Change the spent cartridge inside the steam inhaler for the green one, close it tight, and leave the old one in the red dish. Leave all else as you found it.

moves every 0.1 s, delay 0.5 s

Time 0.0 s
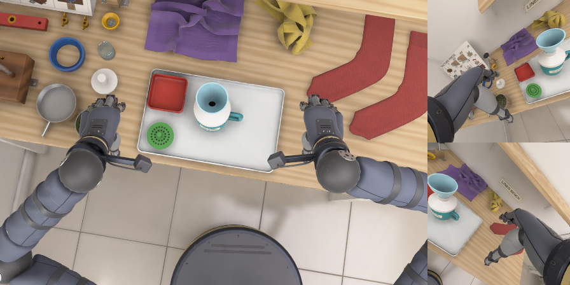C582 R552739289500600500503500600096t515488623i521606624m504606625r487607622l472604602e627713244 L450740289500600500497500400096t515512623i521394624m504394625r487393622l472396602e397736221

hold
R500497500 L500497500
R500491500e500491500 L500491500e500491500
R500482500e500482500 L500482500e500482500
R500476499e500477500 L500476499e500477501
R500473499e499476500 L501473499e501477502
R500476500e499477500 L501476500e501477501
R500479500e500479500 L500478500e500479500
R500481500e501480500 L499481500e499480499
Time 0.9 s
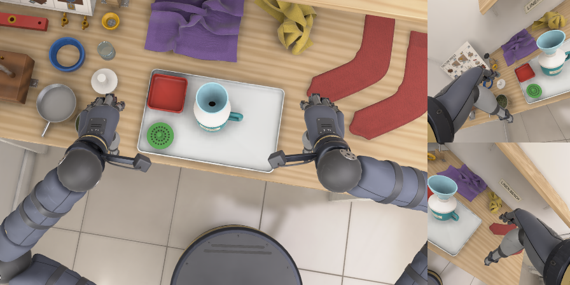C582 R552736289500600500503500600096t515488623i521606624m504606625r487607622l472604602e626712244 L450738289500600500497500400096t515512623i521394624m504394625r487393622l472396602e397734222

R500485500e502482500 L500486500e498481497
hold
hold
hold
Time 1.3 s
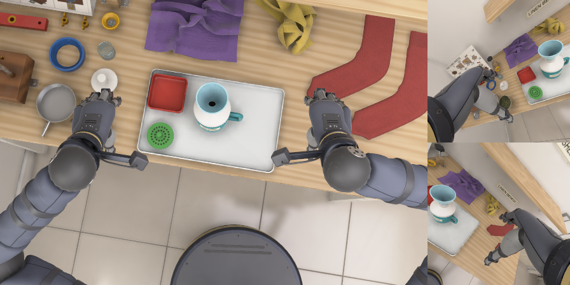C582 R552725289500600500503500600096t515488623i521606624m504606625r487607622l472604602e626702244 L450727289500600500497500400096t515512623i521394624m504394625r487393622l472396602e397724222

hold
hold
L500499499
Lt500504499i500495498m500498499
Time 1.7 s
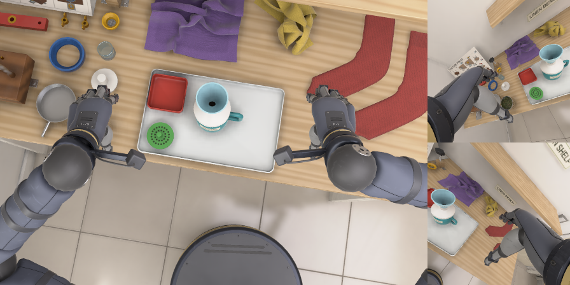C582 R552720289500600500503500600096t515488623i521606624m504606625r487607622l472604602e627695244 L450722289500600500497500400096t515512623i521394624m504394625r487393622l472396602e397717221

Lt498512494i500491495m500491495r500495497l500498499
Lt501519489i500480487m500483489r500487492l499491494
Lt501519487i500480485m500482487r500483489l499487490
Lt502513489i500485488r500483487l498482484
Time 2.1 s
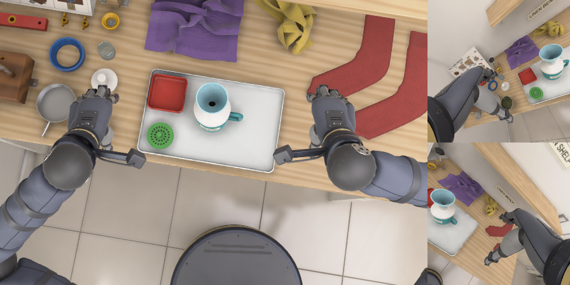C582 R552720289500600500503500600096t515488623i521606624m504606625r487607622l472604602e626695244 L450722289500600500497500400096t515512623i521394624m504394625r487393622l472396602e397717221

Lt499507493i500493492m500491492
Lt500503497m500495496r500493494
Lt497501499l499496495
Lt500500499
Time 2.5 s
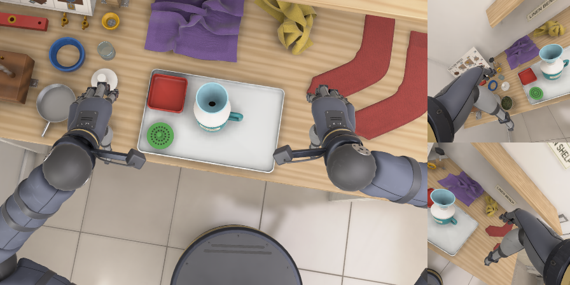C582 R552720289500600500503500600096t515488623i521606624m504606625r487607622l472604602e626695244 L450722289500600500497500400096t515527616i521381618m504382618r487385617l471391599e397717221

Rt500496499i500505498m500502499r500501500
Rt499488494i500514493m500509495r500506497l500502498
Rt499481489i500517489m500516490r500510494l499508495
Rt501481485i500515488m500518487r500518487l498516487
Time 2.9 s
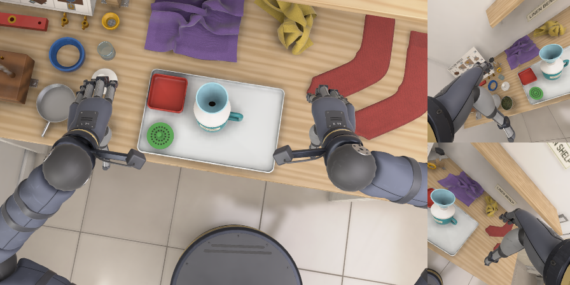C582 R552720289500600500503500600096t515488623i521606624m504606625r487607622l472604602e626695244 L450722289500600500497500400096t515536607i521371607m504370609r487371605l470377586e397717221

Rt502487489i500512489m500514489r500518486l497519483
Rt500493493i500509492m500510492l498513487
Rt500498497m500505496r500507494l499507492
Ri500502498
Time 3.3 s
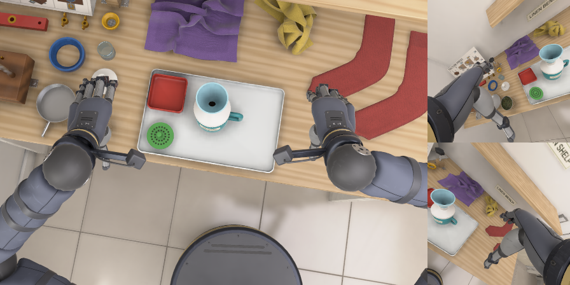C582 R552720289500600500503500600096t514480620i521613621m504612622r487610620l472604602e626695244 L450722289500600500497500400096t515536606i521370607m504370608r487370605l469375584e397717221

B501500502
B505500511
B512500528
L498500501 B519501545
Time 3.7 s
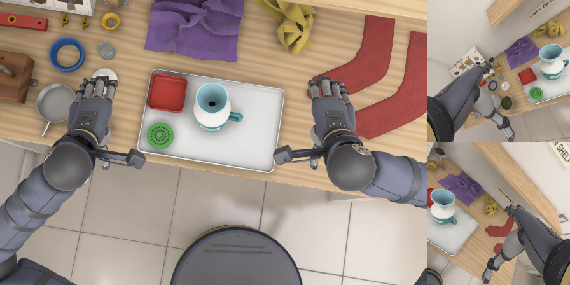C582 R552720289500600500503500600096t515464607i521629608m504629609r487629606l469623586e626695244 L450722289500600500497500400096t515536606i521370607m504370608r487370605l469375584e397717221

R497501503 B525501558
R496501502 B528502564
L498501500 B528502564
B525501558
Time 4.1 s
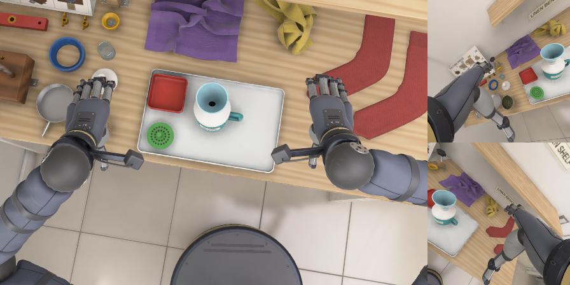C582 R550720291500600500501500600096t515464606i521630607m504630608r487631604l469625583e626695246 L448722288500600500499500400096t515536606i521370607m504370608r487370605l469375584e396717221

B520501544
B513501529
R503499499 L503499500 B505500512
hold
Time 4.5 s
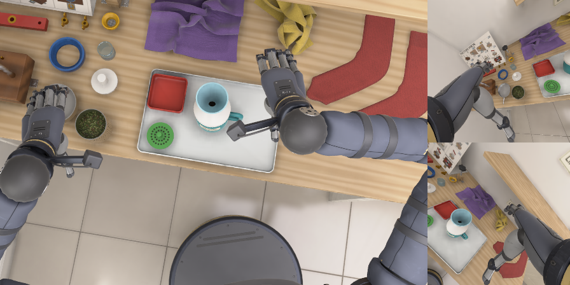C582 R526721304500600500484500599096t515464606i521630607m504630608r487631604l469625583e611695271 L426722284500600500517500401096t515536606i521370607m504370608r487370605l469375584e388717209

hold
hold
L500500501
R499501501
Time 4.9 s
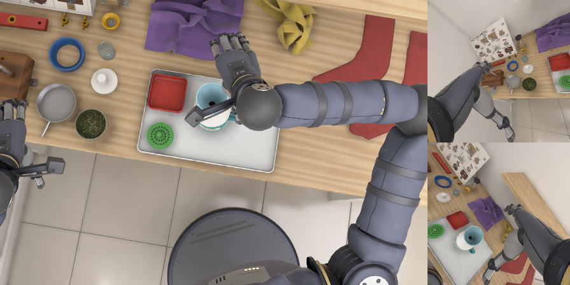C582 R508721311500600500472500596096t515464606i521630607m504630608r487631604l469625583e594695290 L412722279500600500528500404096t515536606i521370606m504370608r487370605l469375584e383717198

hold
hold
R500500498499500501500t500500501i500499501m500499501r500499501l501499501 L502501499t500499501i500501501m500501501r500501501l500501502
R495505494496500504500t500507507i500491508m500490508r500491508l503492509 L506510501501499498500t500493507i500509508m500509508r500509508l502508509
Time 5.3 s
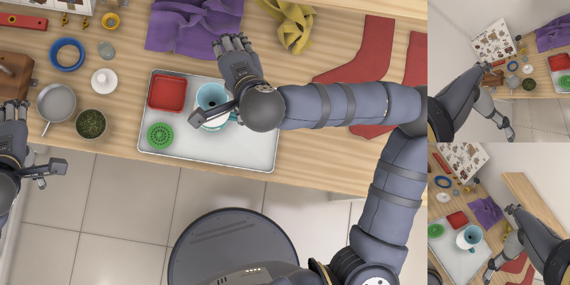C582 R510720310500600500473500596096t515464606i521630607m504630608r487631604l469625583e594695290 L413722279500600500528500404096t515536606i521370607m504370608r487370605l469375584e383717198

R489510487491499509500t500512510i500488510m500488510r500488510l502490511 L511521504502498496500t500489510i500505505m500503503r500506505l501504505
R482514478485499515500i500487510m500487510r500488510l502491509 L518533506503497494500t500483510i500509505m500505501r500505504l501503504
R477515469478500521500t500508506i500493505m500494504r500494504 L524541507504497493500t500499501i500504503m500506504r500505504l501504504
R475512460471502525500t500505503i500494503m500494503r500494504l500495504 L527546507504497492500t500502498i500503503m500504504
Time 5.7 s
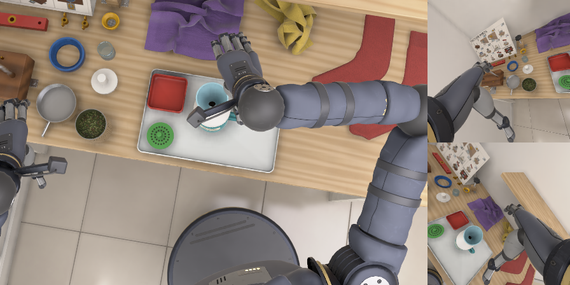C582 R510720310500600500473500596096t515464606i521630607m504630608r487631604l469625583e595695290 L413722279500600500528500404096t515536606i521370607m504370608r487370605l469375584e383717198

R475507453465504528500t500504502 L528546507504496492500
R477498452461506527500t500502501i500498501m501500500 L530543508505496491500t500501500i500502502m500502502
R482490455459507525500t500506502i500492503m500496501 L532539509505496490500
R487482461458508523500t500494497i500500501m500499501 L534536509506495489500t500499501
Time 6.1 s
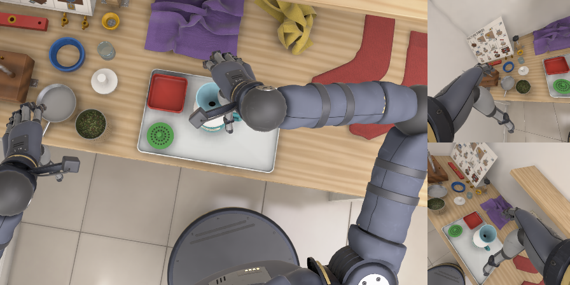C582 R503725303483597483471511595096t515475615i521617618m504618619r487619615l472615594e595700292 L419733281507600504531501405096t515523616i521379613m504376612r487376611l471380590e383720197

R492476466456508521500t500501501i500501500m500501500e514530494 L537532510506495489500t500498501e505517513
R497471473455508518500t500520505i500492502m500496501 L540526510507494488500t500487506i500509504m500505502
R500468479454508516500t500502500i500501499m500501500 L542522511507494486500t501469509i500518506m500510502
R503467486454507514500t500507501i500496501m500496501 L545519512508493485500t500501499i500499499m500499499
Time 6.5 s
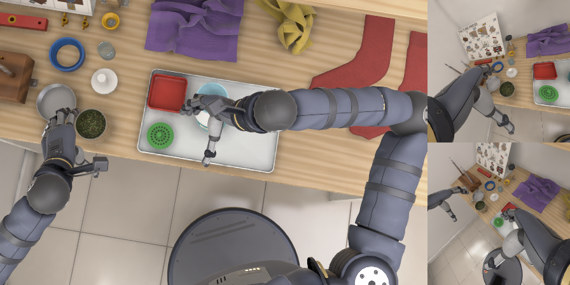C582 R491725282448564443466546582096t515480619i521613620m504614620r487614618l471611597e599714293 L432752285519598511536503407096t515527614i521381616m504380617r487381614l472384594e383728195

R506466493454506512500t500489497i500507498m500502500 L547516513508493485500
R509467500453505510500i500504499 L548514513508493484500
R512469505453504509500 L548513513508493484500t500507497
R513473511453503509500t500498499 L545512512508493485500e527536521
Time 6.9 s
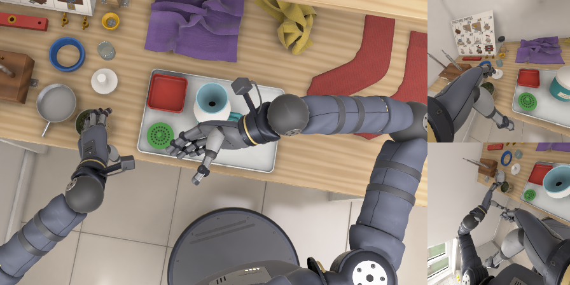C582 R488712268429502429456577546096t515489622i521607622m504612621r487614618l471611598e604727291 L449764290534592522545505411096t515520618i521386619m504384619r487381614l472384594e385736201

R514475516453502508500 L540511510507494487500i500499500e527532517
R515479520453501507500 L530508508506495490500e523526511
R515483524453500507500 L521506505504496493500
R515489526453499507500 L514504504503498496500
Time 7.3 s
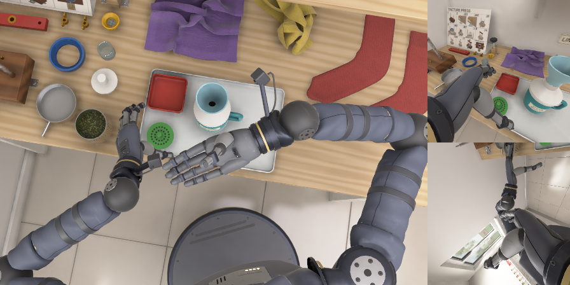C582 R490696266428447455444582494096t515482620i521612621m504613622r487614618l471611598e609737287 L470771296551578536554503416096t515523616i521383617m504381617r487381614l472384594e392750211

R515494528453498507500 L509503503502499497500
R515499529453497508500 L504501501
R514503531453497508500 L501500500
R514509530453497508500
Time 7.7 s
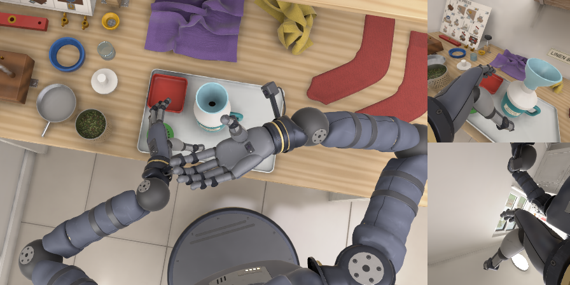C582 R497685276435424504435553446096t515481619i521613620m504613622r487614618l471611598e614744282 L485775300560565547561501421096t515524616i521382616m504381617r487381614l472384594e403764218

R513514530454497508500 L500500500
R513519528454497509500
R512522527454498510500
R512526524454498510500
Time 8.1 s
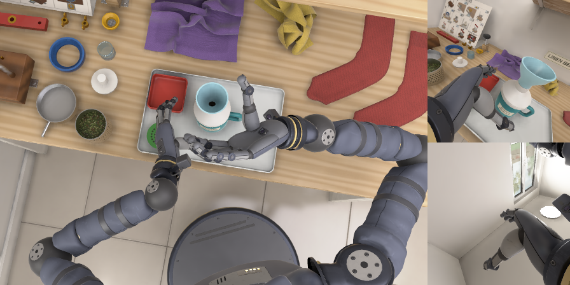C582 R504683290442438553435498424096t515481619i521613620m504613622r487614618l471611598e617750277 L489775301562561549562500422096t515524616i521382616m504381617r487381614l472384594e407768219

R511530522454499511500
R510534519454500511500
R510537516454501511500
R510539511454503511500
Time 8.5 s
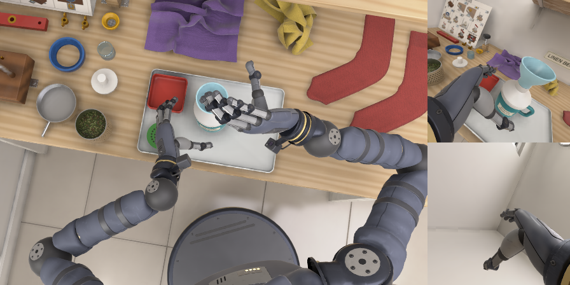C582 R510691304444479580442441444096t515481619i521613620m504613622r487614618l471611598e619755273 L489775301562562549562500422096t515524616i521382616m504381617r487381614l472384594e407768219

R510541507454504511500
R510544503454506510500
R511545500454508510500
R511545495454510509500e492510496
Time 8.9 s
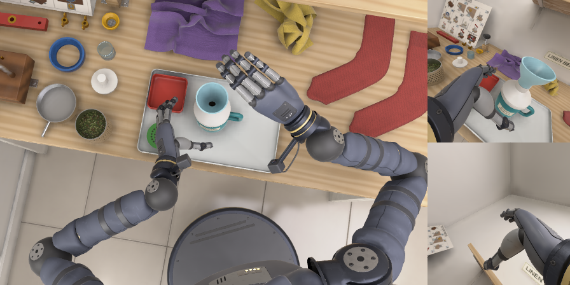C582 R514707313442525577456410496096t515481619i521613620m504613622r487614618l471611598e618762269 L489775301562562549562500422096t515524616i521382616m504381617r487381614l472384594e407768219

R512545491456512507500e493507498
R511539489461512504500
R510531488469511503500
R508521491478508501500
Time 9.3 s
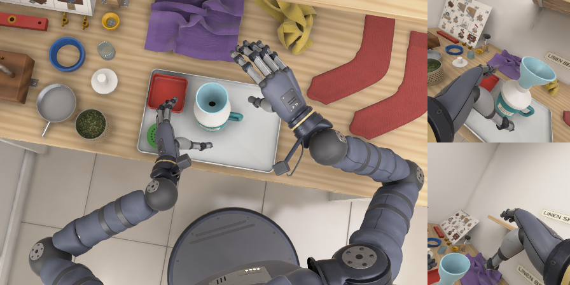C582 R518726314438561550472424558096t515481619i521613620m504613622r487614618l471611598e615769265 L489775301561562549562500422096t515524616i521382616m504381617r487381614l472384594e407768219

R506514493486505500500
R503507497493503500500
hold
R500500500500500499500
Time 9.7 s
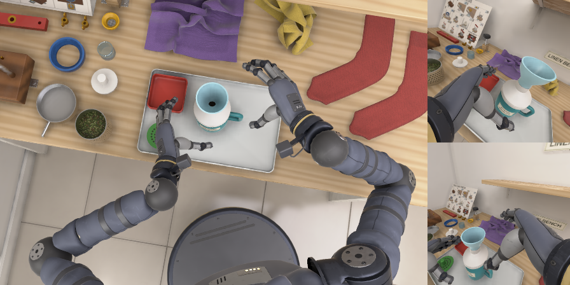C582 R523745309437575518492470595096t515481619i521613620m504613622r487614618l471611598e612773264 L489775301561562549562500422096t515524616i521382616m504381617r487381614l472384594e407768219

hold
hold
R492508501500501500500 L504505502502500497500
R484518502499502500500 L508510506505500494500
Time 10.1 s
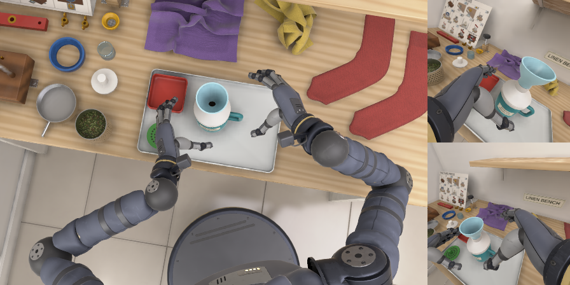C582 R525750307436577509499488599096t515481619i521613620m504613622r487614618l471611598e611775263 L489775301561562549562500422096t515524616i521382616m504381617r487381614l472384594e407768219

R476528503498504500500 L511515510508500492500
R471534505498505500500 L514519513510500489500
R468537505499505500500 L516521513511500488500e519525486
R469536504499505500500 L516521513511500488500e522524487
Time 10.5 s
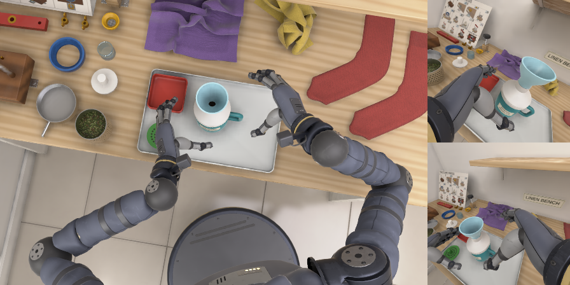C582 R525750307437577509499488599096t515481619i521613620m504613622r487614618l471611598e611774264 L489775301562561550562500422096t515524616i521382616m504381617r487381614l472384594e407768219

R474530503499505500500 L515520512508500491500e523522490
R480523502499504500500t500504502i500494503m500496502r500495503l500496503 L513519510505499494500e522518494
R486517502499502500500t500505503m500495503l500495504 L511516508503499497500
R491511502499502500500i500494504r500495503 L509513506
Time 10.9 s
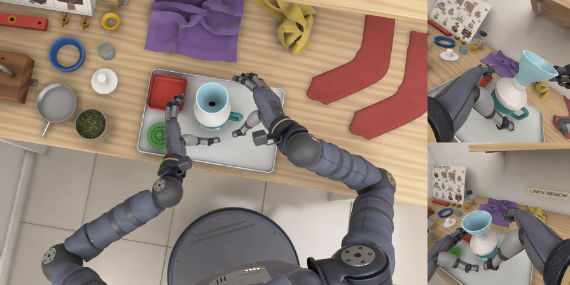C582 R514763308438577510505490599096t515481619i521613620m504613622r487614618l471611598e603780262 L495782306569546556562501422096t515524616i521382616m504381617r487381614l472384594e412776215

R494507501t500504502i500495502m500495502r500494502l501495503 L505508504
R496505500t500504502i500495502m500495501r500494501l501495503 L503505503t500499502i500504503m500503503r500505503l500504503
Rt500505502i500495502m500495501 L502504502t500496503i500505503m500504503r500506504l500505504
Ri500497500m500494500r500495500 L502503501i500506504m500505504r500506504l500505504
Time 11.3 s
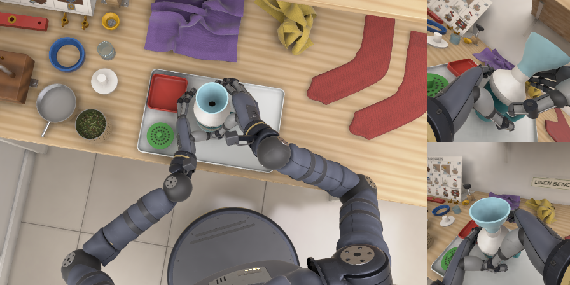C582 R504775310439578513511492599096t515482620i521610622m504611623r487612619l471609599e594787258 L501790311574531560563502422096t515524616i521382616m504381617r487381614l472384594e421785211

R500500500t500504501m500495500r500495500l500498501 Lt500496502i500506503m500505503r500506503l500505504
Rt500505501i500497500m500495500r500495500l500497502 Lt500497501i500505503m500505503r500506503l500505504
Rt500506500i500496499m500501500r500495500 Lt500498501i500505503m500506503r500506503
Rt500505500i500496500r500495500l500498501 Lt500498501i500504503m500505503r500505502l500506504
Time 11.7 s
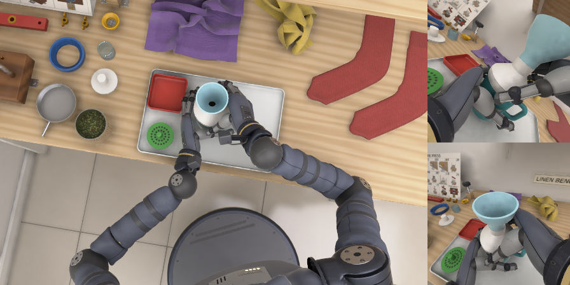C582 R501778310439578513512493599096t515487623i521602626m504605625r488604622l472603603e591788257 L503793313574531560563502422096t515524617i521383618m504382619r487383616l472387596e425787211

R500501499t500501500i500501500m500499500l500496502 Lt500496502i500503501m500505502r500505501
R499502499t501525502i500489502m500491500r500496501 Lt500498501i500501500m500505501r500505500l500504502
R499503499t503551497i499475501m500484500r500493501 Lt500501499m500505500r500505500l500504502
R498504499t505569486i499464499m500479500r501490501 Lm500506500r500505500
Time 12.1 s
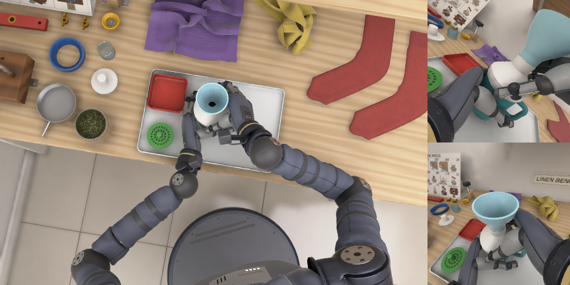C582 R501778310439578513512493599091t515493624i521598626m504600625r488599621l472600605e591788257 L504794313574531560563502422096t515519619i521390622m504389623r488391620l472393600e426788211

R498506499m500478499 Lm500506500r500505500l500498499
R498507500t504565484i498464498m501476499r501489501l500499501 Lm500506500r500505500
Ri498464497 Lt501501500m500506500r500505500l500498499
Lm500506500r500505500
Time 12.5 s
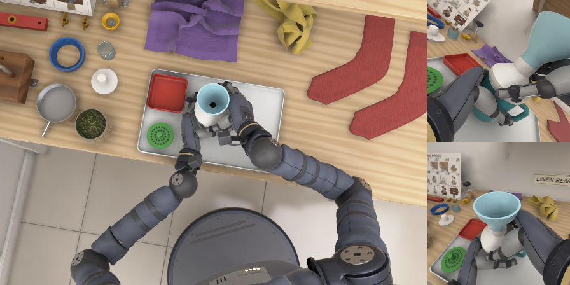C582 R501778310439578514512492599086t515497625i521596626m504600625r487597621l472595607e591789256 L503794313573531561563502422096t515516621i521393624m504395625r488397622l472399604e426788211

Rr502488501 Lm500505500r500505500l500498499
Lm500505500r500505500l500497498
Lm500505500r500505500
R498506501498500500500 Lm500505500r499500500
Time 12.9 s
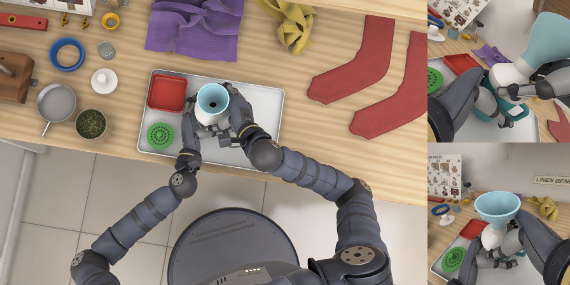C582 R501778310438577515512491599083t516500625i522595626m504601625r487598622l472594607e592789256 L503794313573531560563502422096t514519619i521393624m504402625r488403621l472398603e425787211

Lt500488504i500507502m500503500r500498500l500502501
Lt500463506i500520505m500509499l500503502
Lt501441501i500533505m500516498r500501500l500504502
Rt501563484 Lt502440495i500536503m500520496r500506500l500504502
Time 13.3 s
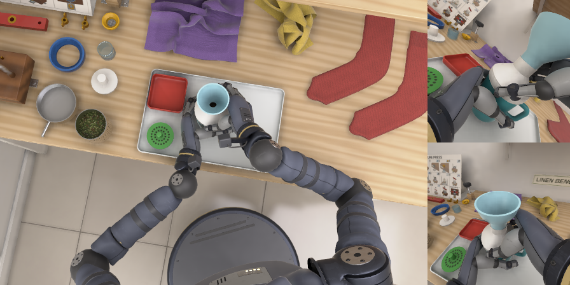C582 R501778310438577515512491599082t517501625i522595626m504601625r487598622l472594607e592789256 L503794313574531560563502422096t516521619i521393624m504409625r488408621l472396603e425787211

Li499537503m500521497l500502501
R498507501498496500500 Li499535503m500521496r500499500l500501501
R499506501498492500500 Lr500498500l500503501
R499506501498489499500
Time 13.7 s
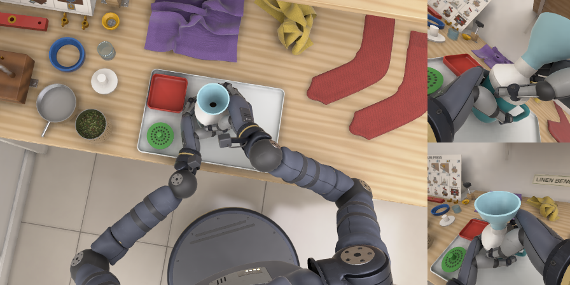C582 R501778310438577515512491599082t517501625i522595626m504601625r487598622l472594607e592789256 L503794313573531561563502422089t516508622i520398625m504411625r488407621l472401605e425787211

R498506501498486499500 Lr500505501l500501500
R497507501498483500500t496562484m502474499r503487501 Lt500447494r500508501
R497507500497481500500 Lr500506500l500499500
R497506499497480499500t492562483i499462497
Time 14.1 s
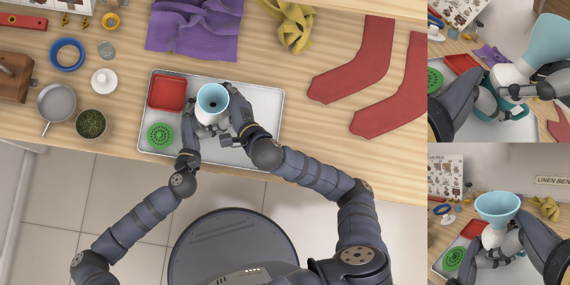C582 R501778310438577513509491599082t517501625i522595626m504601625r487598622l472594607e592789256 L503794313574530561563502422087t516505623i520397625m504410625r487407621l472404607e425787211

R497506499497480499500 Lt496447493i502536503m501523496r501502500
R497507498497483500500t488561483m504474498e514485510 Lt494447493r501499500l500502501
R497507498497487500500t487562483 Ll500503501
R497507497497488499500 Lt493448493r501504500l500503501
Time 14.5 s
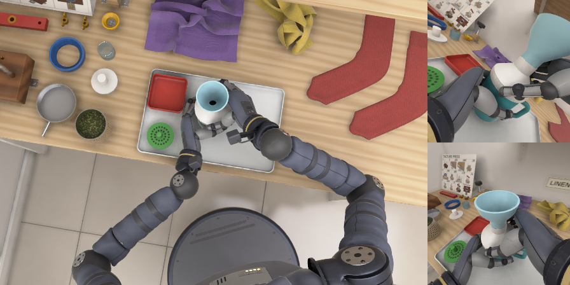C582 R502779310437577503492490599081t523502625i521596626m502601625r487597621l472594607e598785258 L503793313572531562565503424087t519505624i519397625m503409625r487408622l472406607e426788210

R496507498497489499500t486562483r504488501 Lt493448493r500507500
R496507498497489499500t486562483 Lt493448493l500497499
R497507499497490499500 Lr500503501
R497507499498492499500
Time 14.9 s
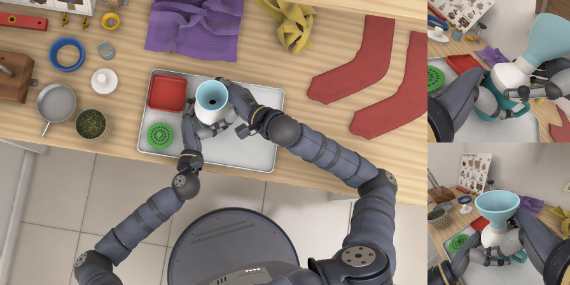C582 R502778311438578491474490596081t524502625i520596626m502601625r486597622l472594607e604780261 L503794313571531564566502425087t520505624i519397625m504409625r488407622l472406607e427789210

R498507500i499465498m503475499r503488501 Lt495448493i501536503r500507501l500503501
hold
hold
R498506501500492499500 Lt495449493r500508500l500497499
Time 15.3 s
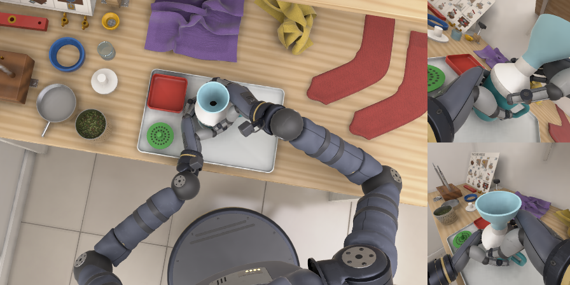C582 R501778310439577484465491593082t516501625i521595626m504601625r487598622l472594607e606778263 L503794313571530563566502425087t516505624i520397625m504409625r488407621l472407608e427789210

R499506502500485499500t500564485
R499505503501476500500
R500503504501469500500t503564485i497467498r501487501 Ll500503501
R499502504501464500500
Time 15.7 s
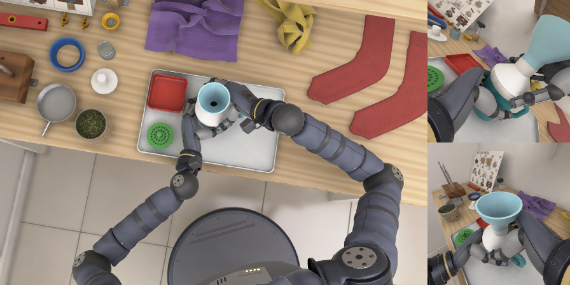C582 R501778310440577480461493592082t511500624i523593626m505601625r489599622l472594607e607776264 L503793313573530562564502423087t515505624i520397625m504409625r488407622l472408608e426788210

R499501505501461501500t504564485m500475499
R498501504501460502500 Lt496449494m501524497l500497499
R498501504501460502500t505565485
R497500503501460501500
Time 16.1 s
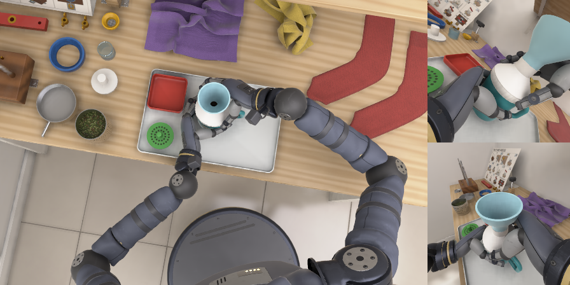C582 R502778310448578465439494579082t509500624i523593626m506601625r489599622l472594607e607772268 L503793313573530561564502423087t515505624i521397625m504409625r488407622l472405607e426788211

R496500502501460501500t505565484i497467497r501488501 Lt497449494i500537503l500503501
R496500502501463501500
R496500501501467501500
R497500500501474500500 Li500538503l500497499
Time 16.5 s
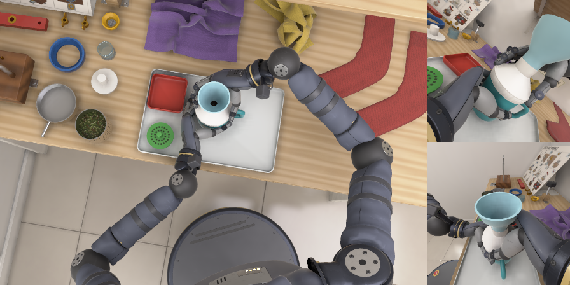C582 R503778310474577442406494535082t511499624i523593626m505601625r489599622l472594607e597766279 L503793313574530561563501423087t515505624i521397625m504409625r488407622l472407608e426788211

R497500500501482500500t502551493i497475500m501482500r500492501e474478507
Rt500518501i499492501m500494500r500497500
Rt500499500i500501500m500501500r500501500l500501500e499492503 Lt498450494i500537503l500503501
R499500500500501500500t499498500i500502500m500502500r501503500l500502499
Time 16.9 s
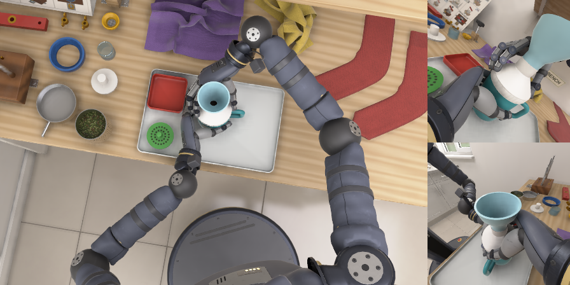C582 R503778310507577437402493481082t514499625i522593626m505600625r489598622l472594607e576757289 L503793313573530561563501423087t515505624i521397625m505409626r488407622l472408608e425788211

R500500501500503500500t499498500i500503500m500504500r500504500l500503499 Li500539503
R500500501500508501500t499498500i500505500m500505500r500505500l500504498e515503500 Li500539503l500497499
R501501501500514501500t499490497i499515496m500511496r499511497l499514492
R503502501500524501500t500488496m500508497l499515491
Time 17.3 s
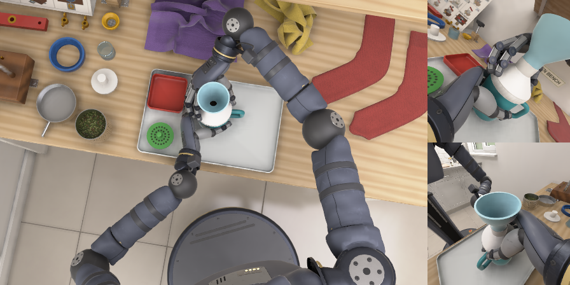C582 R503778310520577440408493461084t515498625i522594626m505600626r488598622l472594607e564749292 L503793313573530561563501423087t515505624i521397625m505409626r488407622l472405607e426788211

R503502500500532502500t501488495i499509496m499504498 Lt499450494i499539503r500509501l500503501
R505500500500538502500t501496498
R505500499500541502500
R505501499501542502500t501502501e557519470 Lt500449494r499508500l500497499
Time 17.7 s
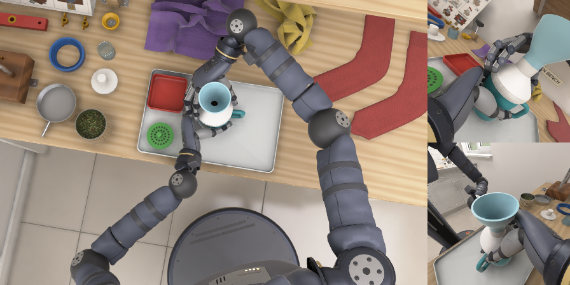C582 R503778311514578438405492469095t514492624i523599626m505605626r489603622l472596606e568749292 L503793313574530560563502422087t515505624i522397625m505409626r488407622l472407608e426788211

R504501498501542502500t500501501l500502499
R503499497500540502500
R503497496500537501500l500501499 Ll500503501
R503496496500535501500l500499500
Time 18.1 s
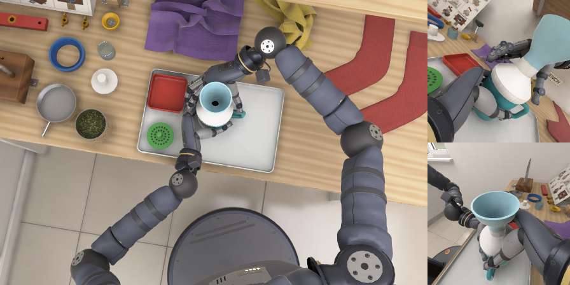C582 R503778311482578440402491517096t515481620i522610622m504611623r488611619l472608600e588757287 L504793313574531560563502422087t515505624i522397625m505409626r488407622l472408608e426788211

R502496495500535501500e508514483
R501497495500536500500e493527483 Lt500449494l500497499
R500498495500539500500
R500498496500541500500t500508503i500496503m500495503r500495502l500495504
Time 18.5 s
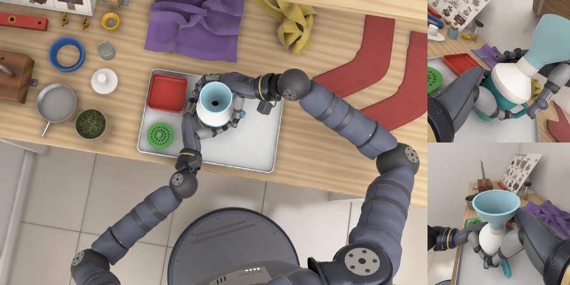C582 R503779311450578462429489569096t515482621i522610622m504611623r488611619l472610598e610762274 L504793313574531560563502422087t516505624i522397625m505409626r488407622l472405607e426788211

R499498496500543500500 Li498538503l500503501
R497500496500542500500i500495503m500495502r500495502
R496501496500538500500t500504501i500495502m500494500r500496501l500496502e437524496
R495503497499533499500r500494501l500497502e444514499 Li499538503l500497499
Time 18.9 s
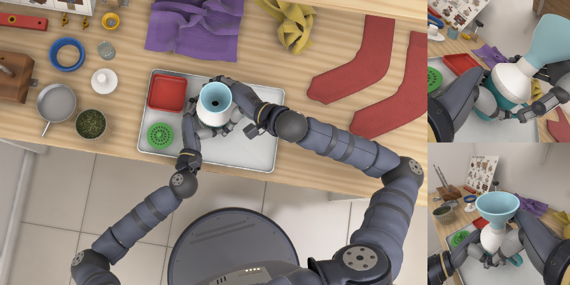C582 R504777310438578492473488595096t515483621i522610622m504611623r488611619l472609599e615768267 L504794313574531560563502422087t516505624i522397625m505409626r488407622l472407608e426788211

R494505500499525499500i500495501m500495500r500494500
R493506502500516499500t500502500m501500500r500495500l500501500
Rt500506500m500499500r500495500l500498501 Lr500508501l500503501
Rt500506500m500499500r500495500l500496502
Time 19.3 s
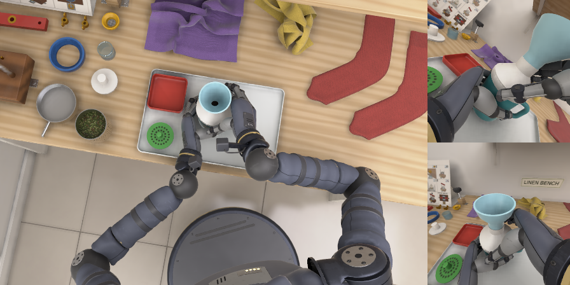C582 R504776309443577530532488594096t515490624i521606624m504606626r488606621l472604603e595783262 L504794313574531560563502422087t517505624i521397625m505409626r488407622l472408608e426788211

Rt500506500i500507498r499500500l500496502
Rt500506500r500501500l500495502 Lm500523497r500506500l500497499
R499501500499498500500t500520501i499496501m499493501r500497501l500501499
R500501501499491500500t502544496i499480503m500485501r500493501
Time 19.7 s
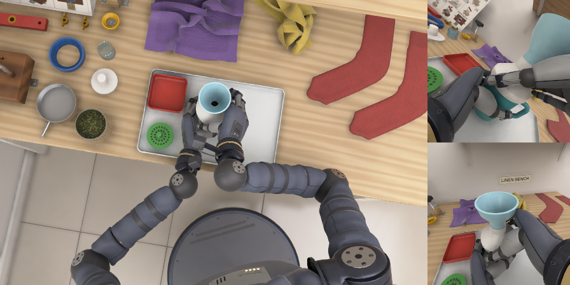C582 R502778310455576546560487579093t515493624i521597627m505604625r488600622l472602604e577788261 L504794313574531560563502422087t517505624i521397625m505409626r488407622l472405607e426788211

R502501501499482500500t504563483i499466502m500477500r501488501 Ll500503501
R504501502500473500500t504564481i499467501m501476500r501487501e546490504
R503501503500466500500t504563480i499467501m501474500l499503499e558482506
R503502504499460500500t503563480 Li500538503r500507500l500497499
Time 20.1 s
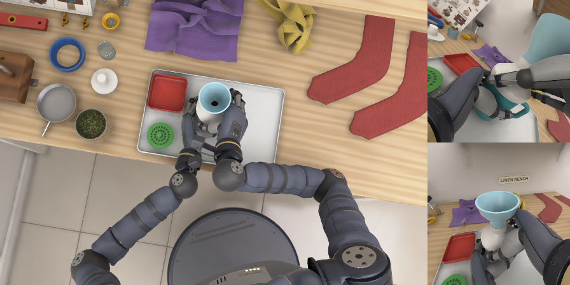C582 R502778310455577546560487579088t515499624i521601626m505604625r487600621l472594608e576788261 L504794313574531560563502422087t517505624i521397625m505409626r488407622l472407608e426788211

R503502503499457500500t502563480r502487501
R502502503499458500500t501563480
R501502504498460500500 Lt498448494i500538503l500503501
R501501504498463500500
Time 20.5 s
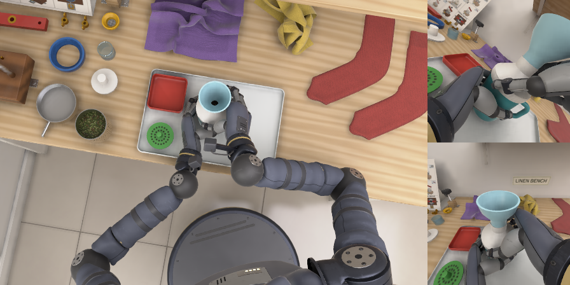C582 R502778310444577531534487593082t518504625i522597627m504604625r487599621l473594607e587786262 L504794313573531561563502422087t517505624i521397625m505409626r488407622l472408608e426788211

R501502505499466500500
R500502505499466500500 Ll500497499
R500502505499465500500
R499502505499464500500
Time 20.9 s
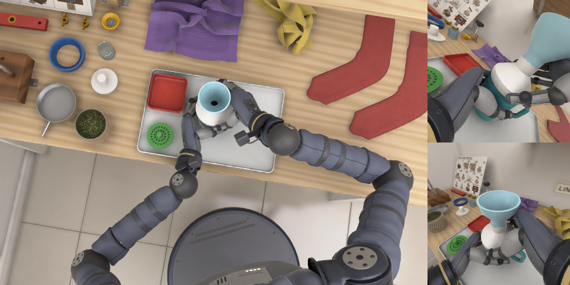C582 R503778309438578494475487596082t517503625i522597627m504604625r487599621l472597606e611773265 L503794313573531561563502422087t517505624i521397625m505409626r488408622l472405607e426788211

R497501505499461499500 Ll501503501
R497501505499458499500
R496501504500456499500t500563480i497468500r502487501 Li500536503
R496501503500460499500 Li500537503l500498499
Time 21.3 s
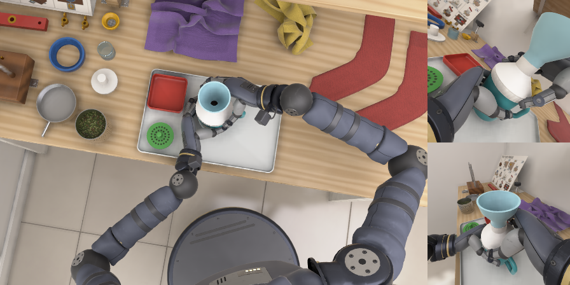C582 R504778310448578464431487571082t517503625i522597627m504604625r487599621l472597606e616759273 L503794313573531561563502423087t517505624i521397625m505409626r488408622l472407608e426788211

R497501501500472499500
R498501501500482499500
R499501501500487499500
R498501501501488499500
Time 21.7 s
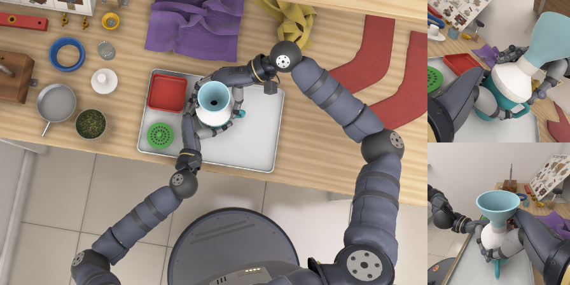C582 R504778311476577441403487523082t517503625i522597627m504603625r487599621l472597606e600758282 L503794313573531561563502423087t517505624i521397625m505409626r488408622l473408608e426788211

R498501501501488499500
R498501501501488499500
R498501501500487499500
R498501500500487499500t498545493i498480502m501484501r502492501
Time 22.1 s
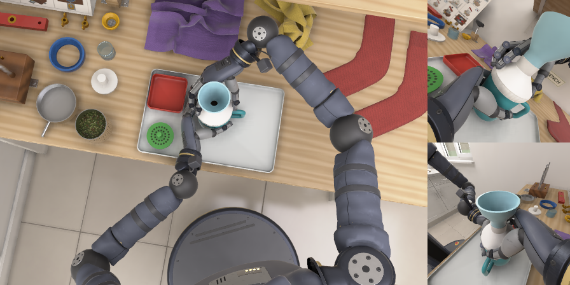C582 R504778311499577436402487486082t516503625i522596627m504603625r487599621l472597606e581753290 L503794313573530561563502423087t517505624i521397625m505409626r488407622l473406607e426788211

R498501500t499511501i499495501m500496501r500498500
Rt500499500i500501500m500501500r500501500l500501500 Lt498448494i499538503
Rt500498500i500502500m500502500r500503500l500502499
Rt500498500i500503499m500504499r500504500l500503498
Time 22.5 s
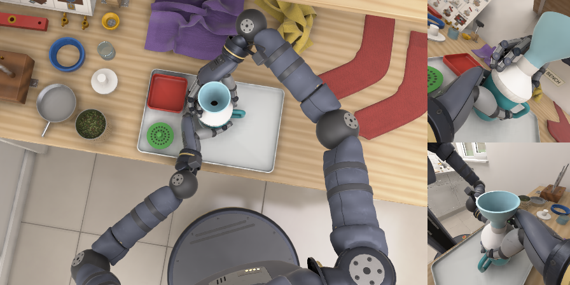C582 R504777312510577437406487469082t516503625i522596627m504603625r487599621l472597606e572750292 L503794313573530561563502423087t517505624i522397625m505409626r488407622l473406607e426788211

R500500500501501500500t499495500i500505498m500505498r500505500l500506497
R500500500t498483495i499517491m500511494r500511497l500511493
Rt498483495i499520489m500507497
R500500500500503500500t499490496i499514492m500502499r500506498
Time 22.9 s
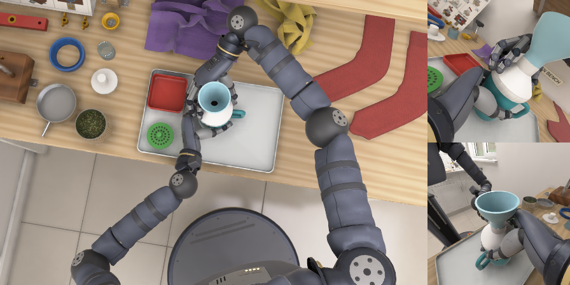C582 R504778312516577438409487461086t517499625i522598627m504604625r487599621l472597606e566747292 L503794313573530561563502422087t517505624i521397625m505409626r488407622l473406607e426788211

R500500500500509500500i500502500m500498502l500503498
R502501500500516500500t500501500i500495504l499503498
R503501500500525500500e546516492
R504500499500534500500m500499500l499503498
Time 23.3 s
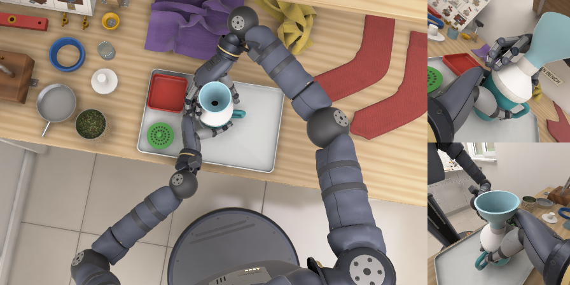C582 R504778312515577439408488462096t516488623i522607623m504612622r487608620l473603603e566747292 L504794313574531560563502422087t517505624i521397625m505409626r488407622l473406607e426788211

R504500498500539500500
R504501498500541500500l499503498
R503501498500542501500
R502500497500541501500l499504497
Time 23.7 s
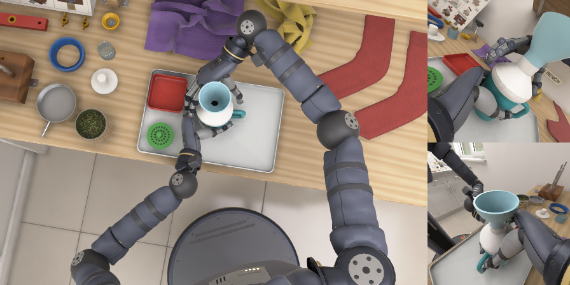C582 R504778312505578437403488478096t515483620i521612621m504612623r487612619l473605601e573750291 L504794313574531560563502422087t517505624i521397625m505409626r488407622l473406607e426788211

R502498496499538501500
R502497496499535501500
R502497496500533501500l500502499
R501498495500532500500
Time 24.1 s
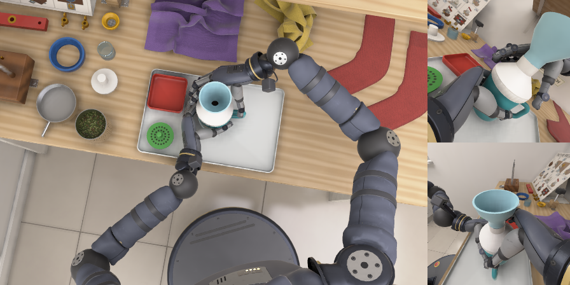C582 R504779312470578445407489534096t515483620i521610621m504611623r487612619l472607601e598758283 L504794313574531560563502422087t517505624i521397625m505409626r488407622l473406607e426788211

R501498496500533500500l500502498
R500498496500536500500l500500499
R500498496500540500500t500504503i500496503m500495503r500495503l500494504
R499498497500543500500l500495504
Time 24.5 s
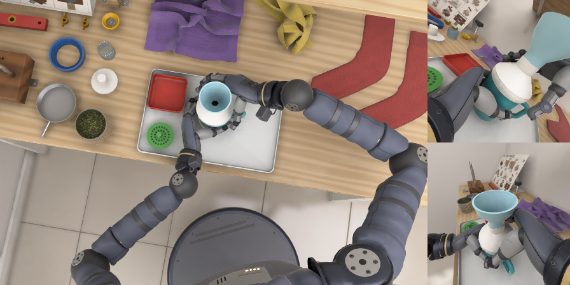C582 R504778311445578469439488578096t515483620i521610621m504611623r487612619l472607600e616758274 L504794313574531560563502422087t517505624i521397625m505409626r488407622l473406607e426788211

R497499497500543500500t500505502i500495502m500495502r500495502
R496501496500539500500t500507503i500495502m500495501r500494501l500497502e436529500
R496502497500534499500t500506502m500495500r500495500l500497502e441518501
R495504500500526499500t500503501m500495500r500495500l500497502e453511500
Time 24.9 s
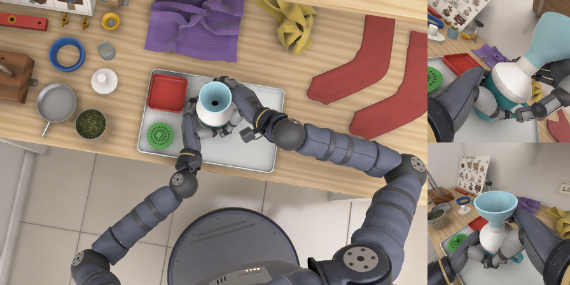C582 R504777310437578499484488598096t515483620i521610622m504611623r487612619l472608599e616765268 L504794313574531560563502422087t517505624i521397625m505409626r488407622l473406607e426788211

R494506502500518499500t500506501i500495501m500495500r500495500l500496502e466506499
R496505501499509499500t500504500i500494500m500501500r500495500l500496502
R499503500499503499500t500504500i500495500m500501500r500495500
Rt500503499i500496499r500495500
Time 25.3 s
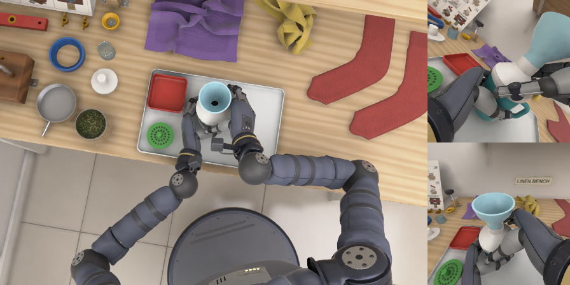C582 R504777310446577535541488590096t515489623i521604624m504604625r487604622l472603603e593781266 L504794313574531560563502422087t517505624i521397625m505409626r488407622l473406607e426788211

Rt499500500i500499500r501500500l500498501
R500500500500498500500t500527501i499486502m500492501r500497500
R500500500500492500500t502552495i499472502m500485501r500493501
R502500501500485500500t505568484i499462499m500479500r500490501 Li499539503
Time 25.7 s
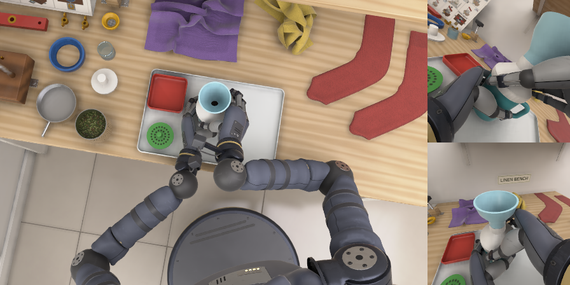C582 R502778310455577546560488579090t515496625i521598625m504603625r487598622l472598606e579784266 L504794313574530560563502422087t517505624i521397625m505409626r488407622l473406607e426788211

R503501503499475500500t504566484i499463498r501489501
R503501504499467500500t504565482i498462497m501479499l500499500e557480503
R503501504499461500500t503565482e564470504
R502502504499458500500m501478499e560463505
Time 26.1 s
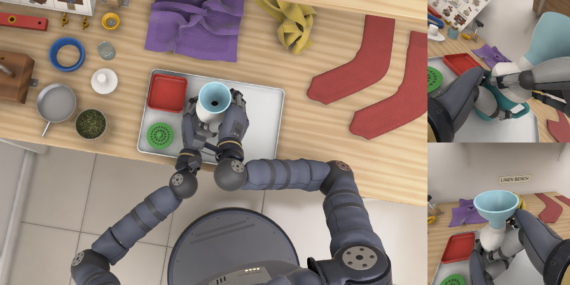C582 R502778310455577545558487580086t515499625i521597625m504602625r487597621l472596607e579784266 L503794313574531560563502422087t517505624i521397625m505409626r488407622l473406607e426788211

R502502504499459500500t502564482e550460506
R501502504499460500500
R500502505499464500500
R500502505498468500500t501564482
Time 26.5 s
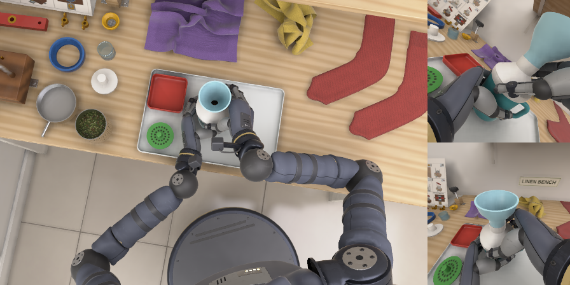C582 R503778310441577524523487597083t517501625i522596626m503602625r487597622l472595607e595780267 L503794313573531561563502422087t517505624i521397625m505409626r488407622l473406607e426788211

R500502505498469500500
R499502505499469499500
R498502505499468499500
R498502505499465499500
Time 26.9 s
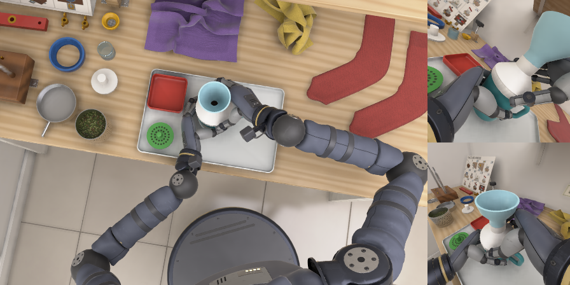C582 R503778310438578488465487593083t517501625i521596626m503602625r487597622l472595607e616764269 L503794313573531561563502423087t517505624i521397625m505409626r488407622l473406607e426788211

R497502505499460499500t500564483m502478499
R496501504499457499500
R495501504500457499500
R494501503500459499500
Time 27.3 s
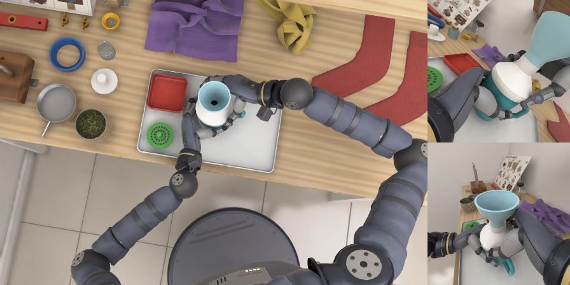C582 R504778311450578462428487568083t517501625i522596626m503602625r487597622l472595607e617753276 L503794313573531561563502423087t517505624i521397625m505409626r488407622l473406607e426788211

R495501501500461499500
R496501501500468499500
R496501500500477499500
R497501500501486499500t498534498i499481501m501489501r501495501
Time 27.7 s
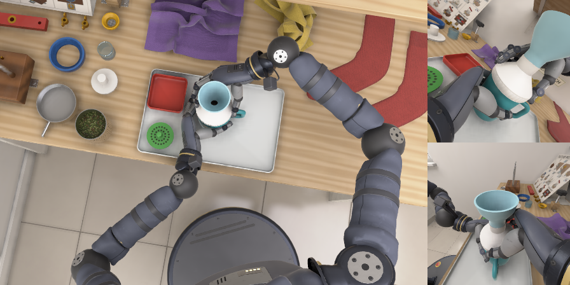C582 R504778312479577440402487518083t517501625i522596626m504602625r487597622l472595607e599754285 L503794313573531561563502423087t517505624i521397625m505409626r488407622l473406607e426788211

R499501500501493499500t499500500i500501500m500500501r500500501
Rt500499500i500502500m500502500r500502500l500502500 Lt498448493i500540502
Rt500498500i500503500m500503500r500503500l501500500
Rt500498500i500503500m500503499r500504500l501502499
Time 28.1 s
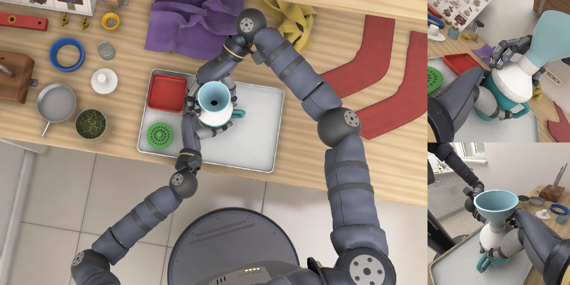C582 R504778312510577437406487469083t517501625i522596626m504602625r487597622l472595607e573748292 L503794313573530561563502423087t517505624i521397625m505409626r488407622l473406607e426788211

Rt499493499i499509498m500507497r500510499l500508496
R500500499500501500500t498486495i499513495m500508496r500512497l499514492
R500499499500502500500i499509496m500504498l499512493
R501500500500505500500i499503498l500505497
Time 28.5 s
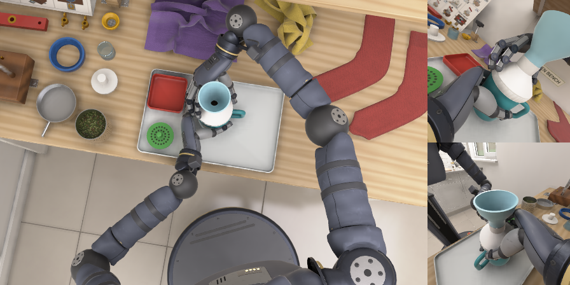C582 R504778312516577438409487461088t517498625i522599625m504604626r487598622l472596606e565745293 L503794313573531561563502422087t517505624i521397625m505409626r488407622l473406607e426788211

R501500500500511500500i500502499l500503498
R502500500500520500500t500499500
R504500500500529500500i500503498e555516491
R505500499500535500500i500503498e564516485
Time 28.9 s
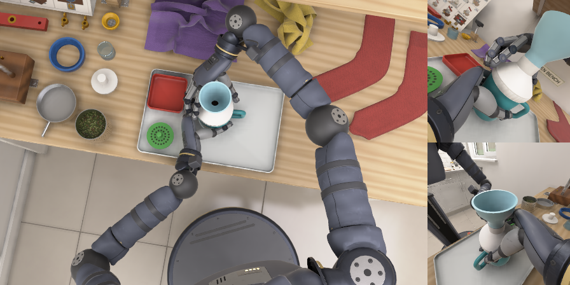C582 R503778312516577438409488461096t516488623i522609623m504611622r487610620l472605602e565745293 L504794313574531560563502422087t516505624i521397625m505409626r488407622l473406607e426788211

R505500497500539500500i500503498e567515478
R504500497500542500500e565510474
R504500497500543500500
R503500496500539501500
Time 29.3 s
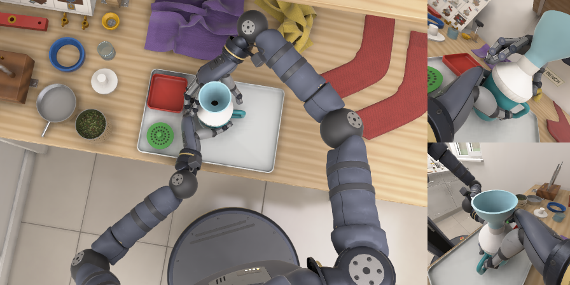C582 R503778312502577437402488482096t515483620i521608623m504611623r487612619l472609599e575749292 L504794313574530560563502422087t517505624i521397625m505409626r488407622l473406607e426788211

R502498496500534501500
R501498497500531501500
R501498497500530501500
R501499496500529500500
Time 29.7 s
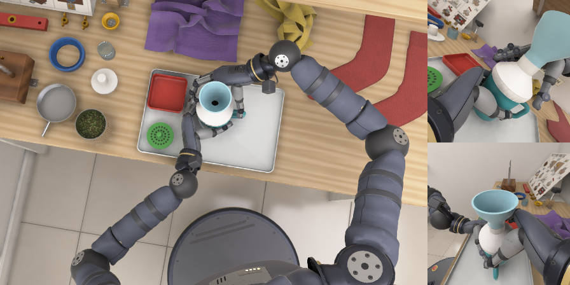C582 R504778312468578446409489539096t515483621i521607624m504611623r487612619l472610599e602754284 L504794313574531560563502422087t516505624i522397625m505409626r488407622l473406607e426788211

R501498496500530500500
R500498496500535500500
R500499497500540500500t500503502i500497501m500497502r501495502l500493504
R499499497500542501500t500506503i500494502m500496503r501494503l500492505
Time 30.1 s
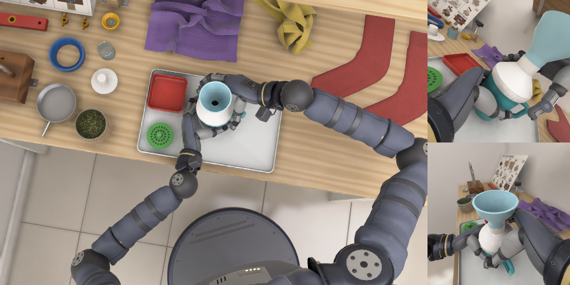C582 R504778311445578469439488578096t515483621i521607624m504611623r487612619l472610599e618752276 L504794313574531560563502422087t516505624i521397625m505409626r488407622l473406607e426788211

R497499497500543500500i500494501m500495502r500494502l500494504
R496500497500540500500t500507502m500495501r500495501l500499501
R496501497500536499500m500494500r500495500l500499500e438523503
R496504499500528499500m500495500r500495500l500498501e450513502
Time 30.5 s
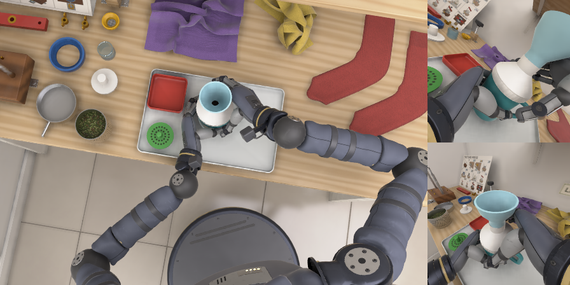C582 R504777310437578498481488598096t515483621i521606624m504611623r487612619l472609599e618759271 L504794313574531560563502422087t516505624i522397625m505409626r488407622l473406607e426788211

R495505501500519499500t500505501i500508498m500495500r500495500l500499500e464507501
R497505501499510499500t500507500m500500501r500495500l500501499
Rm500501500r500495500l500502499
Rt499500500m500499500r500498500
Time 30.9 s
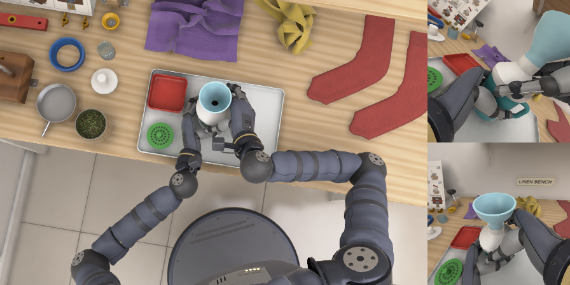C582 R504776310445576534539488591095t515490624i521596627m504605625r488604622l472603603e596776271 L504794313574531560563502422087t516505624i522397625m505409626r488407622l473406607e426788211

Rt500521502i500490502m500492500r500497500l500496503
Rt502547497i499476504m500485500r500495501
R500500501500494500500t504568484i499465502m500479499r500493501
R501501501500487500500m500479499
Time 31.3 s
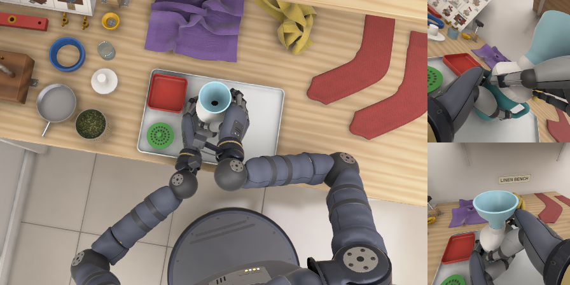C582 R503778310455577546560488579091t516496624i521602625m504602625r488598622l472601603e581780271 L504794313574530560563502422087t517505624i522397625m505409626r488407622l473406607e426788211

R503501502500477500500i499469501m501478499r501490501l500499501
R503501503499469500500i499469501e554482500
R503502504499463500500i499469501
R502502504499459499500
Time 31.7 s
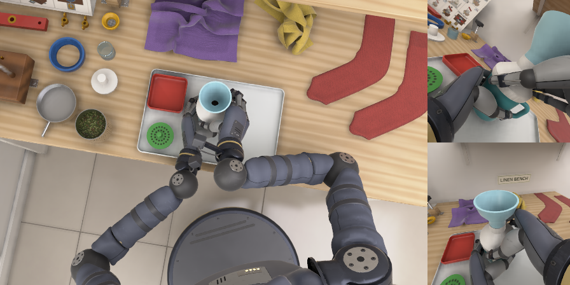C582 R503778310455577545559488580085t516499625i521597627m504601625r487597622l472599605e581780271 L504794313574531560563502422087t517505624i521397625m505409626r488407622l473406607e426788211

R502502504499458499500e552459502
R501502504499459500500e540455506
R501502504499463501500
R501502504498469501500
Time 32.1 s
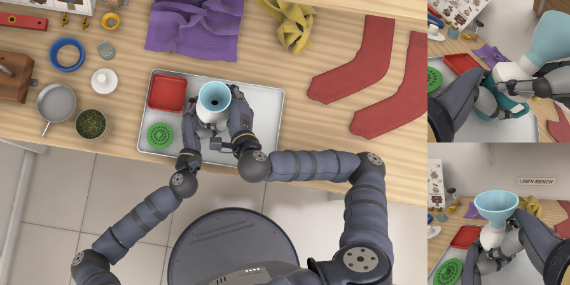C582 R503777310442577526527487596083t517500625i521597627m503601625r487596622l472596607e596776271 L503794313573531561563502422087t517505624i521397625m505409626r488407622l473406607e426788211

R500502504498472500500
R500502504499472499500
R499501504499472499500t501565483
R499501504499472499500
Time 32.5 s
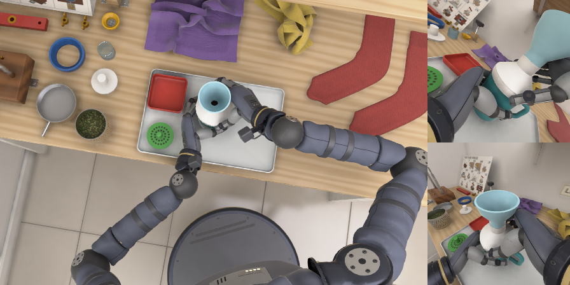C582 R503777310438578490468487594083t517500625i522597627m503601625r487596622l472596607e617759272 L503794313573531561563502422087t516505624i521397625m505409626r488407622l473406607e426788211

R499501503499477500500
R499501502500482500500 Lt499448493i499541502
R499501502500485499500
R499501502500486499500
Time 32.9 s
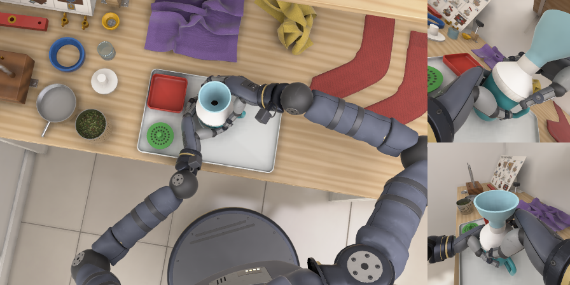C582 R504777311448578465433487573083t517500625i522597627m504601625r487596622l472596607e619748276 L504794313573530561563502422087t517505624i521397625m505409626r488407622l473406607e426788211

R498501502500486499500
R498501502500484499500
R497501502500474499500
R496501503500466499500t500565483i497470501m502478499r502490500
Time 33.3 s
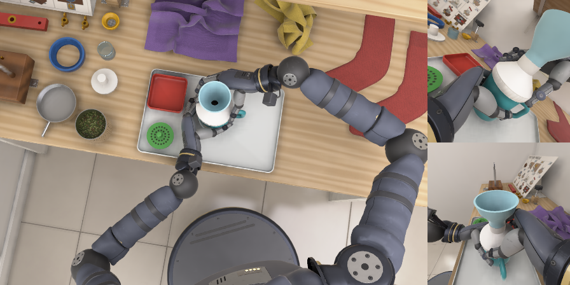C582 R504777311460577450414487549083t517500625i522596627m503601625r487596622l472596607e612750281 L504794313573531561563502422087t517505624i521397625m505409626r488407622l473406607e426788211

R496500502500471499500
R497500501500482499500
R499501500500487499500
R500501500500488499500r502492500
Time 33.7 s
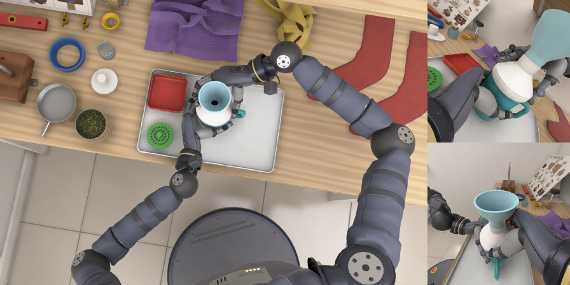C582 R504777311473577443405487528083t517500625i522596627m503601625r487596622l472596607e604751284 L504794313573531561563502422087t517505624i521397625m505409626r488407622l473406607e426788211

R499501501500489499500
R498501501501489500500
R498501500501487500500
R498500500501487499500
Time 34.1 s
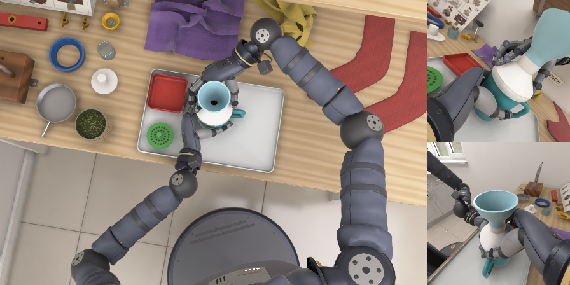C582 R504777312495577436401487493083t516500625i521596627m504600625r487596622l472596607e586749291 L503794313574530561563502422087t517505624i521397625m505409626r488407622l473406607e426788211

R498498501500490499500
R499495501500493500500
R499494500
R500495500
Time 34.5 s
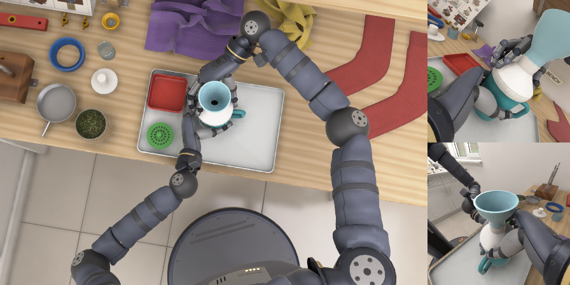C582 R504777312505577437404487476083t516500625i521596627m504601625r488596622l472596607e577747293 L504794313574531560563502422087t517505624i521397625m505409626r488407622l473406607e426788211

R500496501
R499496501
R499496500
R500497500
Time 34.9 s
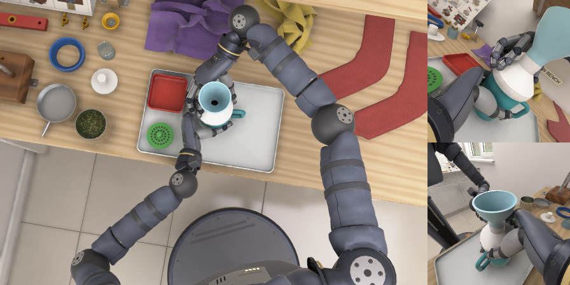C582 R504776312514577438408488464083t515500625i521596627m504601625r488596621l472596607e568744294 L504794313574531560563502422087t517505624i521397625m505409626r488407622l473406607e426788211

hold
hold
Rt505565483i497472501r501490501
hold
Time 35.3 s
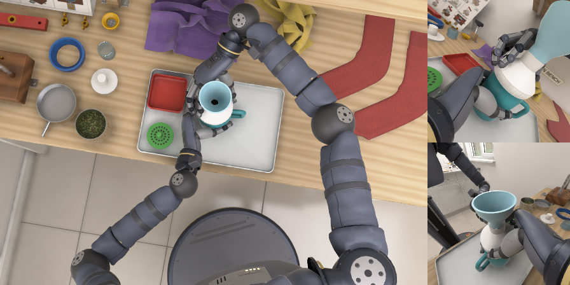C582 R503775312514577438408488464083t514500625i521596627m504601625r488597621l472596607e568743294 L504794313574531560563502422087t517505624i521397625m505409626r488407622l473406607e426787211

R500498500 Lt498460498i500531504m500517498r500505500
R500490500 Lt499486502i500510503m500506500r500502500
R502481500 Lt500501500i500499500m500499500r500499500l500499500
R511479498500505500500e526493502 L499500499t500501500i500497499m500498500r500498500l500498499
R524482496500512500500e549501499 Lt500502500i500496498m500497500r500496500l500497499
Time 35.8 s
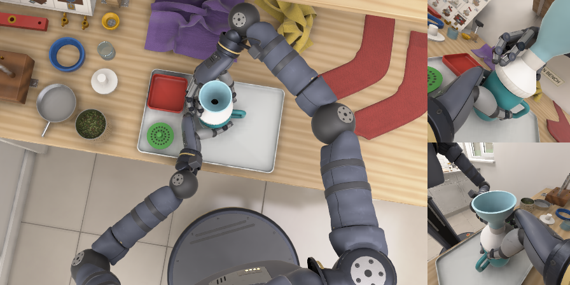C582 R504774312514577438408488464083t513500625i521596627m504601625r488597621l472596607e568743294 L504794313574531560563502422087t517505624i521397625m505409626r488407622l473406607e426788211

R538490495500519500500e568509491 Lt500503500i500496498m500497500r500496500l500496498
R546496494500523500500e577511481 L500499499t499509498i500488493m500482498r500486498l499487493
R549499493500524500500t506564483m502477499r502490501e577508473 L496493497t498512495i500488493m499481496r500484496l500487492
R548499492499524500500e573503467 L492487493500501500500t499509495i500494496m499486496l500491494
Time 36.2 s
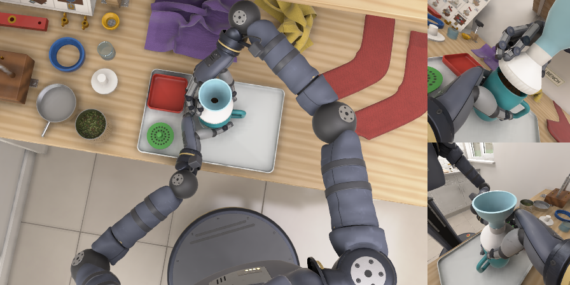C582 R504770312514577438408488464083t514500625i521596627m504601625r487597621l472596607e569742294 L504794313574531560563502422090t517508623i521397625m505408626r488407622l472405607e426788211

R547500491499524500500e569497461 L487480491499503502500t499503498i500501501l500496497
R546500492500524500500e563491458 L483476490497506505500t500499500i500505503m500500499l499497498
R539499493500520501500 L481473493494512511500t500498501
R530500495500515500500 L481474495492517516500
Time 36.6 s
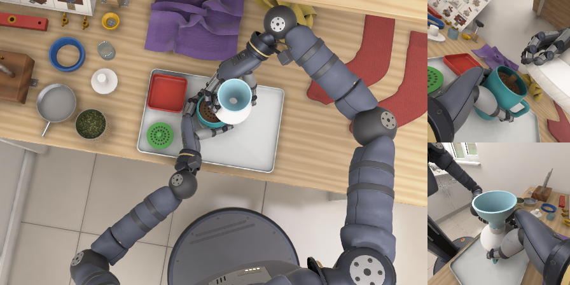C582 R517765310499578437401488487083t514500625i521596627m504601625r487597621l472596607e595744291 L503794313573531560563502422096t517513623i521390622m505401626r488400622l473401605e425788211

R520500497500510500500 L480474496491519518500l499496497
R513500498499507500500 L480475496490520518500e463424520
R507500499t502564483i497472501 L482478497491517515500e474432515
R503500500500501500500 L486481498493514512500e484445510
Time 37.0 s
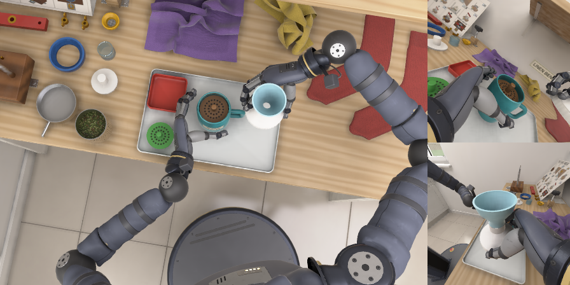C582 R537765307476578441403488523083t517500625i521596627m504600625r487596622l472596607e625743275 L498786309575535557559503420096t515520619i521386619m504387622r488388618l473394601e416781211

L491487498495510509500
L493490499496507507500
hold
L499498500
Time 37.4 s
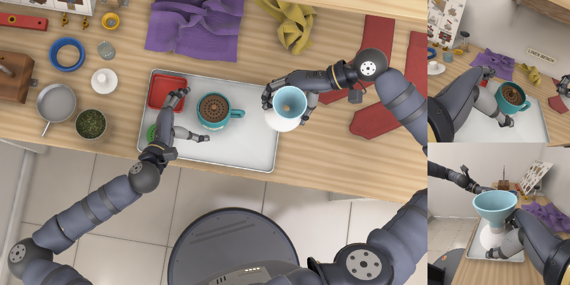C582 R546765305466577446409488540083t517500625i521596627m504600625r487596622l472596607e636738264 L490776306575559531535504407096t515519620i521388620m504388622r488387618l472392600e398753220

hold
Rt501564484m503477500
hold
Lt500499500i500501501r500501501
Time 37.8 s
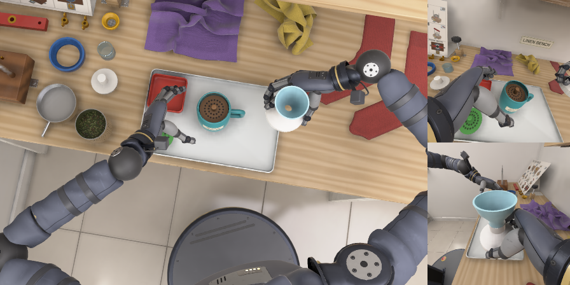C582 R547765305466577447410488541083t517500625i520596627m504600625r487596622l472596607e637738263 L485770305569571514520500402096t515519620i521388620m504388622r488387618l472392600e394736223

Rr502489501 Lt500497501i501503502m501502501r499522503l500505503
Lt500495503i502505503m501504502r500555491l502537507
L500500499500501500500t500495503i502505503m502505503r502568460l506564487
Lm501504502r503546449l506560460
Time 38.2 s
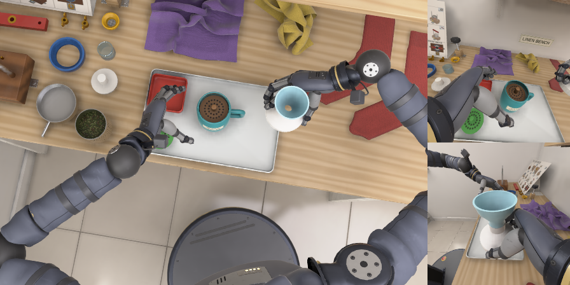C582 R547765305466577447409488541083t516500625i520596627m504600626r487596622l472596607e637738263 L485770305568572513519500402096t515519620i521388620m504388622r488387618l472392600e394735224

Lr502518462l503530455
Ll501505471
Ll501500492
L500500500500500501500t499491501i500504501m500505500r500500495l501500496
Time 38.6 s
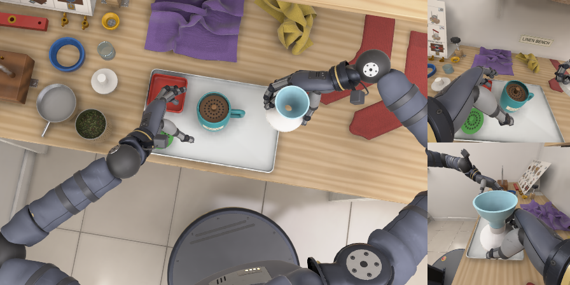C582 R547765305466577447409488541083t515500625i520596627m504601626r487596622l472596607e637738263 L485770305568572513519500402096t515516621i523391623m505390623r487428617l474415609e394735224

L503499501501502504500t499483501i500512501m500513500
L507497503502505507500t500484501i500513501m500513501
L512496504503509512500t500487500i500512500m500513500
L515495505503512516500t500486500i500511500m500512500
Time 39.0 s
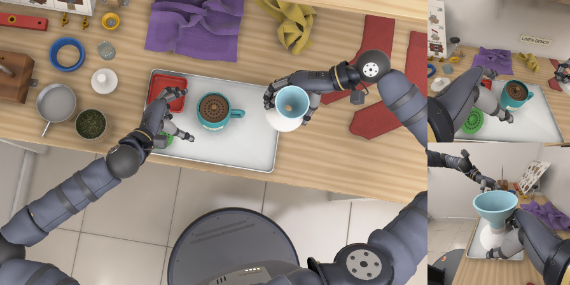C582 R547765305466577447409488541083t515500625i520596627m504601626r487596622l472596607e637738263 L485770305568572513518500402096t516513623i523394624m506393625r490460571l478461562e393735224

L516494506503513518500t500485500i500512500m501512500
L516495506504513518500t500485500i500511500m501512500
L517495505504513518500i500511500m500512500e519478525
L516495505504513518500t500498500i500511500m500511500e520477524
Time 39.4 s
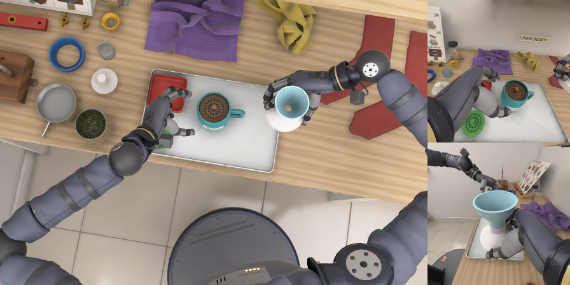C582 R547765305466577447409488541083t515500625i520596627m504601626r487596622l472596607e637738263 L487770305563577511514503401076t515496624i523407625m506406625r490460566l479461560e394734226

Re500501500 L516494505504513517500t500499500i500505500m500505500e521478522
L516495504503512517500t500502500i500501500m500501500
L515495504503511516500t501488498i500505499m500505499r500500499l500499499
L514497503503511514500t500498500i500502500m500502500r500499500l500499500
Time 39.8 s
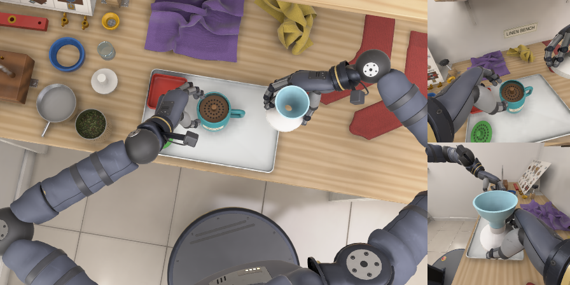C582 R547765305466577447409488541083t515500625i520596627m504601626r487596622l472596607e637738263 L493768308543590505493509401044t515480624i523420626m507421625r490460566l479461559e401726236

L510498503503508511500t501488498i500507499m500506499r500500499l500500499
L507498502502506508500t500505501i500499501m500499501r500500501l500500501
L504498501501504505500i500499500
L503499500501502503500
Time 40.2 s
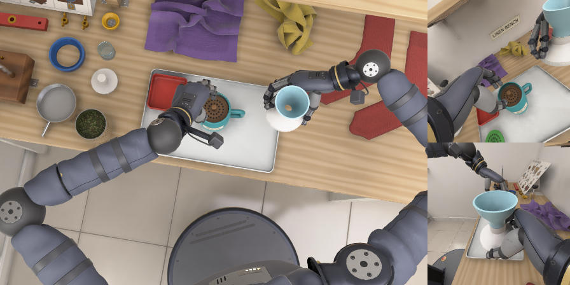C582 R547765305466577447409488541083t515500625i520596627m504601626r487596622l472596607e637738263 L499766310519598504472509405036t515478624i523427626m506428625r490460566l479461559e409717246

Ri497473501 Lm500499500
L501500500
hold
hold
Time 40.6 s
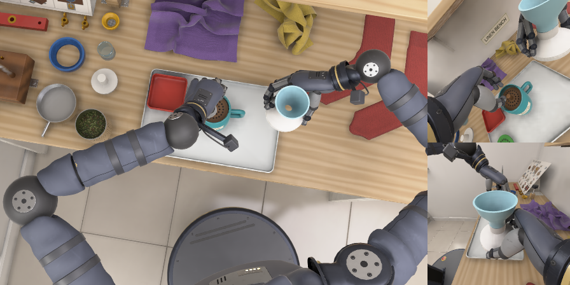C582 R547765305466577447409488541083t515500625i520596627m504601626r487596622l472596607e637738263 L502765311505600506460507409025t516472624i523432625m506432625r490460566l478461559e417712251

L499511500
L498522501t500495500i500504500m500505500
L498525501499500500500t500494500
L498522500i500504500m500505500e501508501
L499517499t500495500i500504500m500506500e501507501
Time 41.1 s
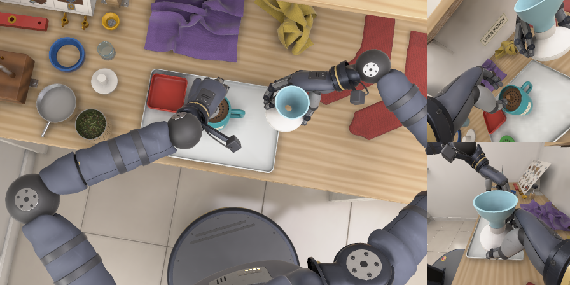C582 R547765305466577447409488541083t515500625i520596627m504601626r487596622l472596607e637738263 L503765311503600507459507409032t515477624i523430625m506430625r490460567l478461560e418711252

L500512499t500496500i500504500m500505500e501507501
L500507500t500496500i500504500m500506500
L500506499t499496500i500505500m500506500
Lt499495500i500505500m500506500
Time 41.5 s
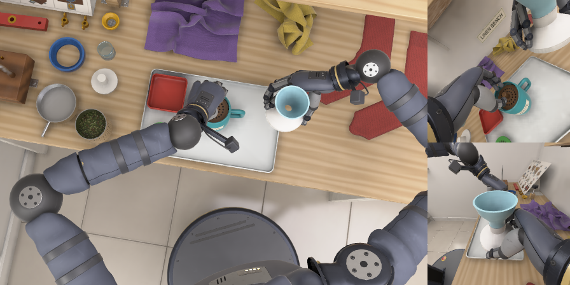C582 R547765305466577447409488541083t515500625i520596627m504601626r487596622l472596607e637738263 L502774311503600506459507409024t515472624i523433625m506434625r490460567l478461560e418715252

Lt500495500i500505500m500506500
L500500500t500500499i500505500m500501499
Lt500500499i500505500
L500499500t500493498i500502499m499504498r500500499
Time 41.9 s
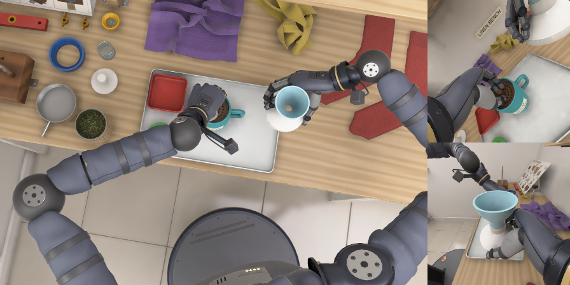C582 R547765305466577447409488541083t515500625i520596627m504601626r487596622l472596607e637738263 L502778311503600506459507409014t516468625i523438625m506441626r490460567l478461560e418718252

L500494500t501485496i499503498m499507497r500500497l501500498
L500487500t502483496i499503498m499508498
L500478500t501486496i499505498r500500497l501500497
L499472500m500508497r500500497
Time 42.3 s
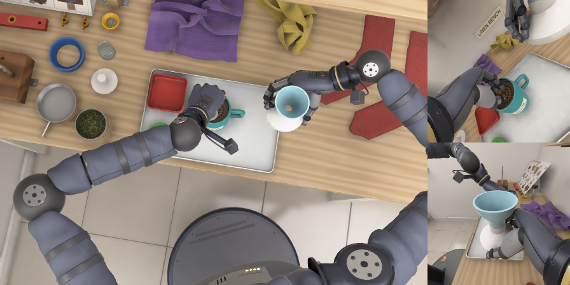C582 R547765305466577447409488541083t515500625i520596627m504601626r487596622l472596607e637738263 L502779311503600506459507409009t515467625i524443626m507444626r490460567l478461560e418718252

L494471502t500489496r500500497l501500498
L486474506r500500497l500500498
L471485514e486490488
L460496519i498507497r500500497l500500498
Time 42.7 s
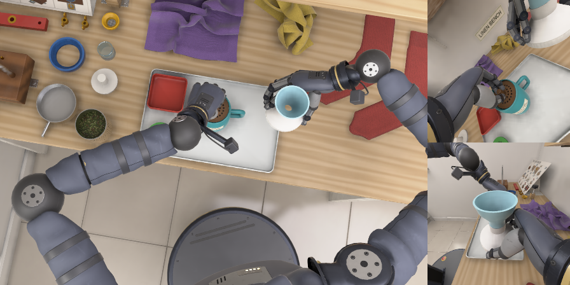C582 R547765305466577447409488541083t515500625i520596627m504601626r487596622l472596607e637738263 L502775311503600506459507409005t516463624i524443625m506444626r490460564l479461558e418717252

L454502522
L454505522t500487495m500507496r500499497l500499498
L460511519t500486495l500499498
L468520515t500484495i498508498m500508496
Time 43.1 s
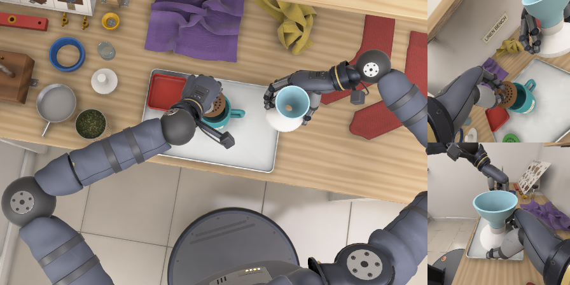C582 R547765305466577447409488541083t515500625i520596627m504601626r487596622l472596607e637738263 L498764313503600506459507409005t516463624i524443625m506445626r490460561l479460555e416711250

L479534509t500483494i498509497m499509496r499499499l500499499e495515496
L488543505l500499499
L494540502r500499499
L497531502r500498499
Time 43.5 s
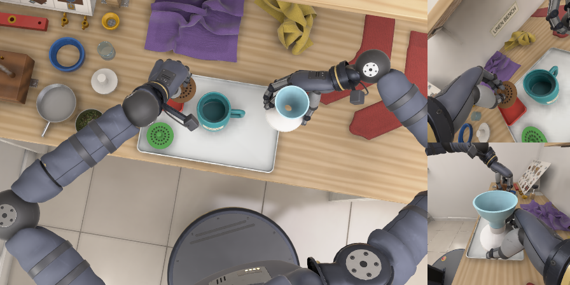C582 R547765305466577447409488541083t515500625i520596627m504601626r487596622l472596607e637738263 L479765323503600506459507409005t516464624i524443625m506445626r490460558l479460553e409712244

L497522501
Rt501564484i497474501r503489501 L498515500t500489497i498506498m500506497
hold
L500502500
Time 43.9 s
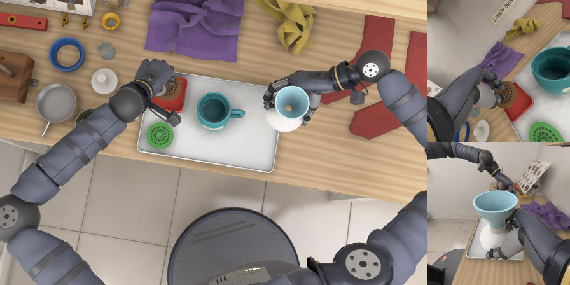C582 R547765305466577447409488541083t515500625i520596627m504601626r487596622l472596607e637739263 L471780326503600506459506409004t515463624i524443625m506446626r490459557l478459551e406719243

Lt500488496
hold
L500500500
L500507499
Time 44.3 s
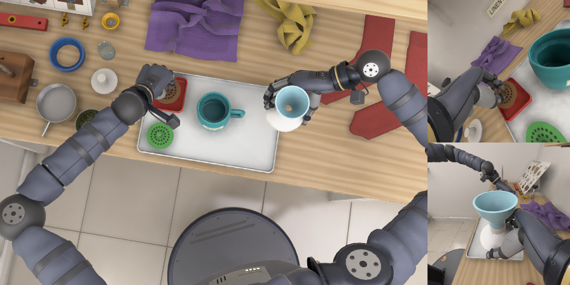C582 R547765305466577447409488541083t515500625i520596627m504601626r487596622l472596607e637739263 L470789327503600506459507409005t515464624i524443625m506445626r490457556l478458551e407725243

L500514499501500501500
Rt504564484m502476499 L499515499
L499511500
L500508500e501501500
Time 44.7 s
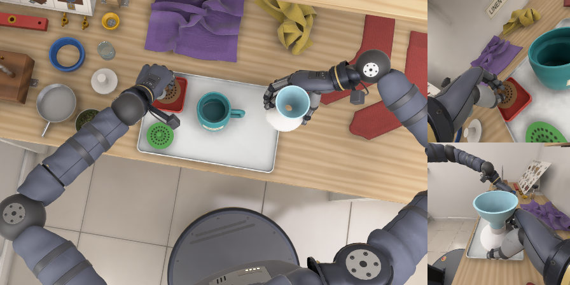C582 R547765305466577447409488541083t514500625i521596627m504601626r488597622l472596607e637739263 L470789327503600506459507409005t515464625i523443625m506445626r490457556l478458551e407725243

L501506500t500491497i499505498m500505498
L500503500t500497499i500502499m500502499
L500503499t500501500i500499500m500499500
Lt500502500i500498500m500498500
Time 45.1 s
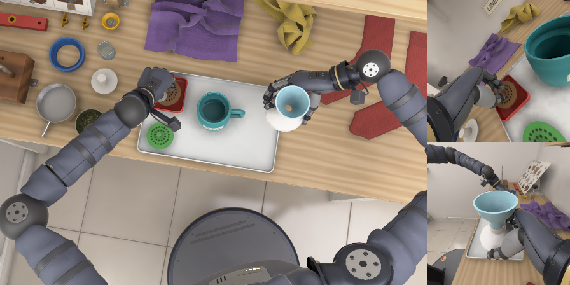C582 R547765305466577447409488541083t514500625i521596627m504601626r488597622l472596607e637739263 L470794327502600507459507409005t515463625i523443625m506445626r490457556l478458551e407728243

Lt500503500i499497500m500496500
Rt505564484r502488501 Lt500504500i500496500m500495500
Lt500511500i500488500m500486500r500502504l500501501
Li500490500r500501503l501502505
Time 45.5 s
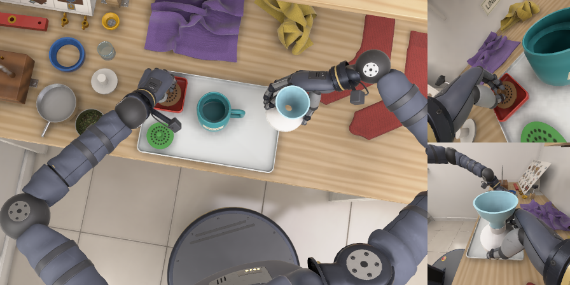C582 R547765305466577447409488541083t514500625i521596627m504601626r488597622l472596607e637738263 L470796327502600507459507409006t515464625i524442625m506445626r490457556l478458551e408728243

Lr500502507l500501504
Li500499500r500500504l500501503
Lm501500499r500500504l500500502
L500496500r500500502
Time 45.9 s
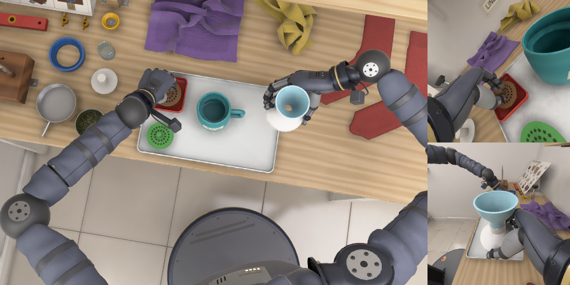C582 R547765305466577447409488541083t515500625i521596627m504601626r488596622l472596607e637738263 L470797327502600507459507409014t515468625i523438625m506440626r490457556l478458551e408728243

L500490500r500500502l501500502
L499483499500500499500r500500502
L499478498r500500502l500500502
L499474493r500501501l500500502
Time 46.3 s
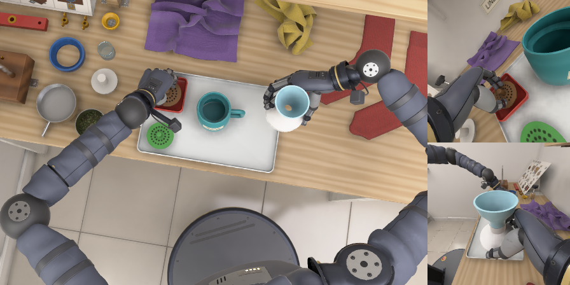C582 R547765305466577447409488541083t516500625i520596627m504601626r488596622l472596607e637738263 L470797326502600507459507409033t515477625i523430625m506429626r490459562l478460555e408728243

L498472486499500500500r500501501
L496479475e485485485
L494489465
L493497459
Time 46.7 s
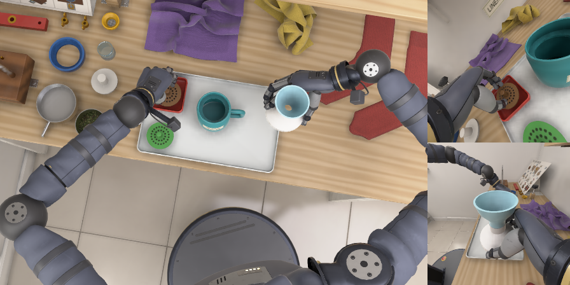C582 R547765305466577447409488541083t516500625i520596627m504601626r488596622l472596607e637738263 L470792326503600507459507409032t515477625i524430625m507430625r490459565l479460558e407727243

L493499457
L495501462
L496503471
L498505481
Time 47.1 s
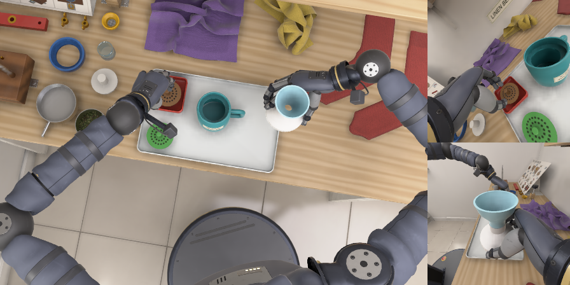C582 R547766305466577446409488541083t516500625i520596627m504601626r488596622l472596607e637738263 L469782318503600506459507409032t515477625i524430625m507430625r490460566l478460559e402721239

L499506488
L499504493
hold
hold
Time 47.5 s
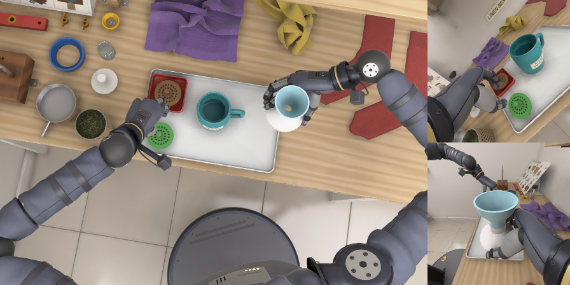C582 R547765305466577447409488541083t516500625i520596627m504601626r488596622l472596607e637739263 L466782302503600507459507409032t515477625i524430625m507430625r490460566l478460559e394721227

hold
L500508501e500500501
L500516501
L500520500
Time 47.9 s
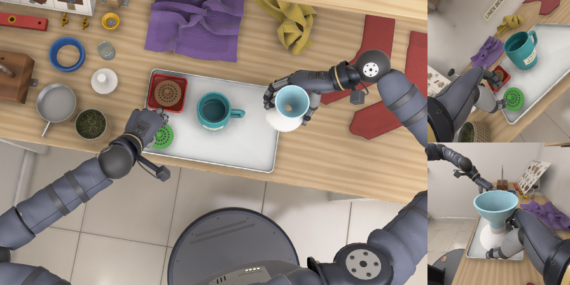C582 R547765305466577447409488541083t516500625i520596627m504601626r488596622l472596607e637739263 L465784297503600506459507409032t515477625i524430625m507430625r490460566l478460559e391722223

L500521499t500495500i500505500m500504500
L500519500t500494500
L500516500t500494500i500506500m500504500
L500512500t500494500i500506500m500505500
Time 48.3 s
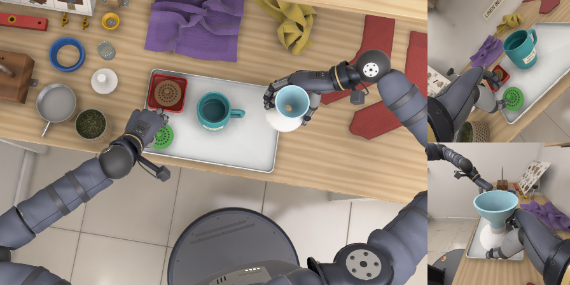C582 R547765305466577447409488541083t516500625i520596627m504601626r488596622l472596607e637739263 L465786297503600506459507409032t515477625i524430625m507430625r490460566l478460559e392722223

L500508500t500495500i500506500
Rt502564484i497475502r502489501 L500505499t500495500i500506500m500505500
L500503499t500495500i500506500m500505500
L500501500t500495500i500506500m500505500
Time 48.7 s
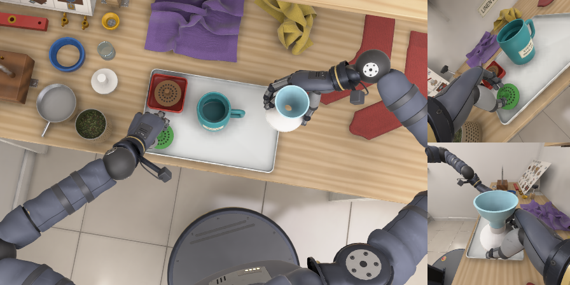C582 R547765305466577447409488541083t516500625i520596627m504601626r488596622l472596607e637738263 L465794297503600506459507409024t515473625i524434626m507433625r490460566l478460559e392727224

Lt500494499i500506499m500505500
Lt500500499i500501499m500505500
Lt501492497i499504498m500502498r500500499
L500499500t501485495i498506498m499505497r500500497l501500498
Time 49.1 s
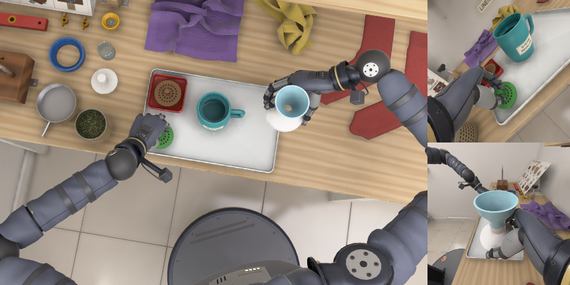C582 R547765305466577447409488541083t516500625i521596627m504601626r487596622l472596607e637738263 L465798297503600506459507409012t515467625i524441626m507439625r490460566l478460559e393729224

L500493500m499504497
L500484500t501487496i498507498r500500497l501500497
L501475500r500500497
L502468500r500500497l500500498e499482500
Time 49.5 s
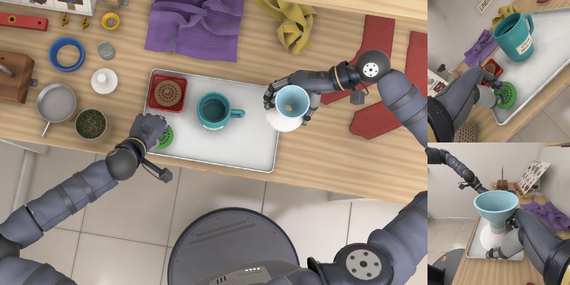C582 R547765305466577447409488541083t516500625i521596627m504601626r487596622l472596607e637738263 L465798297503600506459507409008t515466625i524445625m507443626r490460566l478460559e393730224

L504459501r500500497l500500498e499476501
Re500500500 L507452502e501473503
L511453503500500500500m500506497r500499497l500499498e504475506
L515457506
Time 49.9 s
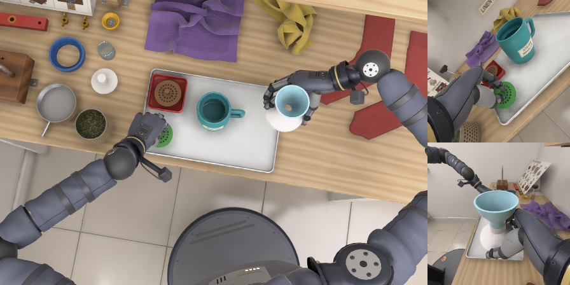C582 R547765305466577447409488541083t516500625i521596627m504601626r487596622l472596607e637738263 L465793297503600506459507409005t515463624i524445626m506442625r490460563l479460557e392728224

L524469509t501487496r500499498l500499498
L533481513r500499498l500499498
L541492516i499507497
L546498518r499499499e532495538
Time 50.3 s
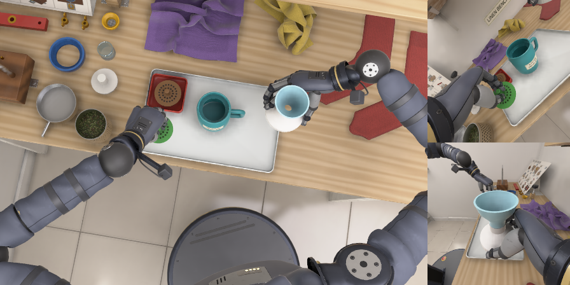C582 R547765305466577447409488541083t516500625i521596627m504601626r487596622l472596607e637738263 L468775298503600506459507409005t515463624i524445626m506442625r490460560l479460555e392719224

L545503517
L539505515
L528507511t501485495i498507498m500507497r500499499l500500499
Rt501564484r502490501 L519506508
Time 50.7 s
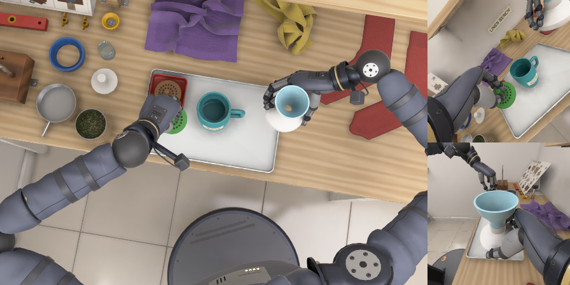C582 R547765305466577447409488541083t516500625i521596627m504601626r487596622l472596607e637739263 L479764302503600506459507409005t515463624i524445626m506442625r490459557l478459552e398712232

L512505505t501486495i498507497
L508503503t501489496i498506497m500506497r500499500
L505501501
Li498506498
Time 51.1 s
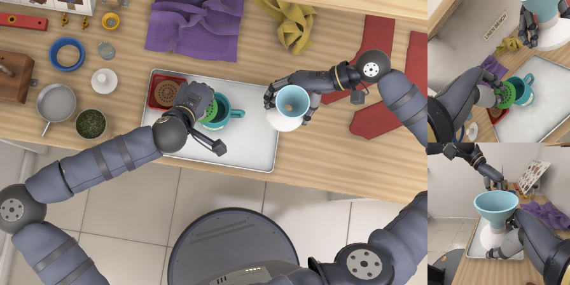C582 R547765305466577447409488541083t516500625i521596627m504601626r487596622l472596607e637738263 L497765309503600506459506409004t515463624i524446625m506442625r490458556l478458552e412711247

hold
hold
L499507499
L500515499e501505501
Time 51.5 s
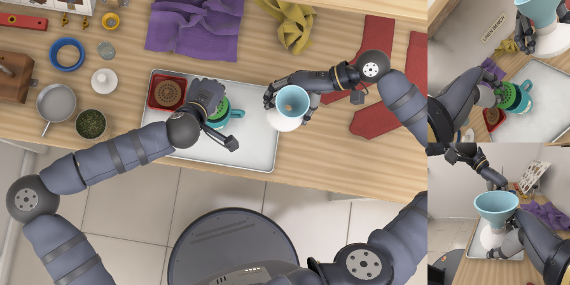C582 R547765305466577447409488541083t515500625i521596627m504601626r487597623l472596607e637738263 L502767311503600506459507409005t515463624i524446625m506442625r490457556l478458551e417713251

L500520499499500500500
L500521500
L500518500
L500512500
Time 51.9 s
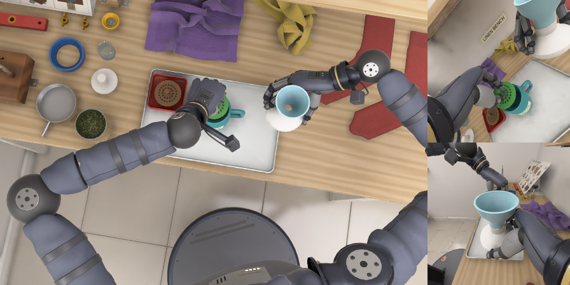C582 R547765305466577447409488541083t514500625i521596627m504601626r487597623l472596607e637738263 L502767311503600506459507409005t515463624i524445625m507442625r490457556l478458551e417713252

L500507499
L500505499t501491497i499505498m499504498
L500504500t500497499i500502499m500502499
Lt500501500i500499500m500499500
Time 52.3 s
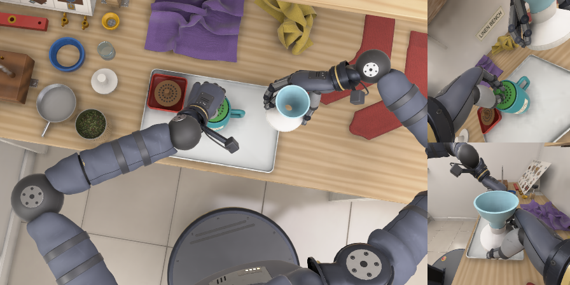C582 R547765305466577447409488541083t514500625i521596627m504601626r487597623l472596607e637738263 L502776311503600505459506409005t515463624i524445625m507442625r490457556l478458551e418717252

Rt504564484 Lt500502500i500498500m501498500
Lt500503500i500496500m500497500
L500500499t500504500i500495500m500496500
Lt500511500i500486500m500488500r500502503l501501504
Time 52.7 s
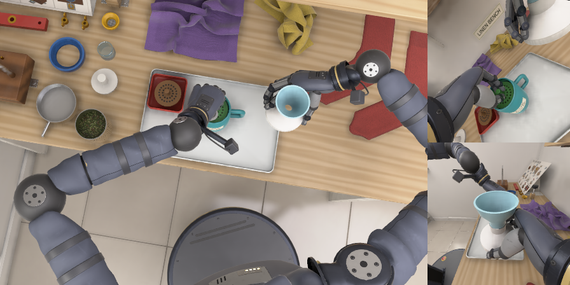C582 R547765305466577447409488541083t514500625i521596627m504601626r487597623l472596607e637738263 L502779311503600505459506409005t515464624i524446625m506442625r490457556l478458551e418719252

Lm500491500l500501503
Lr500502507l501502506
L500498500r500500504l500501503
L500491500m500499501r500501503l500500503
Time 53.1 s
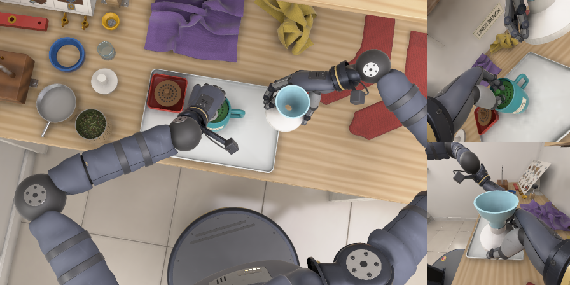C582 R547765305466577447409488541083t515500625i521596627m504601626r487597623l472596607e637738263 L502779311503600505459506409011t515466624i524443625m507439625r490457556l478458551e418720252

L500483500r500500502l500500502
L498478499500497498500r500500502
L496478498501494495500r500500502
L493488495501488489500r500500502l501500501e486504490
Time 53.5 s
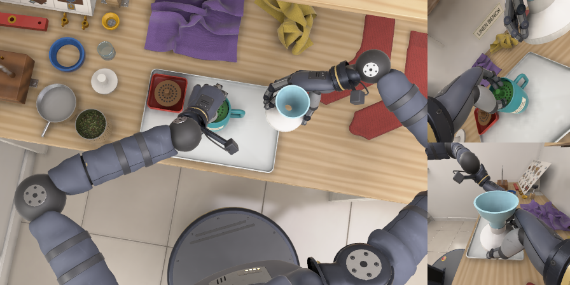C582 R547765305466577447409488541083t515500625i521596627m504601626r487597623l472596607e637738263 L502779311503600505459506409032t514476624i524430625m507430625r490459561l478460555e418720252

L490499493501482483500e480515486
L488505492501479480500l501500501
L488506492501479479500
L489505492502478479500
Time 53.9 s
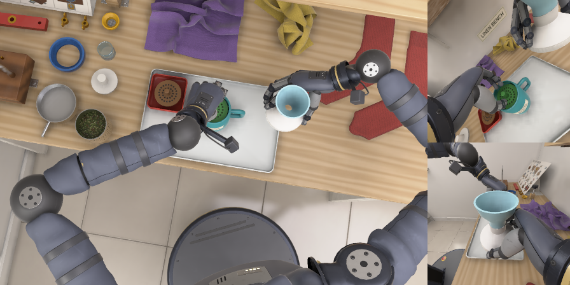C582 R547765305466577447409488541083t515500625i521596627m504601626r487597623l472596607e637738263 L502772311505600506462507408033t514477624i524429625m507429626r490459564l478461558e417717252

L489506491502478480500
L489506491501479480500
Rt505564484m502475499 L489506491501479479500
L490507491502478479500e494531480
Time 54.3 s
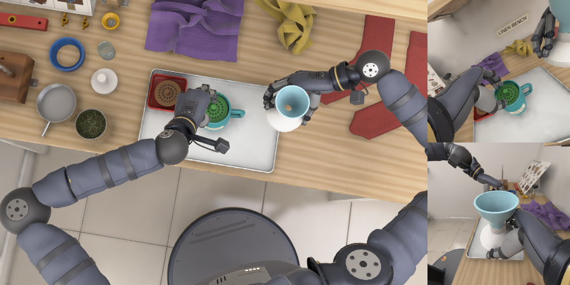C582 R547765305466577447409488541083t515500625i521596627m504601626r487597623l472596607e637739263 L499771308527596512490515402033t514477624i524429625m507429626r490459565l479461559e410723246

L491507491502479480500
L492505492501482483500
L494505494501485486500
L496503496501489489500
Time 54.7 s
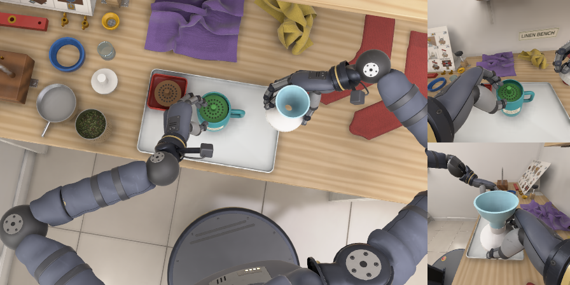C582 R547765305466577447409488541083t515500625i521596627m504601626r487597623l472596607e637739263 L495773305549583526525515404033t514477624i524429625m507429626r490459566l479461559e404737237

L497503497500493493500
L498501498500496496500
hold
hold
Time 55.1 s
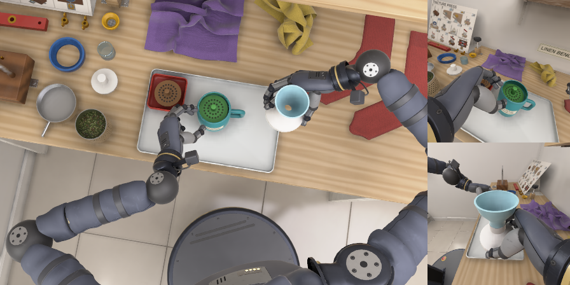C582 R547765305466577447409488541083t517500625i520596627m504601626r487596623l472596607e637738263 L491775302560568543554505416033t514477624i524429625m507429626r490459566l479461559e402749230

hold
Rt501564484 Lt501501500i500497500
Lt500515502i500482499m500490500r500501506l500501502
Lt500536497i499460493m499475498r498491529l500501515
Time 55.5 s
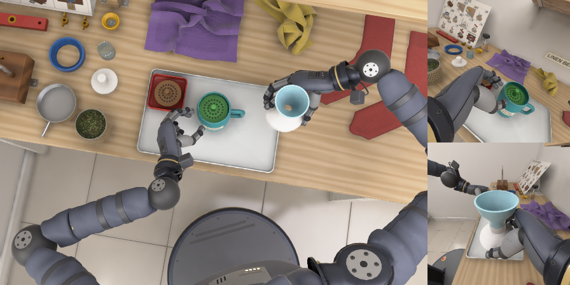C582 R547765305466577447409488541083t517500625i520596627m504601626r487596623l472596607e637738263 L490776301562561550563500422033t514477624i524429625m507429626r490459566l479461559e403755227

Lt500550487i497452486m498452489r495457548l497481540
Lt498543482i497460483m498454485r494423537l492439539
Lt500527484i498477487r497426513l490418512
Lt501511490m499484490r502454494l491436488
Lr503481492l499471483
Lr502489494l500490490
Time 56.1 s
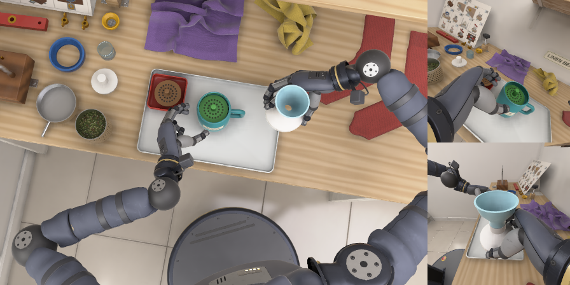C582 R547765305466577447409488541083t516500625i520596627m504601626r487596623l472596607e637738263 L490776301561561549563500422078t515500625i524402623m506413625r490458584l479463569e403755227

R496500500500498500500 L502502502501500499500t500493507i500510508m500510508r501501502l503502503
R487500502500493500500 L505507504503500497500t500489510i500505504m500503503r500502503l501502502
R476501505500488500500 L510513508507500493500t500483511i499511506m500505502r500505504l501503503
R466501507500483500500 L514518513510500489500t500499500i500506504m500504503r500505504l501503503e511524493
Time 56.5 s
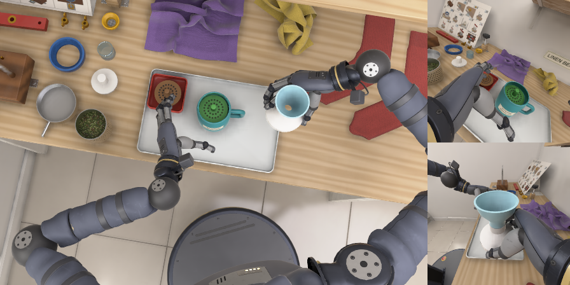C582 R547765305466577447409488541083t516500625i520596627m504601626r487596623l472596607e637738263 L490776301561561549563500422096t515536607i521370607m504372610r486378610l468382591e403755227

R460501507500479500500 L516522515511500488500t500502498i500504503m500504503r500505504
R458501507500478500500 L517523514511501488500m500503504l501503503
R458501506500478500500 L516522512510500489500t500501500i500501501m500503503e523537484
R458500506500479501500 L514520510507500493500t500499501e525535485
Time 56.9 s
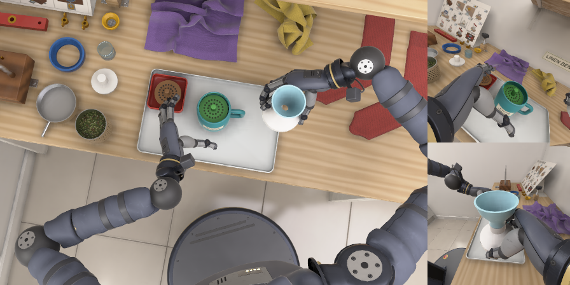C582 R544765306469577444407488534083t516500625i520596627m504601626r487596623l472596607e634740266 L492777303563558551562501422096t515529614i521376612m504375613r487375610l471381590e404757226

R458500506500479501500 L512517508503500496500e523527489
R459500506501479500500t500564484m503475499 L509513507t500498501e518518493
R464500505501481500500 L506510505t500486507i500509504m500505502e513512495
R472501503500486500500 L503507503t500499501i500499500m499500500e509509496
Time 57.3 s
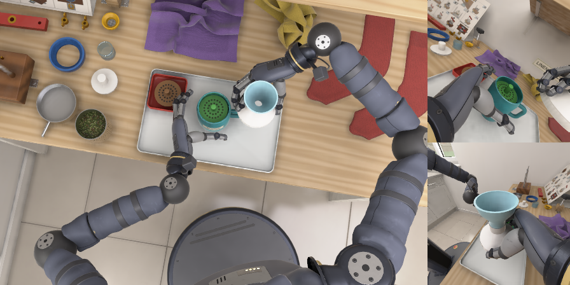C582 R527766309487577437401488505083t516500625i520596627m504601626r487596623l472596607e614746282 L499786309572538558562502421096t516528613i521381616m504379616r487380614l472384593e410768223

R481500502500490500500 L502503502i500498499m500499499e506506497
R489500501501493500500 L501501501t500506497
R494499501 L501500500
R498500500500499500500
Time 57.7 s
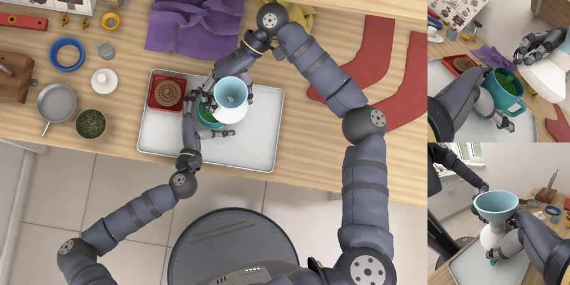C582 R511766312507577436404487474083t515500625i521596627m504601626r487596623l472596607e585744293 L504793313574532559562502422096t516525615i521382617m504381618r487381614l472384594e419780218

Rt504564484
hold
hold
R500511500500500499500 L500499500t500495503i500504503m500504503r500505504l500504504
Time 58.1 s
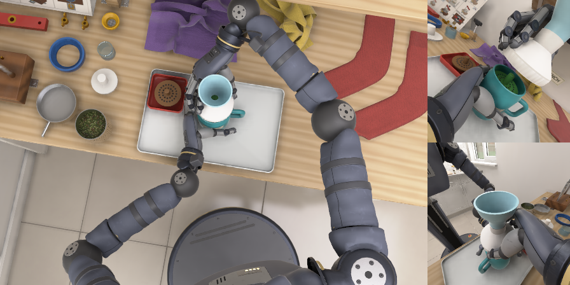C582 R503766312516577438409487461083t514500625i521596627m504601626r487597623l472596607e567739295 L505794314574531560562502422096t515524616i521382617m504381617r487381614l472384594e422783217

R500521500 L500498500501499500500
R500523500500500499500 Li500505503m500504503r500506504l500505504
R500517501 Lt500497501i500505503m500505503r500507504l500505503
R500512500 Li500505503m500505503r500507503l500504503
R500508499t505564484m502475499r502490501 Lt500499501i500504503m500505503r500507503l500505504
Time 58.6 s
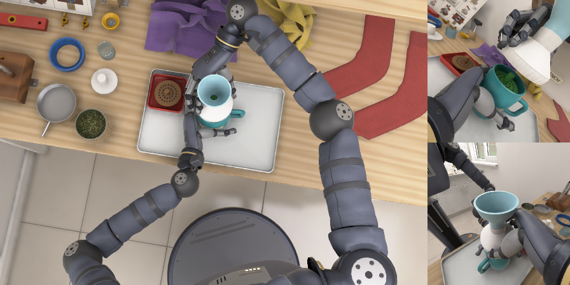C582 R503766312516577438409487460083t514500625i521596627m504601626r487597623l472596607e566739295 L505794314574531560562502422096t515525616i521382616m504381617r487381614l472384594e422783217

R500506500 Lt500499501i500505503m500505503r500506501l500505503
R500507500 Lt500497502i500501500m500505502r500505501l500505503
Lt500495503m500505502r500505500l500504503
Lt500500499m500505501r500505500l500505503
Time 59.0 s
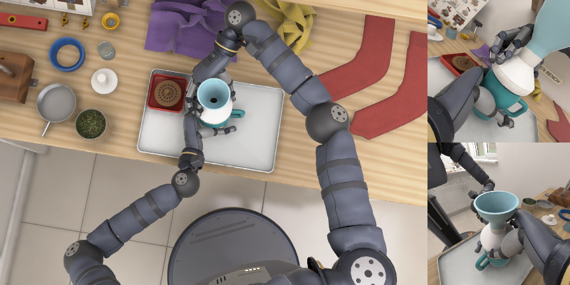C582 R503775313517577438409488460083t514500625i521596627m504601626r487597623l472596607e564742294 L505794314573531560563503422096t515520619i521387620m504386621r488387619l472390598e423783216

Lt500500499m500506500r500505500
Lr500505500l500502501
Lt499499501m500505500r500505500l500502501
Lt499509494m500505500r500505500l500502501
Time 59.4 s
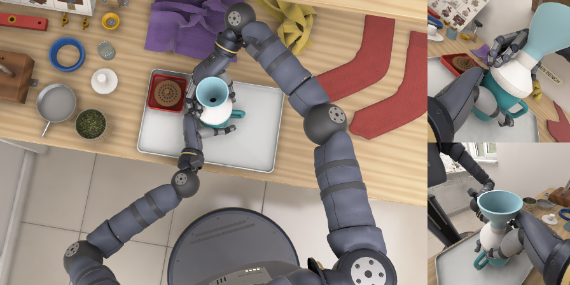C582 R503776313517576438409487460083t517500625i521597627m505601626r488596623l472596607e563743294 L504793314573531561563503422096t515518620i521390622m504393625r488396622l472398604e422783216

Lm500505500r500505500
Rt498564484r502492500 Lm500505500r500505500l501504502
Lt500503497m500505500r499500500l500504502
Lm500505500r500499500
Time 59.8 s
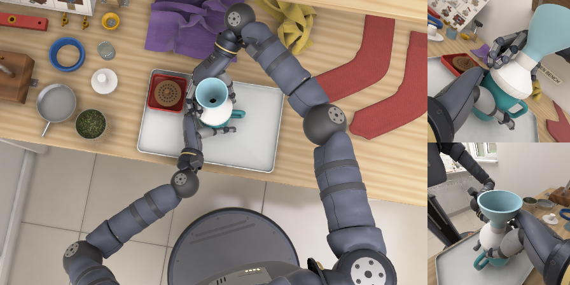C582 R503777312517576438409487460083t519500625i521597627m505601626r488596623l472596607e563743294 L504793313574531560563503422096t516522618i520389622m504399625r488402622l472403606e422783216

Lt500501499m500505500l500504501
Rt497564484 Lt499501499m500505500l501500500
Lt500492504i500508503m500503500r500502500l500496498
Lt502471513i500521505m500508499r500505500
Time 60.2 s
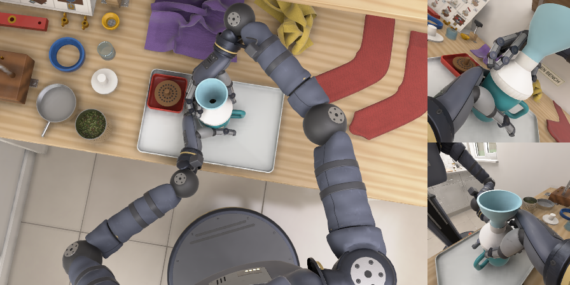C582 R503777312517576438409488460083t519500625i521597627m505601626r488596623l472596607e563743294 L504793314573531560563503422096t516531612i521391623m504405625r488407621l472405607e422783217

Rt496564484 Lt505451517i499533505m500516498r500508500
R500503499 Lt506448515i499535504m500520497r500506500l499499500
R500502498502500501500 Lt504449509i500534501m500530494r500513500l500505502
R501502497502500501500 Lt502442499i500539496m500533493r500513500
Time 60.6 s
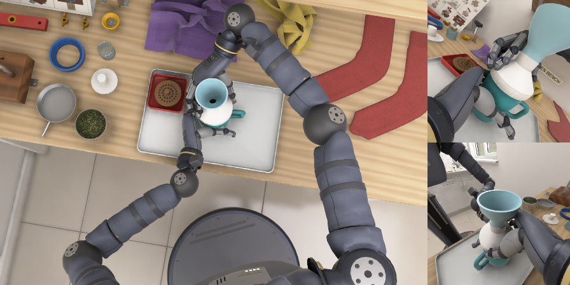C582 R503777312517576438409488460083t519500625i521597627m505601626r488596623l472596607e564743294 L504793314573531561563503422096t514534610i521393623m504410625r488406622l473409609e422783216

R501502497502500501500 Lt502443495i500537495r501513500l500504501
R500502498502500501500 Li500530496m500532492r501514499
R500503498502500501500
R500503499501500501500 Lt501449494m500533491l500503501
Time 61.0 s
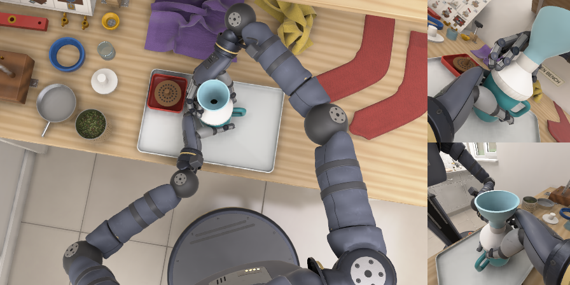C582 R504777312517577438409488460083t516500625i521596627m504601626r488596623l472596607e564743294 L504794314573531561563504422091t516513623i520404627m505411626r488409621l473408608e422783216

R499504499501500501500e503499501
R499504500
Lt500450495
R499504500
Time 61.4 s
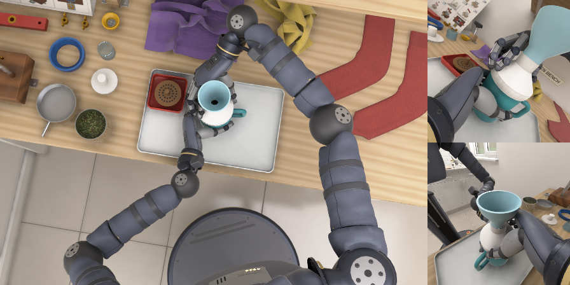C582 R504777312516579440409488460084t516500625i521597627m504601626r488596623l472596607e567744294 L504794314573531561563504422080t516506623i520411626m504411626r488410622l473411609e422783216

hold
R499504500
hold
hold
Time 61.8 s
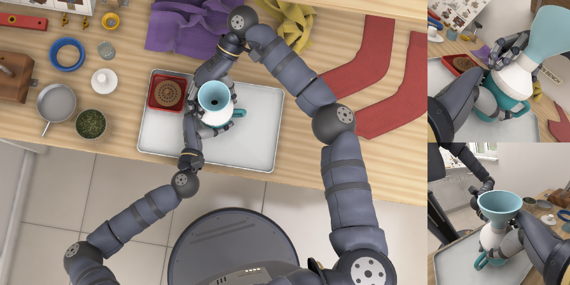C582 R504777312515580441409488460084t516500625i521597627m504601626r488596623l472596607e568743294 L504794313573531561563505422080t517505623i520410626m504411626r487410622l472412609e422783216

R499504500500504501500
R500504500500508500500
R501504500500512500500
R501504499500516501500
R501504499501523501500
R502504499501529500500
R503504498500535500500e559512482
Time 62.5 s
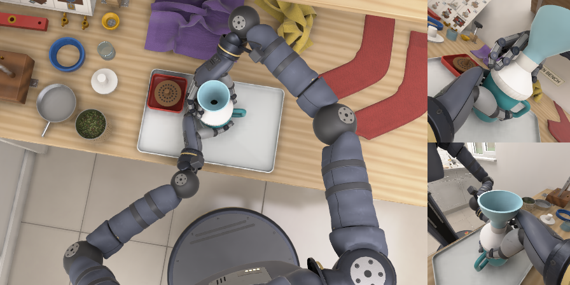C582 R504777312513579440408487463084t516500625i521597627m504601626r488596623l472596607e569744294 L504794313573531561563504422080t517505623i520410626m504411626r487410622l472412609e422783216

R503505498500540501500e563508477
R503505497500543501500
R502505496500542500500
R501504496500537501500
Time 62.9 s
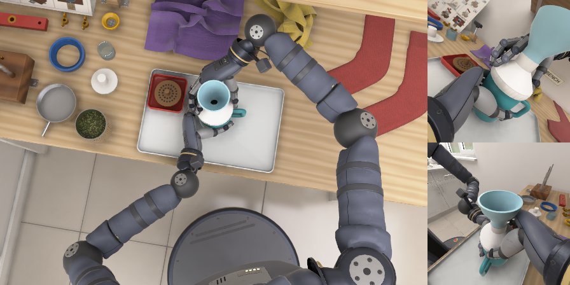C582 R504777312497580440401488489084t516500625i521597627m504601626r488597623l472596607e582748292 L504794314573531561563504422080t517505623i520410626m504411626r487410622l472412609e422783216

R500504497500532501500
R500504496500529501500 Lt499449494i500529497m500534492r501515500l501504501
R500504496500528500500
R499504496500528500500
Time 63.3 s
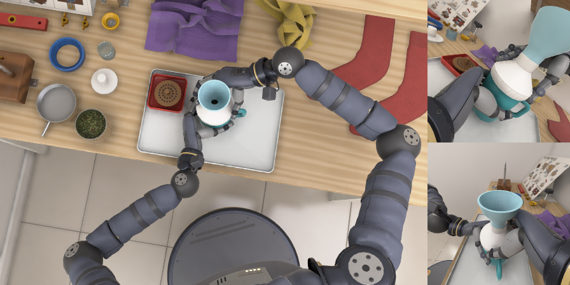C582 R504777311465580451411488545084t516500625i521597627m505601626r488597623l472596607e606750284 L504794314573531561563504422080t517505623i520410626m504411626r487410622l472412609e422783216

R498504496501529500500
R498504496501534500500
R497504496500540500500
R497504497500543501500t502564484m502474499r502489501
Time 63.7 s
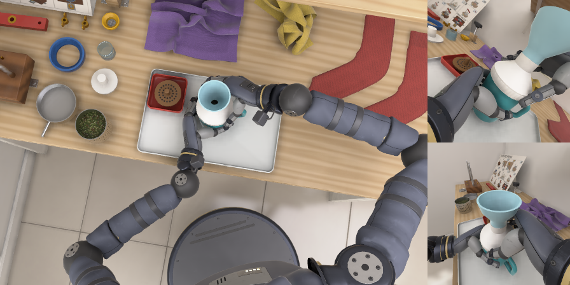C582 R504777311446580472441488579084t515500625i521597627m504601626r488597622l472596607e619747277 L504794313573531561563505422080t516505623i520410626m504411626r487409622l472412609e422783216

R496504497500543501500e442539503
R496503498500540500500e437530504
R496503498500536499500e440522503
R497503498500527499500t504564484e452514501 Lm501534492r501514500
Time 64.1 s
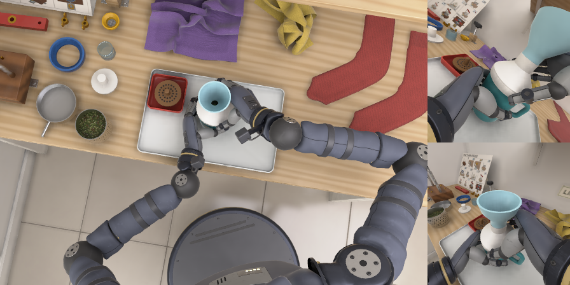C582 R503777310440580499482487598084t514500625i521597627m504602626r488597622l472596607e617756274 L504794313573531561563505422080t516505623i520410625m504411626r487409622l472411609e422783216

R498503498500519500500t502550492i497481502m502480499r501492501
Rt500517501i499494502m501493501r500497500l500501500
Rt500499500i500501500m500501500r500501500
Rt500498501i500502500m500502500r500502500l500502499
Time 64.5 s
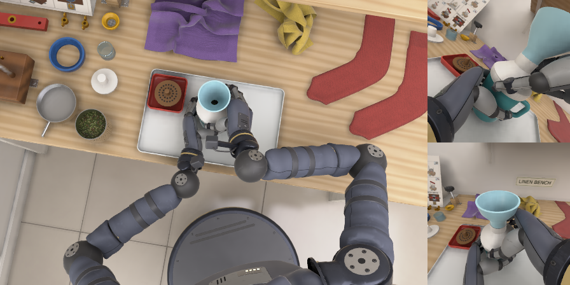C582 R502777310449579533540487591084t513501625i521597627m505602626r488598622l472596607e595771275 L504794314573531561563504422080t516505623i520410625m504411626r487409622l472412609e422783216

Rt500497500i499503499m500503499r500503500l500503499
R500502500500499500500t500497499i499504498m500503498r500504500l500504498
Rt501488496i499512495m500509495r500511497l500511493
Rt501487496i499515492
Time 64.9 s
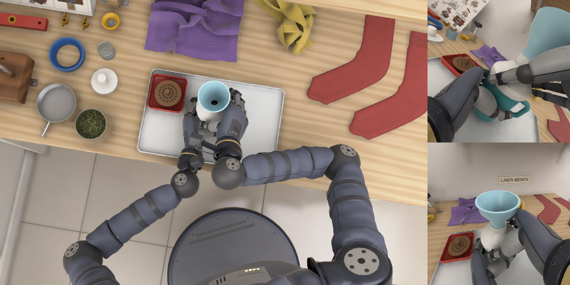C582 R502777310458579544559487580085t513500625i522598627m505603626r488598622l472596607e581775275 L504794313573531561563504422080t516505623i520410625m504411626r487409622l473411609e422783216

R501501499499498500500i499516490m499504498l499509494 L501500500
R502499500500493500500t501495498i500506496m499499501l499506496
R504497500500485501500t500497498i500499501l499504497
R505497500500476502500t499497499i500496504l499504497e546486499
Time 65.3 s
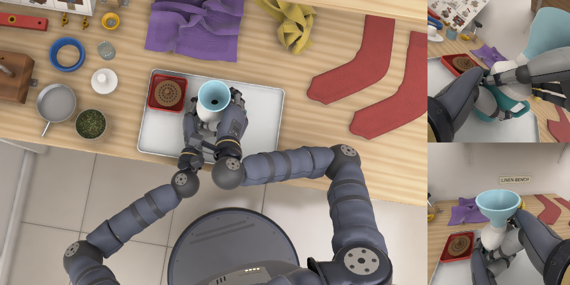C582 R502778311458579544558487580092t513496625i522600626m505606625r488603622l472599605e581775275 L504794314573531561563504422080t516505623i520410625m504411626r487409622l473412609e422783216

R506498502500468502500t499497499e560478498
R505498504500462501500t500499500i500498501e565470495
R504499504500459501500t500501500e561464493
R502499504500458502500e549460495
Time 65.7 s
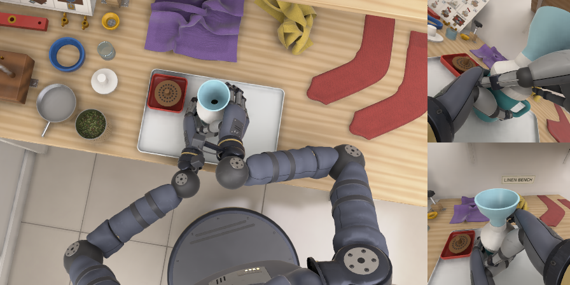C582 R502778310454579541552487584096t516485621i521615618m504612622r488611619l472607600e583775275 L505794314573531561563504422080t517505624i520410625m504411626r487409622l473412610e423783216

R501500505499460502500e536457502
R500500506499466502500e519459509
R500499506500472502500
R499499504500475501500
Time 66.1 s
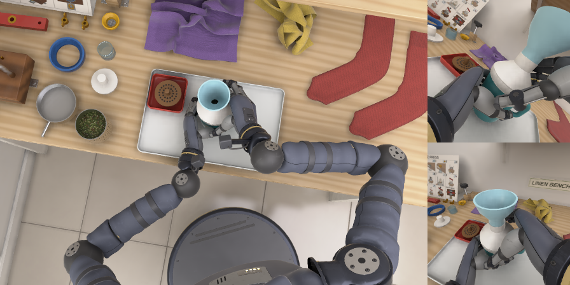C582 R504777310440579514507488599096t515482620i521611622m504611623r488612619l472607600e606767274 L505794314573531561563504422080t517505624i520410625m504411626r487410622l473412610e422783216

R499500504500475500500
R498500504500475500500
R497500503500474501500e480517507
R497500502500471501500e470526508
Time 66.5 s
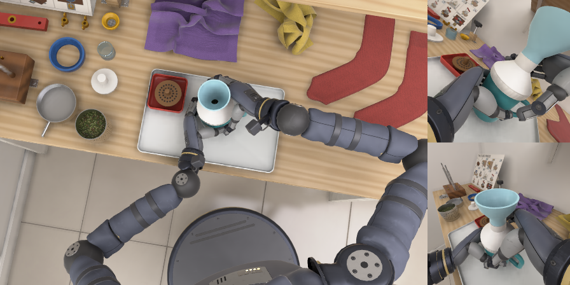C582 R504778311440578479455489588096t515483620i521611621m504611623r488612619l472607600e621750275 L505794314573531561563504422080t517505624i520410625m504411626r487410622l473412610e423783216

R497502501500465500500
R496500502501460500500t500505503i500494503m500494502r500494502l500494504
R495499502501458501500
R496500502500459500500i500494503
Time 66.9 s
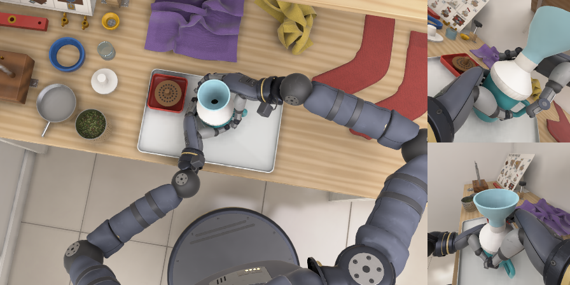C582 R504778312452578459426489566096t515483620i521611621m504611623r488612619l472607600e618744279 L505794314573531561563504422080t517505624i520410625m504411626r487410622l473412610e423783217

R497500501500462499500t500506502i500495502m500496501r500496501l500496502
R498500501501468499500m500494500r500494500l500496502
R499500500501476500500i500495501r500494500
R499501500500485499500t499498499m500495500r500495500
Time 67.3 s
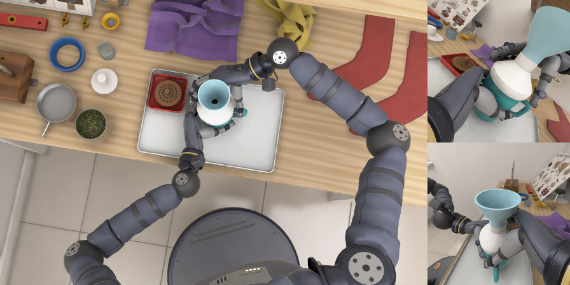C582 R503778312478577440403488520096t515484622i521609623m504608624r488609620l472604602e601751286 L505794314573531561563504422080t517505624i520410625m504411626r487410622l473412610e423783216

R500501501500493499500i500496499m500494500r500494500l500499501
Ri500497499m500494500r500494500
Ri500496500m500499500r500494500l500497501
Rr500494500l500495502
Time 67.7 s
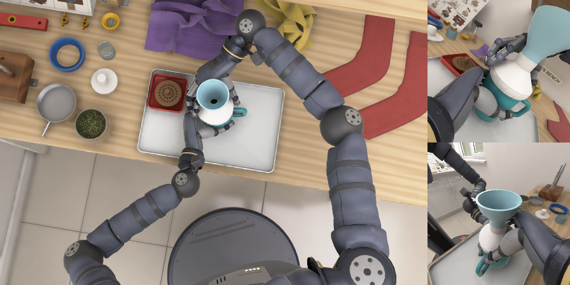C582 R503778312510577437406487469096t516489624i521602625m504601625r488602621l472598605e574746293 L505794314573531561563503422080t518505624i520410625m504411626r487410622l473412610e423783216

Rt501528504i500488501m500493500r500497500l500497501
Rt502554500i499474501m500485500
Rt505573487i499462497m500479498r500490500
R501501500501501500500t504569487m501478498r500488500
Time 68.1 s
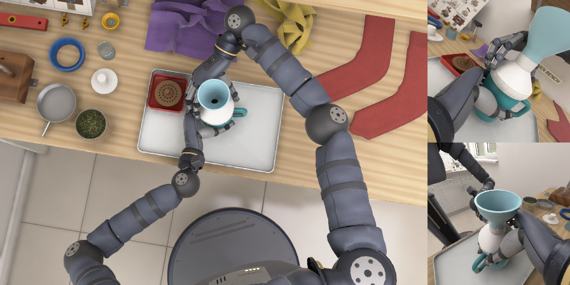C582 R503778312516577438409487460095t515487623i521597625m504597625r488595621l472596607e565743294 L505794314573531560563504422080t518505624i520410625m504411626r488410622l473412610e423783217

R501501500501507500500m501476498
R501501500500515499500i498463497r501488500e532507499
R502501500500525500500
R504501500500533500500 Lt497449494i501530498l500502501
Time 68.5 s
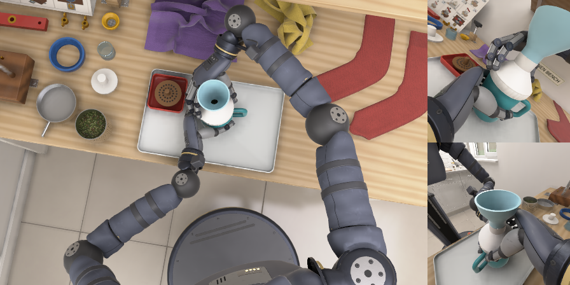C582 R503778312516577438409487460086t515495625i522595626m503598625r488593621l473589609e565743294 L505794313573531561563504422080t518505624i520410625m504411626r488410622l473412610e423783217

R504501499500539500500
R504501499500542500500
R504501498500543500500t501567486m502476497e564502475
R503501498500543500500e557493476
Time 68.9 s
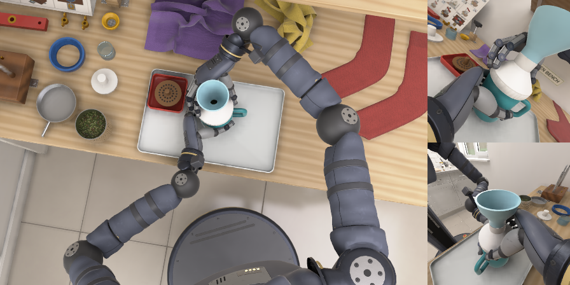C582 R503778312508577437404488474084t516496625i522594626m503597625r487592621l473589609e571745294 L505794313573531560563504422080t518505624i520410625m504411626r488410622l473412610e422783216

R502501498500537501500
R501501498500531501500
R501501498500527501500
R500501497500526501500
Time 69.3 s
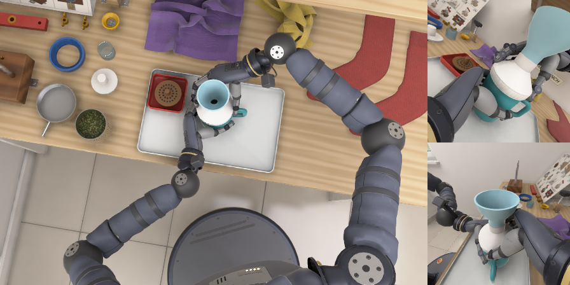C582 R504778312473578443405488529084t516496625i522594626m503597625r487592621l473589609e598751287 L505794314573531560563503422080t518505624i521410625m505411626r488410622l473412610e422783216

R500501497500526501500
R499501497500526501500e499524489
R499502497500529500500t501566487r502488500e491538487
R499502497499535500500
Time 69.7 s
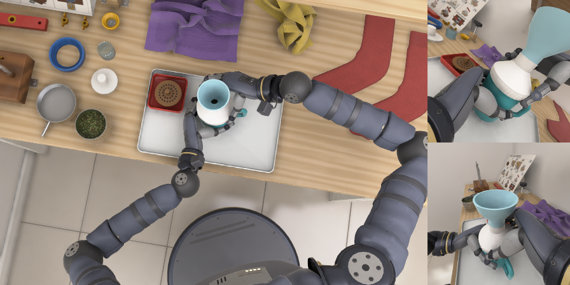C582 R504778312449578464432488572084t516496625i522594626m503597625r487592621l473589609e617747279 L505794314573531560563503422080t518505624i521410625m505411626r488410622l473412610e422783217

R498502498500540500500
R498502498500543500500
R498501498500543501500e441538502
R497501498500539501500
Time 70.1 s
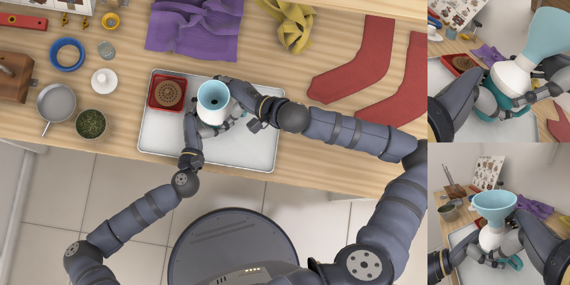C582 R504778312438577486463488592084t515496625i522594626m503598625r487592621l473589609e621750275 L505794313573531560563504422080t518505624i521410626m505411626r488410622l473412610e422783216

R497501499500533500500
R498501499500525500500
R499501499500515500500t503538500i497480500m501486500r501493501l500501500
Rt501503501i500498500m500499500r500499500l500501500
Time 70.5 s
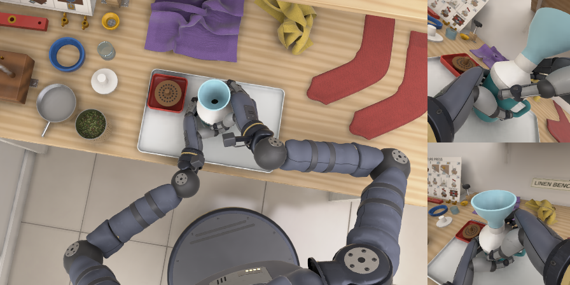C582 R504778312440577521519488597084t513496625i523593626m504597625r488593621l473590609e607768272 L505794314573531560563503422080t518505624i521410626m505411626r488410622l473412610e422783217

R500501501t501499500i500501500m500501500r500501500
R500501501499499500500t501498500i500503500m500503500r500502500l500502499e502497502
R501500500499495500500t501499500i500504500m500504500r500504500l500504499
R502498499500490500500t501496499i499510499m500507500r500510500l500510496
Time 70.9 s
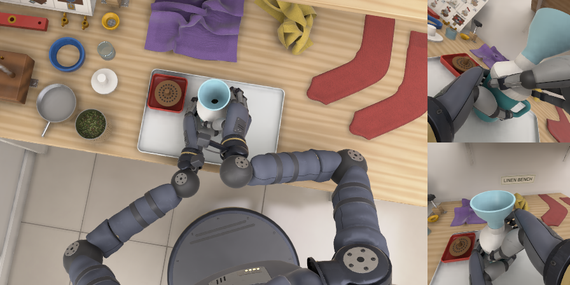C582 R503778312454577545557487581084t511496625i523593626m504598625r488593621l473590609e586777273 L505794314573531560562503422080t518505624i521410626m505411626r488410622l473412610e422783217

R504497500500482500500t502489495i499515495m500511497r500516497l499518491
R505497501500472500500t503489494i498511495e549483499
R505498502500465500500t502490495i499505497e560473498
R504499503500461500500t501498499r500502500l500503498e561465496
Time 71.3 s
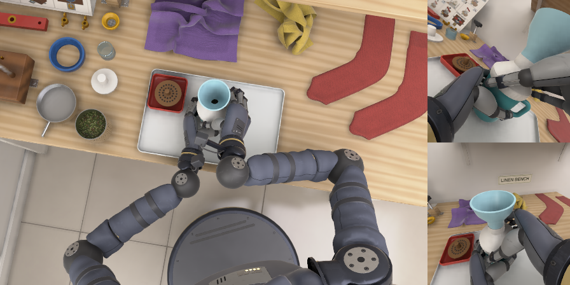C582 R503778312455577545558488580091t512492624i523596626m504600625r488595621l473590609e583778273 L505794314573531560563503422080t518505624i521410626m505411626r488410622l473412610e422783217

R502500503499459500500t500502502i500504498e553461497
R501500503499459501500t500503502l500501499
R500500504500462501500
R500500505500468501500
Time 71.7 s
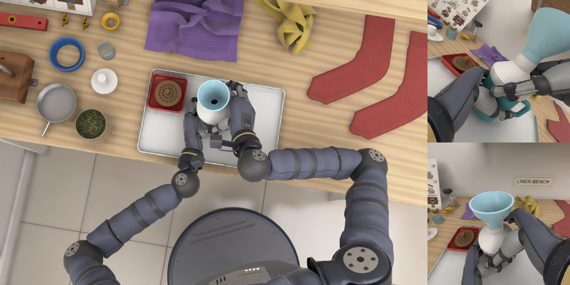C582 R504777311443577528530487595096t515482619i522607624m504611623r487611619l472607601e597774273 L505794314573531561563503422080t518505624i521410626m505411626r488410622l473412610e423783216

R499500505500472501500l499503498
R499500504500474501500
R499501505500474500500
R497501504500472500500l500501499e479509511
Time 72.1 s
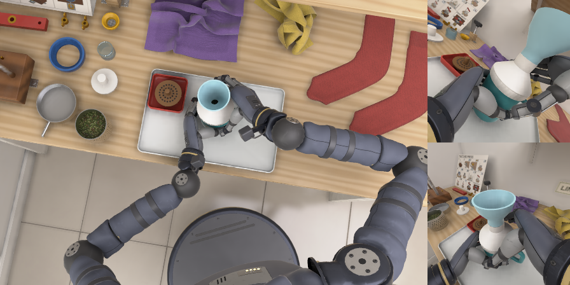C582 R505778311438578491472488595096t515483620i521607624m504612622r488612619l472608600e618758272 L505794314573531561563503422080t518505624i521410626m505411626r488410622l473412610e423783216

R496500502500469501500e470518512
R496501501500465501500e460515516
R496500502501460500500t500505503i500494502m500495503r500495502l500493504
R496499502501458500500
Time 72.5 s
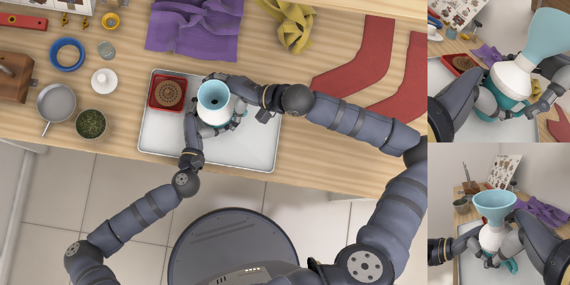C582 R505778312446577467436488576096t515483621i521607624m504612622r488612619l472609599e620747276 L505794314573531561563503422080t518505624i521410626m505411626r488410622l473412610e423783216

R496499501500458500500t500505502i500494501m500495502r500495502l499495503
R496500501500462500500t500505502m500494501r500496501l499495503
R497500501500467500500i500505498m500494500r500494501l500495502
R499501500501475499500m500495500r500494500l500496502
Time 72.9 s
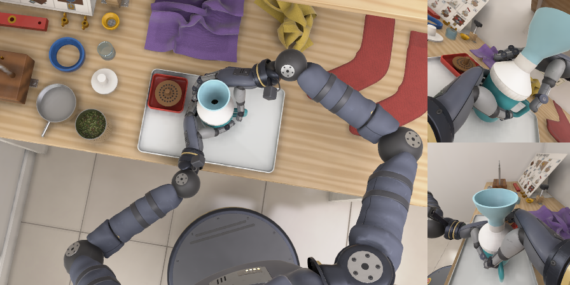C582 R504779312467577445408488538096t515483621i521607624m504612622r488611619l473607601e608752282 L505794314573531561563503422080t518505624i521410626m505411626r488410622l473412610e423783217

R500501500501483499500t500502501m500495500r500495500
R501500500500491499500t500506501m500495500r500496500l500492502 Ll501502500
Ri500504499m500499500r500495500l500496501
Rt500501500i500503499r500498500l500505498
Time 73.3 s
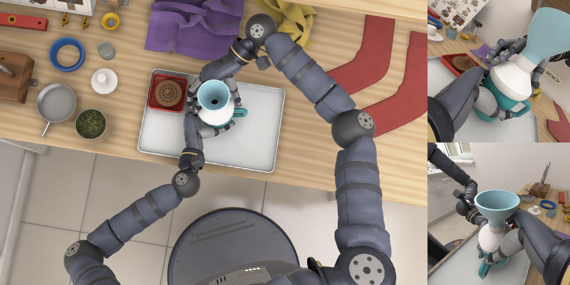C582 R503778313502577436403487481096t515489623i521597627m504604625r488605621l472597606e581749292 L505794314573531561563503422080t518505624i521410626m505411626r488410622l473412610e423783216

Rt500527504i500489503m501491501
R500501500500502500500t502552499i499473504m501482500
R501501500500508500500t504567489i499464502m501476499
R502501500500515500500m501475498r500498500e533508499
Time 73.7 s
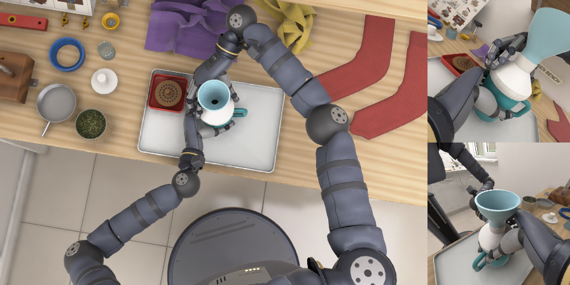C582 R504778313516577438409487460093t515492624i521600626m503600625r488598622l472589609e565744293 L505794314573531561563504422080t518505624i521410626m505411626r488410622l473412610e423783216

R503502499500525500500i498468501r500499500
R504502498500534500500
R505502498500540500500r500490501
R505502497500542500500t503564488
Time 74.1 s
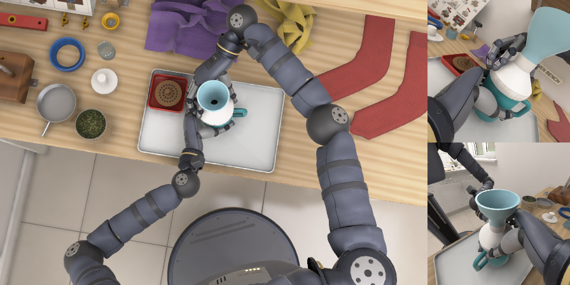C582 R504778313515577438408488462086t515499626i522598627m503601625r488597622l472597606e565744293 L505794313573531561563504422080t518505624i521410626m505411627r488410622l473412610e423783216

R504502496500543500500m502475498r500492501e565504473
R503502496500542500500i497469501r501496500e556495475
R502502495500537501500e543490480
R501502495499532501500e531489485
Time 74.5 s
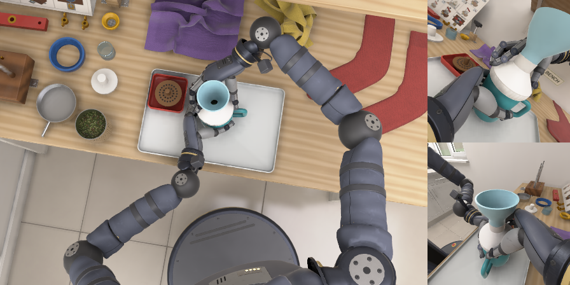C582 R504778312490577437401488500084t515499626i522597627m503600625r488597622l472597606e585749291 L505794313573531560563504422080t518505624i521410626m505411627r488410622l473412610e422783216

R501502496499528500500e521492489
R500502495500527500500e513500490
R499502495500527501500e505514489
R499502495499527501500e496531486
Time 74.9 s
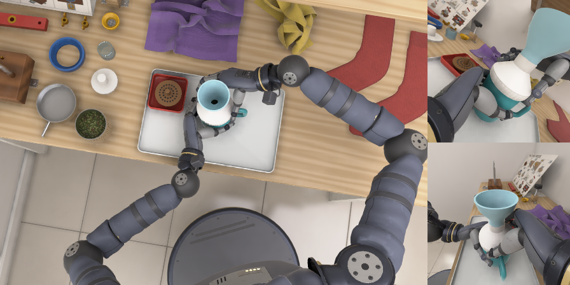C582 R505778312457578454418488557084t516499626i523596627m503600625r487595622l472597606e611751281 L505794314573531560563504422080t518505624i521410626m505411627r488410622l473412610e422783216

R498503495499531500500e485542486
R497503495500537500500e473545490
R497503495500541501500e459545494
R496502496499543501500e445543498
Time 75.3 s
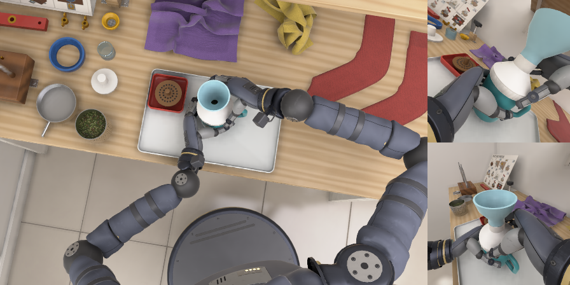C582 R505778311442578476448488585084t515499626i522596627m503600625r488596621l472597606e621748276 L505794313573531560562504422080t518505624i521410626m505411627r488410622l473412610e422783216

R496502496499542501500e437537500
R495502496499538501500e436528501
R496502496499530500500
R497502497499521500500t506558492i497473502m502477499
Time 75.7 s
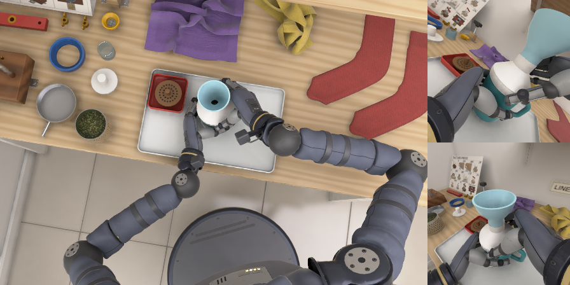C582 R504778311437578506493487599084t514499626i522596627m503601625r488596621l472597606e616763271 L505794313573531560563504422080t518505624i521410626m505411627r488410622l473412610e422783216

R498502498499512501500t503527501i498488502m501489500r500497501
Rt501500500i500501500m499500500r500500501
R499502500499500500500t501498500i500502500m499501500r500502500l500502499
R499501500499498500500t501498499i500503499m499502500r500503500l500503499
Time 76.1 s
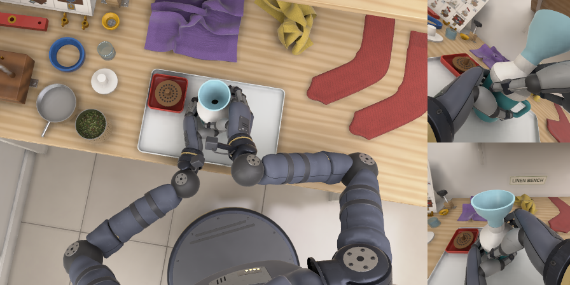C582 R503778311449577539548487587084t512499626i523596627m503601625r488597621l472597606e592778270 L505794313573531560562504422080t518505624i521410626m505411627r488410622l473412610e422783217

R501499499499493501500t501497500i499503499m500503501r500504500l500504498
R504497499499487501500t501490496i498511495m501509497r500513498l500508496
R506496500500479500500t502489496i498515493r500512497e540488501
R506497502500471500500t501488495i498513494m501505498l500505497e554479501
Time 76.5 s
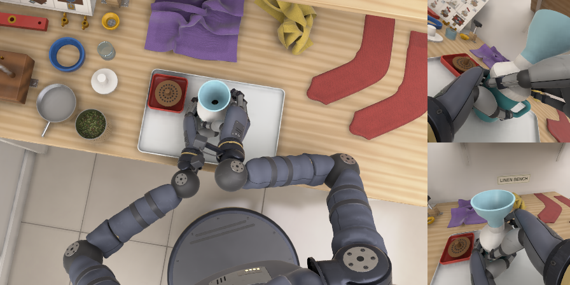C582 R503778310456577546560487579088t512497625i523598627m504602625r488598622l472597606e582780270 L505794313573531560562504422080t518505624i521410626m505411627r488410622l473412610e422783217

R505498504500464500500i499506497l500504497e563471499
R504499505500459500500t501497499l500504497e562463498
R502499505499459500500l499504497
R500500506499460501500l499503498
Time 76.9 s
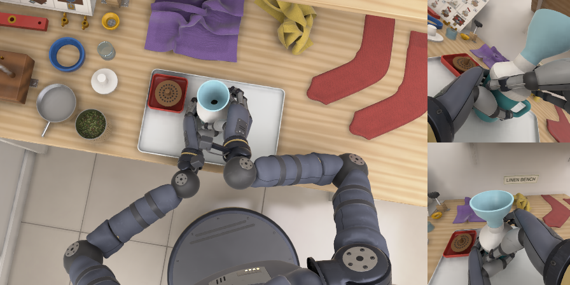C582 R504778310450577539548488587096t514491624i522603625m504609624r488607621l472603603e587779270 L505794313573531561563503422080t518505624i521410626m505411627r488410622l473412610e422783216

R499501506500463501500
R499500506500468502500l499503498
R499500505500472501500
R499501505500473500500
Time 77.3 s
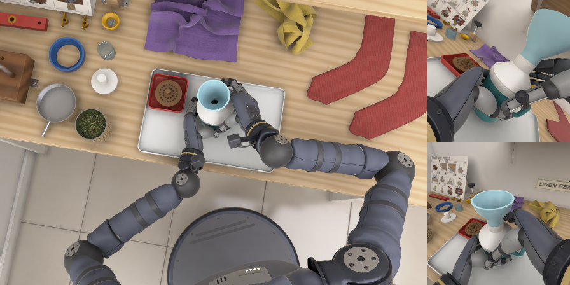C582 R505778310438578507496488599096t515482620i520607623m504612623r488612619l473605602e610768270 L505794314573531561563503422080t518505624i521410626m505411627r488410622l473412610e423783216

R497501504500471500500l499503498
R496501503500470501500
R496500502500466501500
R497500502500461500500t500502501i501501499m500498501r500498501l500498501
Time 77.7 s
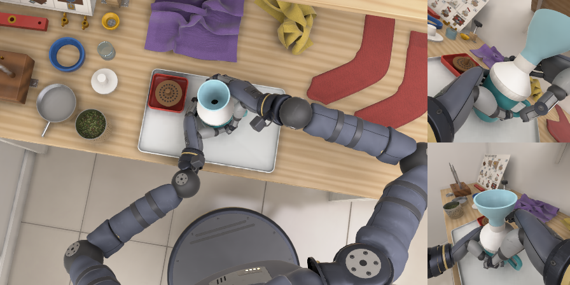C582 R505778311442577475448489585096t515483620i520607624m504612623r488612619l472606601e620753273 L505794314573531561563503422080t518505624i521410626m505411627r488410622l473412610e423783217

R496499503501459501500t500505503i501494502m500494503r500495503l501493504
R495499502501458501500
R496500501500460500500t500506502i500496500m500494501r500495502l500495503
R497500501500464499500t500506502i500500499m500494500r500494501l499495503
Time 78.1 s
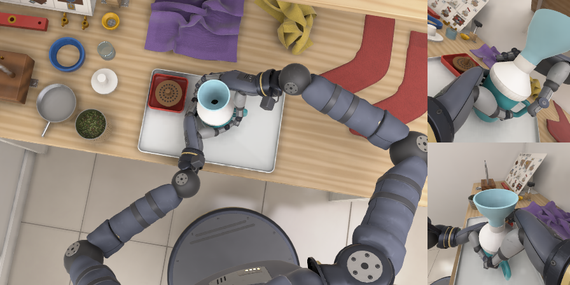C582 R504779312458577453418489555096t515482620i520607624m504612623r488612619l472608600e614751279 L505794314573531561563503422080t518505624i521410626m505411627r488410622l473412610e423783217

R498500500501472499500i500502499r500495500l499495502
R499501500501479499500t500502501i500506498m500495500r500495500
R500501500500488499500t500503500m500495500r500496500l500498501
Rt499501500m500495500r500495500l500491502
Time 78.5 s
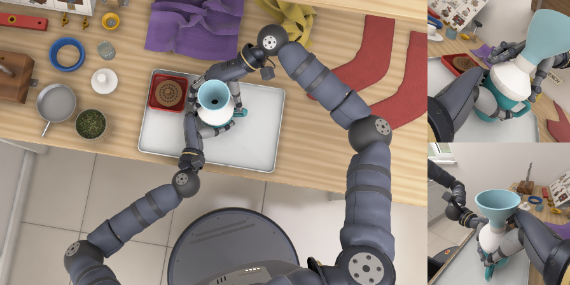C582 R504779312491577437401487498096t515487623i521599626m504606626r488608621l473599605e591751289 L505794314573531561563503422080t518505624i521410626m505411627r488410622l473412610e423783217

Rt499505501i500503499m500499500l500498501
Rt500532504i500489502m500492500l500505498
Rt502557498i499475503m500485500l500509497
R501501500500504500500t503568489i499466501m500478499
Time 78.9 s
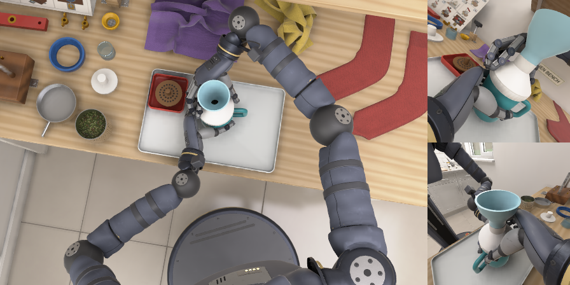C582 R503778312515577438408487462094t516491624i521599626m504600625r488601622l472593607e568745293 L505794314573531561563504422080t518505624i521410626m505411627r488410622l473412610e423783217

R501501500500511500500t503564489i498465501m501476499e525505500
R502502500500521500500t503562487i498465500m501474498r500498500
R503502499500529500500r500490501
R504501499500536500500
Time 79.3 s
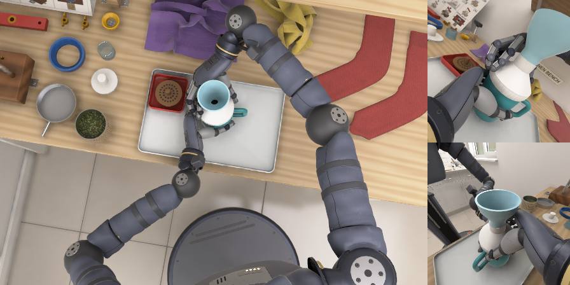C582 R504778312516577438409488461086t516497626i521598627m504600625r488597622l472594608e565744293 L505794314573531561563504422080t518505624i521410626m505411627r488410622l473412610e423783216

R503501498500540500500
R503502497500542500500t501562488i498464500
R503502497500542500500e560498475
R502502497500540500500
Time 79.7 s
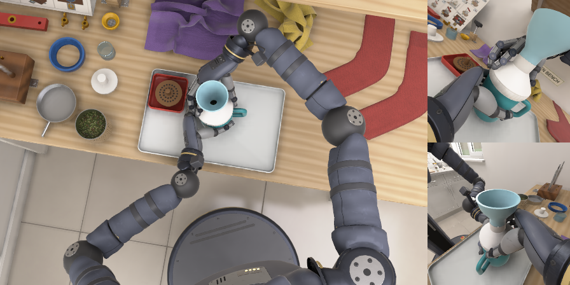C582 R504778312503577436403488480083t517501626i522598627m504601625r488597622l472597606e575746293 L505794313573531561563503422080t518505624i521410626m505411627r488410622l473412610e422783216

R501502496500536500500
R501502496499531501500
R500502497499527501500
R500502497499525501500
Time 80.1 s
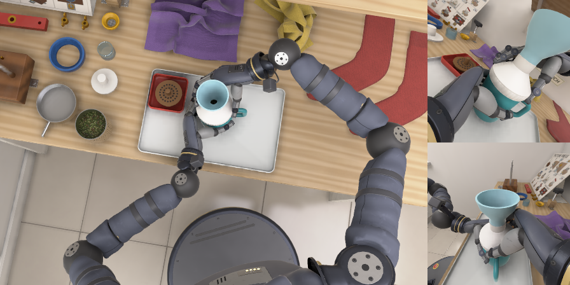C582 R504779312469578445408488536084t517500626i522597627m503601625r487595622l472597606e601753285 L505794314573531560563503422080t518505624i521410626m505411627r488410622l473412610e422783216

R499502497499523501500
R499502498500521500500
R499502499500520500500
R499502500500517501500 Lt499449494r501513500l499503501
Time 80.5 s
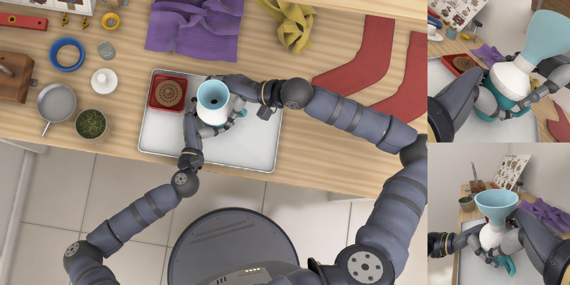C582 R504779311446578467436488576084t517500626i523597627m503601625r487596622l472597606e618748277 L505794314574531560563503422080t518505624i521410626m505411627r488410622l473412610e422783217

R499502501500513501500t510563489i495467500m501473498r501491501
R500502502500510500500t513564489
R500502502501509500500
R500502501501509500500t516564489r500491501
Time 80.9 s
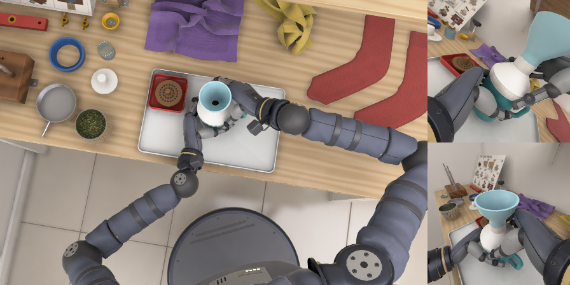C582 R504779310439578484461488591084t510499625i524595627m504601625r488597622l472597606e621751274 L505794313574531559561504421080t515505623i521410626m505411627r488409622l473411609e422783216

R500502501500509501500t518564489m499474498
R500502502500509501500 Lt502449494i499530497r500513500
R500502501501509500500t520564489i494467500m499473498
R499501501501509500500
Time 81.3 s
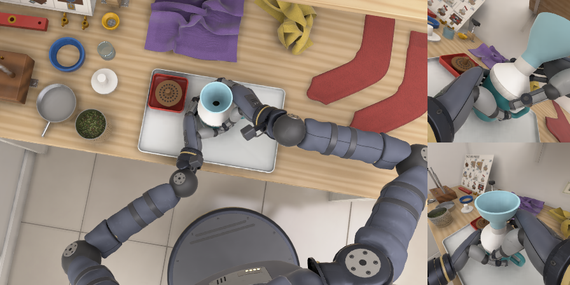C582 R504779310437577492473489596084t507499625i524595627m505601625r488597622l472597606e619756273 L505794313575531558560504420080t514505623i522410626m505411627r488409623l473411609e421782217

R499501501500510500500t520564488r499492501
R500502501500510500500
R500502501500510500500t522565488
R500502501499511500500
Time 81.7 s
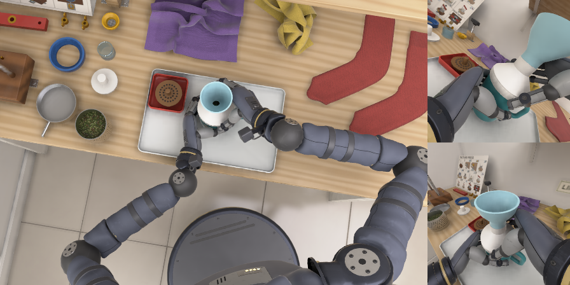C582 R504779310436577496479488597084t508499625i524595627m505601625r488597622l472597606e618758272 L505794313576531558560504420080t514505623i522410626m505410627r488408623l473410609e421782217

R499502501499513500500 Lt503449494
R499501500500512501500
R500500500500500500500t521565487i494466500 L500500500500500500500
hold
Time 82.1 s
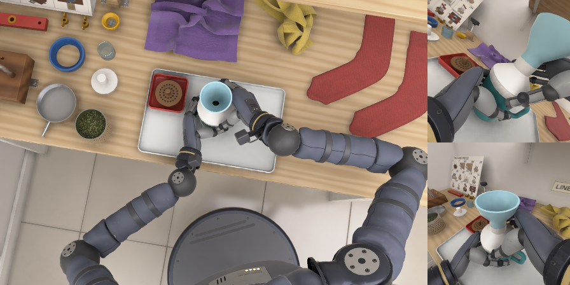C582 R504779310437577501486487598084t510499625i523595627m505601626r488597622l472597606e616760272 L505794313576531557559503419080t513505623i522410626m505411627r488408623l473410609e421782217

hold
hold
hold
R499500500499502501500
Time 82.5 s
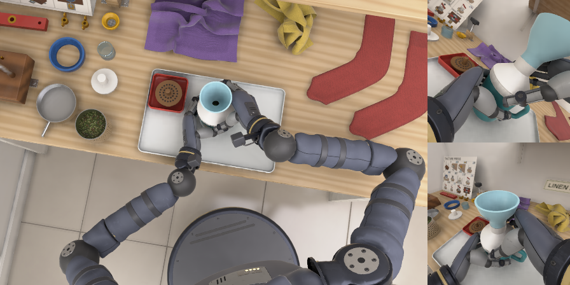C582 R504779310437577506493487599084t511499625i523595627m504600626r487597622l472597606e614763272 L505794313577531556558503419080t514505623i522410626m505411627r488408623l473410609e420782217

R500500500498499501500t512549495i497473501m501480499r501495500
R500500500498497500500t504517501i498491501m500493500r500498500
R499500500498497500500t499499500i500501500m500501500r500501500l500501500 Lt500461498i499523499m500524495r501509500l501502500
R499500500499497501500t498498500i500502500m500502500r500503500l500502499 Lt499487501i500508500m500509499r500503500l500501500
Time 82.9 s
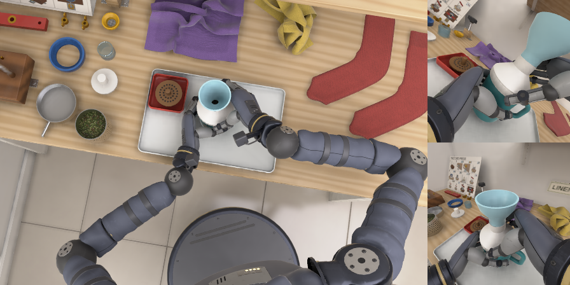C582 R504779311437578503488486598084t517499626i521596627m503600626r487596623l472597606e616761272 L505793313578531554556503417080t516505624i521410626m505411627r488409623l473412610e419780217

R500500500499497501500t499497499i500502499m501503500r500503501l500503498 L500500500t499501500i500499500m500499500r500499500l500499500
R500500500499498500500t500497499i500503498m501504500r500504500l500505498 Lt498502500i501499500m500498500r500498500l500497499
R501499500499499500500t499484493i500515492m501513495r501516495l500512493 Lt498503500i500498501m500498500r500497500l500496499
R504495500t498482492i500519490m501513493r501515494l499516489 L499500500t499503500i500498501m500497500r500496500l499495498
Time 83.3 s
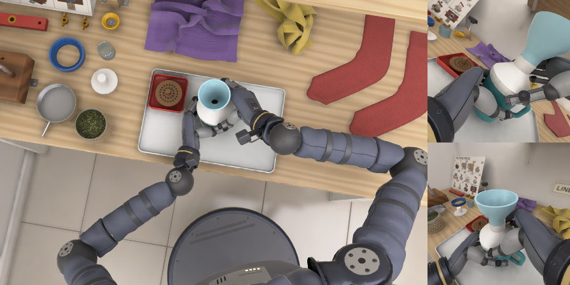C582 R504779311437578499482486597086t518499626i521598627m502601625r486596622l472597606e617760272 L505793313577531555557503418080t518505624i521410625m504411627r488410623l472412610e419781217

R508490501i500513494r501514494 L498499499t499507498i500491500m500485499r500488499l499486494
R512485501l500505496 L496495497t499514493i500478493m500477494r500480495l499479488
R517480501m500501500r500503498l500504497 L494491495t503519488i500473487m500479492r500482493l501483490
R523476502500499500500 L490486493t496511493i500483490m499487492r500487494l500487490
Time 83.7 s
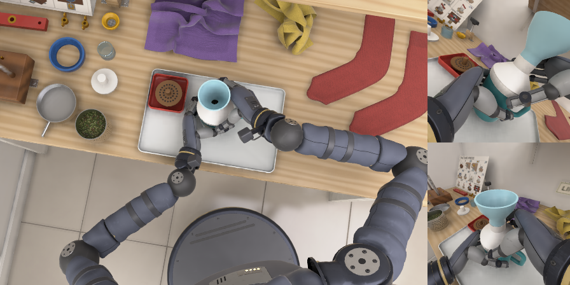C582 R504779311437577496478487597093t517495625i522601625m503606625r486600623l472599605e618759272 L505794313576531557559503419087t518509623i521407625m505408627r487407623l473411609e420782217

R528473503t500499500 L486483492499502501500t498501498i500495495r500493495
R534472504 L481481493498506503500i500501498e471474500
R538473505499500500500 L476481495498509504500t501496502i500502499e464463501
R539475506499499500500 L472482496497512505500r500499500
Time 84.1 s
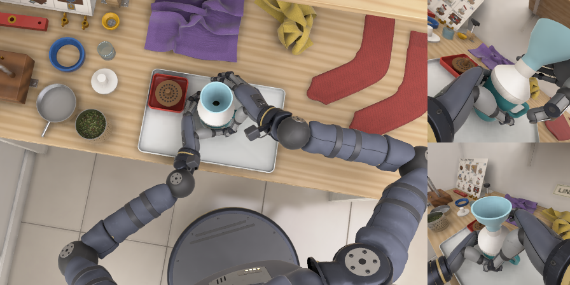C582 R508774311437577496478487597096t515478617i522617618m504617619r487617616l472611598e621756271 L504792312576531557559503419096t516520619i521390622m505390624r487391620l472394601e420781216

R538476506 L469482497496514506500
R533480505 L468481498495514507500
R525484504499500501500 L469482498496513507500
R517489503 L474485498496511506500
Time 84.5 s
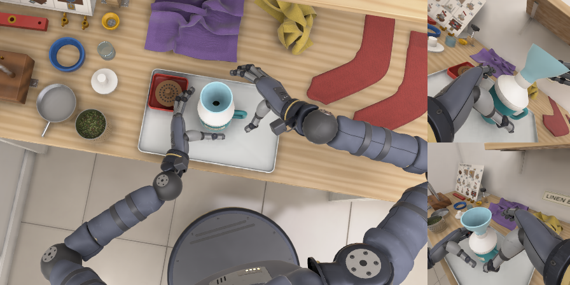C582 R521762312437577495477487597096t515477617i522616618m504617619r487617615l472614595e631745267 L497785309578534552555503416096t515525615i521382617m504381618r487382614l473387596e412775215

R512493503 L480489498497509504500
R506496501 L486492499498507503500
R502499500 L491495499499504502500
L495497500499502501500
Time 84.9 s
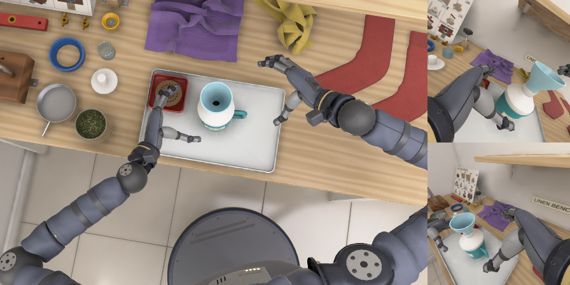C582 R536753314436577494477488596096t515477617i522616618m504617619r487617615l472614595e642732257 L484778307583544534537502407096t515524616i521382616m504381618r487381614l473387596e396754215

hold
hold
hold
hold
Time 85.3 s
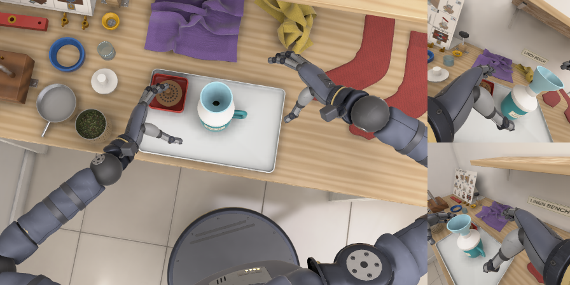C582 R540750315436576493477489597096t515477617i522616618m504617619r487617615l472614595e645728253 L476773306584550523526501403096t515524616i521382616m504381618r487381614l473387596e389735215

hold
hold
hold
hold
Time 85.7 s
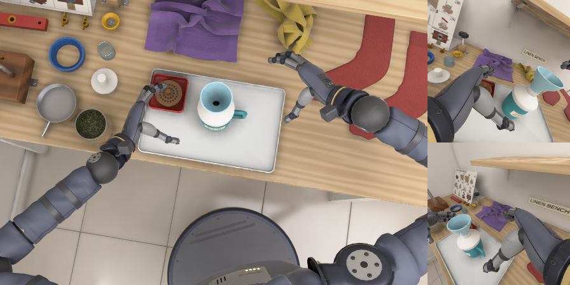C582 R540750315436576493477489597096t515477617i522616618m504617619r487617615l472614595e645728253 L475773306584550521524500403096t515524616i521382616m504381618r487381614l473387596e389732215

hold
hold
hold
hold
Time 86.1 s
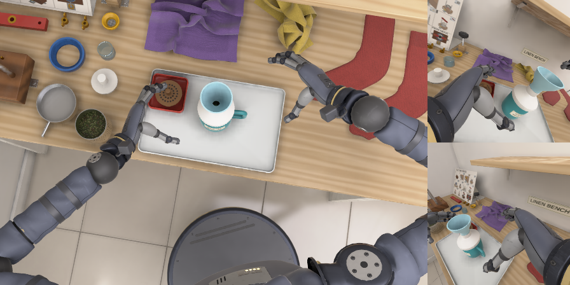C582 R540750315436577493477489597096t515477617i522616618m504617619r487617615l472614595e645728253 L476773306584550521524500403096t515524616i521382616m504381618r487381614l473387596e389732215

hold
hold
hold
hold
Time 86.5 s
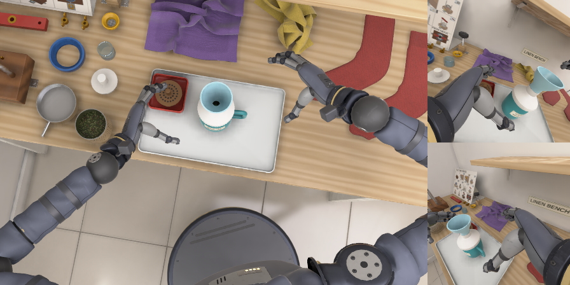C582 R540750315436577493477489597096t515477617i522616618m504617619r487617615l472614595e645728253 L476773306584550521524500403096t515524616i521382616m504381618r487381614l473387596e389732215

done
